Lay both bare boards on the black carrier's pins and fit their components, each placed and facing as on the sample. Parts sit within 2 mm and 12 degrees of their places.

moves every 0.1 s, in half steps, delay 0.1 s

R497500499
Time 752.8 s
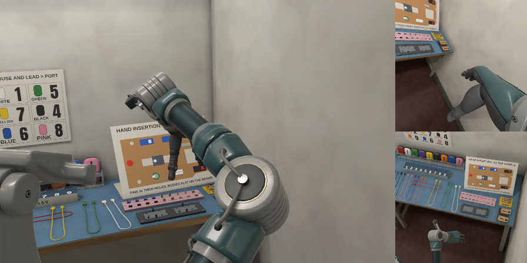C514 R490573467500600500562500579096t515488623i521606624m504606625r487607622l472604602e516556382

R497498499
R497492499e501494502
R496482500e501484502
R496476500e501476502
R497470499e500472500
R497464499e500466500
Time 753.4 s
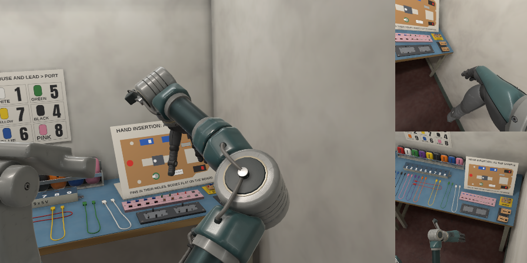C514 R489569467499600500562501579096t515488623i521606624m504606625r487607622l472604602e516551382

R497456499e498460501
R497450499e497456502
R497450499e497458502
R494456499e499460503
R496458500e501460502
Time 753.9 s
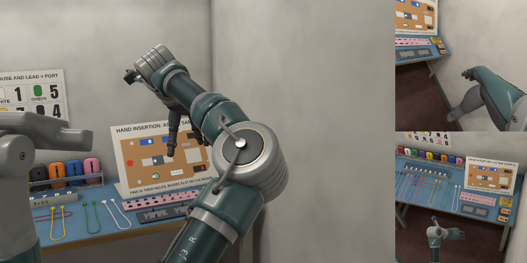C514 R490557467499600500562501579096t515488623i521606624m504606625r487607622l472604602e516539382

R497458499e501458502
R497454499e498458501
R497458499e500460500
R497462499e501462502
R497460499e501462502
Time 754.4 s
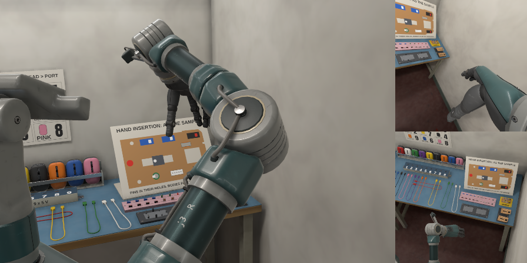C514 R490546467499600500562500579096t515488623i521606624m504606625r487607622l472604602e516528382

R497458499e501462502
R496460500e501460502
R496458500e501458502
R497454499e499456503
R496456498e501458502
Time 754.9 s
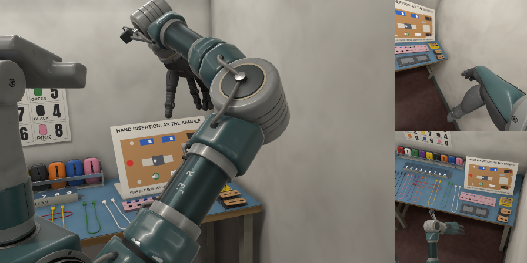C514 R490534467499600500562501579096t515488623i521606624m504606625r487607622l472604602e516517382

R494456499e498458501
R496458500e498460501
R497458499e499462503
R497460499e501462502
R497462499e501462502
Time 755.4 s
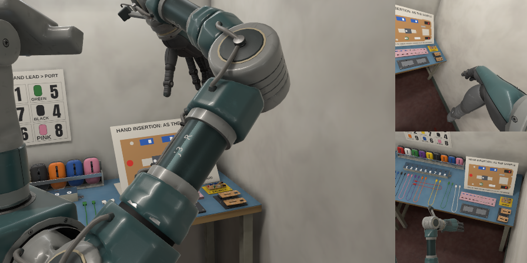C514 R490523467499600500562500579096t515488623i521606624m504606625r487607622l472604602e515506382

R497462499e501462502
R496458500e501462502
R496460500e501460502
R496460500e501460502
R497456499e501460502
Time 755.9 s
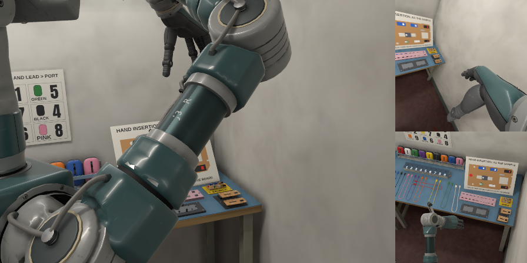C514 R490512467499600500562501579096t515488623i521606624m504606625r487607622l472604602e516495382

R496456498e501458502
R494458499e501458502
R496456500e500458500
R497456499e498458501
R497460499e501460502
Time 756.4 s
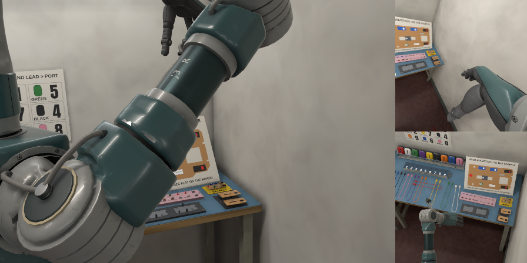C514 R490501467499600500562500579096t515488623i521606624m504606625r487607622l472604602e516483382

R497458499e501460502
R496460500e501460502
R494464499e503462501
R494472499e506468501
R497480499e504478502
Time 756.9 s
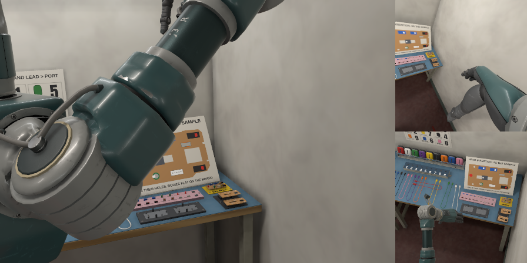C514 R490490467499600500562500579096t515488623i521606624m504606625r487607622l472604602e516472382

R497488499e501488502
hold
R494496499
hold
hold
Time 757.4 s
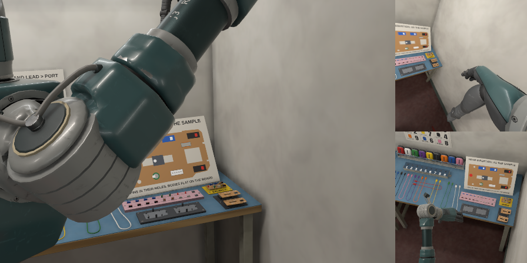C514 R490488467499600500562500579096t515488623i521606624m504606625r487607622l472604602e516471382

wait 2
R494502501501500502500
R489508505500498507500
R481518507500496514500
R473526510502496522500
R462534512503496531500
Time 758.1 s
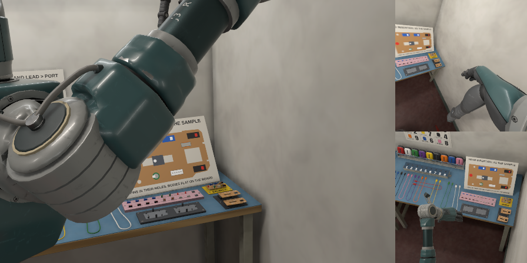C514 R487491468492600500560505580096t515488623i521606624m504606625r487607622l472604602e519474383

R455540511501496539500e524534509
R446542512501496547500e529540508
R439540508500498557500e534550509
R432536505498500565500e539562509
R429528499493502572500e539570509
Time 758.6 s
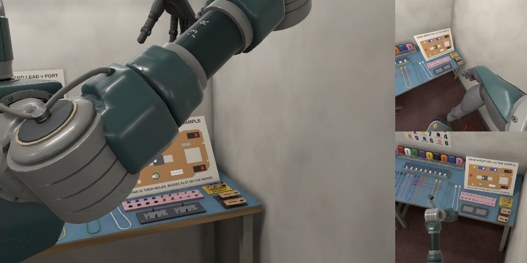C514 R472501471451587500550529581096t515488623i521606624m504606625r487607622l472604602e527486385

R429518495490504579500e539578506
R433504490486508587500e538584505
R442490487478512594500e538592500
R458478486471514598500e536598494
R477468486465516602500e534602486
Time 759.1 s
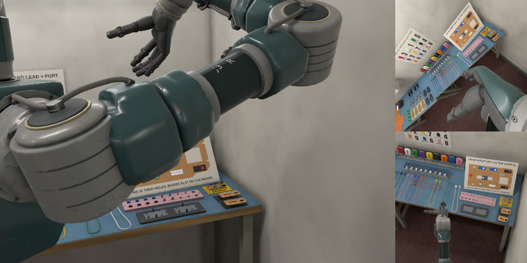C514 R454501469404526498517568571096t515488623i521606624m504606625r487607622l472604602e536508386

R500460488458518606500
R524460492450518609500
R548464498444516610500
R571476505439514611500
R592494508435512611500
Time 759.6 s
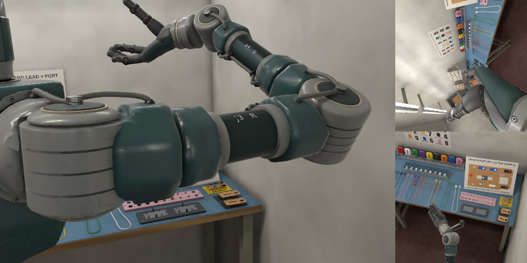C514 R461487468425438524448577538096t515488623i521606624m504606625r487607622l472604602e543536378

R606516512433510612500
R616540512431508612500
R617564510429504610500
R611588504430504607500
R600610499432504606500
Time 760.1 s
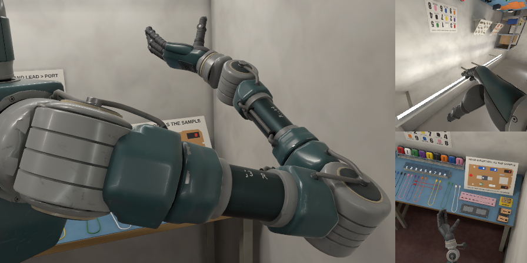C514 R495497474504434575401508513096t515488623i521606624m504606625r487607622l472604602e542561361

R585626489434502602500
R568638481436502598500
R555650471437504596500
R555670456433512589500
R562690438426522582500
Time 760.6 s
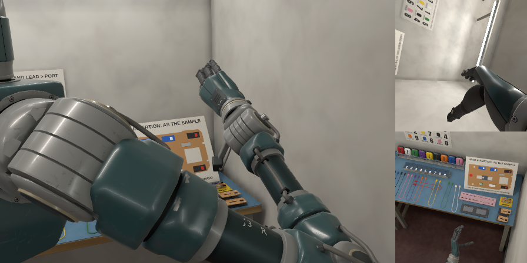C514 R517537469535512593430437534096t515488623i521606624m504606625r487607622l472604602e536575339

R564696418425528573500e498486398
R552684402427532564500e504470404
R538662391433534558500e502464416
R525638388439534550500e499464427
R516616389445534541500e499464437
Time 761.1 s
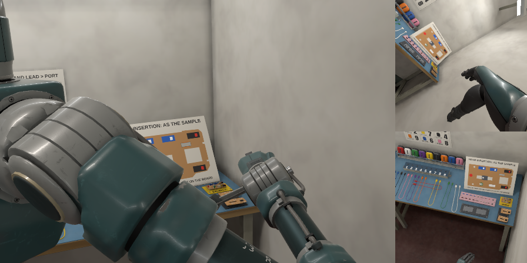C514 R531588443523583551488451586096t515488623i521606624m504606625r487607622l472604602e536569315

R507594394451532535500e500462448
R504574404459530528500
R500556417464524522500
R498542433471520518500
R498528452480516513500
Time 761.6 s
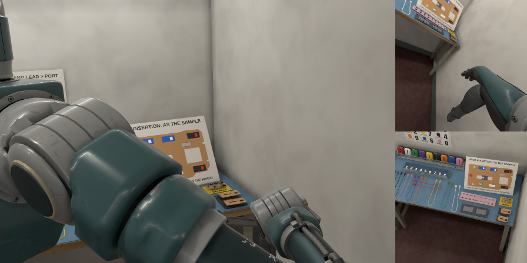C514 R533611415505599511522489597096t515488623i521606624m504606625r487607622l472604602e535561304

R497516469487510506500
R496506486494504501500
hold
hold
hold
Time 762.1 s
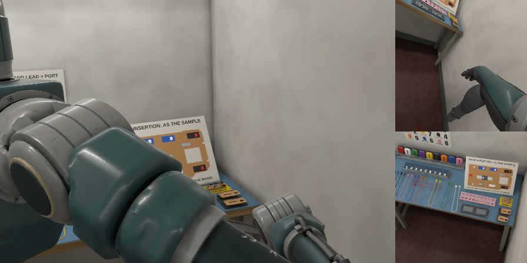C514 R532614409501600502528498596096t515488623i521606624m504606625r487607622l472604602e535560303

hold
hold
R494498499
hold
R496498500
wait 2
B501501500
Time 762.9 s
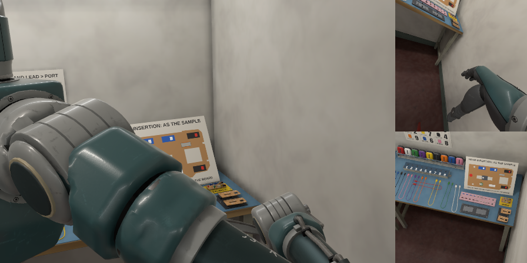C514 R532614409501600502528498596096t515488623i521606624m504606625r487607622l472604602e535560303

B507505502
B519512507
B532521511
B541528514
B544530515
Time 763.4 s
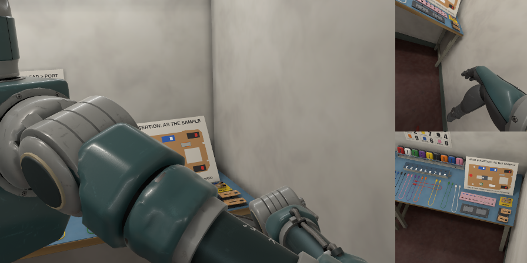C514 R532614422501600503526497596096t515488623i521606624m504606625r487607622l472604602e538561320

B542528515
B534523512
R499498491500500500500 B523516508
B510507504
B505501505
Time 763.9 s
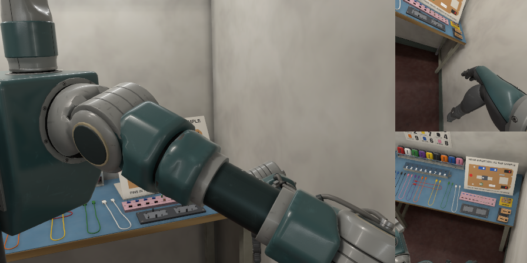C514 R530614450500600502522498598096t515488623i521606624m504606625r487607622l472604602e541559343

B509499511
B518501521
B528503531
B537504539
B543505546
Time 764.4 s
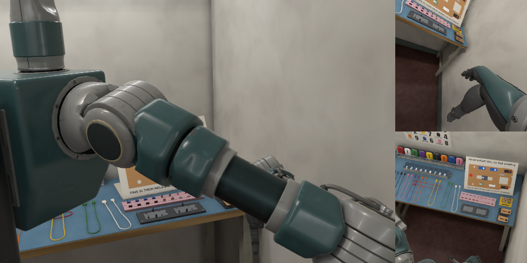C514 R530614464500600502515498599096t515488623i521606624m504606625r487607622l472604602e549560364

B547506551
B551507555
B553507558
B554507560
B554507560
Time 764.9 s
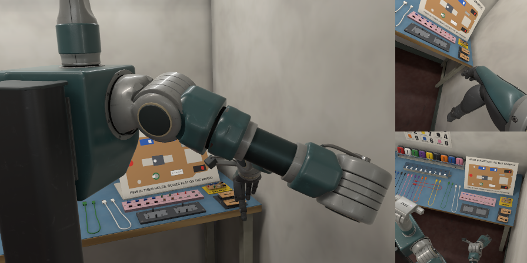C514 R523614508500600502495498600096t515488623i521606624m504606625r487607622l472604602e563560415

B553507558
B550507554
B546506550
B540505544
B534503537
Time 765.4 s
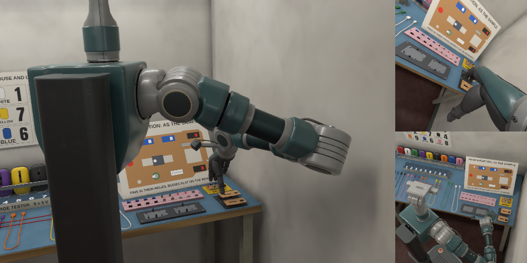C514 R507614550500600502474498597096t515488623i521606624m504606625r487607622l472604602e566560464

B526502529
B519502521
B510501512
hold
hold
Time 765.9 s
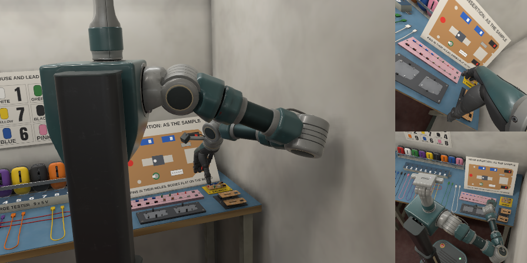C514 R499614566499600502466498594096t515488623i521606624m504606625r487607622l472604602e565559481

hold
hold
hold
hold
hold
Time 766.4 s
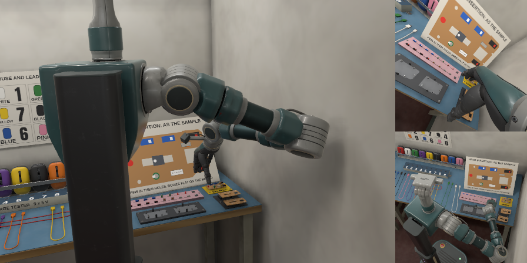C514 R499614565499600502466498594096t515488623i521606624m504606625r487607622l472604602e564560481

hold
hold
Ri499500500m500495500r500499500
Ri497500500m500471496r500482501l500494503
Ri496500500m501447477r501452490l503467507
Ri495500500m502448460r502438461l507440489
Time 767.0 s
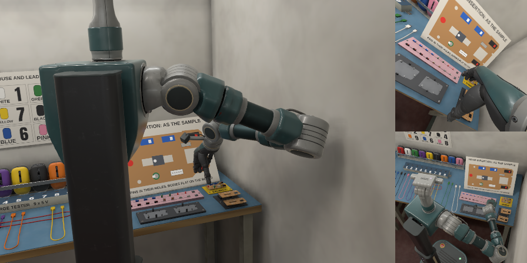C514 R499614565499600502466498594093t515488623i519606624m504586623r488595623l472600605e564560481

Rm502470456r502457450l507444460
Rm501490472r501483461l503471454
Rl501495472
Rr501500496
Rr501500498l501500498
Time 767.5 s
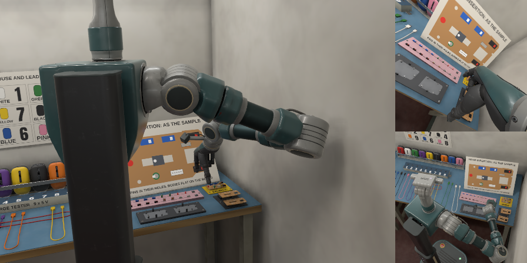C514 R499614565499600502466498594072t515488623i515605624m506544575r490540570l479538563e564560481

R499500498t500502501i500492502r500500496l500501496
R511508503t500507502i500487502r500500496l500501497
R526518507t500512501i500484501
R545528512t500513501i500488500
R560538517i500489500
R569544520i500495500
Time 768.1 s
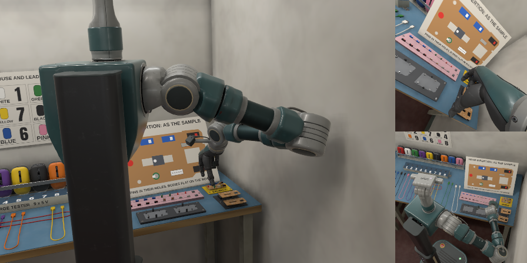C514 R508620568499600502466498594047t515503626i515585625m506544575r490540566l479539560e566557479

R572546521t500504498i500495500
R563546517t500508499
R549542514t500506500i500499500
R528532506t500506500i500491499m500500498r500500499l500500499
R508524502t500501500i500499500m500500499r500501500l501500500
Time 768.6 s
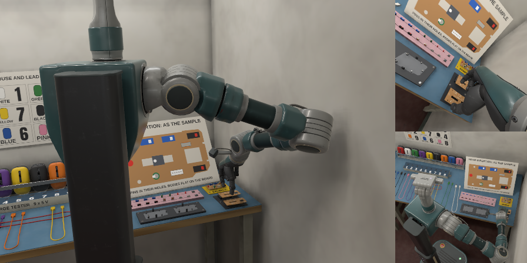C514 R523631573499600502466498594038t515510624i515581625m506544575r490540566l479539560e566557479

R499516498t500502500i500498500l501500500
R499510498t500502500i500504500m500500501r500500501
Rt500502500
R496500498i500502500
R496498498
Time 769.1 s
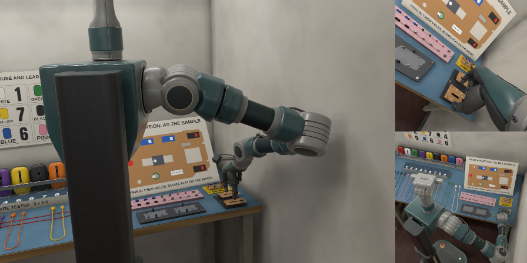C514 R524635573499600502466498594034t515513624i515580625m506544574r490540566l479539560e565558479

hold
hold
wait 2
R499512498500506500500
R502528499500512500500
R502534499500510500500
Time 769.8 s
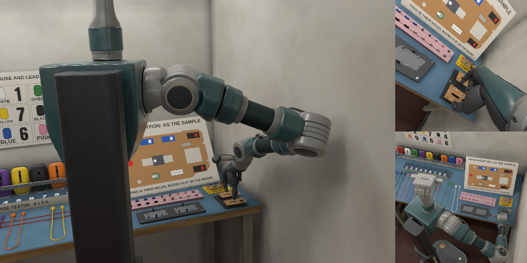C514 R524637573499600502469498595034t515513624i515580625m506544574r490540567l479539560e564560479

R500528500502506499500
R497522499
R498514497
R498506497
hold
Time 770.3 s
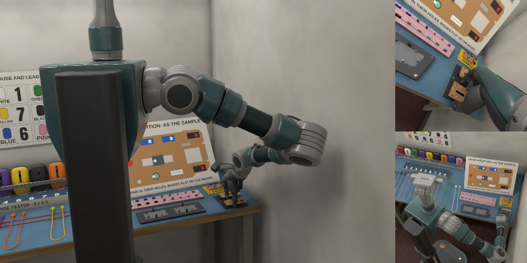C514 R524643573500600502473498596034t515513624i515580625m506544574r490540567l479539560e563564479

hold
R497498499t500503500i500497500
Rt500505500i500495500
Rt500505500i500495500
Rt500504500i500496500
Rt500502500i500498500m500500499r500500499l500500499
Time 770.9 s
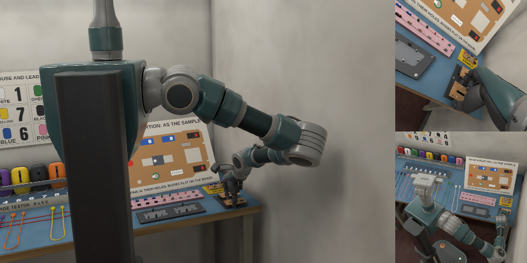C514 R524643573500600503473497596028t515518625i515576625m506544574r490540566l479539559e563564479

Rm500500498r500500498
Rt500502500i500497500m500500498l500500498
Rm500500498r500500498
Rt500503500
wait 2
R499496498
R499492498
R497486499
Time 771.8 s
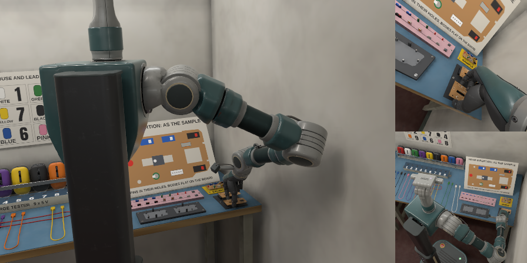C514 R524642573500600503473497596027t515518625i515575626m506544572r491540564l479539558e563564479

R496484498
R498486497
R499490498
R499494498
hold
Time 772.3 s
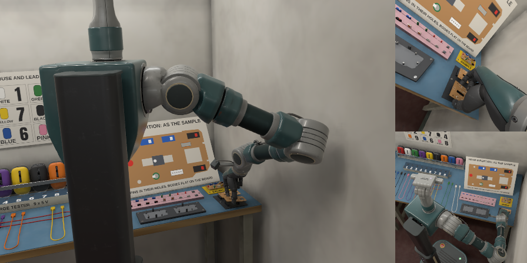C514 R524640574500600503473497596027t515518625i515575626m506544572r491540564l479539558e564562479

hold
hold
R488486496
R475474494501498497500
R455474488503496493500
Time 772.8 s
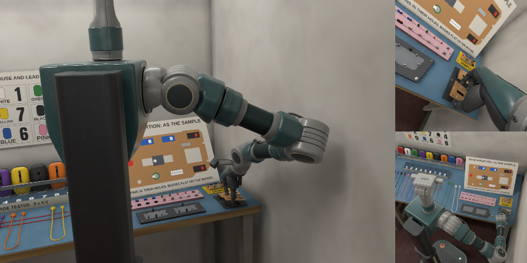C514 R522637573500600503472497596027t515518625i515575626m506544572r491540564l479539558e564562478

R436482484504496491500
R420492481504496488500
R412498480505494485500
R409500479504494488500
R409498479504496491500
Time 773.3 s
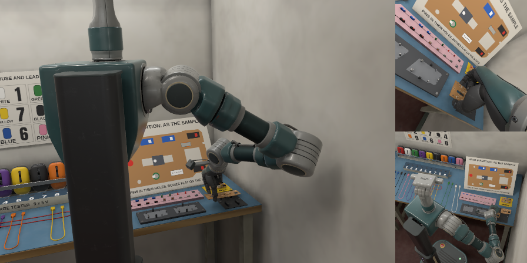C514 R502635568511599507468497595027t515518625i515575626m506544572r491540564l479539558e557573479

R412498480
R417500481
R428504483
R439506486e469530510
R456506490
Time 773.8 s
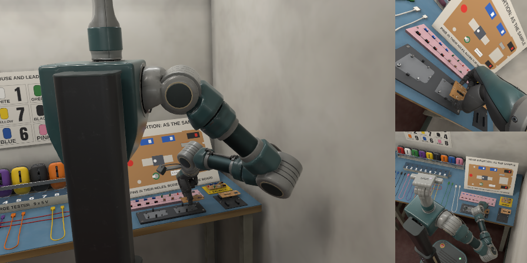C514 R482636564513599508467497594027t515518625i515575626m506544572r491540564l479539558e546586482

R472506494
R487506494
R495506496
hold
hold
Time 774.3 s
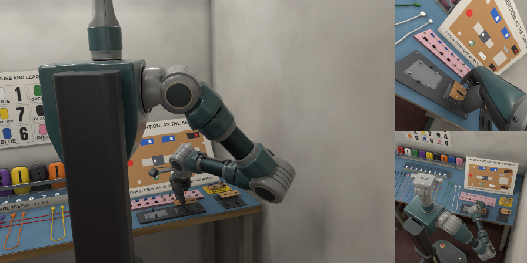C514 R478637563513599507467497594027t515518625i515575626m506544572r491540564l479539558e544588482

hold
hold
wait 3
R498504497
R498508497
R500512496
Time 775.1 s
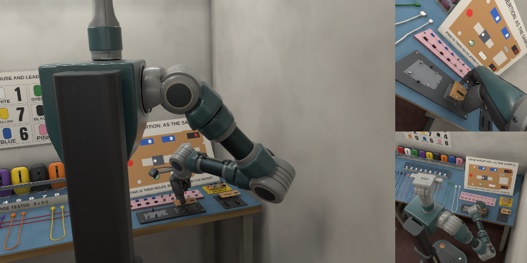C514 R478638563513599507467497594027t515518625i515575626m506544572r491540564l479539558e544589482

R500512496
R498510497
R499506498
R499506498
R499506498
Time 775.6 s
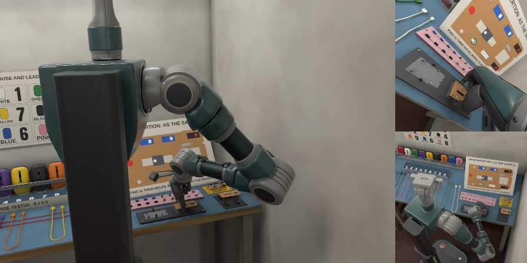C514 R479640563513599507467497594027t515518625i515575626m506544572r491540564l479539558e543589481

R496504498
R497502499
R497502499
hold
hold
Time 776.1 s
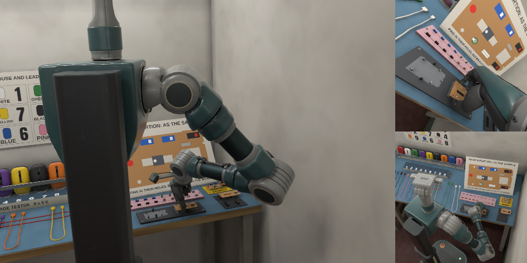C514 R479641563513599507467497594027t515518625i515575626m506544572r491540564l479539558e543589481

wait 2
Rt500501500i500499500
Rt500501500i500499500
Rt500499500i500501500
Rt500498500i500502500
Rt500497500i500503500
Rt500497500i500503500
Rt500497500i500503500m500500501r500500501l500500501
Rm500500502
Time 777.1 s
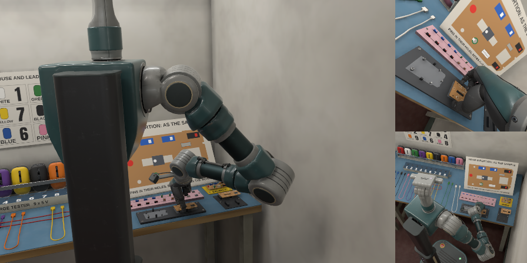C514 R479641563513599507467497594034t515513625i515580626m506544572r491540564l479539558e543589481

Rr500500502l500500502
hold
Rm500500501
R499500498
hold
R499496498
R498490497
R498482497
R499472498
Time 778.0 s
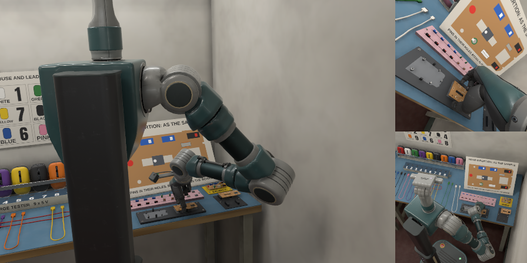C514 R479640563513599508467497594034t515513625i515580626m506544574r491540566l479539560e543589481

R500462500
R516460511498498501500
R544468529498500504500
R566480546497500507500
R579490552497500507500
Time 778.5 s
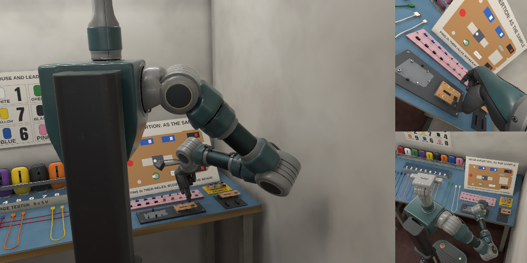C514 R487632568510599506467498594034t515513625i515580626m506544574r491540566l479539560e550582484

R583494554496500509500
R583496554497500511500
R584496556496500509500
R586496555498500508500
R578498550499502506500
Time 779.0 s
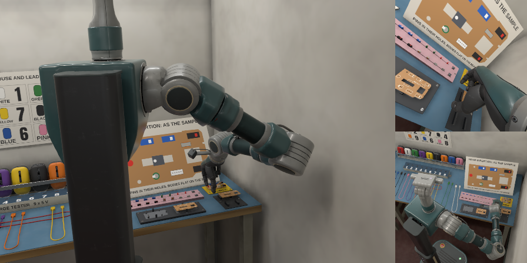C514 R510631584501600503466498594034t515513625i515580626m506544574r491540566l479539560e557571488

R567504543499502503500
R545510531499500503500
R522518512
R506518501
R498512497
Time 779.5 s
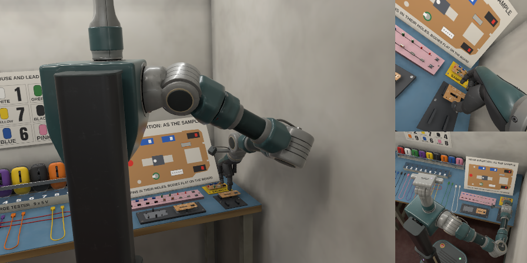C514 R521634591499600502467498594034t515513625i515580626m506544574r491540566l479539560e557570491

R496506498
hold
hold
R499498498
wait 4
R497512499
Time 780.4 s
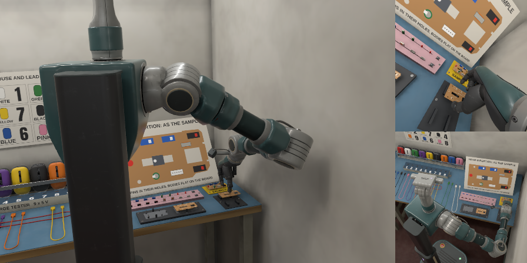C514 R521635591499600502467498594034t515513625i515580626m506544574r491540566l479539560e557570491

R498526501
R497532499
R497528499
R496520498
R499512498
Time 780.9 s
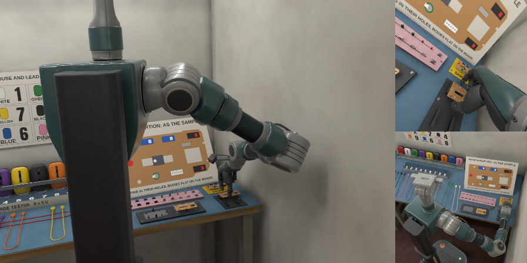C514 R521642591499600502467498594034t515513625i515580626m506544574r491540566l479539560e555573492

R499506498
hold
R496498498
R496498498
hold
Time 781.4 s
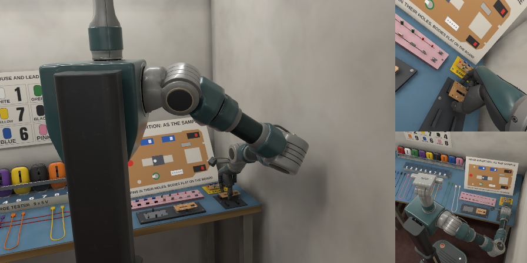C514 R521643591499600502467498594034t515513625i515580626m506544574r491540566l479539560e554574492

hold
Rt500505500i500495500
hold
Ri500495500
Rt500502499
Rt500503499i500497499m500500499r499500499l500500499
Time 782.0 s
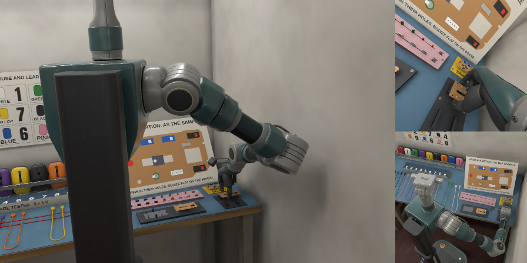C514 R521643591499600502467498594028t515517625i515576626m506544574r491540566l479539560e554574492

Ri500497499m500500498r499501498l500500498
hold
Rm500500498
Rr500500499
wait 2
R499494498
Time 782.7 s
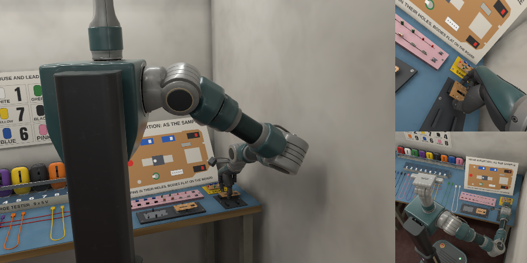C514 R521643591499600502467498594027t515518624i515575625m506544571r490540564l479539558e554574492

R499490498
R497486499
R496486498
R498486497
R499490498
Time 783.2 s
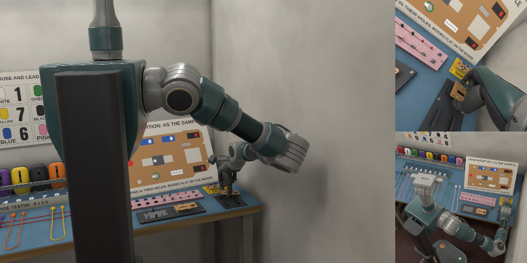C514 R521641591499600502467498594027t515517624i515575625m506544571r490540563l479539558e555572491

R499494498
R497496499
hold
hold
hold
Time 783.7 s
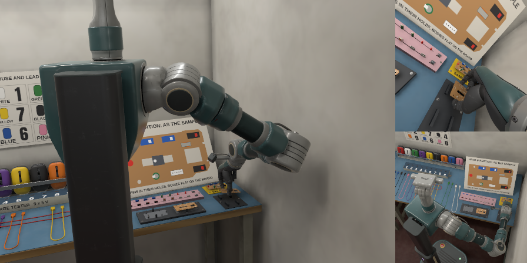C514 R521640591499600502467498594027t515517624i515575625m506544571r490540563l479539558e555572492

R485486491502500499500
R469476481502500496500
R448478469501500494500
R428484460502500492500
R415492454504500491500
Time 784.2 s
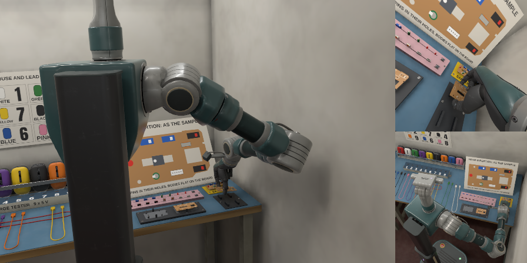C514 R513636587502600503467498594027t515517624i515575625m506544571r490540563l479539558e555573489

R411496452504500491500
R408500451503500489500
R408500451504500488500
R409500448504498491500
R410500450503500493500e461542498
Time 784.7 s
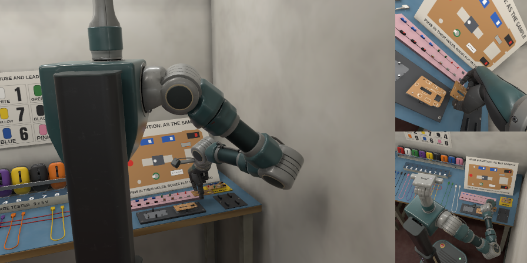C514 R490635574512599507467497594027t515518624i515575625m506544571r490540563l479539558e547585486

R410500450501500494500
R410498450
R410498450
R414502452
R421506457
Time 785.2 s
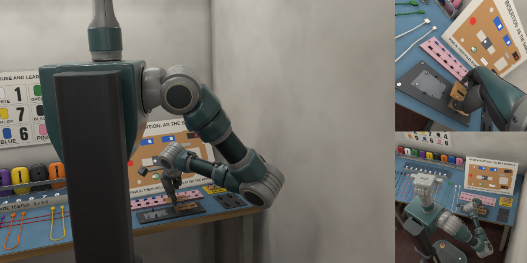C514 R466635561515599508466498594027t515518624i515575625m506544571r490540563l479539558e533597485

R435506463
R453506473
R468506482
R485506491
R495504496
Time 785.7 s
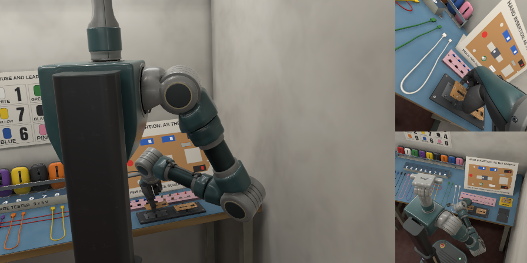C514 R453637554515599508466498594027t515518624i515575625m506544571r490540563l479539558e524602483

hold
hold
R497500499
hold
hold
hold
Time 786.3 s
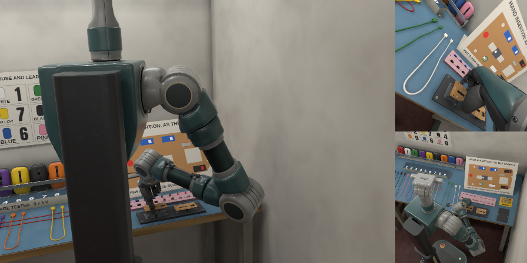C514 R453637554515599507466498594027t515518624i515575625m506544571r490540563l479539558e524602483

hold
R498504497
R498510497
R498512497
R498512497
R496510498
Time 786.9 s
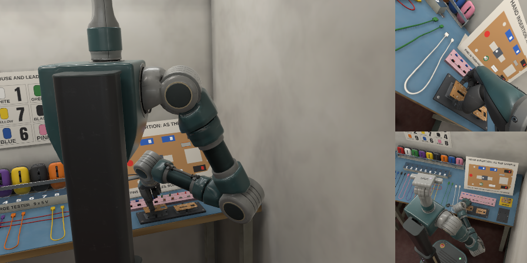C514 R453639553515599507466498594027t515518624i515575625m506544571r490540563l479539558e524602482

R497506499
R497506499
R499506498
R499504498
R499504498
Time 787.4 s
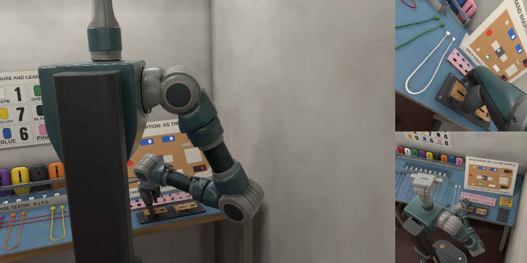C514 R452641553515599507466498594027t515518624i515575625m506544571r490540563l479539558e524602482

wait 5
Rt500501500i500499500
Rt500501500i500499500
Rt500499500i500501500
Rt500498500i500502500
Rt500497500i500503500
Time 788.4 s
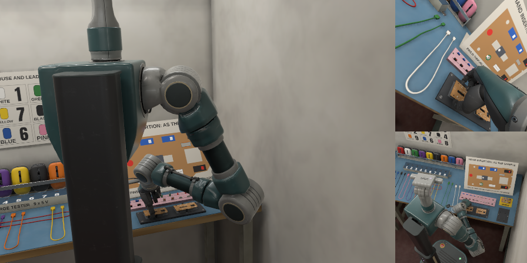C514 R452642553515599507466498594029t515517624i515577625m506544571r490540563l479539558e524602482

Rt500497500i500503500
Rt500497500
Rt500497500
hold
Rt500499500
hold
R499498498t500501500
R499490498e506494506
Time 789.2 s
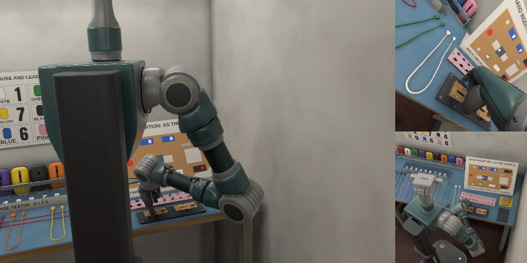C514 R452642553515599507466498594034t514513624i515579625m506544571r490540563l479539558e524602482

R499482498m500500501r500500501l500500501e507494507
R499476498m500500502r500500502e504496507
R496474498e501500506
R497476499i500501500m500500502l501500501
R497484499r500500501
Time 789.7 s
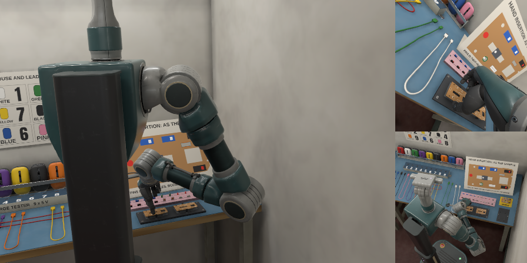C514 R453636553515599508466498594033t514513624i515580625m506544573r490540565l478539559e524601484

R497490499
hold
R499498498
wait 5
Rt500497501i500504501
Rt500489501i500512501
Rt500481500i500517500
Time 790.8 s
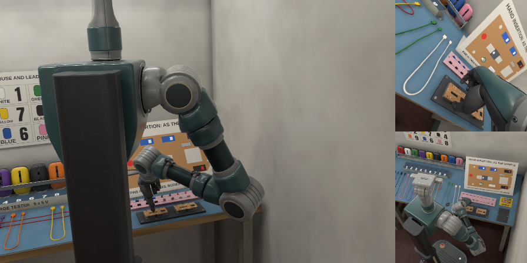C514 R453635553515599507466498594037t514512625i515583626m506544574r490540566l479539559e524601484

Rt501479498i501517498
Rt501485498i501514498
hold
Ri500504499
hold
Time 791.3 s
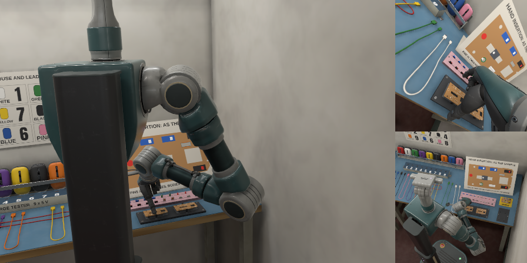C514 R453635553515599507466498594072t515488623i515606623m506544574r490540566l479539559e524601484

hold
R499492498t500505501i500488502
R497484499t500510501i500482499
R490482504500494500500t500514501i500484496
R484484508498486501500t500512497i500488488
R481494512497476502500t500511492i501488485
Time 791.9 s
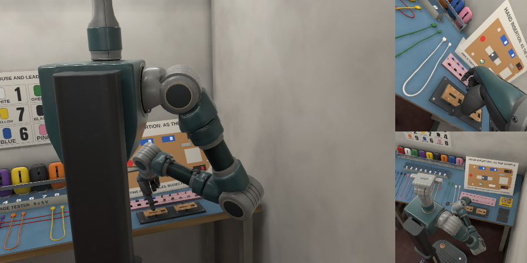C514 R451632554514599508462498592047t515502624i516585619m506544574r490540566l479539559e524601487

R482502513497468502500t501513483i501489488
R484506512497464502500i501490494
R485506510497464502500t500511490i501491499
R485506510497464502500t500511496i501488500
R486506508496464500500t501510499i501490500
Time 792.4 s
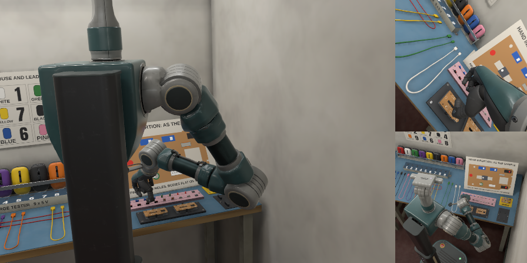C514 R447633558510599508434500576020t516521607i517567608m506544574r490540566l479539559e529596495

R486504508494464501500t501509500i501495500
R485504507495464503500t501506500i501497500
R488504507497464502500t500507500i500499500
R488506507497464502500t499497499i500496499
R488506507495464503500t500503497i501492496m500500498r500500498l500500498
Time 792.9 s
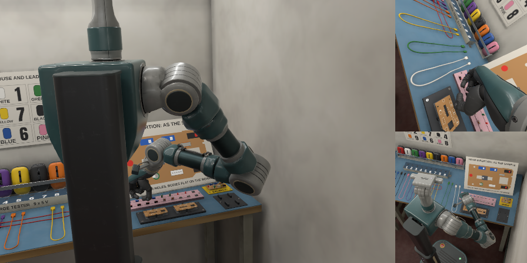C514 R443634561506600507413502549007t517531606i518561608m506544574r490540566l479539559e532590504

R488504507494464501500t500502500i499500500m500500501r501500500l500500501
R488504507496464500500t501503501i500503501m500500501r500500501l500500501
R486504508497464502500t500499501i499502501r500500501l500500501
R486504508497464502500t500500501i500502501
R486504508497464502500t500501500
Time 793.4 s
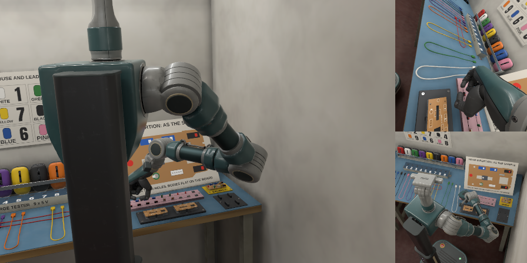C514 R440636563503600505402502517005t517532606i518560607m506543574r490540566l479539560e531585514

R486506508496466500500t500501500
R485506510494466501500
R485506510494464501500
R483506511497464502500
R481506512497464502500
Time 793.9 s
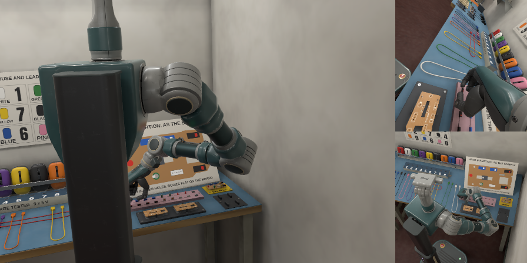C514 R436637566500600501401500484005t517533606i518561608m506543574r490540566l479539560e524583522

R481508514497466502500
R477508517498478501500
R476508515500490500500
R484506508
R494504501
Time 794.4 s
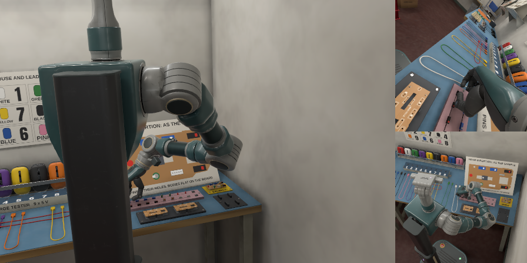C514 R431639570499600499406499467005t517533606i518561608m506543574r490540566l479539560e515582528

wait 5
R499500498
hold
hold
hold
R500512500499500498500t500499500i499501500
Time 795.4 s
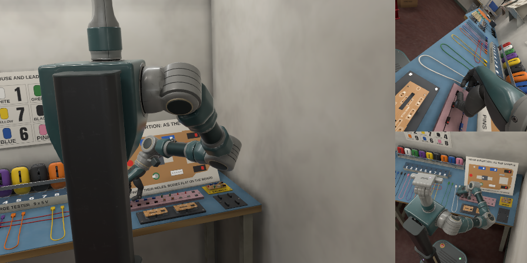C514 R431640570499600500406499467005t517533606i518561608m506543574r490540566l479539560e515583528

R500524500
R499524498
R499516498t500499500
R499508498
hold
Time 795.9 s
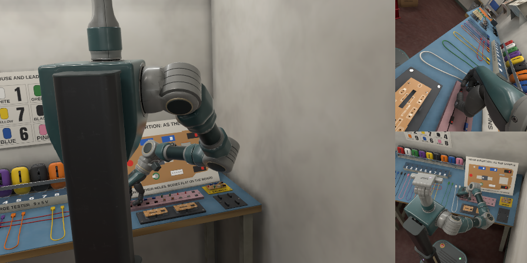C514 R432645570499600499406499467006t517532606i518562608m506543574r490540566l479539560e514584528

hold
Rt500503500i500497500
Rt500505500i501495500
Ri501495500
Ri501494500
Rt500498499i500498499
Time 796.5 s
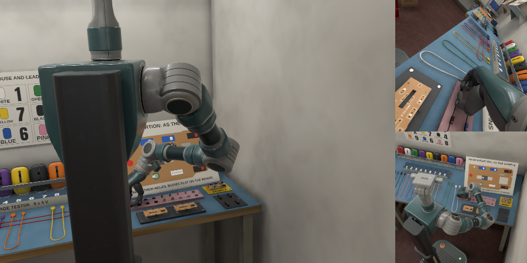C514 R432645570499600499406499467001t517535607i519558609m506543574r490540566l479539560e514584528

Rt500500499i500498498m500500498r500500498l500500498
Rt500502498i500497498m500500497r500500497
Ri500498499m500500497l501500497
Rm500500497r500501498
Rt501502499r500501498
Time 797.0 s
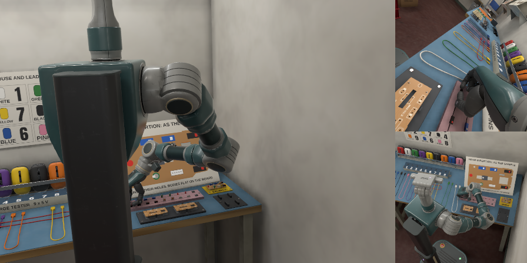C514 R432645570499600499406499467002t517534606i518557608m506544571r490540563l479539557e514584528

hold
hold
R499492498
R499484498
R505472497
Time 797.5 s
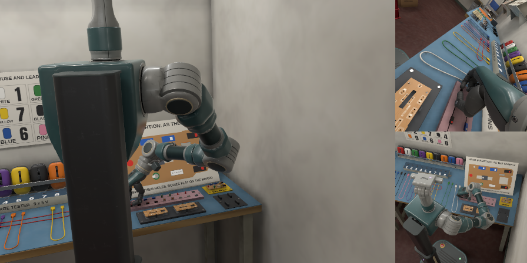C514 R432643570499600499406499467002t518534606i518557608m506543570r490541562l479539556e514583528

R515466493
R543476485e546484490
R568490477500502500500
R584498471499504498500
R583500470499504498500
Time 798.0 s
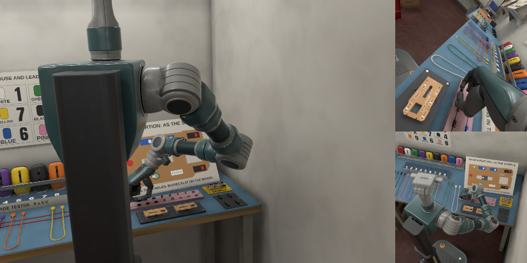C514 R446638566500600499405499469002t518534606i518557608m506543570r490541562l479539556e528580523

R575502472
R563502477
R546504483
R529506489
R512506493
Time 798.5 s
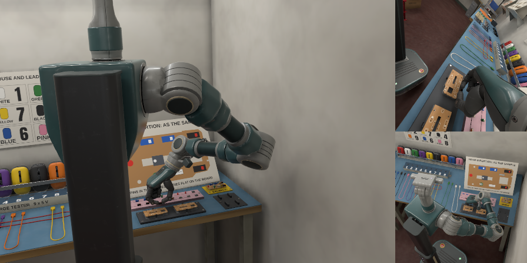C514 R461639561500600499405499470002t518534606i518557608m506543570r490541562l479539556e539578514

R502504496
hold
R497500499
hold
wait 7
R500502500499500498500
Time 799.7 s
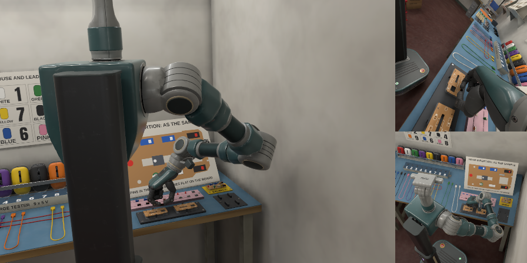C514 R462640561500600499405500470002t518534606i518557608m506543570r490541562l479539556e539578514

R502504499497498499500
R502504499496496498500
R501504502498496497500
R500504500
R499504498
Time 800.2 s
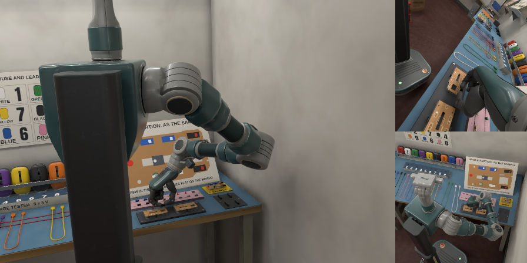C514 R462641561502600497405500467002t518534606i518557608m506543570r490541562l479539556e538578516

R496504498
R494504499
R497504499
hold
hold
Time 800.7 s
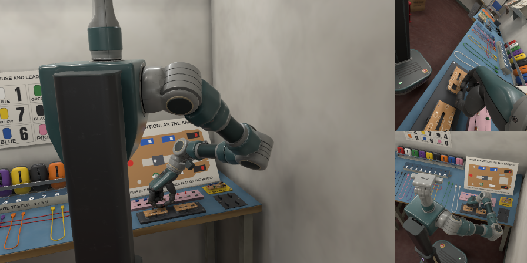C514 R462642561502600497405501467002t518534606i518557608m506543570r490541562l479539556e537578516

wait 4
Rt499501499i500499499
Rt501500500i500499500
R499500498t500499500i500501500
Rt500498500i500502500
Rt500498500
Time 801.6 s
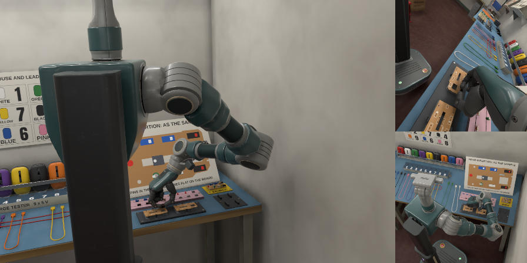C514 R462642561502600497405501467003t518533606i518558608m506543570r490541562l479539556e537578516

Rt499500500i500503500m500500502r500500502l500500502
Rt500501500
Rm500500502r500499503
Rm500500503r500500502l500500502
Rr500500502
R496494498r500500501
R496486498
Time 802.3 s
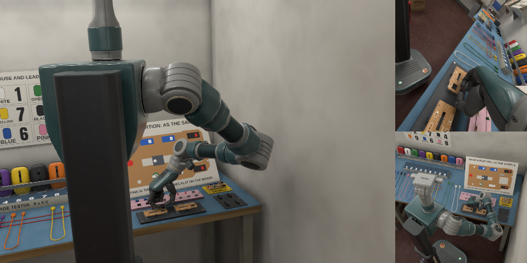C514 R462642561502600497405501467005t518533606i518561608m506543574r490541566l479539559e537578516

R492480503
R479478508
R455482519501500502500
R432492531504500502500
R420500538
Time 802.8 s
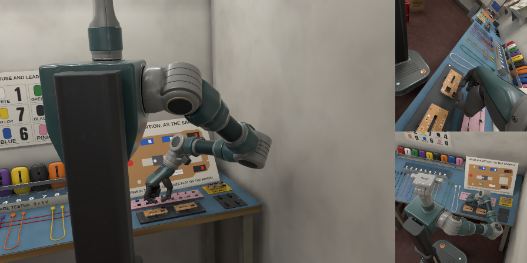C514 R456638564501600497405500467005t518533606i518561608m506543574r490541566l479539559e532579521

R422502537504498502500
R438504529
R458506516e464500522
R476504508
R489504502
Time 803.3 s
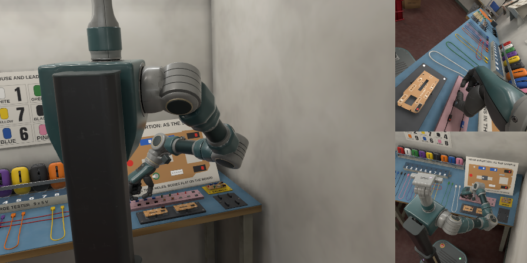C514 R439639572500600499406500466005t518533606i518561608m506543574r490541566l479539559e519580528

R497504499
hold
hold
hold
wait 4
R499512498500502500500t500499500i500501499
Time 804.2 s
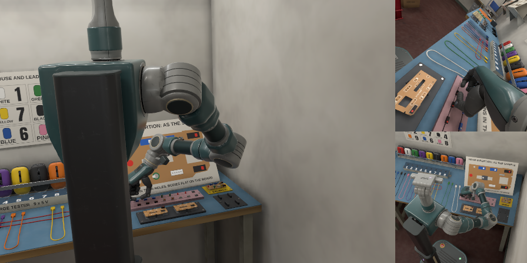C514 R439640573500600499406499467005t518533606i518561608m506543574r490541566l479539559e519581528

R502524499
R499524498
R499516498t500499500
R499508498
R499502498
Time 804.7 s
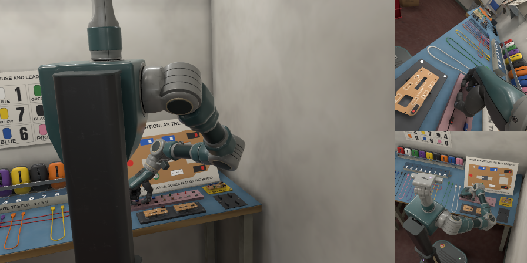C514 R439645573499600499405499467006t518532606i518562607m506543574r490541566l479539559e518582527

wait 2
Rt500505500i500496500
hold
Ri500496500
Ri500496500
Rt500499499i500498499m500500499l500500499
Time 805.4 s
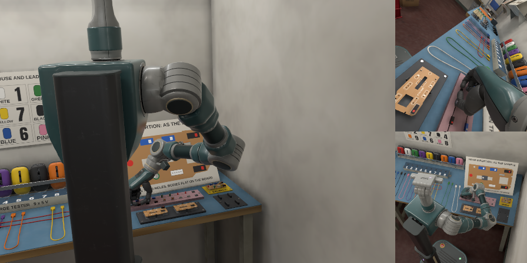C514 R439645573499600499405499467001t518535607i518559608m506543574r490541566l479539559e518582527

Rm500500498r500500498l500500498
Rt500502499i500498499m500500497r500500497
Rm500500497l500500498
Rr500500498
Rt500502499l500501498
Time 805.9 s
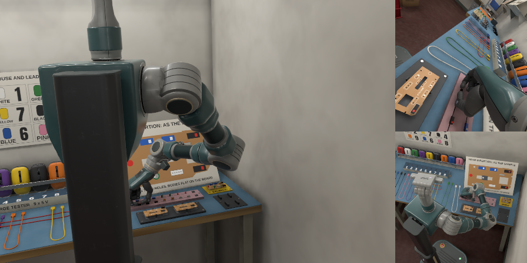C514 R439645573499600499405499467002t518534607i518558608m506543570r490541563l478539557e518582527

Rm500500499
R499496498
R499488498
R501478497
R505468492
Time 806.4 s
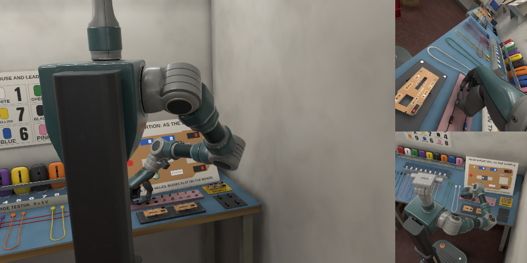C514 R440642573500600499406499467002t518535607i518558608m506543569r491541562l478540556e519582527

R522470479
R547484459
R565496445501500502500
R570500442
R565500445502500499500
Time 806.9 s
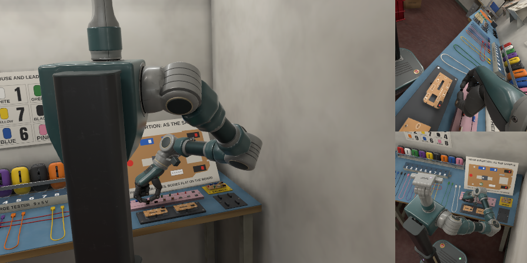C514 R453638562499600501405499467002t518535606i518558608m506543569r491541562l478540555e534580518

R558502450
R546502460
R530504472
R515506486
R504506495e506494499
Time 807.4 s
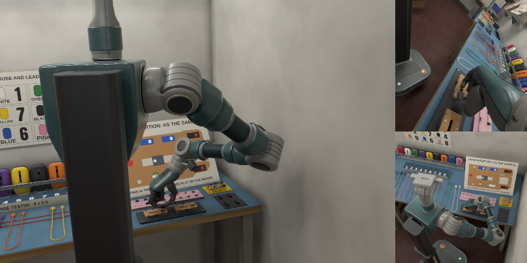C514 R464639554499600501405500467001t518535606i518558608m506543569r491541562l478540555e544577509

R499504498
hold
hold
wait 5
R501502497
R501504497498500501500
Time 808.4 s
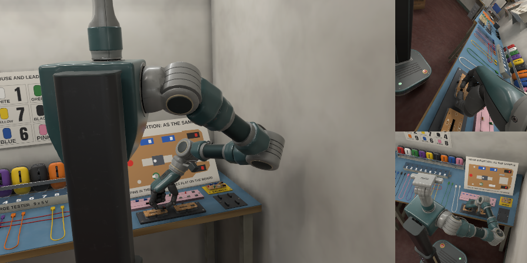C514 R464640553499600501405500467001t518535606i518558608m506543569r491541562l478540555e544577509

R502506496498502501500
R501506497497502499500
R499504498
R497504499
R497504499
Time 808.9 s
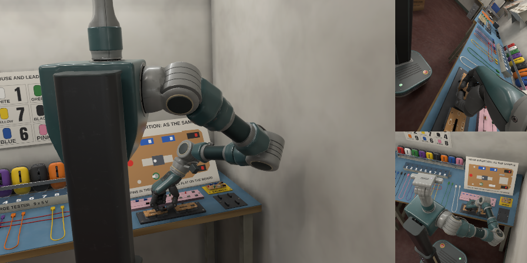C514 R465642553499600499405499468001t518535606i518558608m506543569r491541562l478540555e544577509

R497504499
hold
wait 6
Rt500501499i500499499
R499502498t500501500i500499500
Rt500499500i500501500
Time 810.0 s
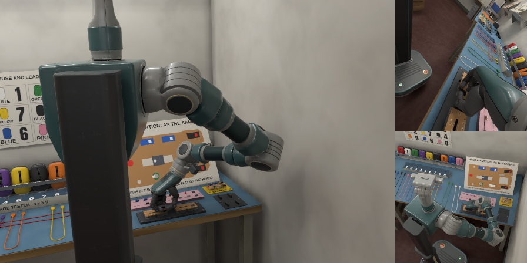C514 R465642553499600499405499468002t518534606i518558608m506543569r491541562l478540555e543577509

Rt500498500i500502500
hold
R496498498t500499500i500502500m500500502r500500502l500500501
Rl500500502
Rm500500504
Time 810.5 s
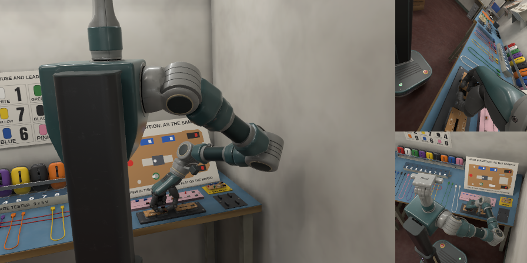C514 R465643553499600499405499468004t517533606i518560608m506543570r491540563l478540556e543577509

Rr500500502l500500502
R499498498
R499494498l501499502
R499486498m500500501
R492480503
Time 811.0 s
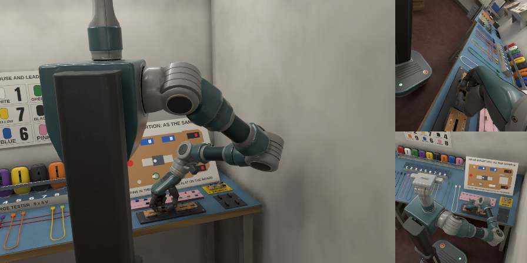C514 R465642553499600499405499468005t517533606i518561608m506543574r491540565l479540559e544577509

R483478511
R463482523
R440492540
R426498548
R424500552502498499500
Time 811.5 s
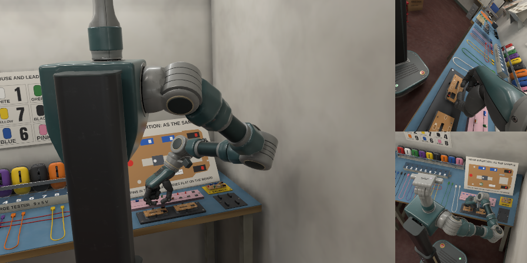C514 R455638560499600499405499468005t517533606i518561608m506543574r491540566l479539560e534579518

R424500552
R423500550
R425500549
R431502545501498502500
R445502537
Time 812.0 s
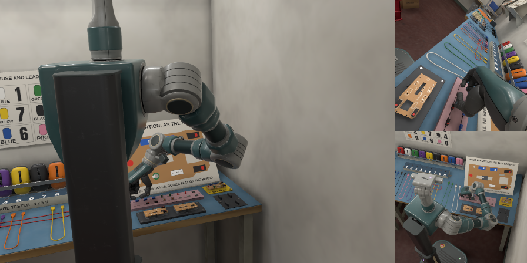C514 R435638574500600499406499467005t517533606i518561608m506543574r491540566l479539560e513581531

R463502523
R479504511
R492504503
hold
R499502498
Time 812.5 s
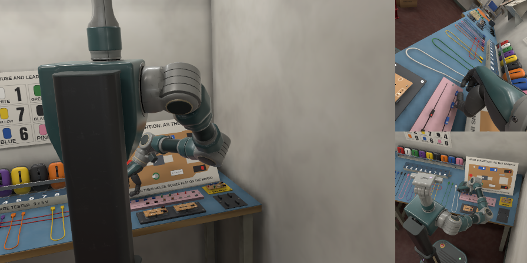C514 R428639579499600499406499466005t517533606i518561608m506543574r491540566l479539560e507581533

hold
hold
hold
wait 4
R502512499501502497500t500499500i499501500
R502524499
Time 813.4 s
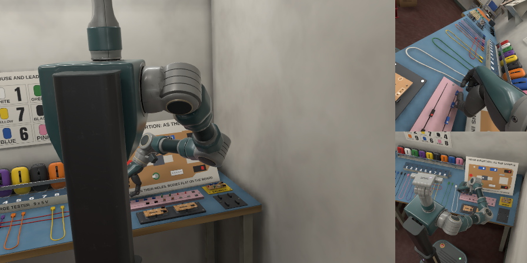C514 R428640579499600499406499467005t517533606i518561608m506543574r491540566l479539560e507581533

R499524498e494502501
R498518497
R499508498
hold
hold
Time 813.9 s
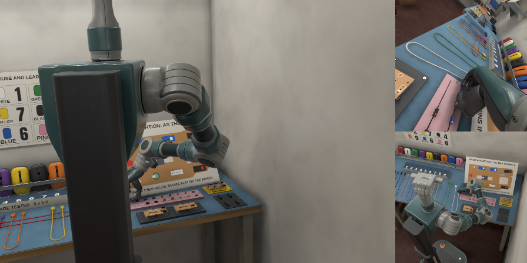C514 R429645579500600500405500467006t517532606i518562608m506543574r491540566l479539560e506581533

Rt500503500i500497500
Rt500505500i501495500
Ri501495500
Ri501494500
Rt500499499i500498498
Ri500498498m500500498r499500498l500500498
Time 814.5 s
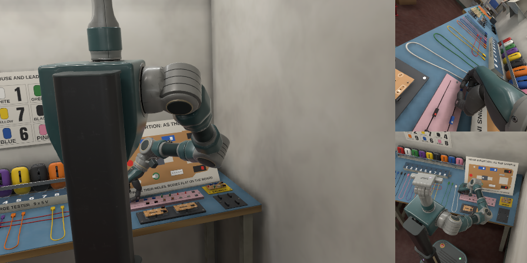C514 R429644579500600500405500467001t517534607i519557609m506543574r491540566l479539560e506581533

Rt501501498m500500497
Rt500503499i500498500m500500497r500500497l500500497
Rt500503499m500500497
Rr500501498
Rl500501499
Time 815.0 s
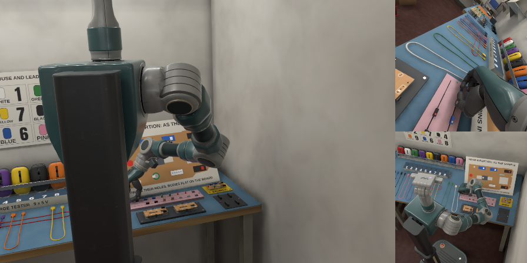C514 R429645579500600499405500467002t517534606i518557609m507543570r490540562l479539556e506581533

hold
R499492498
R499484498
R505472492
R515468486
R540476470
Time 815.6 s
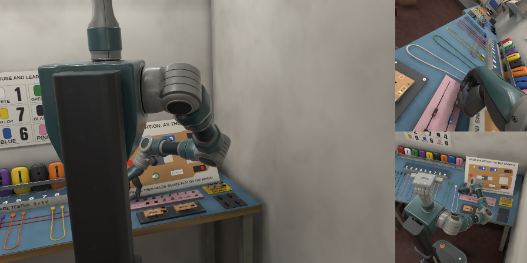C514 R430640578500600500405500467002t517534606i518557609m507543570r490541561l478540556e510580533

R562490452500498500500
R574500442501496497500
R574500442501496497500
R568502446
R558502452499498498500
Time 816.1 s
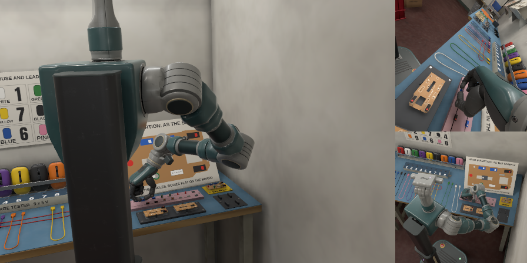C514 R448638566501600501406501465002t517534606i518557609m507543570r490541561l478540556e530580521

R542504465
R526504477
R511504491
R502506496
hold
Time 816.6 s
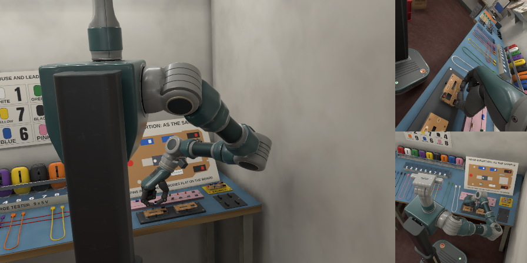C514 R456640559501600501406502465002t517534606i518557609m507543570r490541561l478540556e536579516

hold
hold
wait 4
R499502498498502501500
R500504500498504504500
R500504500498506504500
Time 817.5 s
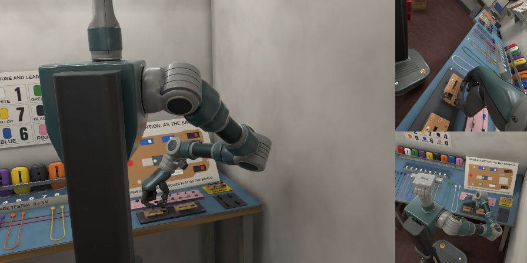C514 R456641559500600499406500466002t517534606i518557609m507543570r490541561l478540556e536580516

R499504498497506502500
R499504498e501496502
R497504499
R497504499
R496504498
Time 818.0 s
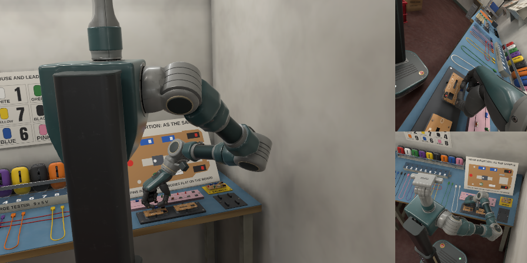C514 R456642559499600497405498469002t517534606i518557609m507543570r490541561l478540556e536580516

R497502499
hold
R499500498
hold
hold
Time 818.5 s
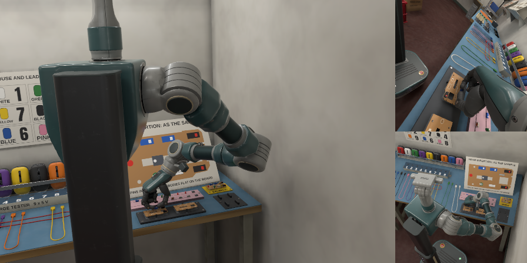C514 R456642559499600498405498469002t517534606i518557609m507543570r490541561l478540556e536580515

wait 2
Rt500501500i500499499
Rt500500499i500499500
R497500499t500499500i500501500
Rt500498500i500502500
Rt500497500i500503500
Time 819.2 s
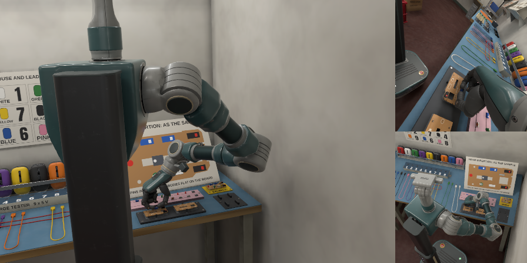C514 R456642559499600498405498469002t517533606i518558609m507543570r490541561l478540556e536580516

Rt500499500i499503500m500500502r500500502l500500501
Rt500501500r500499503l500500502
Ri500501499m500500502r500499503
Rm500500502r500500502l500500502
R499498498m500500502r500500502
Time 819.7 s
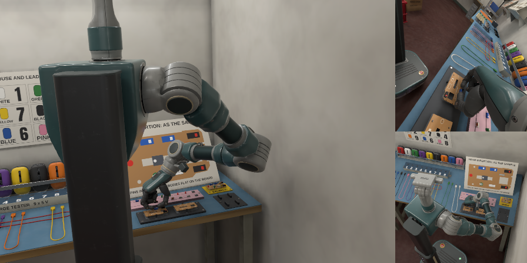C514 R456642559499600498405498469005t517533606i518561608m507543572r490540565l478540558e536580516

R499494498m500500502
R499486498l501499501
R492480505
R480478517
R461484539
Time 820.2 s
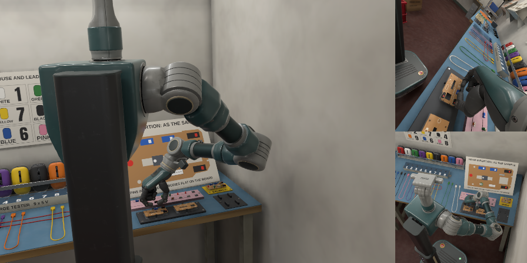C514 R454639561499600498405498469005t517533606i518561608m507543574r490540566l479539559e535579517

R442492562502498499500
R432498573
R432502573504498500500
R444502558504498500500
R462504538
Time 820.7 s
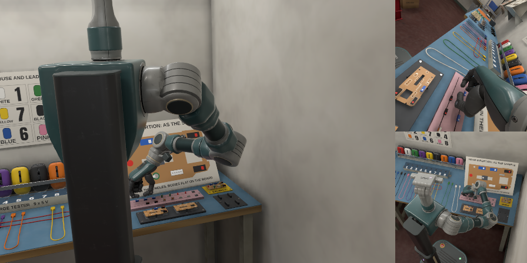C514 R438638579499600499406499467005t517533606i518561608m507543574r490540566l479539559e515579531

R479506520
R493504507
R498502501
hold
hold
hold
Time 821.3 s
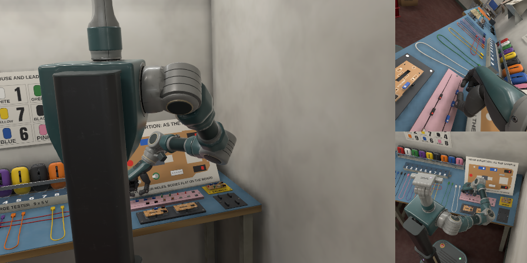C514 R436639582500600500406499467005t517533606i518561608m507543574r490540566l479539559e511579533

R498500497
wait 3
R499512498t500499500i499501500
R498524497
R496526498i500501500
R497518499
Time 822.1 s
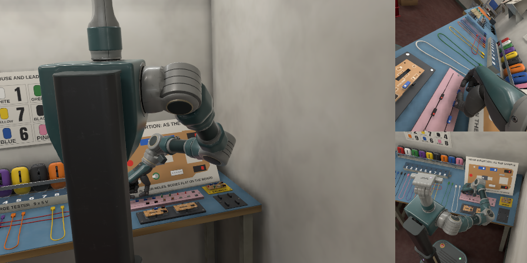C514 R436643581499600500406499467006t517532606i518562608m507543574r490540566l479539559e510580532

R499510498
hold
hold
hold
Rt500505500i500495500
hold
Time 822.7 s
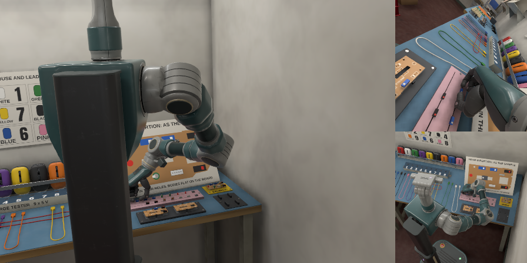C514 R436645582499600500406499467006t517532606i518562608m507543574r490540566l479539559e510581532

Ri500495500
Rt500497500i500499500
Rt501499499i501498499m500500499r500500498l500500499
Rm500500497r500500497l500500498
Rt500501499i500498499l500500498
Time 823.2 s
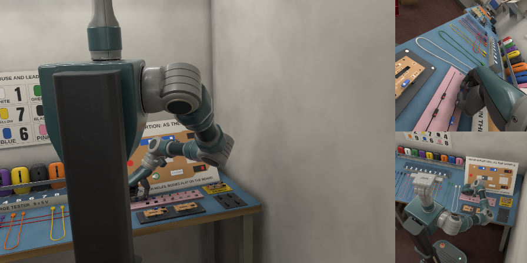C514 R436645582500600500406499467002t518534606i519558608m507543573r490540565l479539559e510581532

Rt500502499i500498499m500500497r500501498l500500498
Rr500501498
hold
hold
R499490498
R500482496
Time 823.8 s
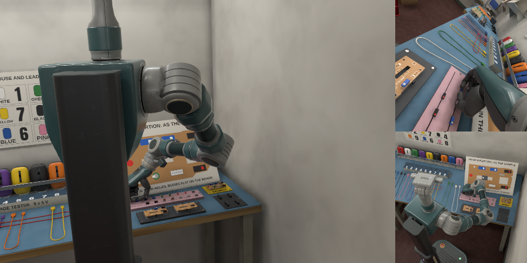C514 R436645582500600500406499467002t518534606i519558608m507543570r490541562l478539556e510581532

R506472487
R514468473500502500500e538490493
R530476446
R546492422500502500500
R551500412
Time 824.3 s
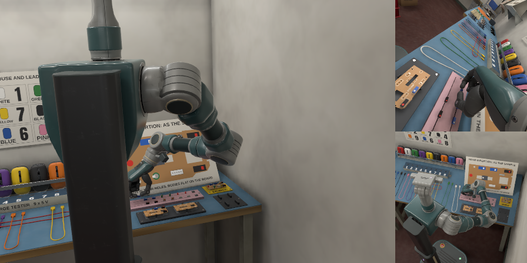C514 R441638573500600500405500468002t518534606i519558608m507543570r490541562l478539556e523580526

R546500419
R533504439
R519508462
R506506482
R501504494
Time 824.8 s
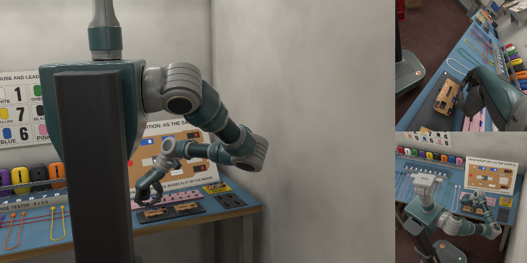C514 R451640558499600500405499468002t518534606i519558608m507543570r490541562l478539556e534580516

R499502498
hold
hold
R499500498500502500500
hold
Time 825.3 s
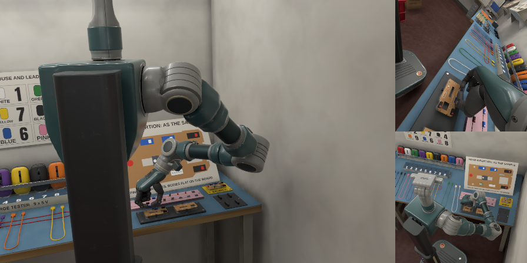C514 R451640557499600500405499469002t518534606i519558608m507543570r490541562l478539556e534580516

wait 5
R499500498
R501504497
R501506497502500499500
R501506497
R499504498
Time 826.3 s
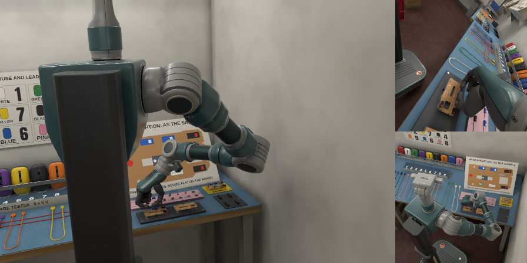C514 R452641557500600500405500469002t518534606i519558608m507543570r490541562l478539556e535581516

R497504499
R494504499
hold
R497502499
R499502498
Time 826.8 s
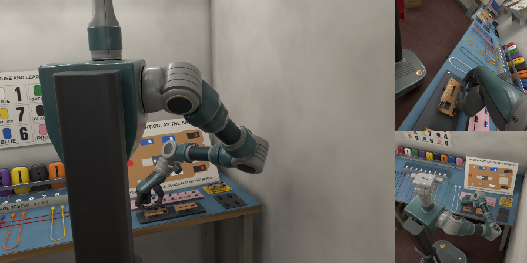C514 R451642558500600500405500469002t518534606i519558608m507543570r490541562l478539556e534581516

hold
R499500498
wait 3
Rt500501500i500499500
Rt499500500i500499500
Rt500499500i500501500
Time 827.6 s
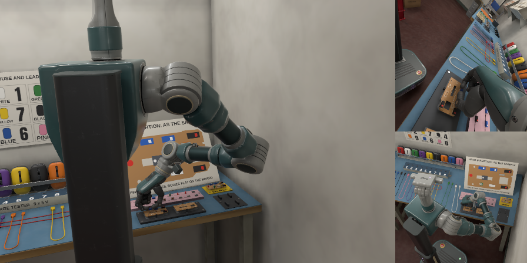C514 R451642557500600500405500469002t518534606i518558608m507543570r490541562l478539556e534581516

Rt500498500i500502500
hold
Rt501500500i499502500m500500502r500500502l500500502
Rt500501500m500500503
Ri500501500r500500502
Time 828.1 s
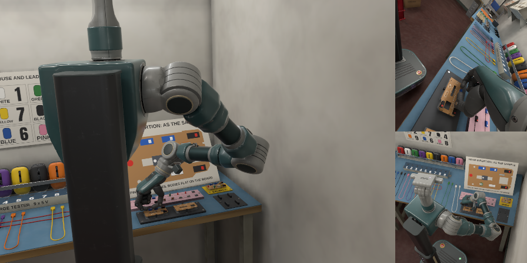C514 R451642558500600500405500469004t518533606i518560608m507543572r490541563l478539558e534581516

Rm500500502r500500502l501500502
R499498498
R499494498m499500501r500499501
R499486498r500499501
R501480506
R506478517
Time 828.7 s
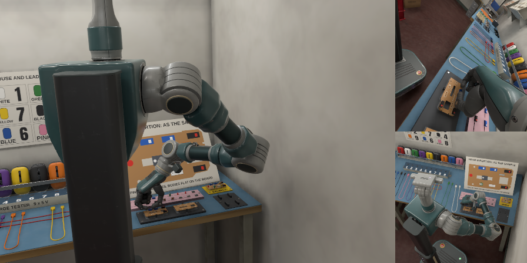C514 R451641558500600500405500469004t517533606i518561608m506543574r490540566l479539560e535580516

R515484540500498500500
R527492566498496501500
R534498578
R535502575499498498500
R526504561
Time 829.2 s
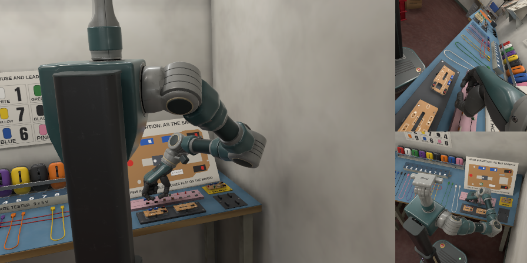C514 R458638573499600499406499467004t517533606i518561608m506543574r490540566l479539560e531577523

R517504539
R509504518
R503504508
R498504501
R497502499500500500500
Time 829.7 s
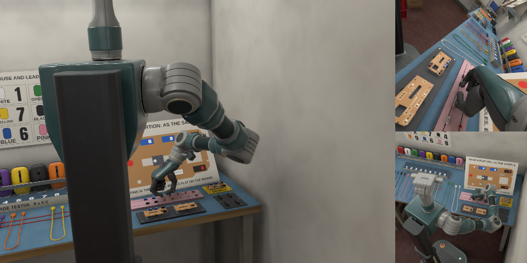C514 R462639581500600499406499467004t517533606i518561608m506543574r490540566l479539560e528577526

hold
hold
hold
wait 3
R499510498
R500520500
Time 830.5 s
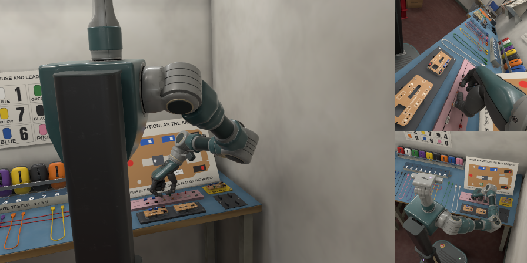C514 R462640581499600499406499467004t517533606i518561608m506543574r490540566l479539560e527577526

R499518498
R499512498502498499500
hold
R498502497500500500500
hold
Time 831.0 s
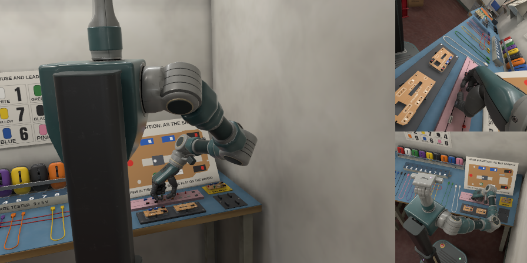C514 R462644581500600500406500466004t517533606i518561608m506543574r490540566l479539560e526578526

hold
hold
Rt500505500i500495500
hold
Ri500494500
Rt500498500i500499499
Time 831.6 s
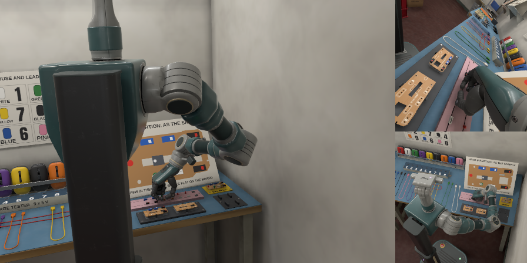C514 R462644581500600500406499466000t517536607i518557609m506543573r490540566l479539560e526578526

Rt500499499i500497498m500501499r500500499l500500499
Rm500501498r500500498l500500498
Rt500501499i500497499m500500497r500500497l500500497
hold
Rm500500498r500501498
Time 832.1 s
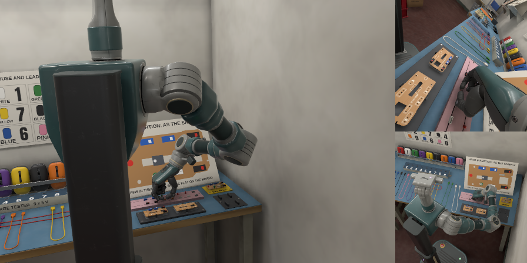C514 R462644581500600500406499466000t517535606i519556608m506543571r490540563l479539557e526578526

Rl500501499
Rt501502499
R497494499
R499486498
R499478494e514488503
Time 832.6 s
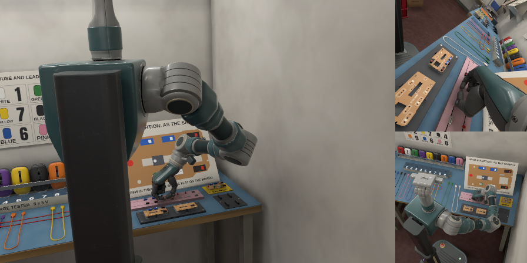C514 R462642581500600499406499466000t518534606i519555608m506544569r490541562l479540556e527578526

R498468485
R497470464502502496500
R494484433503506493500
R492498415502508492500
R492500415501506494500
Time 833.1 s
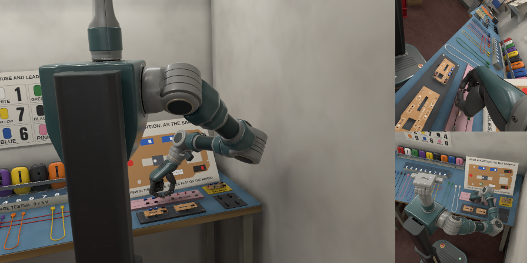C514 R461637569504600501405504470000t518534606i519555608m506544569r490541562l479540556e536576519

R494502433501504497500
R496504455
R497506476
R496506490
hold
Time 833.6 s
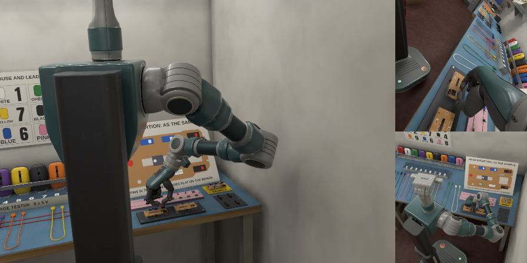C514 R461639558505600501404505471000t518534606i519555608m506544569r490541562l479540556e540577514

hold
R499500498
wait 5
R497502499
R498504501501498497500
R500506500
R498506501502498499500
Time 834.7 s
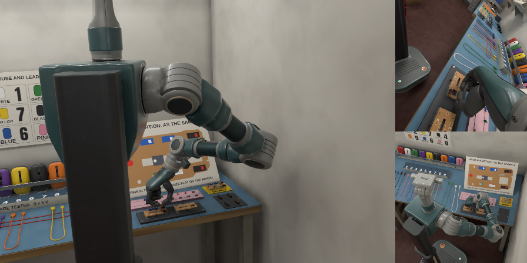C514 R461640558506600502405506471000t518534606i519555608m506544569r490541562l479540556e540577514

hold
R496504498
R496504498
R494504499
R497502499
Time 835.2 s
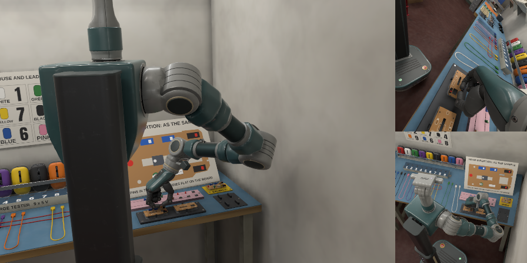C514 R461641559506600502405506470000t518534606i519555608m506544569r490541562l479540556e539578514

hold
R499500498
hold
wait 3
R499500498t499501500i500499500
R499502498t500501500i500499500
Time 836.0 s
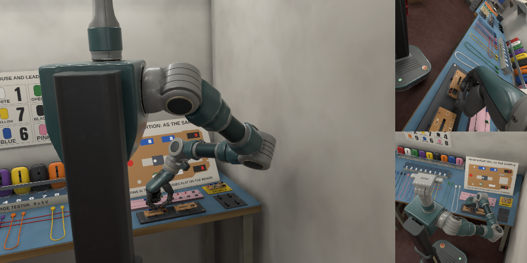C514 R460641559506600502405506470000t518534606i519555608m506544569r490541562l479540556e539578514

Rt500499500i500501500
Rt501498500i500502500
Rt500497500i499503500
R499496498t500498500i499505500m500500502r500500502l500500501
R499488498t499500500l500499502
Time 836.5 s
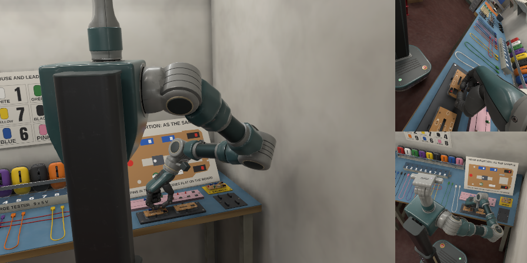C514 R461642559506600502405506470004t518532606i518558608m506544569r490541562l479540556e539578514

R500482500t500501500m500500502l500499503
R506480510m500500502r500500502
R519480526498498501500m500500502
R540488548498498504500m500500502
R555498569497498507500
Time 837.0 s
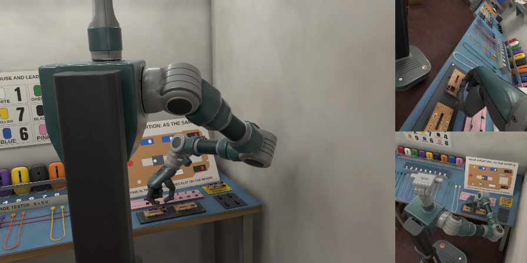C514 R464637563505600502405505469005t518533606i518561608m506543573r490541565l478539559e540575516

R564504576496498509500m500500501
R562502577496498509500
R559502572498498508500
R550504565499498506500
R539506547
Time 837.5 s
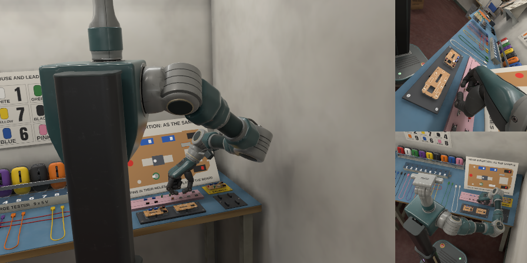C514 R480638583496600498406496468005t518533606i518561608m506543574r490541565l478539559e535573524

R522504528
R509504511
hold
R498502497
hold
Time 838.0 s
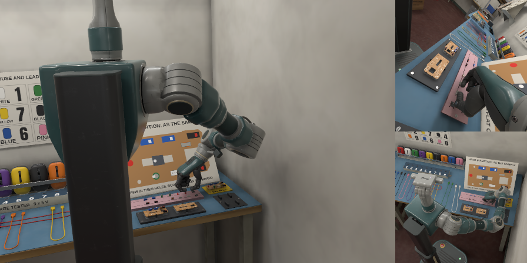C514 R484640589496600498406496467005t518533606i518561608m506543574r490541565l478539559e532573526

hold
hold
hold
R499498498
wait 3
R497512499t500499500i500501500
R497524499e490502506
R496524498
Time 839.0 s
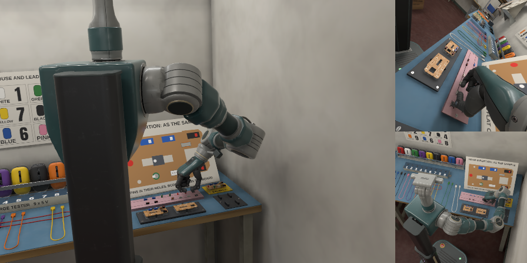C514 R484642589496600498406496467005t518533606i518562608m506543574r490541565l478539559e531573527

R499516498
R499510498
hold
hold
hold
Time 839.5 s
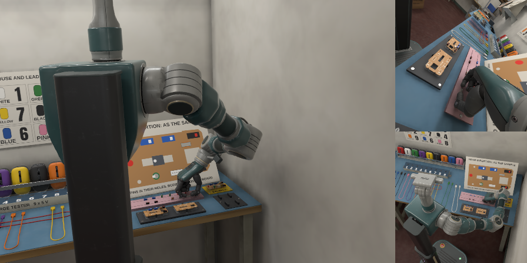C514 R484645589496600498406496467006t518532606i518562608m506543574r490541565l478539559e530574527

Rt500503500i500497500
Rt500505500i501494500
hold
R498498497i501494499
Rt500498499i500498498
Rt500499499i500498498m500500498r500500499l501500499
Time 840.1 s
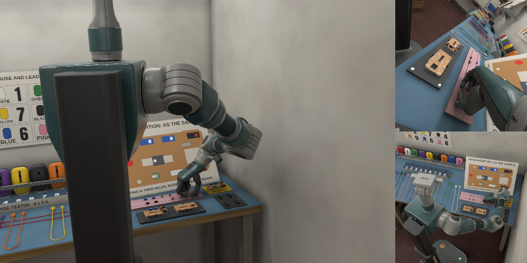C514 R484645589496600498406496467001t517535607i519557609m506543574r490541565l478539559e530574527

Rt500501498i500498498m500500497r500500498l501500498
Ri500498500r500500497l500500497
Rm500500498
Rm500500498
Rt500501500r499500499l500501499
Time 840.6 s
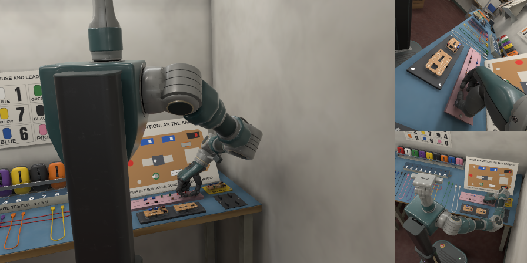C514 R484645589496600498406496467001t517534606i518557608m506543570r491541562l478539556e530574527

R499498498
R499492498
R498482497
R492470491t500503499
R486466481
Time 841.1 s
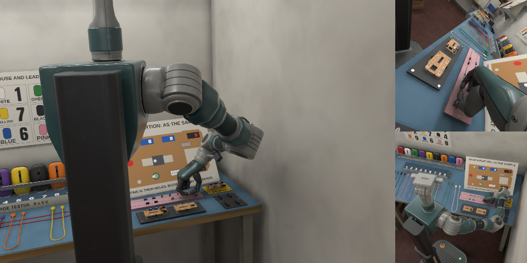C514 R484641588496600498406496467001t517534606i518557608m506543569r490541562l478540556e532573526

R470476455499500498500
R452490431496500498500
R443498420494500499500
R442500418494500499500
R442500418493500497500e514506477
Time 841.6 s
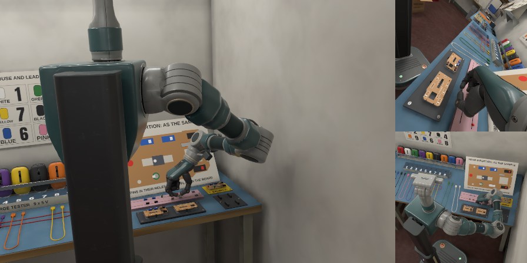C514 R473638571498600496406497467001t517534607i518557608m506543569r490541562l478540556e538575518

R445500419493500497500
R448500424494500499500
R453502433
R465504451
R478504469
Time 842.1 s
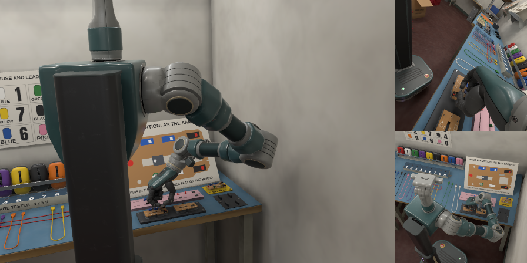C514 R460639553500600492406497467001t517534607i518557609m506543569r490541562l478540556e540578513

R489504486
R496504493
hold
hold
R497500499
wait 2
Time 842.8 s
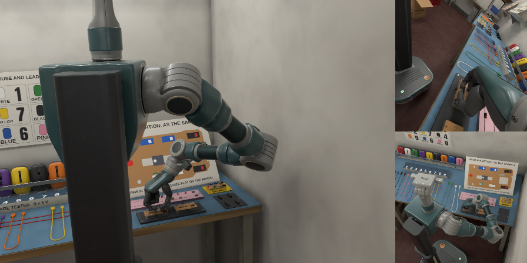C514 R459640551500600492406497467001t517534607i518557609m506543569r490541562l478540556e540578513

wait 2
R499502498497502499500
R500504500496502498500
R500504500496502498500
R499504498496502498500
R499504498
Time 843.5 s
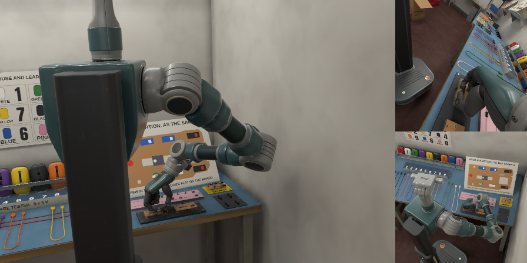C514 R459641551501599489405497469001t517534607i518557609m506543569r490541562l478540556e539579513

R497504499
R497504499
R496504498
R496504498
hold
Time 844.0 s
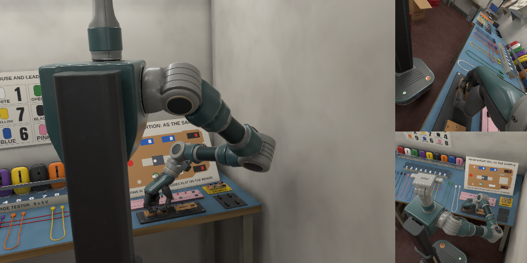C514 R459642552501599488405497469001t517534607i518557609m506543569r490541562l478540556e538579513

R499500498
hold
hold
R499500498
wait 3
Rt500501499i500499499
Rt500501500i500499500
Rt500499500i500501500
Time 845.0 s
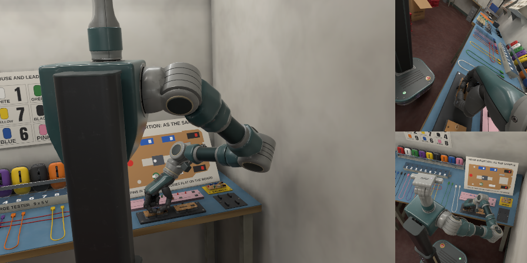C514 R459642552501599488405497469001t517534606i518557608m506543569r490541562l478540556e538579513

Rt500498500i500502500
Rt500497500i500503500
Rt500499500i499504500m500500502r500500502l500500502
Rl501499503
Rt500501500i500501499m500500502r500500502
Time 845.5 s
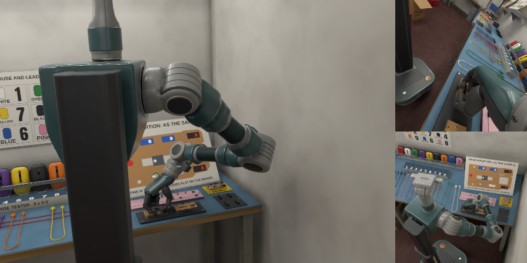C514 R459642552501599488405497469005t517532606i518561609m506543570r490541563l478540557e538579513

Rm500500502r500500502
Rm500500502r500500502l500500501
Rm500500502l500500501
hold
R499494498
R499486498
R497480507503500501500
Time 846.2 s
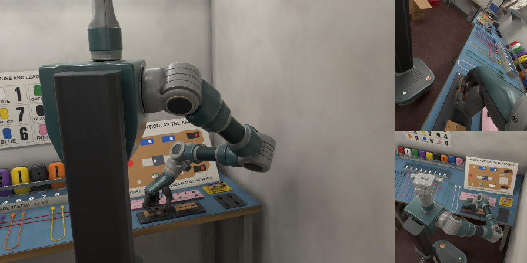C514 R459641552501599488405497469005t517533607i518561608m506543574r490541566l478539559e539579513

R497478521
R496482543511500503500
R497492563523500507500
R498500569531500509500
R498502565533498508500
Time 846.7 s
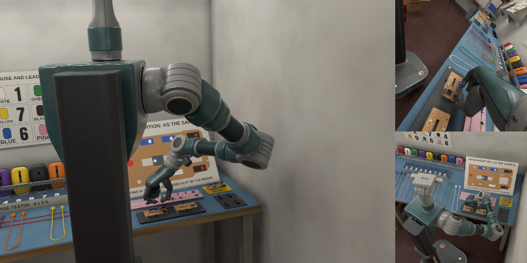C514 R459638565497600503405498469005t517533607i518561608m506543574r490541566l478539559e538578516

R498500560533498508500
R497500559534498509500
R497504563531498509500e495502503
R498506569529498508500
R498504565520500506500
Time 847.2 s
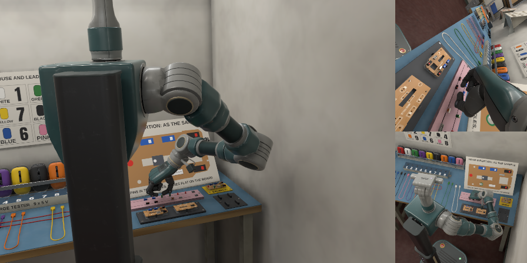C514 R458639584488594531406499467005t517533607i518561608m506543574r490541566l478539559e535579517

R496504547
R497502525
R498502508
R500504500
R499502498
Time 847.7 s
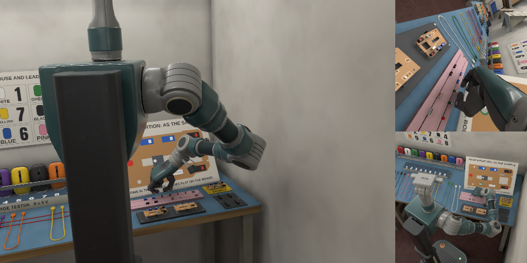C514 R458640591487593535406499467005t517533607i518561608m506543574r490541566l478539559e532580520

hold
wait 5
R498508497
R498516497
R498516497
R498510497
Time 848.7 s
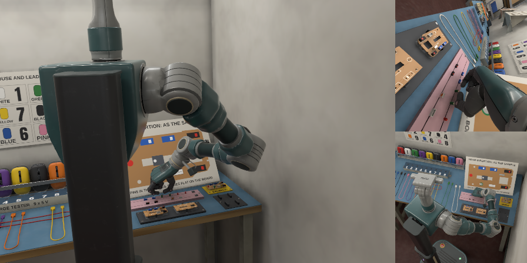C514 R458642591487593535406500467005t517533607i518561608m506543574r490541566l478539559e531581519

hold
hold
R497500499
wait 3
Rt500505500i500495500
R499498498
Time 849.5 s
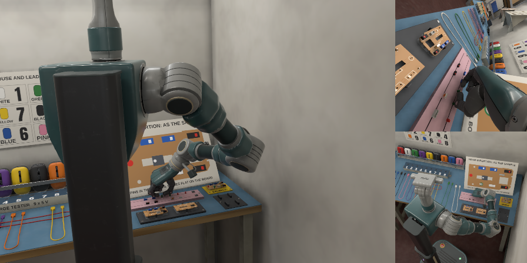C514 R458643591487593535406499467003t517534607i518560608m506543574r490541566l478539559e531581519

Ri500495500
Ri500495500
Ri500495500
Rt500501500
Rt500499499i500499499
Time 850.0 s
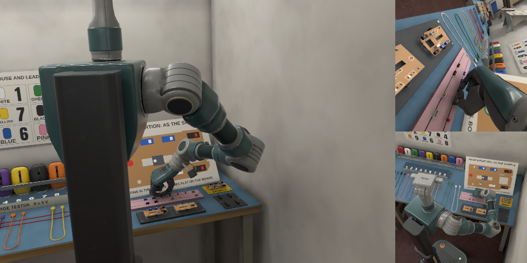C514 R458643591487593535406499467000t517537607i519554609m506543574r490541566l478539559e531581519

Rt501500498m500500498r500500498l501500499
Rt501502498i501497498r500500497l501500498
Rt500502499m500500497l500500497
Rr500500498
Rm500501498l500501499
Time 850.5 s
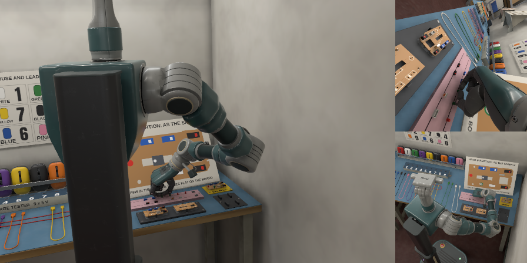C514 R458643591487593535406500467000t517536606i519553608m506543571r490540563l478539557e531581519

hold
R498494497
R498488497
R497478492
R496470479
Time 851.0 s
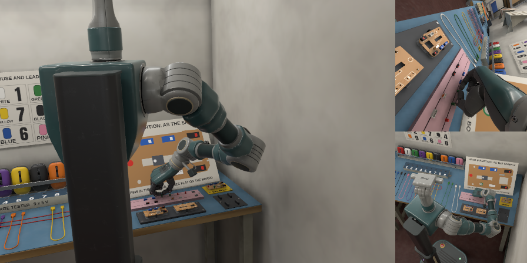C514 R458641590487593535406499467000t517536606i519553608m506544569r490541562l478540556e532580519

R494474452
R490488419499500498500
R486496398496500498500
R486498394496500498500e539494457
R485500396496498498500
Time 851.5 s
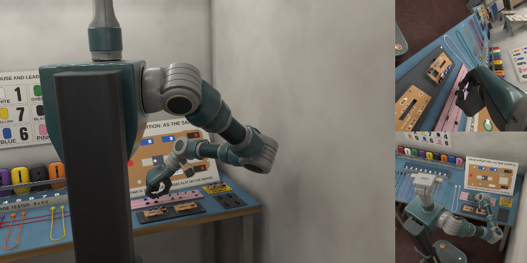C514 R456638569489594533406501467000t517536606i519553608m506544569r490541562l478540556e542579509

R486502402496498498500
R489504418
R491504444
R494504468498500501500
R496506486
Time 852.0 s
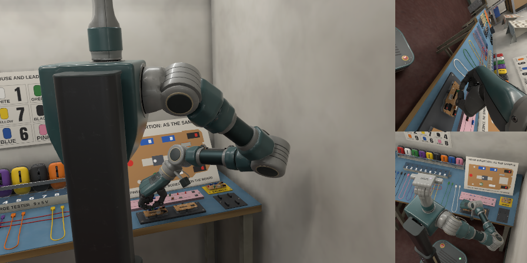C514 R453638551489594532406501467000t517536606i519553608m506544569r490541562l478540556e547579501

R498504497
hold
hold
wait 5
R499502498498498501500
R502504499496496505500
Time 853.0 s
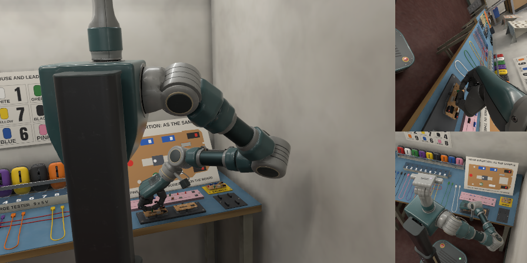C514 R453639551489594531406500466000t517536606i519553608m506544569r490541562l478540556e546579501

R502504499494494506500
R502504499496494505500
R499502498498496504500
R497502499
R497504499
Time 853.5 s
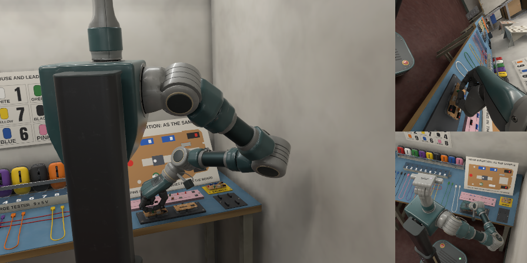C514 R454640551484595527407495463000t517536606i519553608m506544569r490541562l478540556e546579501

Rt502502499r500501499
R497502499
hold
R497502499
hold
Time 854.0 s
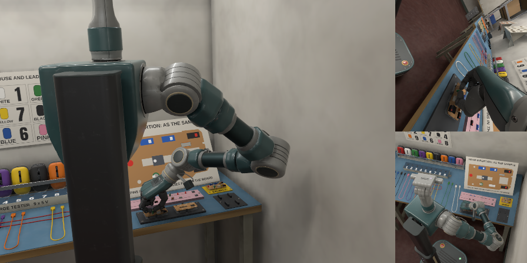C514 R454641551484595527407495463000t518536606i519553608m506544569r490541562l478540556e546579502

R498502497
hold
hold
hold
hold
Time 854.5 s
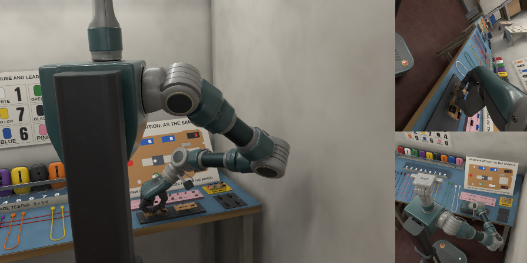C514 R454641551484595527407495463000t518536606i519553608m506544569r490541561l478540556e546579502

R499502498
hold
R499500498
R499494498
R496492498504498495500
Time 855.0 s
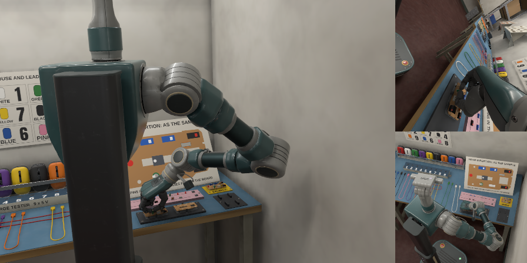C514 R454641551484595527407495463000t519536606i519553608m506544569r490541561l478540556e546579502

R495492496511496491500
R495494496511494491500
R496496498506496494500t499503499
hold
hold
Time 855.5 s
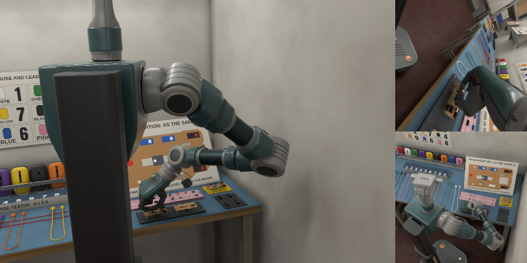C514 R453639551488594532409502460000t518536606i519553608m506544569r490541561l478540556e546579503

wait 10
R498500497
hold
hold
R499500498
hold
hold
R502502499493498500500
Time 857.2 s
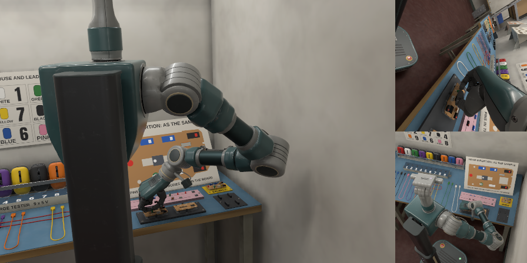C514 R453640551488594532409502460000t518536606i519553608m506544569r490541561l478540556e546579502

R503504498486494500500
R500504500488494500500
R496504500
R494504499
R494504499
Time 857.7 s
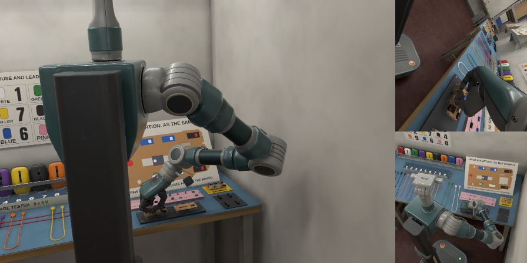C514 R454641551487596525410499457000t518536606i519553608m506544569r490541561l478540556e545579505

R497504499
hold
hold
hold
hold
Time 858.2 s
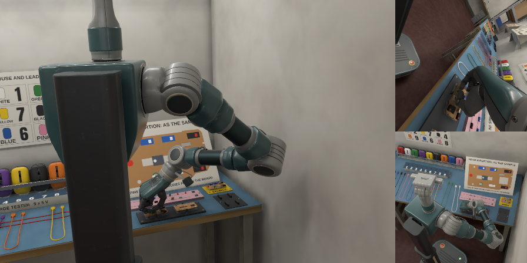C514 R453641551487596525410499457000t517536606i519553608m506544569r490541561l478540556e544579505

hold
hold
hold
hold
R499498498
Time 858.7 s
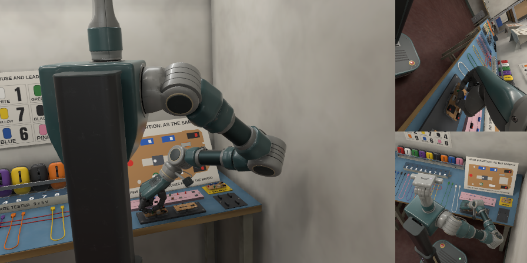C514 R453641551487596525410499457000t517536606i519553608m506544569r490541561l478540556e544579505

R498494497
R498492497504502491500
R495492496506504482500
R493496497503502486500
hold
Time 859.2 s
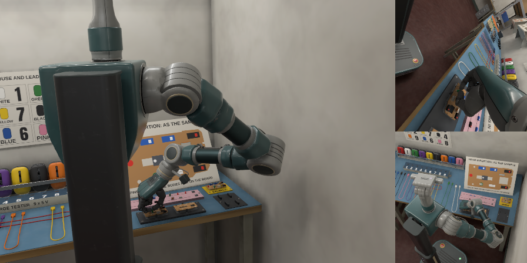C514 R453640550495596527410507458000t517536606i519553608m506544569r490541561l478540556e543579507

hold
hold
hold
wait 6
R501500497506502506500
R501500497512504511500
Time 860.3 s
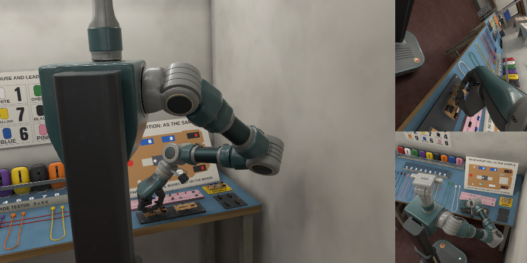C514 R453640551493595530409506459000t517536606i519553608m506544569r490541561l478540556e544579506

R502500496514504515500
R502502496515504517500
R501502497515504517500
R501502497514504515500
R499504498
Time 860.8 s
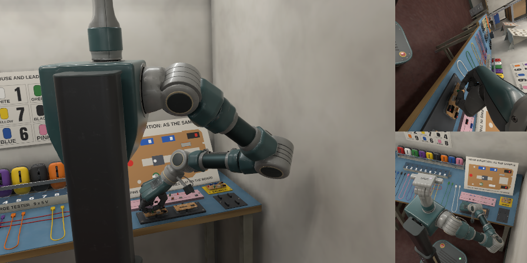C514 R454640551482589541407499463000t517536606i519553608m506544569r490541561l478540556e549578497

R497504499502502503500
R496502500
R496502500
R496502500
R496502500
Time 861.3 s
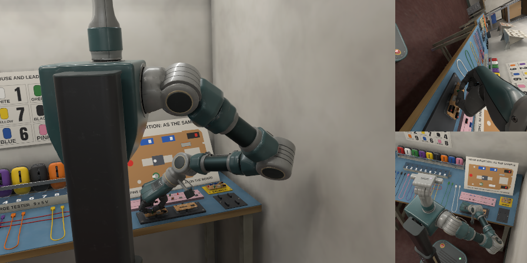C514 R453641551481589542407498463000t517536606i519553608m506544569r490541561l478540556e549579497

R497504499
R498504497
hold
hold
R499500498
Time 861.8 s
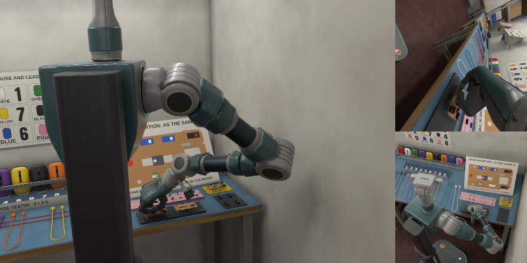C514 R453641551481589542407498463000t517537606i519553608m506544569r490541561l478540556e549579497

hold
hold
hold
hold
R499496498
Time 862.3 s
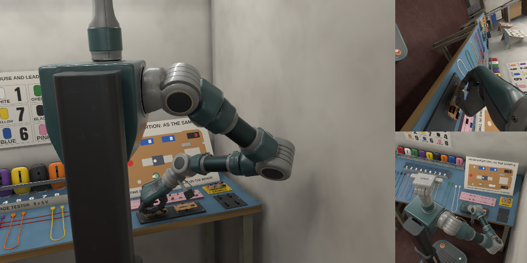C514 R453641551481589542407498463000t517537606i519553608m506544569r490541561l478540556e549579497

R499490498498500501500
R496490498492508510500
R496494498485514517500
R499498498489510512500
R499500498496504505500
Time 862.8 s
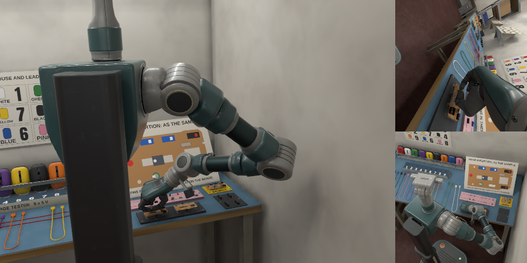C514 R453640551476590536405487470000t517537606i519553608m506544569r490541561l478540556e550579496

hold
hold
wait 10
R499500498504508495500
R501502497509514492500
R500502496511516491500
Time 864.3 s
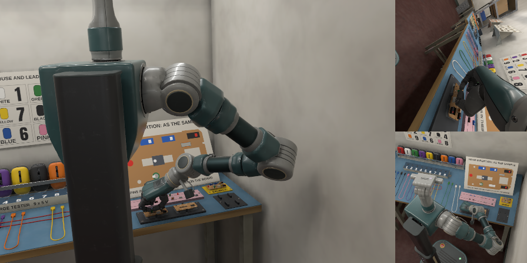C514 R454640551480590539404489474000t517537606i519553608m506544569r490541561l478540556e550579494

R499502498510516494500
R497502499507510496500
R497504499
hold
R497504499
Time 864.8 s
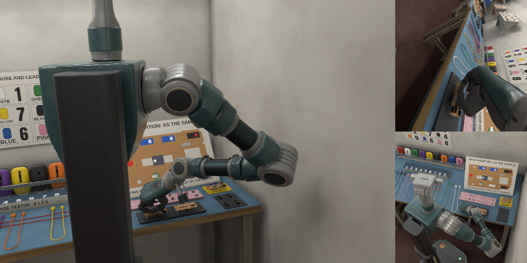C514 R454641551487588545402495482000t517537606i519553608m506544569r490541561l478540556e549581491

R496502500
R496502500
hold
R499502498
hold
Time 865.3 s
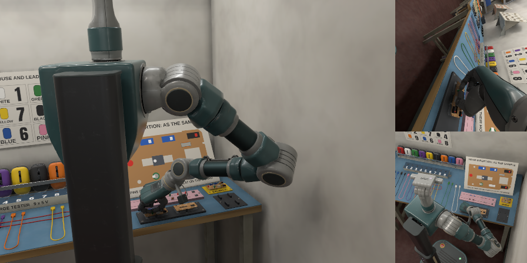C514 R454642552487588545402495482000t517537606i519553608m506544569r490541561l478540556e549581491

hold
hold
hold
hold
Rt501501500i500499500
Rt500500499i500499500
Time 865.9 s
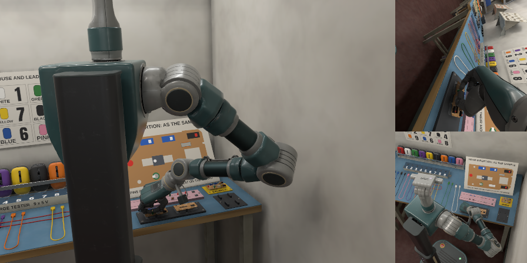C514 R454642552487588545402495482000t517537606i519553608m506544569r490541561l478540556e549581491

R499502498t500499500i500501500
Rt500498500i500502500
R498500497t500497500i500503499
R496496498t500496501i500505500
R497490499t500496500i499505500m500500501r500500501
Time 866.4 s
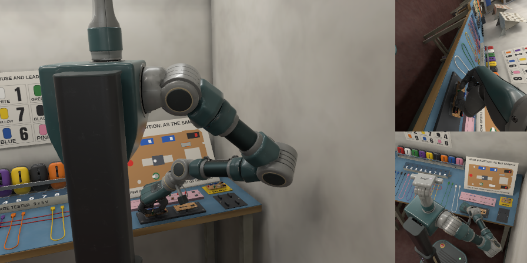C514 R454642551487588545402495482002t517534606i519556608m506544569r490541561l478540556e549581491

R500482500t500499500i499505500m500500503r500500502l500500502
R510478508t500501500m500500504r500499503
R521480522497500499500r500499503
R540488546488496496500
R556496564480494491500l500499501
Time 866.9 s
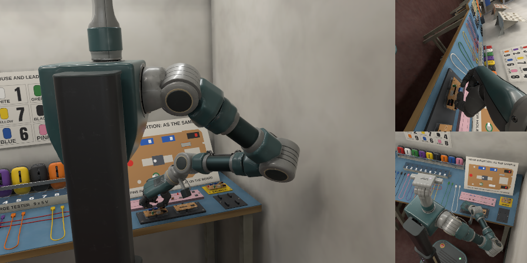C514 R459638557488590542402495481005t517533606i518561608m506544573r490540565l478540558e551577495

R562500572475492490500m500500501r500500501
R558500567472490489500
R556498564470488490500l501500501
R556498564470490490500
R557500566471490487500
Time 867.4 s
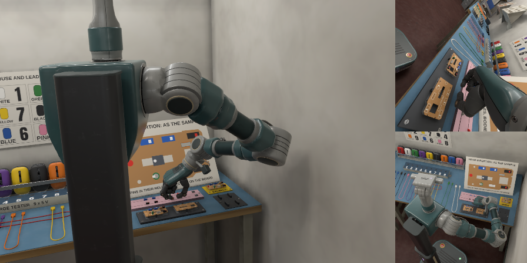C514 R476638574493598517404498473005t517533606i518561608m506544574r490540566l479539560e546573511

R559500569474490488500
R558500567478492490500
R553502559486496492500
R541504540492498495500
R526504524
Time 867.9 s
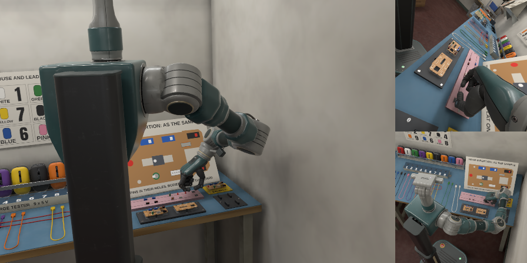C514 R490639590499600499406499467005t517533606i518561608m506544574r490540566l479539560e534570527

R511504510
R502504503
hold
R499500498502500499500
hold
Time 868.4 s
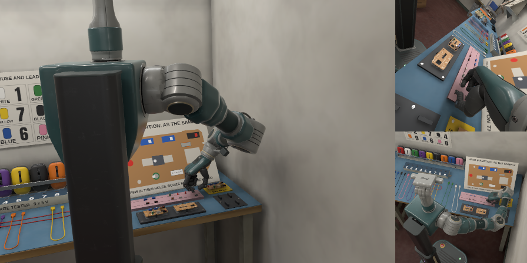C514 R492640592499600499406499467005t517533606i518561608m506544574r490540566l479539560e533570528

hold
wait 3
R496506498t500499500
R496516498500498500500
R497520499
R497518499
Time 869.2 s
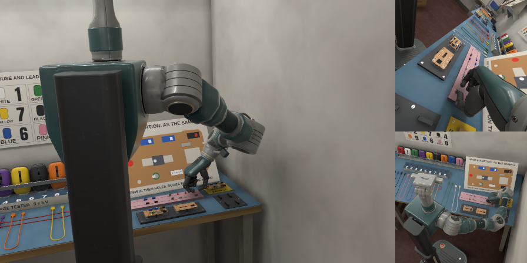C514 R492642592499600499406499466005t517533606i518561608m506544574r490540566l479539560e531571529

R496514498
R498508497
hold
R499500498
hold
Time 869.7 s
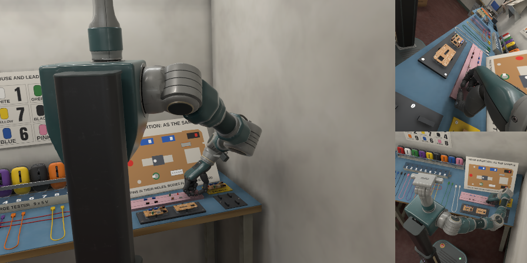C514 R492645592499600499406499466005t517532606i518561608m506544574r490540566l479539560e530572529

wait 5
R499496498
hold
R498498497
hold
Rt500503500i500497500
Rt500505500i500495500
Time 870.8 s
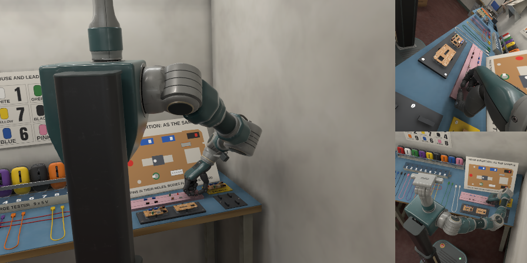C514 R492645592500600500406499466005t517532606i518561608m506544574r490540566l479539560e530572529

Ri500495500
Ri500495500
Rt500498499i500499499
Rt500499498i500498498m500500498r500500498l500500498
Rt501501499i501498499m500500497r500500497
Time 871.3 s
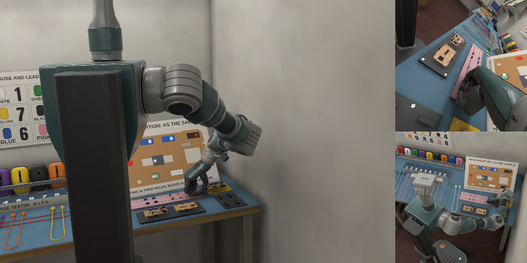C514 R492645592500600499406499466000t517535606i518557608m507544574r490540566l479539560e530572529

Rm500500497l500500497
Rm500500497r500501498
Rt500502499i500498499r500501498
hold
R499496498
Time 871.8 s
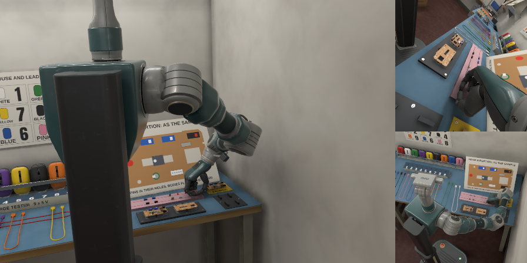C514 R492645592500600499406499466000t518535606i519556608m507544570r490541562l479539556e530572529

R499490498
R496482498
R488472489
R475466475e526488489
R453476451
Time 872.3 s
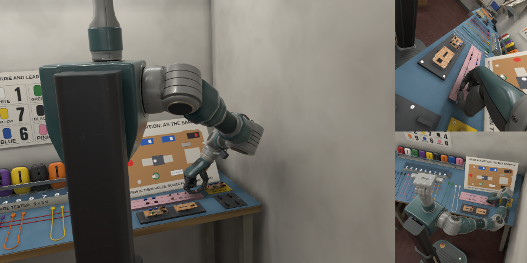C514 R490641591500600500406499466000t518535606i519556608m507544570r490541562l479539556e534570527

R433490431499502498500
R421498419497504499500
R420498420497506499500
R421500422497506499500
R423500421
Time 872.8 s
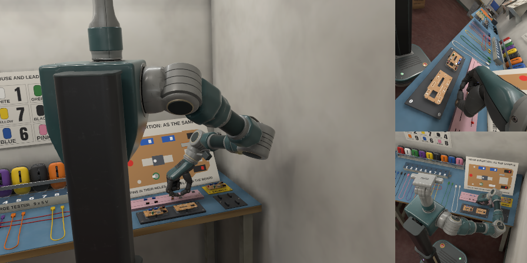C514 R470639570501600498405501469000t518535606i519556608m507544570r490541562l479539556e540573518

R424502423500504500500
R430504428e498512489
R447504446498502501500
R467504466
R483506485
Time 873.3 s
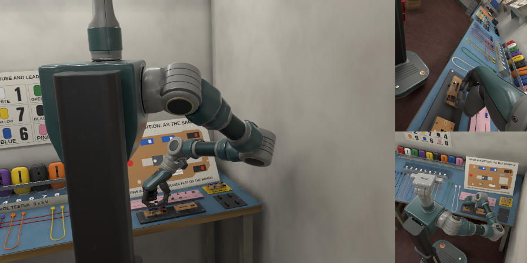C514 R455639555501600497404500471000t518535606i519556608m507544570r490541562l479539556e539577516

R494504494
R498502497
R499500498
hold
hold
hold
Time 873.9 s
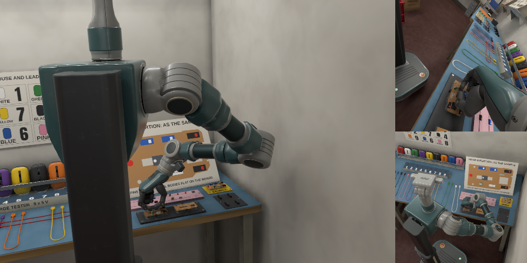C514 R454640554501600497404500471000t518535606i519556608m507544570r490541562l479539556e539577515

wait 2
R499502498
R499504498501498497500
R499506498
R498506501
R497506499500498500500
R497504499
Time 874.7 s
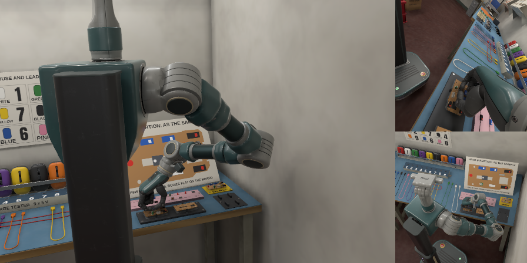C514 R454642554502600497404501470000t518535606i519556608m507544570r490541562l479539556e538578516

R497502499
R497502499
R496502498
R498502497
hold
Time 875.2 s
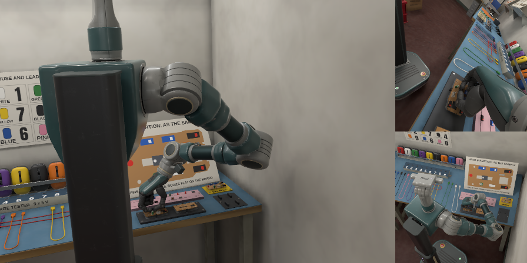C514 R454643554502600497405501470000t518535606i519556608m507544570r490541562l479539556e537578516

hold
R497500499
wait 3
R499500498t500501500
Rt500499500i500499500
Ri500501500
Rt500498500i500503500
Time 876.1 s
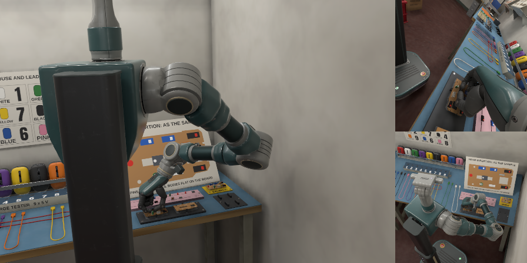C514 R454643554502600497405501470001t518534606i519556608m507544570r490541562l479539556e537578516

Rt500497500i499505500m500500501
R499498498t500499500m500500502r500500502l500500502
R499490498m500499503r500499503
R498482501t500501500m500500502
R505478511m500500502r500500502l500500502
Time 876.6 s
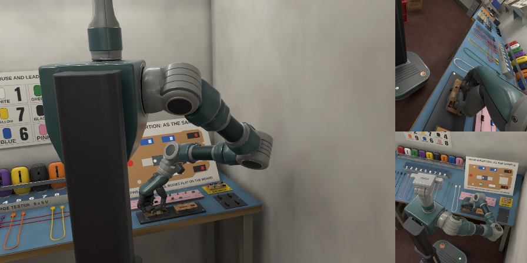C514 R454642554502600497405501470005t518533606i518561608m507543572r490541564l478539558e538578516

R514480527503498501500r500500501
R531488549510494505500m500500502r500500501
R541496566519488512500l501500500
R545498569523486514500
R542500563526484515500
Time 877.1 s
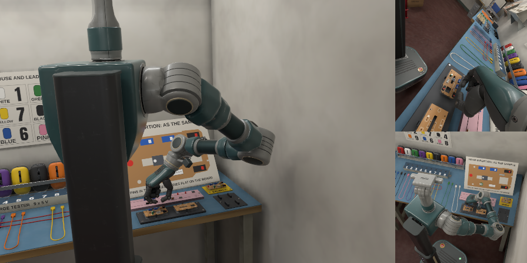C514 R461638567496600507407498464005t518533606i518561608m507543574r490540566l479539559e540575517

R538500561526484515500
R537502559526484515500
R539502563526484515500
R543502565525484513500
R542502568521488511500
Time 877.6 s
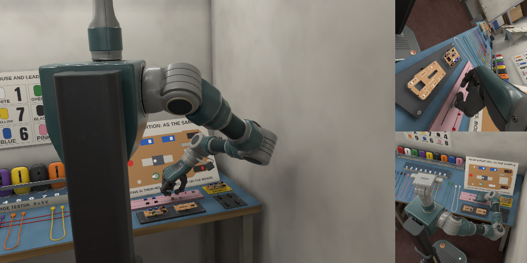C514 R472639585479594528413496450005t518533606i518561608m507544574r490540566l479539559e539575518

R540504567514492508500
R529504550508496505500
R516502530
R507502512
R501502502
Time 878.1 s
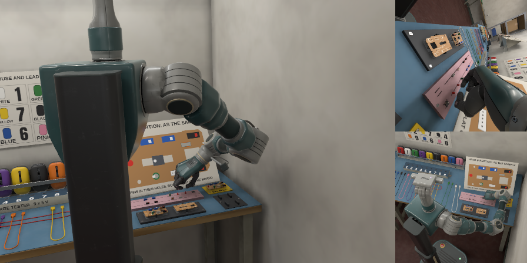C514 R480639599472590534416495445005t518533606i518561608m507544574r490540566l479539559e533575523

R498502497
hold
hold
R499500498
hold
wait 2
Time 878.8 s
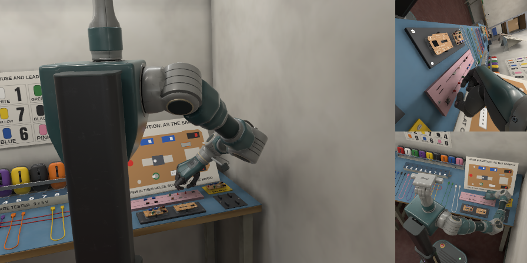C514 R480640599473590535416496445005t518533606i518561608m507544574r490540566l479539559e533575523

R498510497
R498520497502498499500
R499520498e491500508
R499512498
R500506500
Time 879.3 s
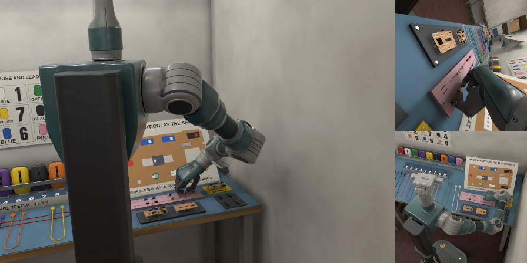C514 R480644599473590535417496445005t518533606i518561608m507544574r490540566l479539559e532576524

hold
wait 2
R498498497t500505500i501495500
hold
Ri501495500
Ri500495500
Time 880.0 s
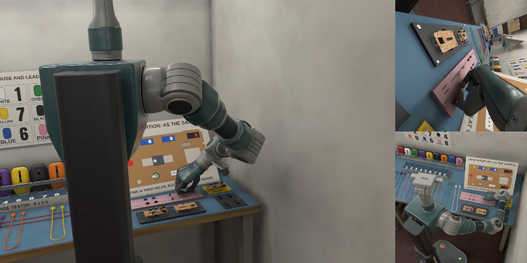C514 R480644599473590535417496445000t518537606i519557608m507544574r490540566l479539559e532576524

Ri500495500
Rt500501500
Rt500499500i500499499
Rt500501499i500498498m500500498r500500499l500500499
Rm500500497r500500498l500500498
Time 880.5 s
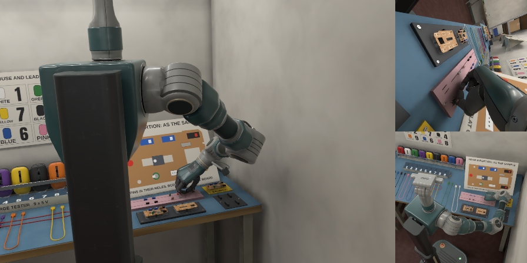C514 R480644599473590535417496445000t517537607i519553608m507544574r490540566l479539559e532576524

Rt500502499m500500497r500500497
Rm500500497l500500498
Rr500501498
hold
R499494498
R499486498
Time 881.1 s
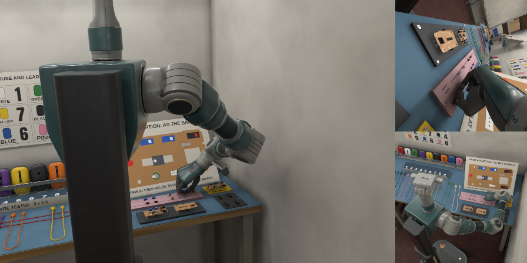C514 R480644599473590535417496445000t517537606i519552608m507544570r490541562l479539557e532576524

R494476494
R490466487
R478468469
R460482443501500502500
R444496422503498505500
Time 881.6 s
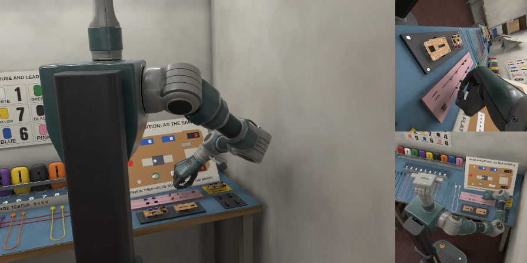C514 R476638592473590535417496445000t517537606i519552608m507544570r490541562l479539557e538575519

R439498418506498506500
R439500418505498504500e526508458
R439500418505496504500e522506463
R441500417506496506500e517508463
R441500417506498506500
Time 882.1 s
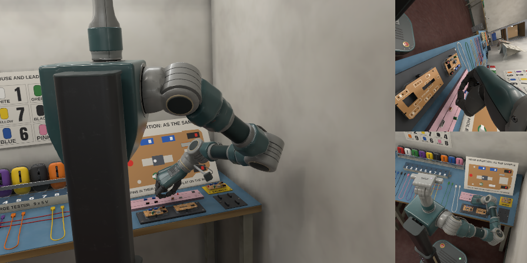C514 R460638570468586539418496443000t517537606i519552608m507544570r490541562l479539557e544578507

R443500420503498505500
R447502427502498503500
R456504440
R467504459
R481504477
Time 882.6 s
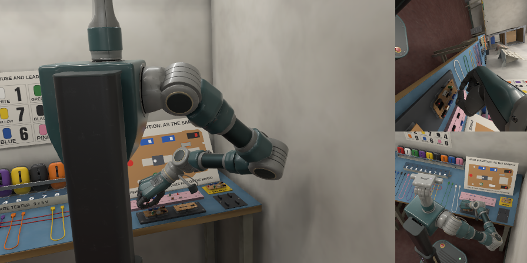C514 R448638553466585541419495442000t517537606i519552608m507544570r490541562l479539557e545581501

R492504491
R498504497
hold
Rt501503499i500498500l500501499
hold
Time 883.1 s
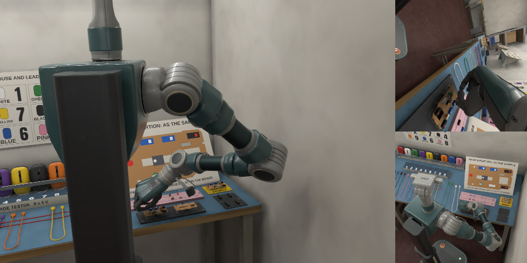C514 R447639552466585540419495442000t517537606i519553608m507544570r490541562l479540556e544582501

hold
hold
hold
hold
R502502499497498499500
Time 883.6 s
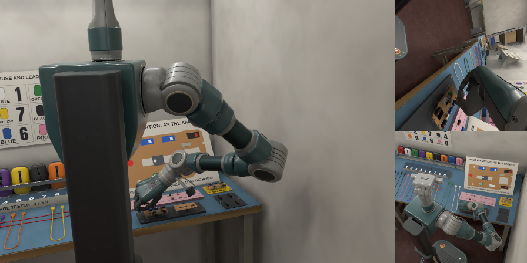C514 R447639552466585540419495442000t518538606i519553609m507544570r490541562l478540556e544582501

R503504498
R503504501494498499500
R502506499494498499500
R500506500
hold
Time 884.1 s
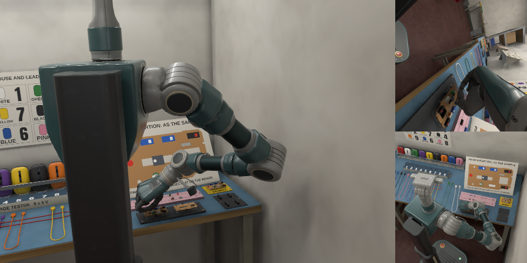C514 R448641553465586536420493441000t518538606i519553609m507544570r490541562l478540556e544582502

R496502498
R494502499
R494502499
R496502500
R497502499
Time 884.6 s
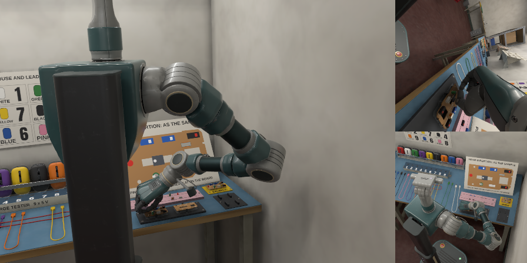C514 R447642553466586536420493441000t518538606i519553609m507544570r490541562l478540556e543582502

hold
hold
R499500498
hold
hold
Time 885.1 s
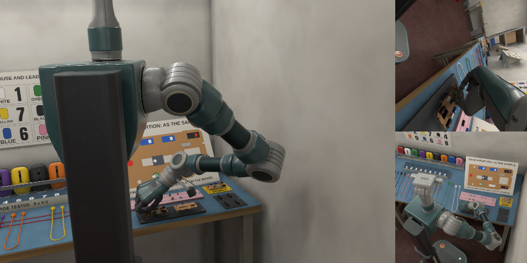C514 R447642553465586536420493441000t518538607i519553609m507544570r490541562l478540556e543582502

hold
Rt500501499i500499499
R499500498t500501500i500499500
R499502498t500499500i500501500
Rt500498500i500502500
Rt500497500i500503500
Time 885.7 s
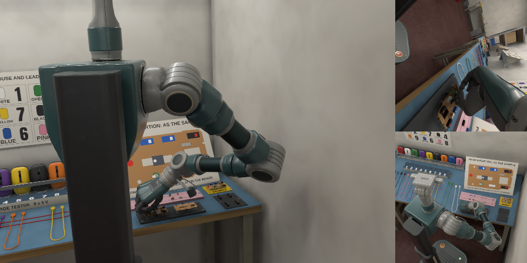C514 R448642553466586536420493441000t518537607i519553609m507544570r490541562l478540556e543582502

Rt500493501i499508499m500500502r500500502l500500501
Rt500496500l500500502
Rt500499499r500499503
Rm499500502r500500502l500500502
Rt500501500r500500502
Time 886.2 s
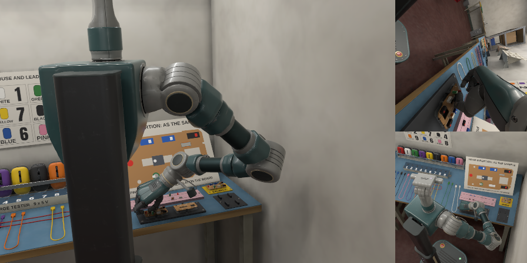C514 R448642553466586536420493441005t518532606i518561608m507544572r490541565l478540558e543582502

Rm500500502r500500501
Rl501499501
Rm500500501
R496498498
R496492498
R499486498
R499480506496500498500
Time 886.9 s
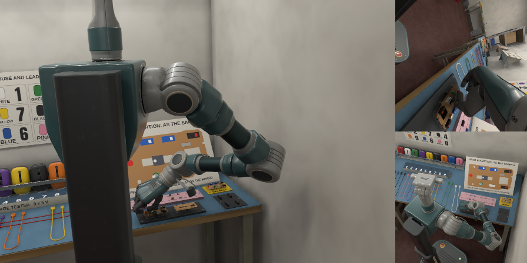C514 R447641553466586537420493441005t518533607i518561608m506543574r490541566l479539559e543582502

R497478518491504494500
R496482531486510490500
R495490538480514487500
R494496539476516484500
R494500536475516483500
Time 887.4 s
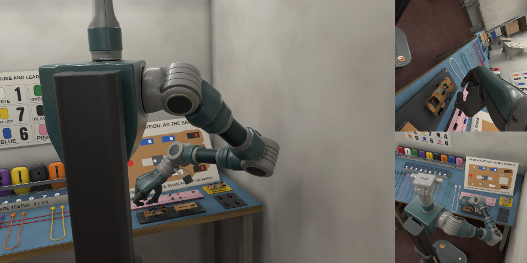C514 R447637561477594525414493449005t518533607i518561608m506543574r490541566l479539559e538581511

R495500534477516482500
R496500535477516482500
R494500539475516483500
R494502544475516483500
R496502543481512484500e459484547
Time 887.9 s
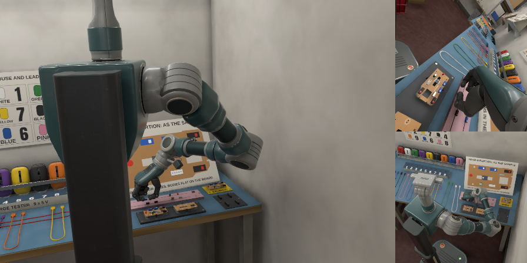C514 R447638570495600504407497464005t518533607i518561608m506543574r490541566l479539559e528579524

R496504535489508490500
R498504523
R500504507
R498504501
hold
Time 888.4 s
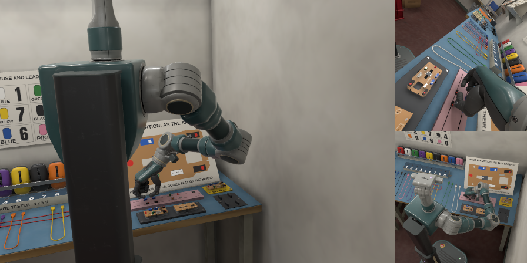C514 R447639576499600500406499467005t518533607i518561608m506543574r490541566l479539559e523578528

hold
hold
hold
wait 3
R500512496t500499500i500501500
R499524494
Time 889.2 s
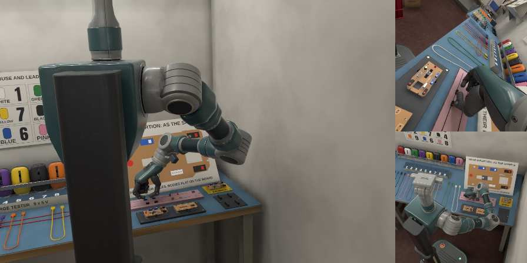C514 R447641576499600500406499467005t518533607i518562608m506543574r490541566l479539559e523578528

R497524495
R496516498t500499500
R499508498
hold
hold
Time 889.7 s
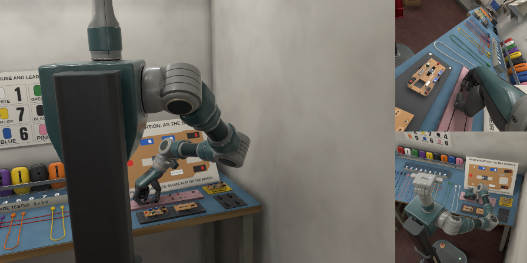C514 R447645575499600500406499467007t518532606i518562608m506543574r490541566l479539559e522580527

Rt500505500i501495500
hold
Ri501495500
Rt500501500i500497500
Rt500499498i500498498m500500499r500500499l500500499
Rm500500497r500500498l500500498
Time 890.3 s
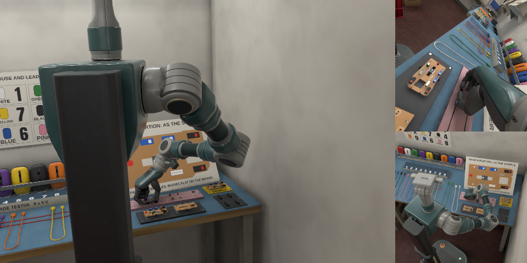C514 R447645575499600500406499467001t518535607i519558609m506543574r490541566l479539559e522580527

Rt500502498i500497498r500500497
Ri500498500m500500497l500500498
Rt500502500r500500498
Rm500500498
hold
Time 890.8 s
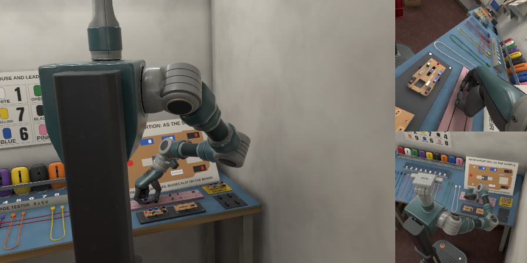C514 R447645575499600500406499467002t517534606i518558608m506544570r491541563l479539557e522580527

R499496498l500501499
R499488498
R505476497
R517466497
R545470493
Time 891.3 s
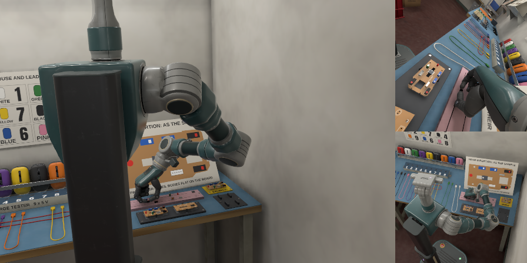C514 R448641575500600500406500467002t517534606i518557608m506544569r491541562l478540556e525578527

R579484486500502500500
R602496481502502499500
R607500483503500501500e568476458
R604500482
R599500485502500499500
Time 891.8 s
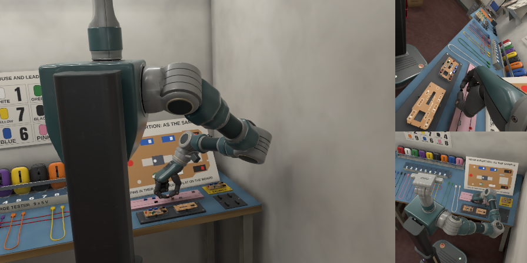C514 R472638572499600502405500468002t517534606i518557608m506544569r491541562l478540556e542573517

R581502487
R555506489
R529506494
R510506496
hold
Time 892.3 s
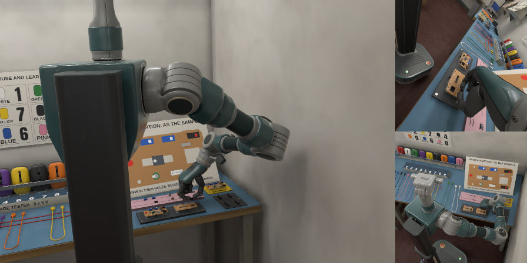C514 R488639570499600502405500468002t517534606i518557608m506544569r491541562l478540556e548571511

hold
hold
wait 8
R500502500498500501500
R500504500
R500504500497502499500
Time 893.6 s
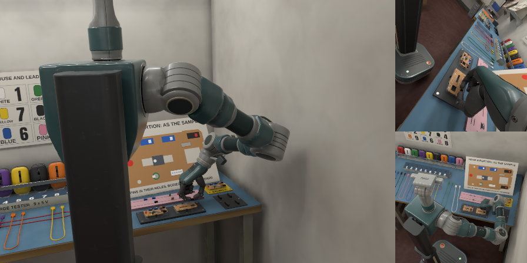C514 R488640570499600501405500468002t517534606i518557608m506544569r491541562l478540556e547571511

R500506500497502499500
hold
R497504499
R497504499
R497504499
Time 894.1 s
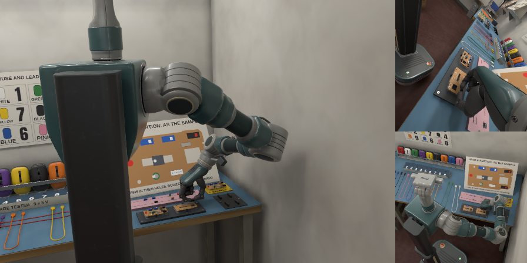C514 R488642570499600500405499469002t517534606i518557608m506544569r491541562l478540556e546572512

hold
R496500498
hold
hold
R499500498
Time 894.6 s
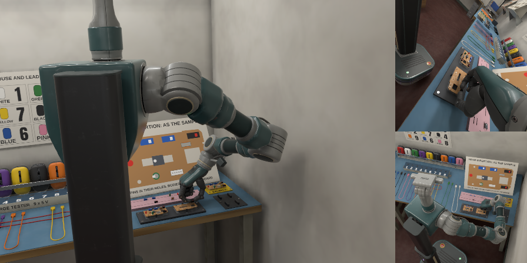C514 R488642570499600500405499468002t517534606i518557608m506544569r491541562l478540556e546572512

hold
hold
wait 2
Rt500500499i500499500
Rt500499500i500501500
Rt500498500i500502500
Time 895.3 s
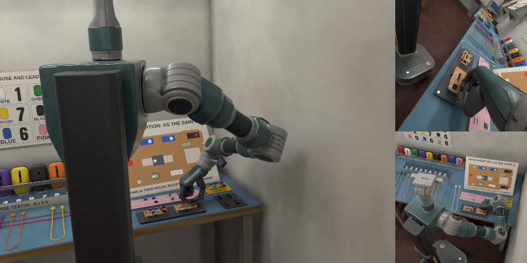C514 R488642570499600500405499469002t517533606i518557608m506544569r491541562l478540556e546572512

Ri500503500
Rt500500501i499503500m500500502r500500502l500500501
Rt500501500l500499503
Rm500500502
Rm500500502r500500502l500499502
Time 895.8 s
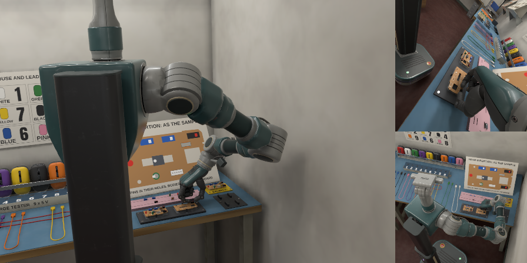C514 R488642570499600500405499469005t517533606i518561608m506543572r491540564l478539558e546572512

Ri500500499m500500502
R499494498m500500502l501500501
R499486498m500500502
R490480499
R478478502
R456482509
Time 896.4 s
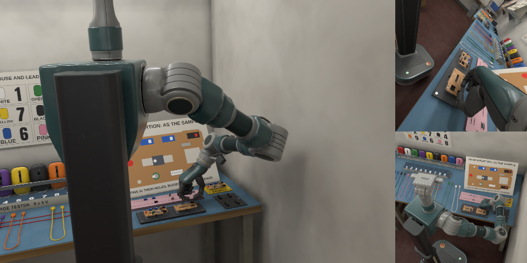C514 R486639571499600500405499469004t517533606i518561608m506543574r491540565l479539559e546571513

R430492516
R413500519500498500500
R407500520e449514546
R410500518500498500500e448510544
R418502516
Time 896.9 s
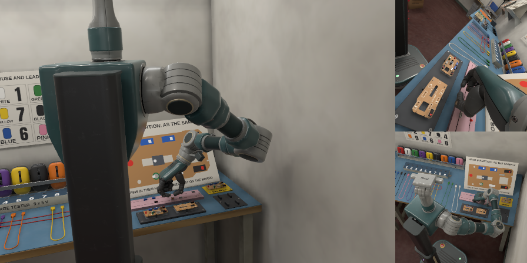C514 R465638576499600499406499467005t517533606i518561608m506543574r491540566l479539559e534575523

R435504512
R456504509
R476504503
R490504499
hold
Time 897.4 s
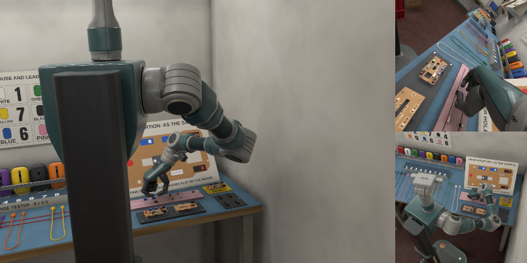C514 R454639578499600499406499467005t517533606i518561608m506543574r491540566l479539559e526577527

R499502498
hold
hold
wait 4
R498512497t500498500i500501500
R496524498
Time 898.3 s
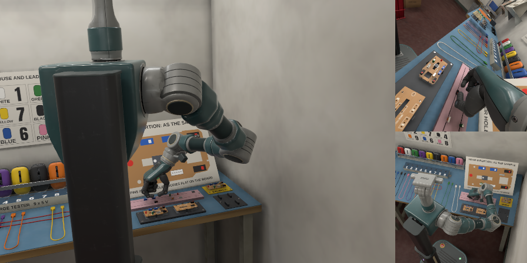C514 R454640578499600500406499467005t517533606i518561608m506543574r491540566l479539559e526577527

R496524498t500499500
R497516499
hold
R499502498
hold
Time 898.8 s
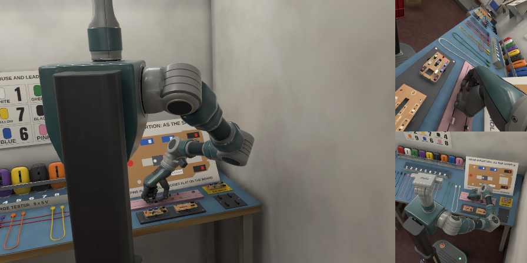C514 R454645578499600499406499467006t517532606i518562608m506543574r491540566l479539559e525579527

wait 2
Rt500505500i500495500
hold
Ri501495500
Rt500499500i500499500
Rt500499499i500498499m500500499r499500499l500500499
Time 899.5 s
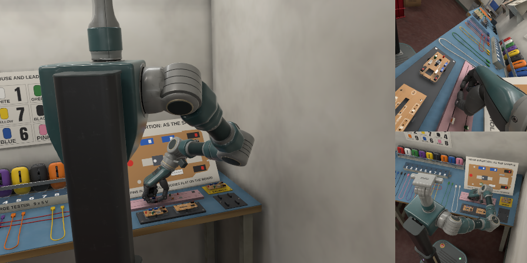C514 R454645578499600499406499467001t517535607i518559608m506543574r491540566l479539559e525579527

Rm500500497r499500498l500500498
Rt500501499i500497499r500500497
Rm500500497l500500498
hold
Rr500501499
Rl500501499
R499494498m500500499
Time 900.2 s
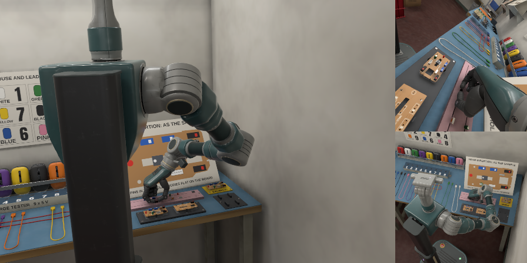C514 R454645578499600499406499467002t517534606i518557608m507543570r490541562l479540556e525579527

R499486498
R504478495
R515470490
R538472481
R568484469500502500500
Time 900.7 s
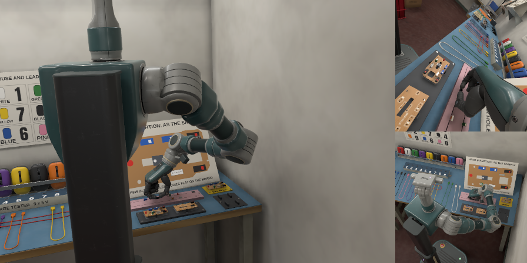C514 R458639576499600500406499467002t517534606i518557608m507543569r490541562l478540556e530576525

R588496459
R593500456498502501500e569478448
R590500458498502501500
R585502459
R569502467498502501500
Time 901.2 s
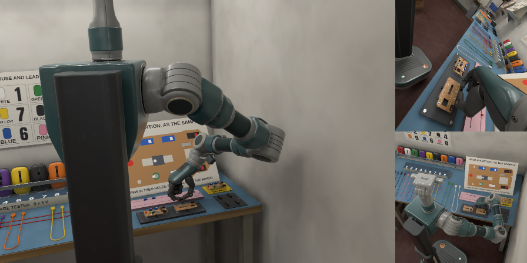C514 R483639566498600499405498469002t517534606i518557608m507543569r490541562l478540556e548571510

R546504476
R525506487499500498500
R508506495
hold
hold
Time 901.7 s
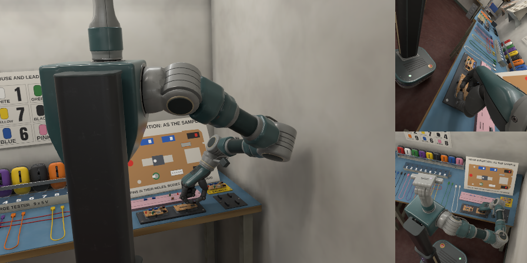C514 R490640563499600499405498469002t517534606i518557608m507543569r490541562l478540556e551570506

hold
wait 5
R499502498498500501500
R502504499
R502506499497502499500
R501506497497502499500
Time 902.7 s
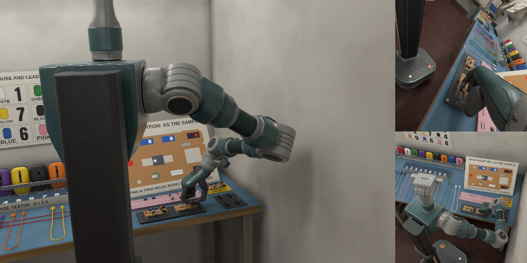C514 R490641563498600497405498470002t517534606i518557608m507543569r490541562l478540556e551570507

hold
R499504498
R497504499
hold
R497502499
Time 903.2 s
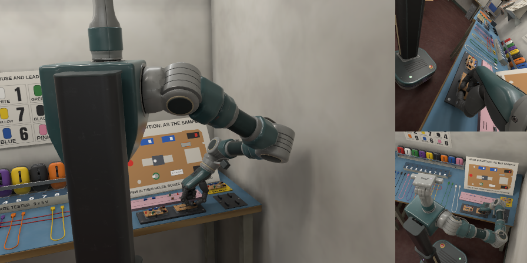C514 R490642563498600497405497470002t517534606i518557608m507543569r490541562l478540556e550571507

hold
hold
R498500497
hold
hold
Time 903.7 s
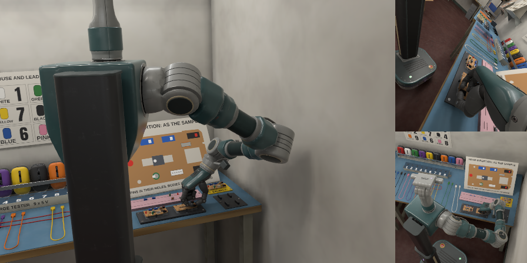C514 R490643563498600497405497470002t517534606i518557608m507543569r490541562l478540556e550571507

hold
Rt500501500i500499500
Rt500499500i500499500
Ri500501500
Rt500498500i500502500
Rt500499500i499504500m500500501r500500501l500500501
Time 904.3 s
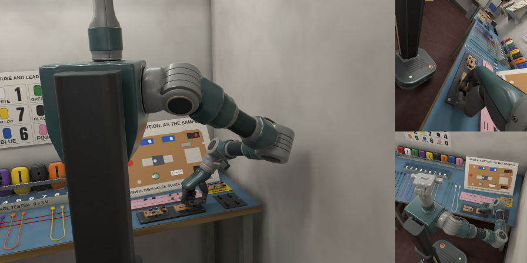C514 R490643563498600497405497470003t517533606i518558608m507543569r490541562l478540556e550571507

Rt500501500m500500502r500500502l500500502
Rt500501500
Rm500500502r500500502
Ri500500499m500500502l500500501
R499498498m500500502r500499502
R499494498m500500502
R499486498l501499501
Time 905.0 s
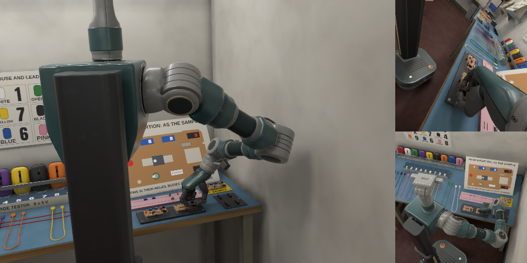C514 R490643563498600497405497470004t517533606i518561608m507543573r490541565l478540558e550571507

R489480502
R473476510
R450482522
R425492535502498499500
R408498541e444516558
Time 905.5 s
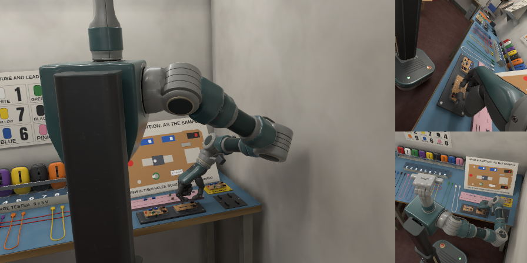C514 R483638566498600497405497470004t517533606i518561608m507543574r490540566l479539559e545572513

R403498541503498498500
R406498542504496500500
R405498540
R407500539502498499500
R411502539503498498500
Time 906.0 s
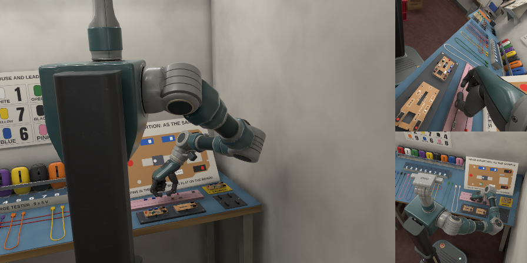C514 R458638578499600498405498467004t517533606i518561608m507543574r490540566l479539559e526576528

R427502534
R450502522
R473504510
R489504502
hold
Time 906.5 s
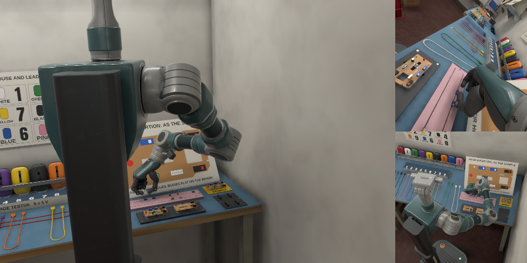C514 R444639585500600499406499467004t517533606i518561608m507543574r490540566l479539559e515577534

hold
R499500498
hold
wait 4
R498512497t500499500i500501500
R498524497500502500500
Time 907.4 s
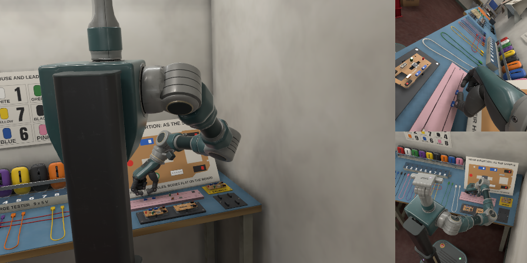C514 R444640585500600499406499467005t517533606i518561608m507543574r490540566l479539559e515577533

R498526497
R498518497t500499500
R498510497
hold
hold
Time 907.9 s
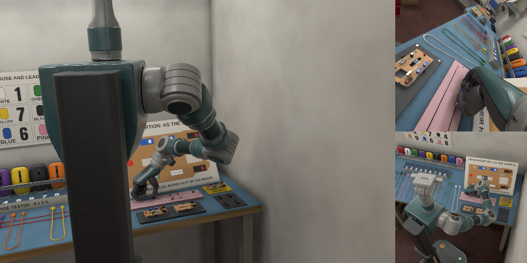C514 R444645584500600499405499468006t517532606i518562608m507543574r490540566l479539559e514579532

hold
Rt500505500i500495500
hold
hold
Rt500499500i500499500
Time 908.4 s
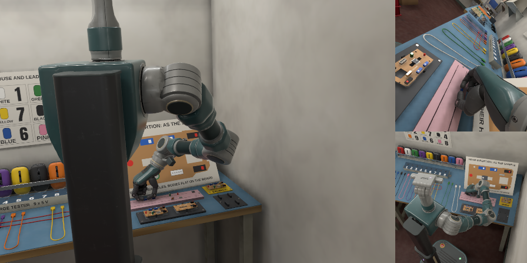C514 R444645584499600499405499468001t517535607i518559608m507543574r490540566l479539559e514579532

Rt500499499i500498499m500500499r500500499l500500499
Rm500500498r500500498l500500498
Rt500501499i500497499m500500497r500500497
Rl500500498
Rm500501498r500501498
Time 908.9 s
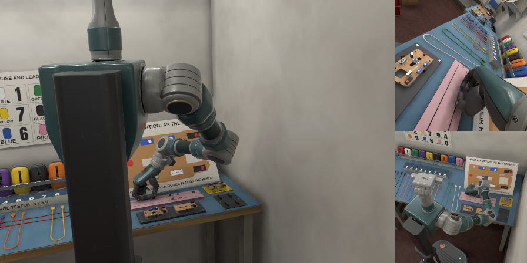C514 R444645584500600499405499468002t517534606i518557608m507543571r490540563l479539557e514579532

Rt501502499
hold
R497494499
R497488499
R507478496e517488504
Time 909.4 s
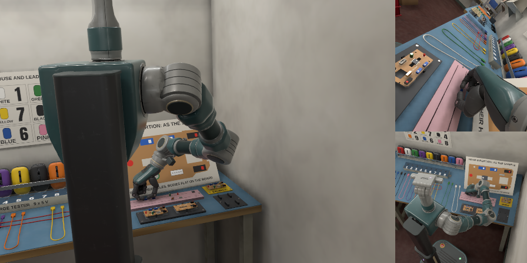C514 R443644584500600499405499468002t518534606i518557608m507544570r490541562l479539556e514579533

R519468488
R544470480
R573484466498502501500
R594498458497504499500
R599500455497504499500
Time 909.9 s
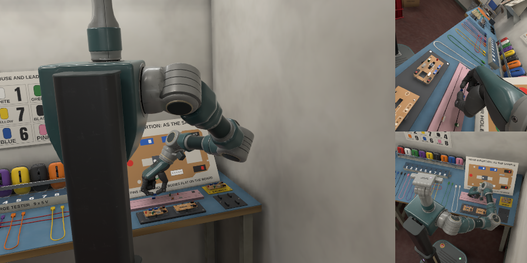C514 R459639578500600499405499469002t518534606i518557608m507544570r490541562l479539556e529576526

R596500457497502499500
R590502458497502499500e564480451
R573502466
R551504475
R527506486499500498500
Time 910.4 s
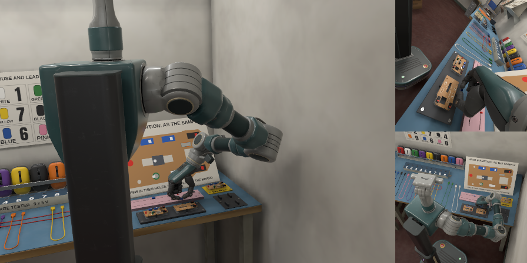C514 R480639569499600498404499471002t518534606i518557608m507544570r490541562l479539556e545572514

R510504494
R501504497
hold
hold
hold
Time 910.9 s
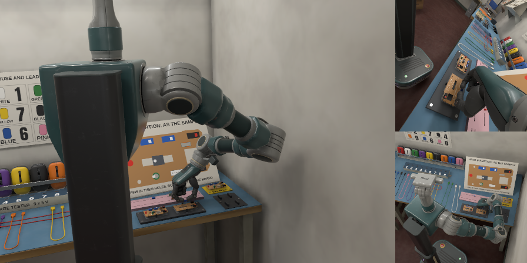C514 R482640568500600497404499471002t518534606i518557608m507544570r490541562l479539556e545572513

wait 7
R499500498497498499500
R499502498497494499500
R499504498497494499500
R500504500497494499500
R500504500t499502499l500501499
R497504499
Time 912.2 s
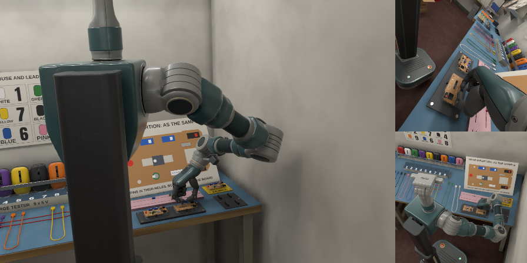C514 R482641568500600495406499466002t518534606i518557608m507544570r490541562l479539556e543573515

R496504498
hold
R497502499
hold
hold
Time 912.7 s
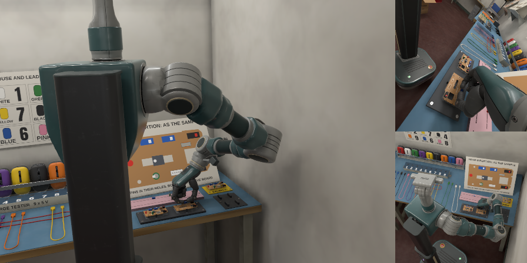C514 R482642568501600495406499466002t517534606i518558608m507544570r490541562l478540555e543573515

hold
hold
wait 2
R499500498t500501500i500499499
Rt500500499i500499500
Rt500499500i500501500
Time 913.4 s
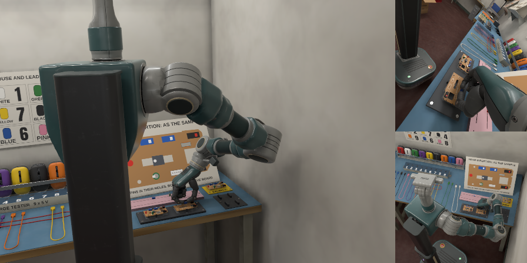C514 R482643568501600495406499466002t517534606i518557608m507544570r490541562l478540555e543573515

Rt500498500i500502500
hold
Rt501500500i499503500m500500502r500500502l500500502
hold
Ri500501500
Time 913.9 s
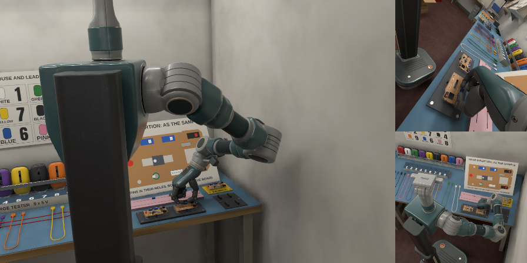C514 R482643568501600495406499466005t518533606i518561608m507544571r490541564l478540557e543573515

Rm499500502r500500502l500500501
Rl500500501
R499494498m500500502
R499486498r500499501
R490480504l501499501
R479478511
R457482522
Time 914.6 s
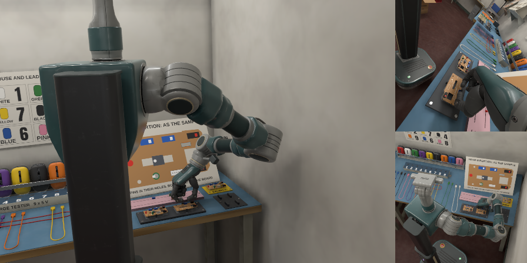C514 R481640569500600495406499466005t518533606i518561608m507544574r491540566l479540559e542572516

R437490535503500501500
R421498544506500501500
R416500547506500501500
R418500546504500500500e435504547
R425500542504502500500e437500546
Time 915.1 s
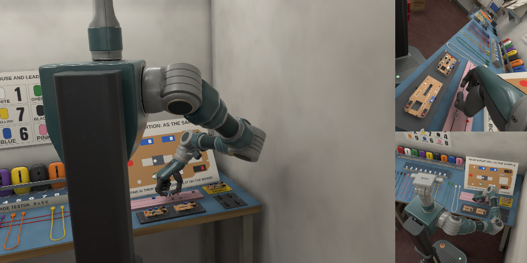C514 R463638580500600497406499466005t518533606i518561608m507544574r491540566l479539559e527575528

R441502534e446500534
R460504523503500501500e460500523
R477504512
R489506502
hold
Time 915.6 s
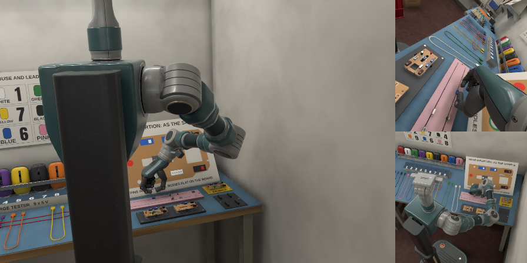C514 R451639587500600499406499467005t518533606i518561608m507544574r491540566l479539559e518575533

hold
hold
hold
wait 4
R499512498t500499500i500501499
R499524498500502500500
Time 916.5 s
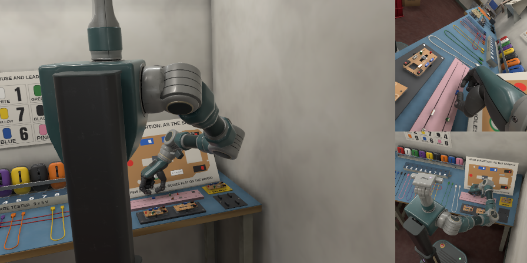C514 R451640587500600499406499467005t518533606i518561608m507544574r491540566l479539559e518576533

R498526497i500501500
R498518497
hold
hold
hold
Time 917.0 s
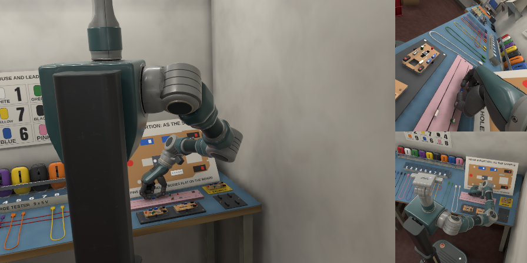C514 R451645587499600499405499468006t518532606i518562608m507544574r491540566l479539559e516577533

Rt500505500i500495500
hold
Ri501495500
Rt500498500i500499500
Rt500499499i500498499m500500499r500500498l500500499
Rm500500497l500500498
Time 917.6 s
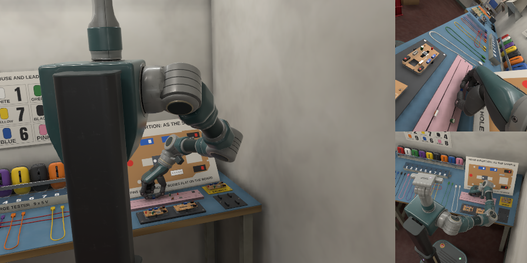C514 R451645587500600499405499468002t518534606i518558608m507544574r491540566l479539559e517577533

Rt500501499i500498499r500500497
Rm500500497l500500498
Rr499501498
Rt500502500i500498499
hold
R497496499r500500499
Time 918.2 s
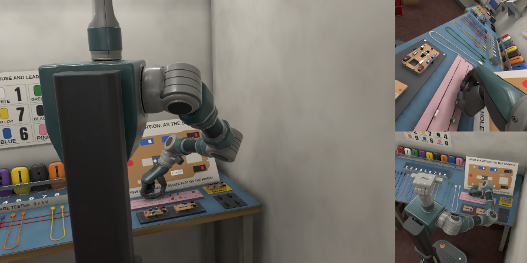C514 R451645587500600499405499468002t518534606i518558608m507544570r490541562l479539556e517577533

R497488499
R502476496
R508466490
R526470477
R549484458
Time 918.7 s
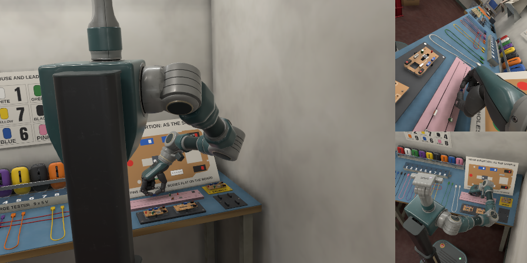C514 R452639586500600500405499467002t518534607i518558608m507544570r490541562l479539556e522576531

R567496444
R571500439
R567500442501498502500
R560502446e560484453
R549502458e545484463
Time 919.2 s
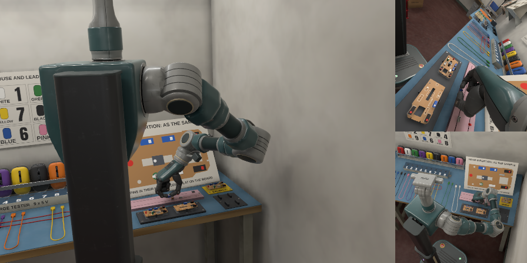C514 R470638572499600501406499467002t518534607i518557608m507544570r490541562l479539556e541574517

R533504470
R515506483
R505506492
R501504497499500498500
hold
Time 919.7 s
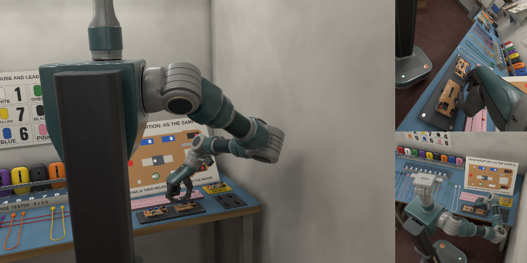C514 R477640566499600500406499467002t518534607i518557608m507544570r490541562l479539556e544573513

hold
R497498499
hold
hold
Rt500503498
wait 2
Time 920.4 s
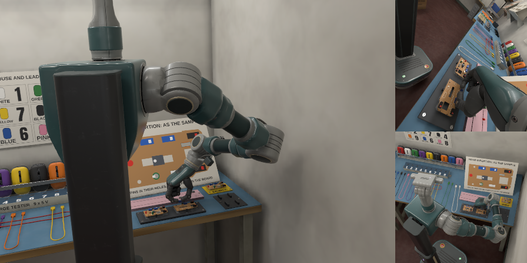C514 R477640566499600500406499467002t517534607i518558608m507544570r490541562l479539556e544573513

R499502498
R501504497501498497500
R501506497
R499504498501498497500
R499504498
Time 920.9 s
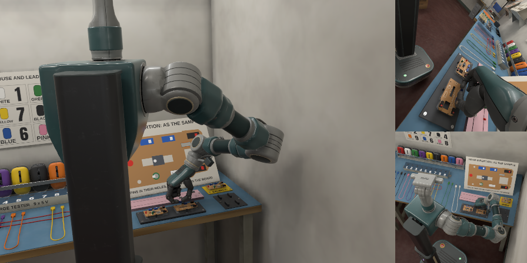C514 R477641566501600500406501466002t517534606i518558608m507544570r490541562l479539556e544573514

R497504499
R497504499
R494504499
R496502498
hold
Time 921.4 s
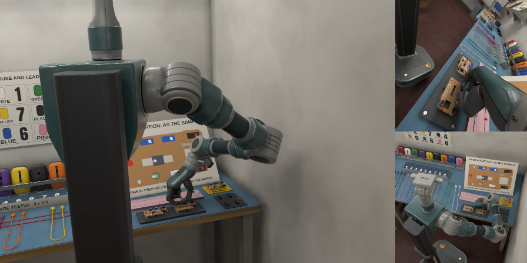C514 R477642567501600500406501465002t517534606i518558608m507544570r490541562l479539556e543574514

R499500498
hold
hold
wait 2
Rt500501500i500499500
Rt501500500i500499500
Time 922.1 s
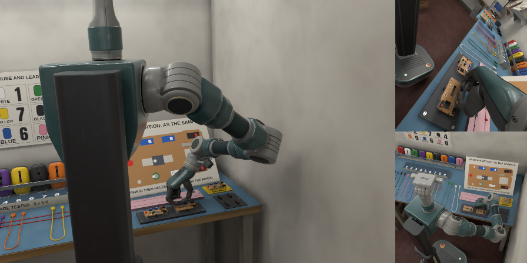C514 R477642567501600500406501465002t517534606i518558608m507544570r490541562l479539556e543574514

Rt500499500i500501500
Rt500498500i500502500
hold
Rt500499500i500502500m500500502r500500502l500500502
Rm500500503
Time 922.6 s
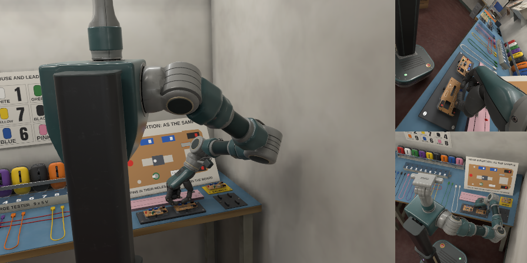C514 R477642567501600500406501465005t518532606i518560608m507544570r490540562l478539556e543574514

Rt500501500m500500504r500500502
Rr500500502l500500502
R499498498r500500502
R499492498l501500501
R499486498
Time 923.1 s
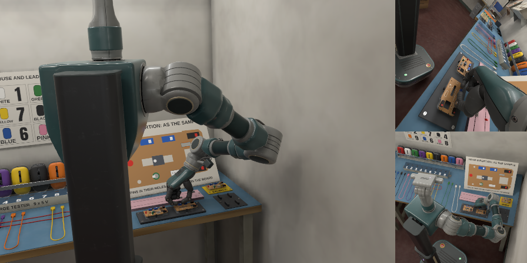C514 R477642567501600500406501465004t518533606i518561608m507544574r490540565l478539559e543573514

R493482507
R486478523
R476482548499502503500
R466494571
R467504568498502501500
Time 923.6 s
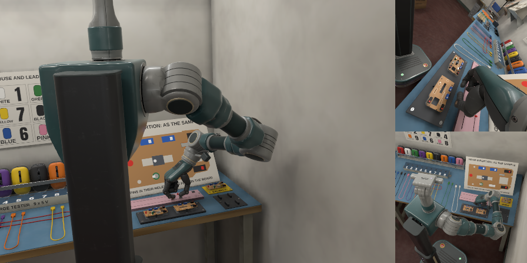C514 R473638576500600500406499466004t518533606i518561608m507544574r490540566l479539559e537574521

R476506548
R487504525
R495504508
hold
R499502498
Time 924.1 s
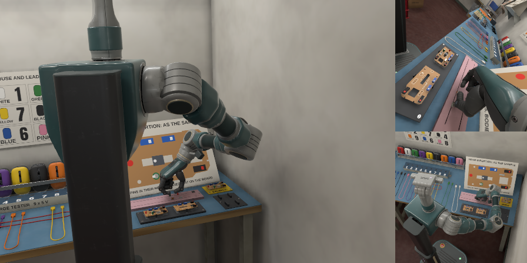C514 R469640584500600499406499467004t518533606i518561608m507544574r490540566l479539559e530574526

hold
hold
hold
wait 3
R497510499t500499500
R496518498500498500500
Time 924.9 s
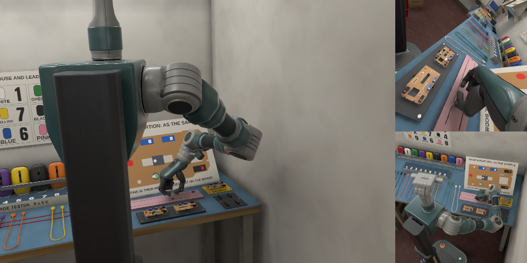C514 R469641584500600499406499467004t518533606i518561608m507544574r490540566l479539559e530575526

R498518497
R499512498
hold
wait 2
Rt500505500i500494499
hold
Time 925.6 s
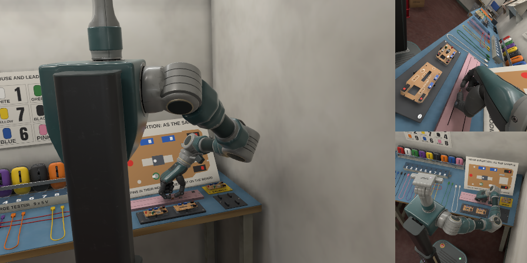C514 R469644584500600499406499466003t518533606i518559608m507544574r490540566l479539559e528576526

Ri501495500
Rt500498500i500499500
Rt500499499i500498499m500500499r500500499l500500499
Rm500500497r500500498l500500498
Rt500502499i500498499r500500497
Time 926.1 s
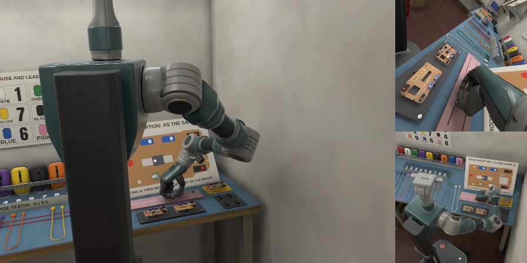C514 R469643584500600499406499466000t517534606i519556608m507544573r490540565l479539559e529576526

Rm500500497l500500498
Rr500500498
Ri500498499
Rl500501499
R498496497r500501499
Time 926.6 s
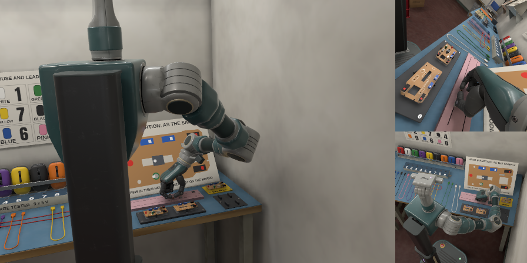C514 R469643584500600499406499466000t517534606i519555608m507544570r490540562l478539556e529576526

R498488497
R501478494
R508468490
R525470475502502499500e542482484
R546484453502504496500
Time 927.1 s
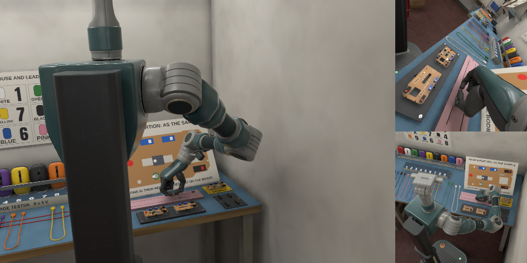C514 R471638582500600499406499466000t517534606i519555608m507544570r490541561l478540556e534573524

R559496440501506494500
R557500441
R546500453
R529504468
R514506482499500498500
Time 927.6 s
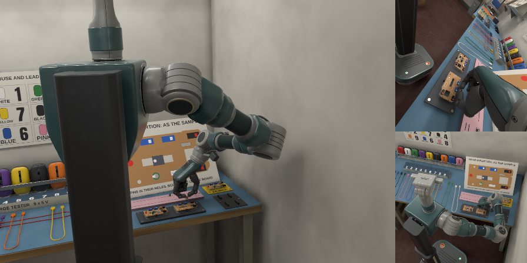C514 R485638569502600501405502469000t517534606i519555608m507544570r490541561l478540556e548570512

R505506492
hold
hold
hold
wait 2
R497500499
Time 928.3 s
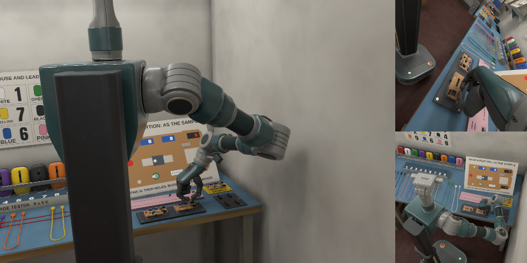C514 R486639568503600500405503469000t517534606i519555608m507544570r490541561l478540556e548570511

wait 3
R499502498502502499500
R497504499502504496500
R497506499501504494500
R498504501501502494500
R498504501
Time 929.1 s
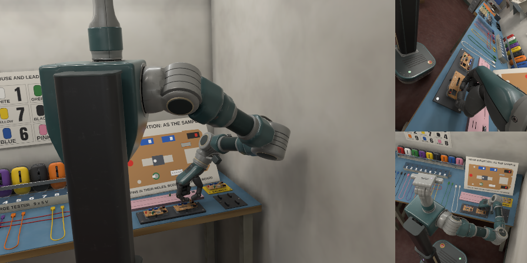C514 R486640568505600501404505471000t517534606i519555608m507544570r490541561l478540556e548570511

R497504499
R496504498
R496504498
hold
hold
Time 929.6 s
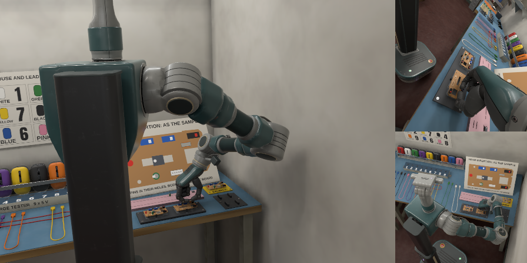C514 R486641568506600501404506471000t517534606i519555608m507544570r490541561l478540556e547571511

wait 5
R497500499t500501500i500499500
R497502499t500501500i500499500
Rt500499500i500501500
Rt500498500i500502500
Rt500497500i500503500
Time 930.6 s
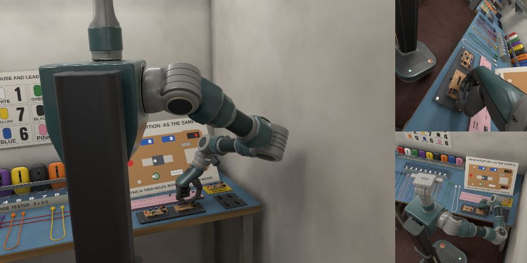C514 R486642568506600501404506471001t517534607i519556608m507544570r490541561l478540556e547571512

R499496498t500498500i499505500m500500502r500500502l500500501
R499490498t500501500l501499503
R497482499t500501500m500499503r500500502
R493478507m499500502r500500502
R488480519499500503500m499500502r500500502l500500501
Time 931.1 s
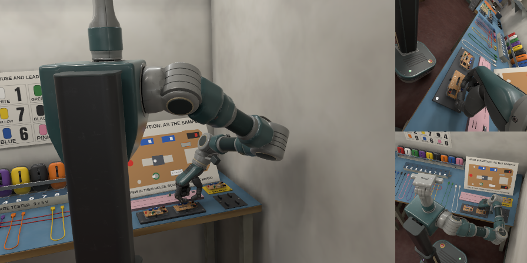C514 R486639568506600501404506472004t517533607i518561608m507543572r490541564l479539558e547570512

R477488543499496506500l500500501
R469500560498494508500m500500501r500499501
R465504562498494508500r500499501
R472504553499496506500
R479504539
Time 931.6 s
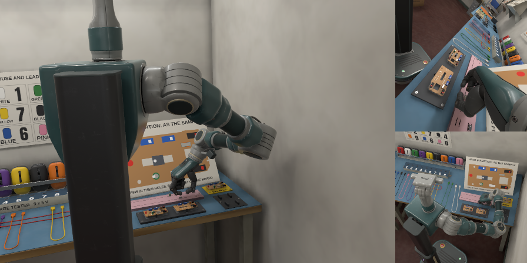C514 R479638582500600500405500468005t517533607i518561608m506543574r490540566l479539559e536573523

R488504522
R494504509
R496504500
hold
hold
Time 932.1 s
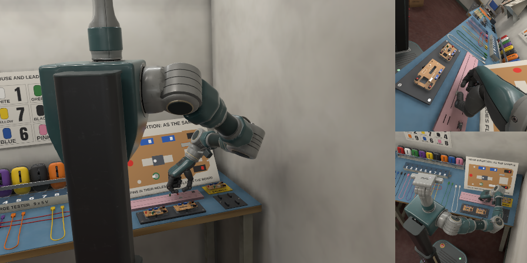C514 R477639586500600500405499467005t517533607i518561608m506543574r490540566l479539559e532573526

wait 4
R499500498500498500500
hold
R499498498500500500500
hold
R499500498t500499500i500501500
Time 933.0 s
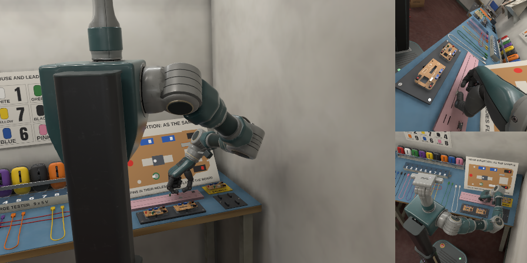C514 R477640586499600500406499467005t517533607i518561608m506543574r490540566l479539559e532573526

R497508499
R497516499
R497520499
R499518498
R499514498
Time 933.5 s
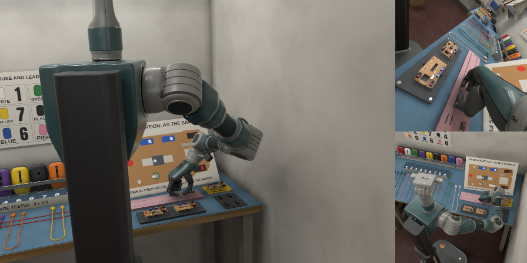C514 R477644586499600499406499467006t517532607i518562608m506544574r490540566l479539559e530575526

R499508498
hold
hold
R496500498
hold
hold
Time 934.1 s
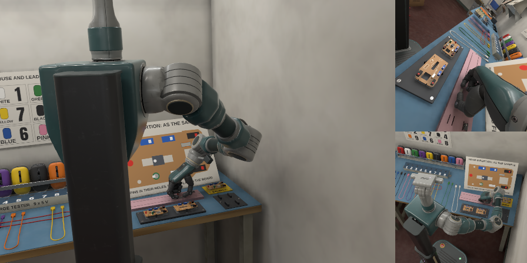C514 R477645586499600499406499467006t517532607i518562608m506544574r490540566l479539559e530575526

R499498498
Rt500503500i500497500
Rt500505500i500495500
Ri500495500
Ri501494500
Rt500498499i500498499
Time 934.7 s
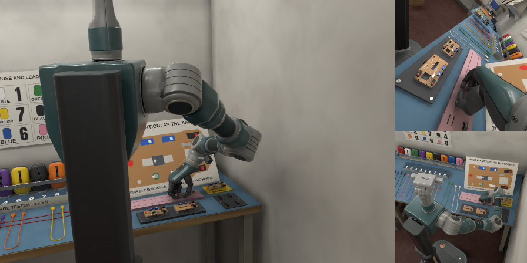C514 R477645586499600500406499467000t517536607i518558609m506543574r490540566l479539559e530575526

Rt501499499i501498498m500500498r500500498l500500499
Rt501502498i501497498m500500497r500500497l500500498
Rm500500497l500500497
Rm500500497r500501498
Rt500502499i500498499
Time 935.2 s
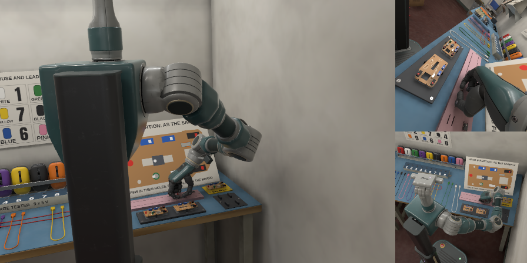C514 R477645586499600500406499467001t518534606i519557608m506544570r490540563l478539557e530575526

Rr500501499
R499498498
R499492498
R500482496e509488504
R502470487
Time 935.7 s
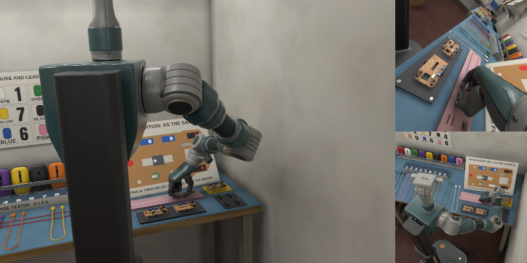C514 R477642586500600500406499467001t518534606i519557608m506544569r490541562l478539556e531574526

R505464474
R514476444
R524490417503498501500
R528498405
R523500412
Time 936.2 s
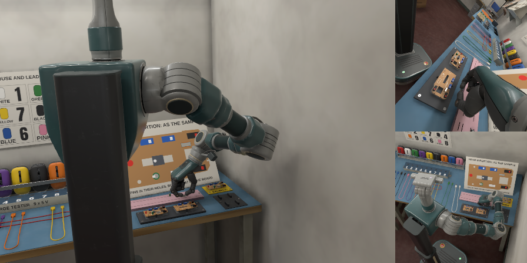C514 R482638570500600501406500466001t518534606i519557608m506544569r490541562l478539556e545572514

R515504437
R509506461
R503506482
R500504493
R498504497500500500500
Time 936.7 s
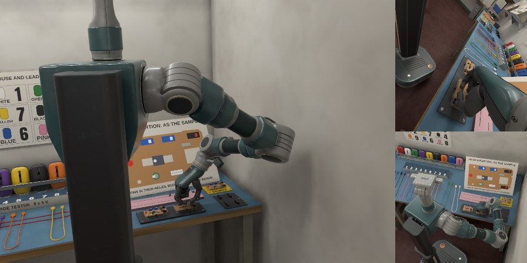C514 R485640561499600501406500466001t518534606i519557608m506544569r490541562l478539556e550571507

R499502498
hold
R499498498
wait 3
R499502498
R501504497500498500500
R501504497499496498500
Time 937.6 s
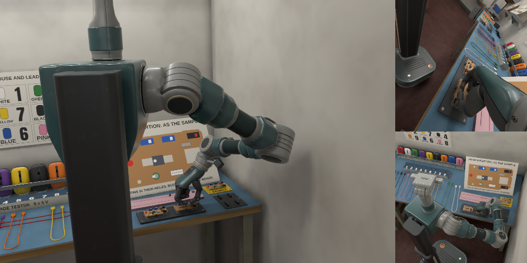C514 R485640561499600501406500466001t518534606i519557608m506544569r490541562l478539556e550571506

R501504497
R497504499
R497504499
R497504499
R496504498
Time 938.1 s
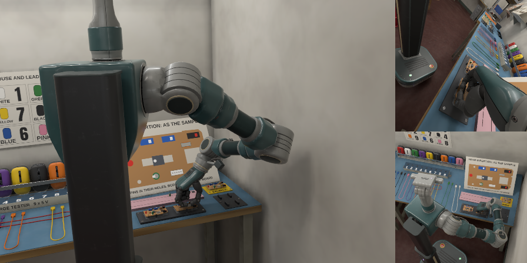C514 R485642561500600501406500465001t518534606i519557608m506544569r490541562l478539556e549572507

R496502498
R497500499
hold
hold
hold
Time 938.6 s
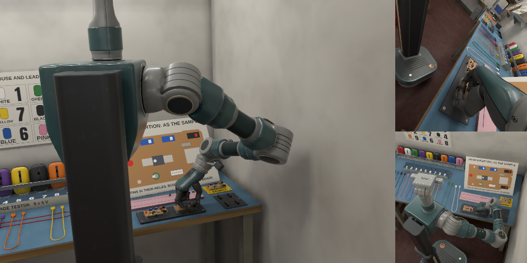C514 R485642561500600501406500465001t518534606i519557608m506544569r490541562l478539556e549572507

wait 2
Rt500501500i500499500
R499500498t500499500i500499500
Ri500501500
Rt500498500i500502500
Rt500498500i500504500
Rt500499500m500500502r500500502l500500502
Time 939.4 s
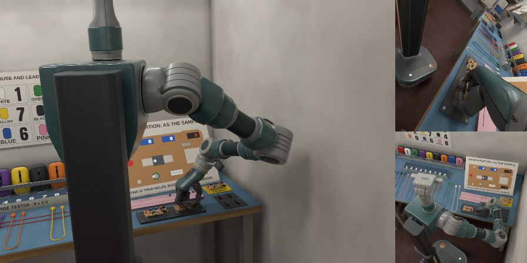C514 R485642561500600501406500465003t518533606i519558608m506544569r490541562l478539556e549572507

Rt500501500i499502500m500500504
Rr500499503
Rr500500502l501500502
Rm500500501r500500502
R496492498m500500501r500500501
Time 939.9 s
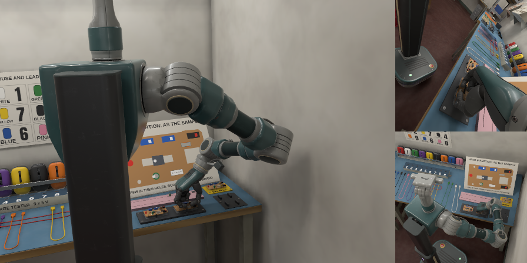C514 R485642561500600501406500465004t518533606i518561608m506543573r490541566l479539559e549572507

R496486498
R494480506
R485478521503500501500e494492518
R472484541512500504500e487498525
R459494563522502510500
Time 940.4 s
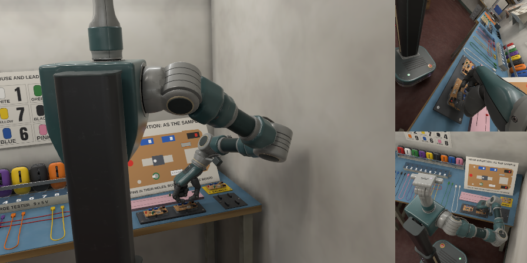C514 R482638566498600504406500465004t518533606i518561608m506543574r490541566l479539560e548571510

R453502572529502513500
R453502572533502512500
R453504569532502510500
R455504571528500511500
R459506563521500508500
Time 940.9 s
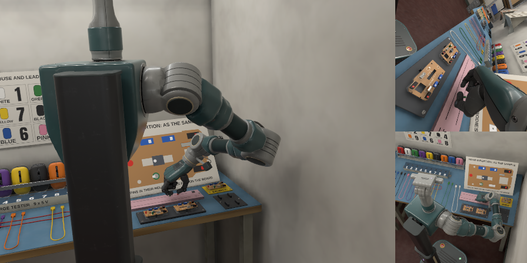C514 R469639587488595530406499466004t518533606i518561608m506543574r490541566l479539560e539576516

R469506545
R483504525
R494502509
R499502498
hold
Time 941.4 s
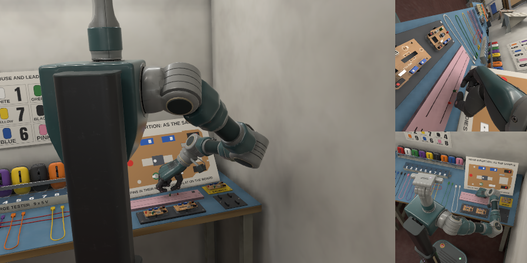C514 R465640594487593535406499466004t518533606i518561608m506543574r490541566l479539560e534578519

hold
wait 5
R499508498500502500500
R499516498
R498516497
R498510497
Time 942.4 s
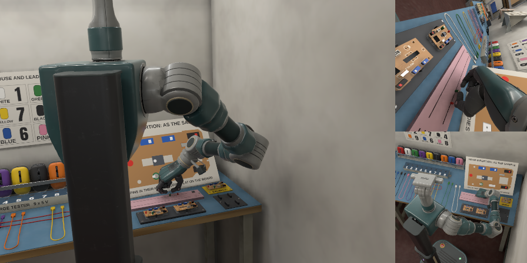C514 R466642593487593535406499467004t518533606i518561608m506543574r490541566l479539560e533579519

hold
hold
R497498499
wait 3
Rt500504500i501494500
hold
Rt500504500i501494499
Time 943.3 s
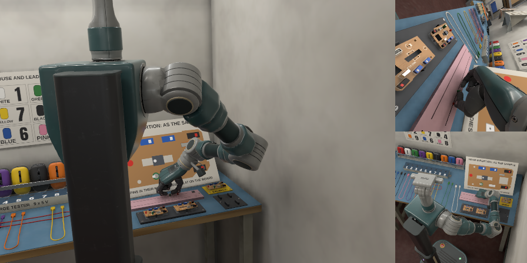C514 R465643593487593535406499467001t518535606i518558609m506543574r490541566l479539560e533579519

Ri501494499
hold
Rt500497500i500499500
Rt500500498i500499498m500500499r500500498l500500499
Rm500500497r500500497l500500498
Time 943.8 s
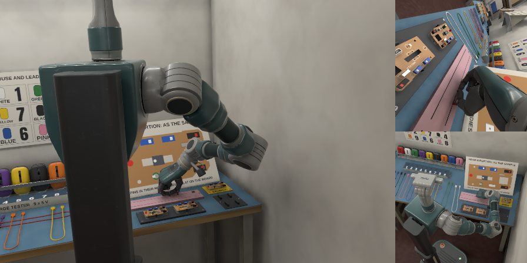C514 R465643593487593535406499467000t518536607i519553608m506543574r491541566l479539560e533579519

Rt500502499i500498499l500500497
Rm500500497r499500498
Rr499500498l500501498
hold
hold
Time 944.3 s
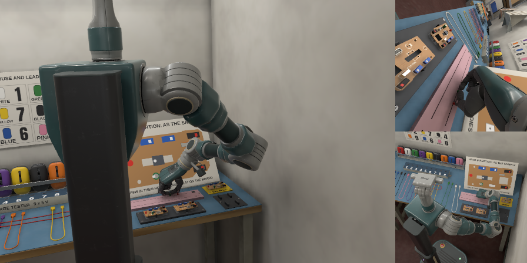C514 R465643593487593535406499467000t518536606i519553608m506543570r490541562l478540556e533579519

R499492498
R500482496
R503472489
R509470473
R520480445e547484466
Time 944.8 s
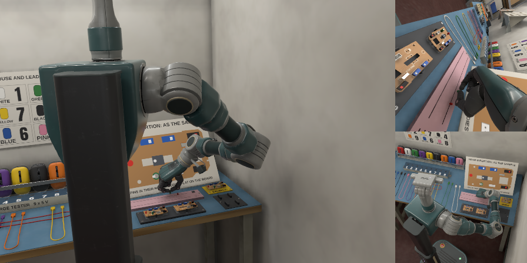C514 R466639591487593535406499467000t518536606i519553608m506543570r490541562l478540556e537578517

R530492420497498499500
R534498408
R534500408
R533502413
R530502423498498501500
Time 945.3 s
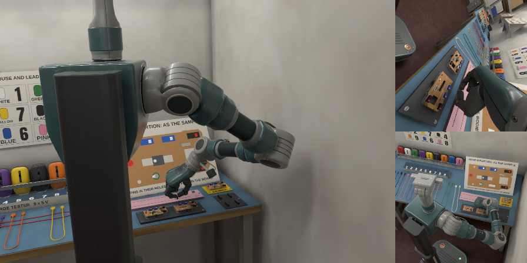C514 R476638568487593534406499466000t518536606i519553608m506543570r490541562l478540556e552572501

R519502443
R511504465
R504506483
R500506493
hold
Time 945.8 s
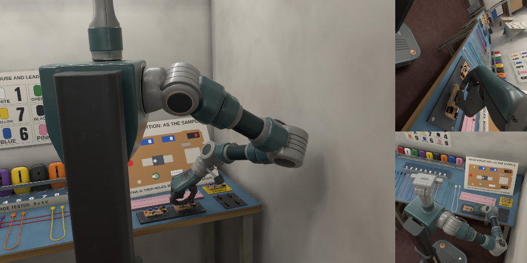C514 R479639560486593533406499466000t518536606i519552608m506543570r490541562l478540556e556570494

hold
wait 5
R499500498500498500500
R502502499499496503500
R502504499498496504500
R502504499498496504500
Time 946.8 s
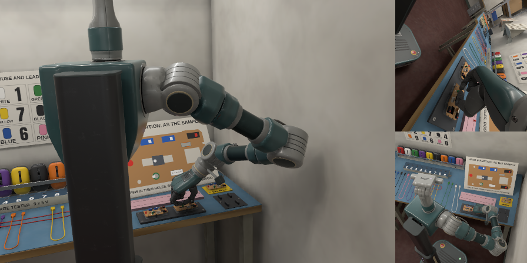C514 R480640560484593532407497464000t518536606i519552608m506543570r490541562l478540556e556570494

R500502500
R497504499
hold
R497502499
R497502499
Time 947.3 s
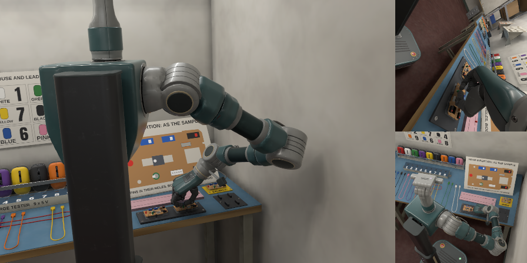C514 R480641560483593531407495463000t518536606i519552608m506543570r490541562l478540556e555571495

hold
hold
R499500498
hold
hold
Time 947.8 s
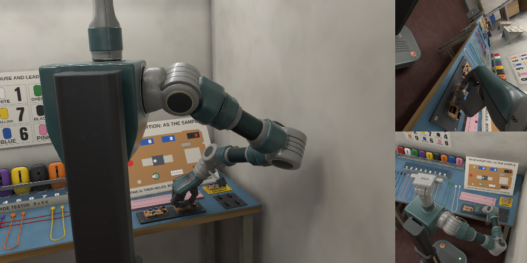C514 R480641560483593531407495463000t518536606i519552608m506543570r490541562l478540556e555571495

R496500498
hold
hold
hold
R499500498t500501500
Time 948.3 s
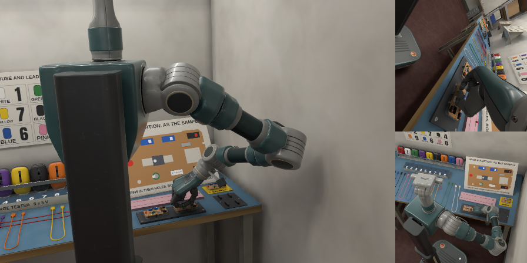C514 R480641560483593531407495463000t518536606i519552608m506543570r490541562l478540556e555571495

Rt500500499i500499500
Rt500499500i500501500
Rt500498500i500502500
Rt500497500i500503500
R499496498t500496500i499508500m500500502r500500502l500500502
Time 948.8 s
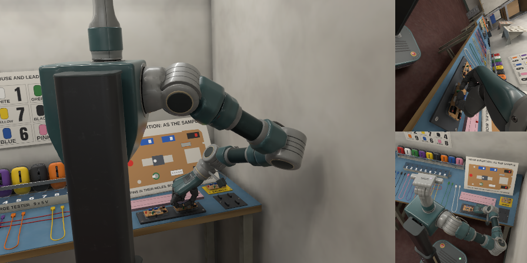C514 R480641560483593531407495463000t517534606i519554608m506543570r490541562l478540556e555571495

R499490498t500499500
R498484501m500500502r500500502
R502480518499500498500m500500502r500500502l500500501
R507480541493500497500m500500502r500500502
R512488573484502493500m500500502l501500501
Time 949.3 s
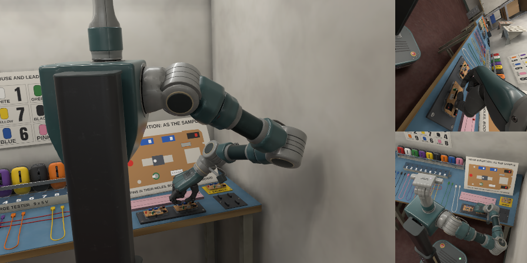C514 R481638564484594530407496463005t517533606i518561608m506543573r490540565l478540558e554571498

R517498595475504487500e449506593
R518502604471504483500r500500501l501499501
R519502602469504481500
R518502593474504485500
R516502587479502489500
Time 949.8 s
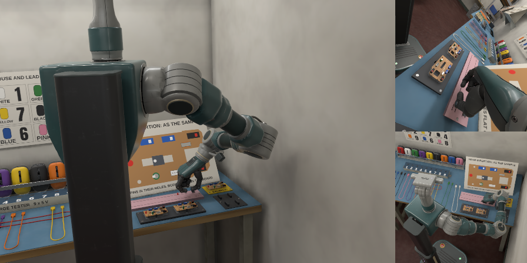C514 R486638590496600505406498466005t517533606i518561608m506543574r490540566l479539559e536571525

R512504565488502491500
R509504544
R507506522501500497500
R503504508
R499504498
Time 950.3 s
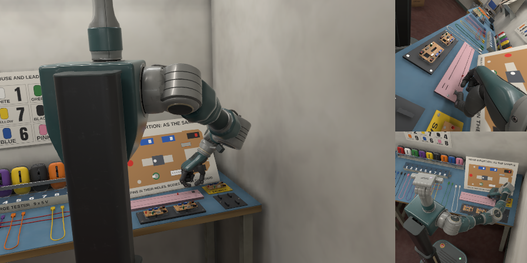C514 R489640601499600499406499467005t517533606i518561608m506543574r490540566l479539559e522568536

hold
hold
hold
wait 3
R498512497500498500500
R498524497
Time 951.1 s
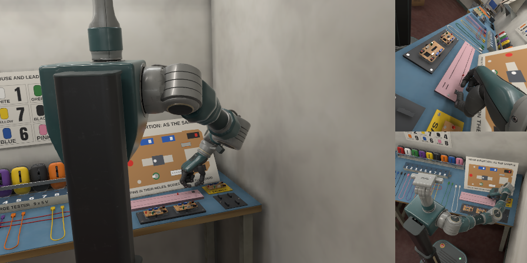C514 R489641601500600499406499467005t517533606i518561608m506543574r490540566l479539559e521569536

R496524498
R497516499
hold
R498500497
hold
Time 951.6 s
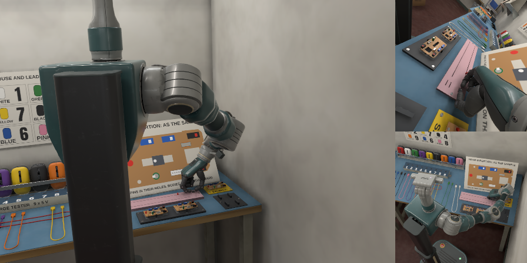C514 R488645601499600499406499466005t517533606i518561608m506543574r490540566l479539559e518570537

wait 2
Rt500505500i500495500
hold
Ri501495500
Rt500498500i500499500
Rt500499499i500498498m500500499r500500499l500500499
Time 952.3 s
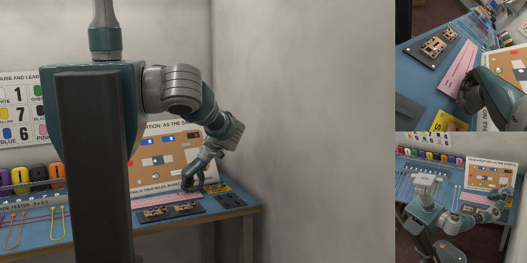C514 R488645601500600499406499466000t517536606i519557608m507543574r490540566l479539559e518570537

Rm500500497r500500497l500500498
Rt500501499i500498499
Rm500500497r500500497l500501498
Rr500501498
hold
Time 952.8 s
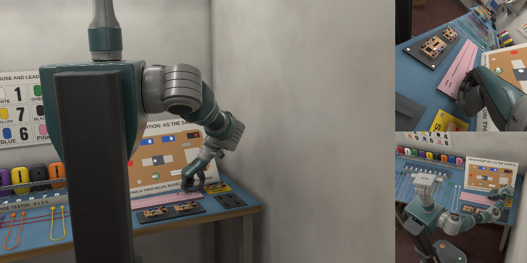C514 R488645601500600499406499466000t517535606i519556607m507543570r490540563l478540557e518570537

Rl501500499
R499494498
R499488498
R497476492
R495466480
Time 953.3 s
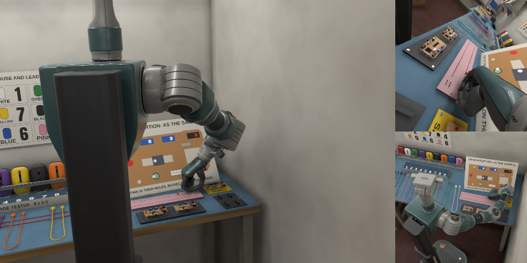C514 R489644601500600499406499466000t517535606i519556608m507543570r490541562l479540556e520569537

R489470455501502497500e559500466
R483484423500504496500e573506447
R477496399497506495500
R474498394497506495500
R473500399497506495500
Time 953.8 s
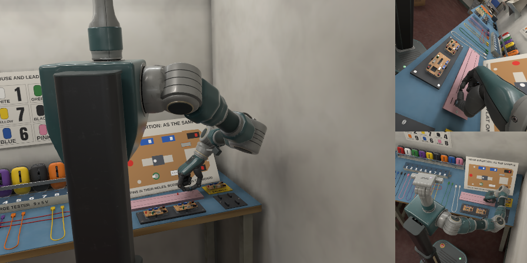C514 R485639584503600499405503469000t517535606i519556608m507543570r490541562l479540556e539571521

R474502405496504498500
R480504423497504499500
R488504446
R493506469
R494506487
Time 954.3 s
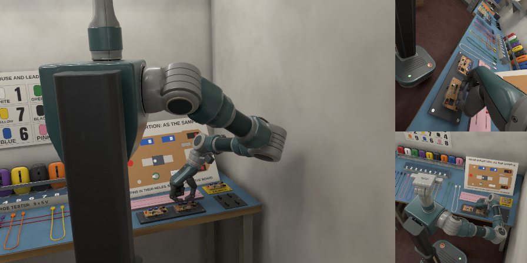C514 R481640564505600497404504472000t517535606i519556608m507543570r490541562l479540556e547572511

R498504497
hold
hold
hold
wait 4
R499500498
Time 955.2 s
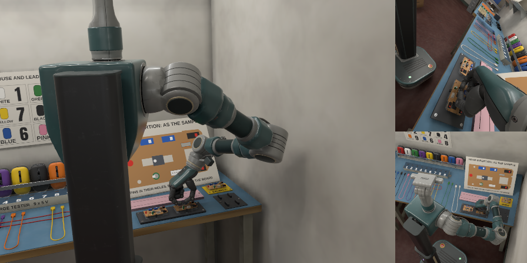C514 R480641563505600497404504472000t517535606i519556608m507543570r490541562l479540556e546572511

R499502498
R499504498
R499504498498500501500
R497504499
R497504499
R497504499
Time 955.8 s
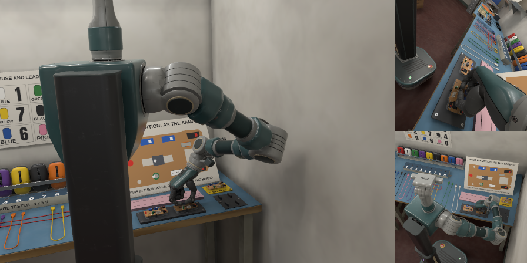C514 R480642563505600496404503472000t517535606i519556608m507543570r490541562l479540556e546573511

R497504499
hold
R496502498
hold
hold
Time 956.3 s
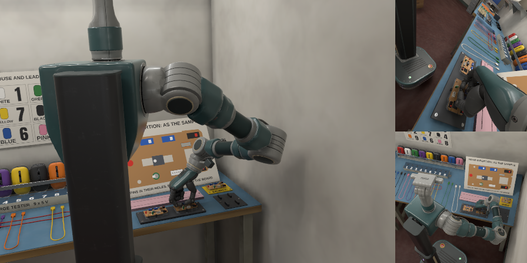C514 R480643563505600496404503472000t517535606i519556608m507543570r490541562l479540556e545573511

R499498498
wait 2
R499500498t500501500
Rt500501500i500499500
R499502498t500499500i500501500
Rt500498500i500502500
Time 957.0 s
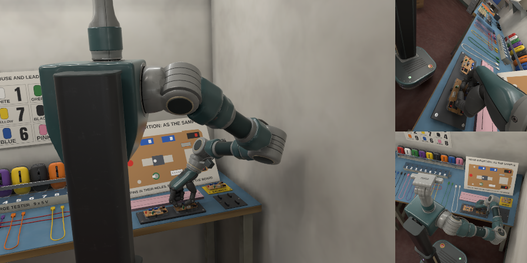C514 R480643563505600496404503472000t517535606i519556608m507543570r490541562l479540556e545573511

R497498499t500497500i500503500
R496496498t500499500i499503500m500500502r500500502l500500502
R496490498e507490503
R498484501m500500502r500499503
R497478514503500501500i500501500m500500502r500500502l500500501
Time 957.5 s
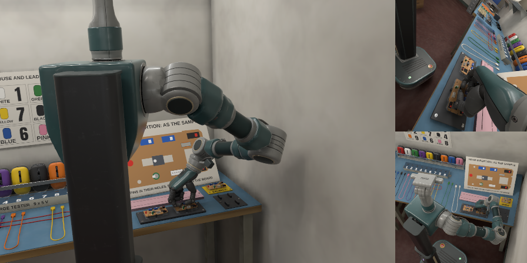C514 R480642563505600496404503472004t517533606i518560608m507543572r490541564l479540557e546572512

R494478528508500502500m500500502r500500502
R489486542518498506500r500500501l500499501
R486494553527496509500
R486498553531496511500
R488500550532496513500l501500501
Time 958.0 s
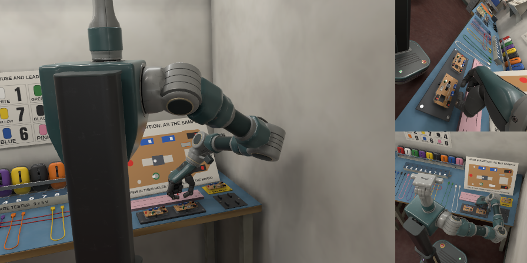C514 R478638574499599511404502471004t517533606i518561608m507543574r490540566l478539559e544572514

R487502548532494513500
R487502551531494511500
R486502556530496510500
R485502559525498510500
R487504548515498505500
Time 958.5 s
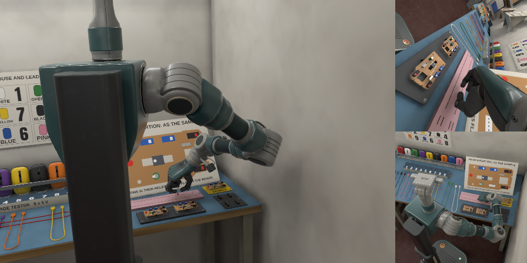C514 R474639590488592537405500467004t517533606i518561608m507543574r490540566l479539560e540576515

R491504531
R494504513
R497502502
hold
R499500498
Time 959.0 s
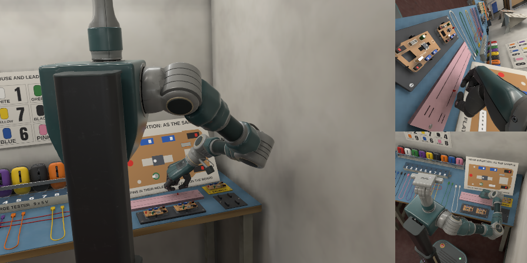C514 R473640596486590540406500467004t517533606i518561608m507543574r490540566l479539560e537577517

hold
hold
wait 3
R498510497501500502500
R498520497
R498520497501500502500
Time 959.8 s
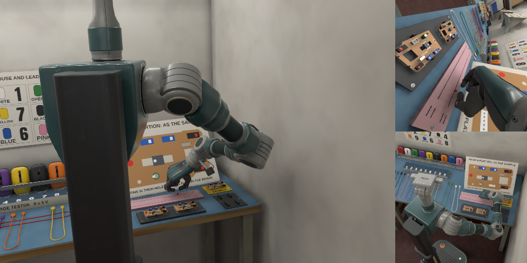C514 R473642596485590541406500467004t517533606i518561608m507543574r490540566l479539560e536578517

R499512498
R499506498
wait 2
Rt500502500i500497500
Rt500504500i500495500
hold
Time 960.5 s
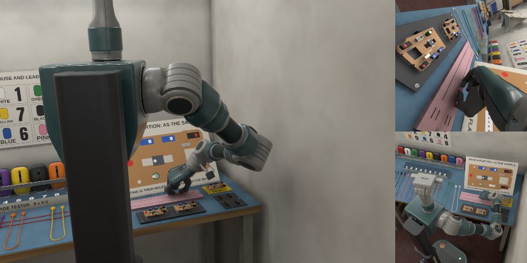C514 R473644596485590541406499467003t517534606i518560608m507543574r490540566l479539560e536579516

Rt500503500i500495500
Ri500495500
R499500498i501495500
Rt500502500
Rt500499500i500499499
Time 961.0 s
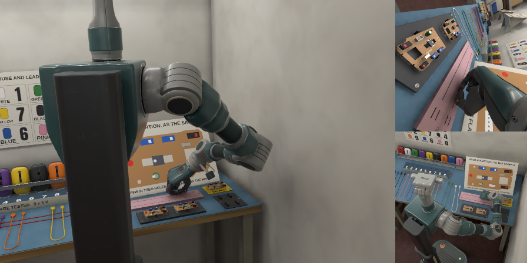C514 R473644596485590541406499467000t517537606i519553608m507543574r490540566l479539560e536579516

Rt500501499i500498498m500500499r500500499l500500499
Rm500500498r500500497l500500498
Rt501502499m500500497l500500497
Rr500500497
Rm500500498
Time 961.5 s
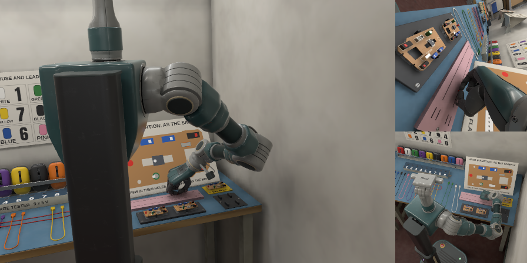C514 R473644596485590541406499467000t517537606i519552608m507543571r490540563l479539557e536579516

hold
hold
R499490498
R498482497
R498472489e518484498
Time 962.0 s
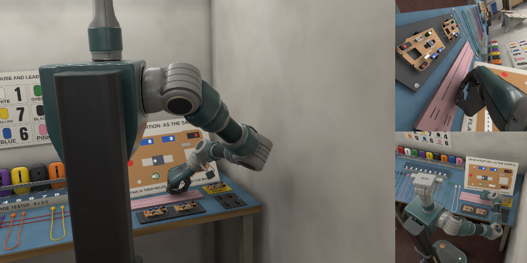C514 R473643596485590541406499467000t518537606i519552608m507543570r490540562l479539556e536579516

R500468477
R498476447498498501500
R499490418496496500500
R499498404496496500500
R499498404496496500500
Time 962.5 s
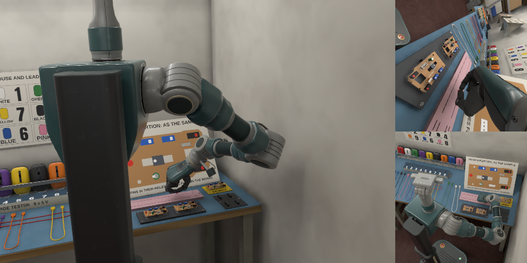C514 R473638581484591539406499465000t518537606i519552608m507543570r490540562l479539556e546575507

R498500409496496500500
R496502422
R496504441498498501500
R498506463
R498506482
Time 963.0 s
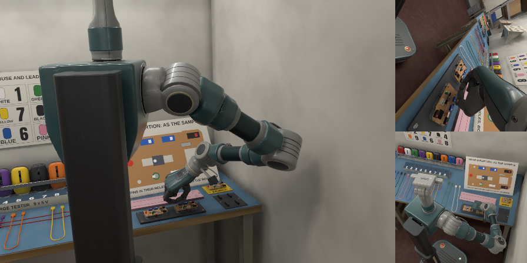C514 R473639563483591537407497463000t518537606i519552608m507543570r490540562l479539556e553573497

R499504494
hold
R497500499
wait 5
R501502497500502500500
R502504499
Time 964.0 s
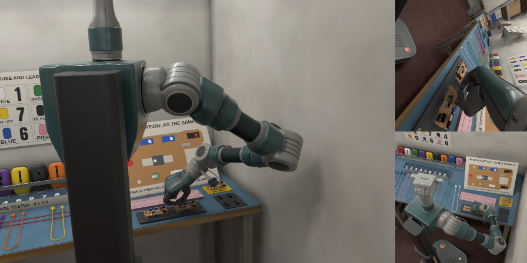C514 R473640562483591537407497463000t518537606i519552608m507543570r490540562l479539556e553573496

R503506498500502500500
R502506499500502500500
R499504498
R497502499
R497502499
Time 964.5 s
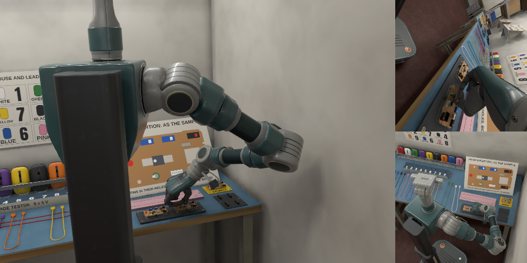C514 R474641562483591537406497465000t518537606i519552608m507543570r490540562l479539556e553573496

R497502499
R494502499
R494502499
R497502499
hold
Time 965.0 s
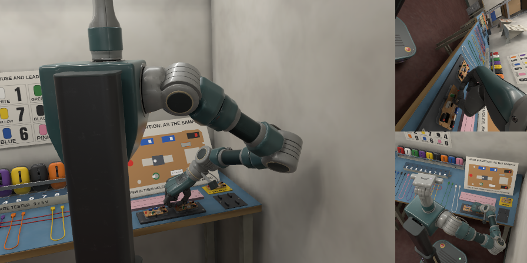C514 R473642562483591537407497465000t518537606i519552608m507543570r490540562l479539556e553574496

R499500498
hold
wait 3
Rt500501499i500499500
R498500497t500501500i500499500
Rt500499500i500501500
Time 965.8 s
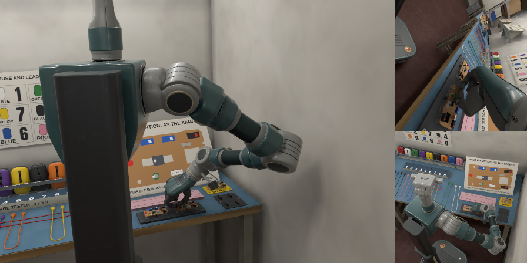C514 R474642562483591537407497465000t518537606i519552608m507543570r490540562l479539556e553574496

Rt500498500i500502500
Rt500497500i500503500
Rt500495500i499508500m500500502r500500502l500500501
Rt500497501l500500502
Rt500499501r500500502
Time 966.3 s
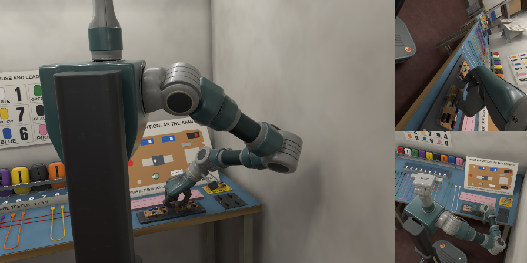C514 R474642562483591537407497465004t518532606i518559608m507543571r490540564l479539557e553574496

Rm499500502r500500502l500500502
Rm499500502
hold
Rm500500501
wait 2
R497494499
R499486498
R499474498e509484504
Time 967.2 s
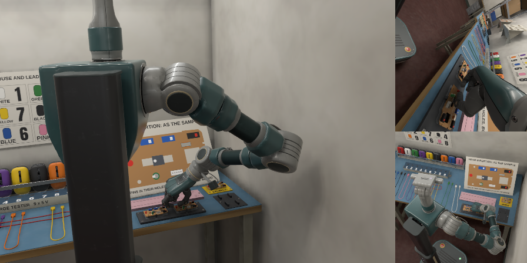C514 R474641562483591537407497465004t518533607i518561608m506543574r490540566l478539559e553574496

R499462498e512478504
R498448501493502497500
R498434504483502492500
R498430513475502490500
R498436515471502487500
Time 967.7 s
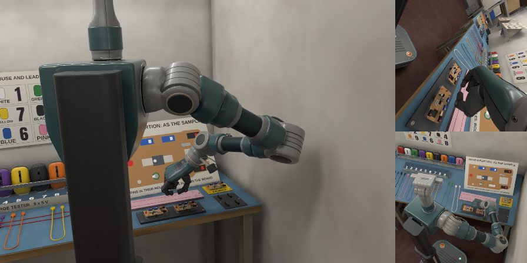C514 R474627563488596527406498466004t518533607i518561608m506543574r490540566l478539559e555568502

R498442520468502487500
R499442522468500487500
R501446521472500489500
R501454516480500491500
R501468509489500493500
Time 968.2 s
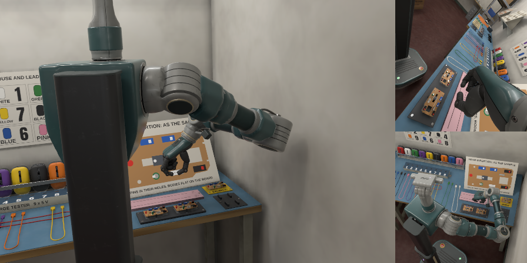C514 R475612568498600502406499467004t518533607i518561608m506543574r490540566l478539559e549564515

hold
hold
hold
R497498499
hold
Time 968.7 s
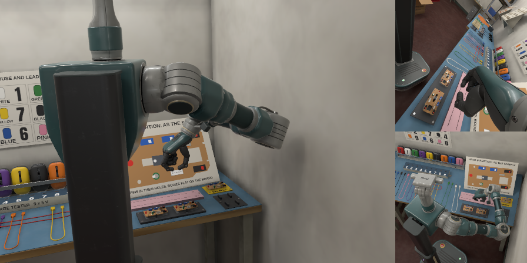C514 R475611568500600500406499467004t518533607i518561608m506543574r490540566l478539559e548564517

hold
hold
hold
hold
hold
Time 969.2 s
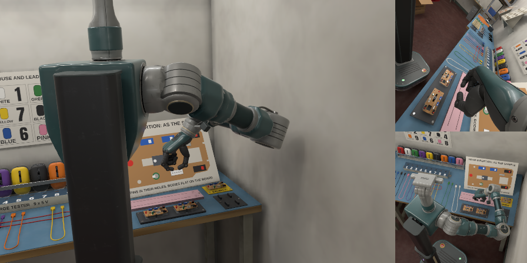C514 R475610568499600500406499467004t518533607i518561608m506543574r490540566l478539559e548564517

done
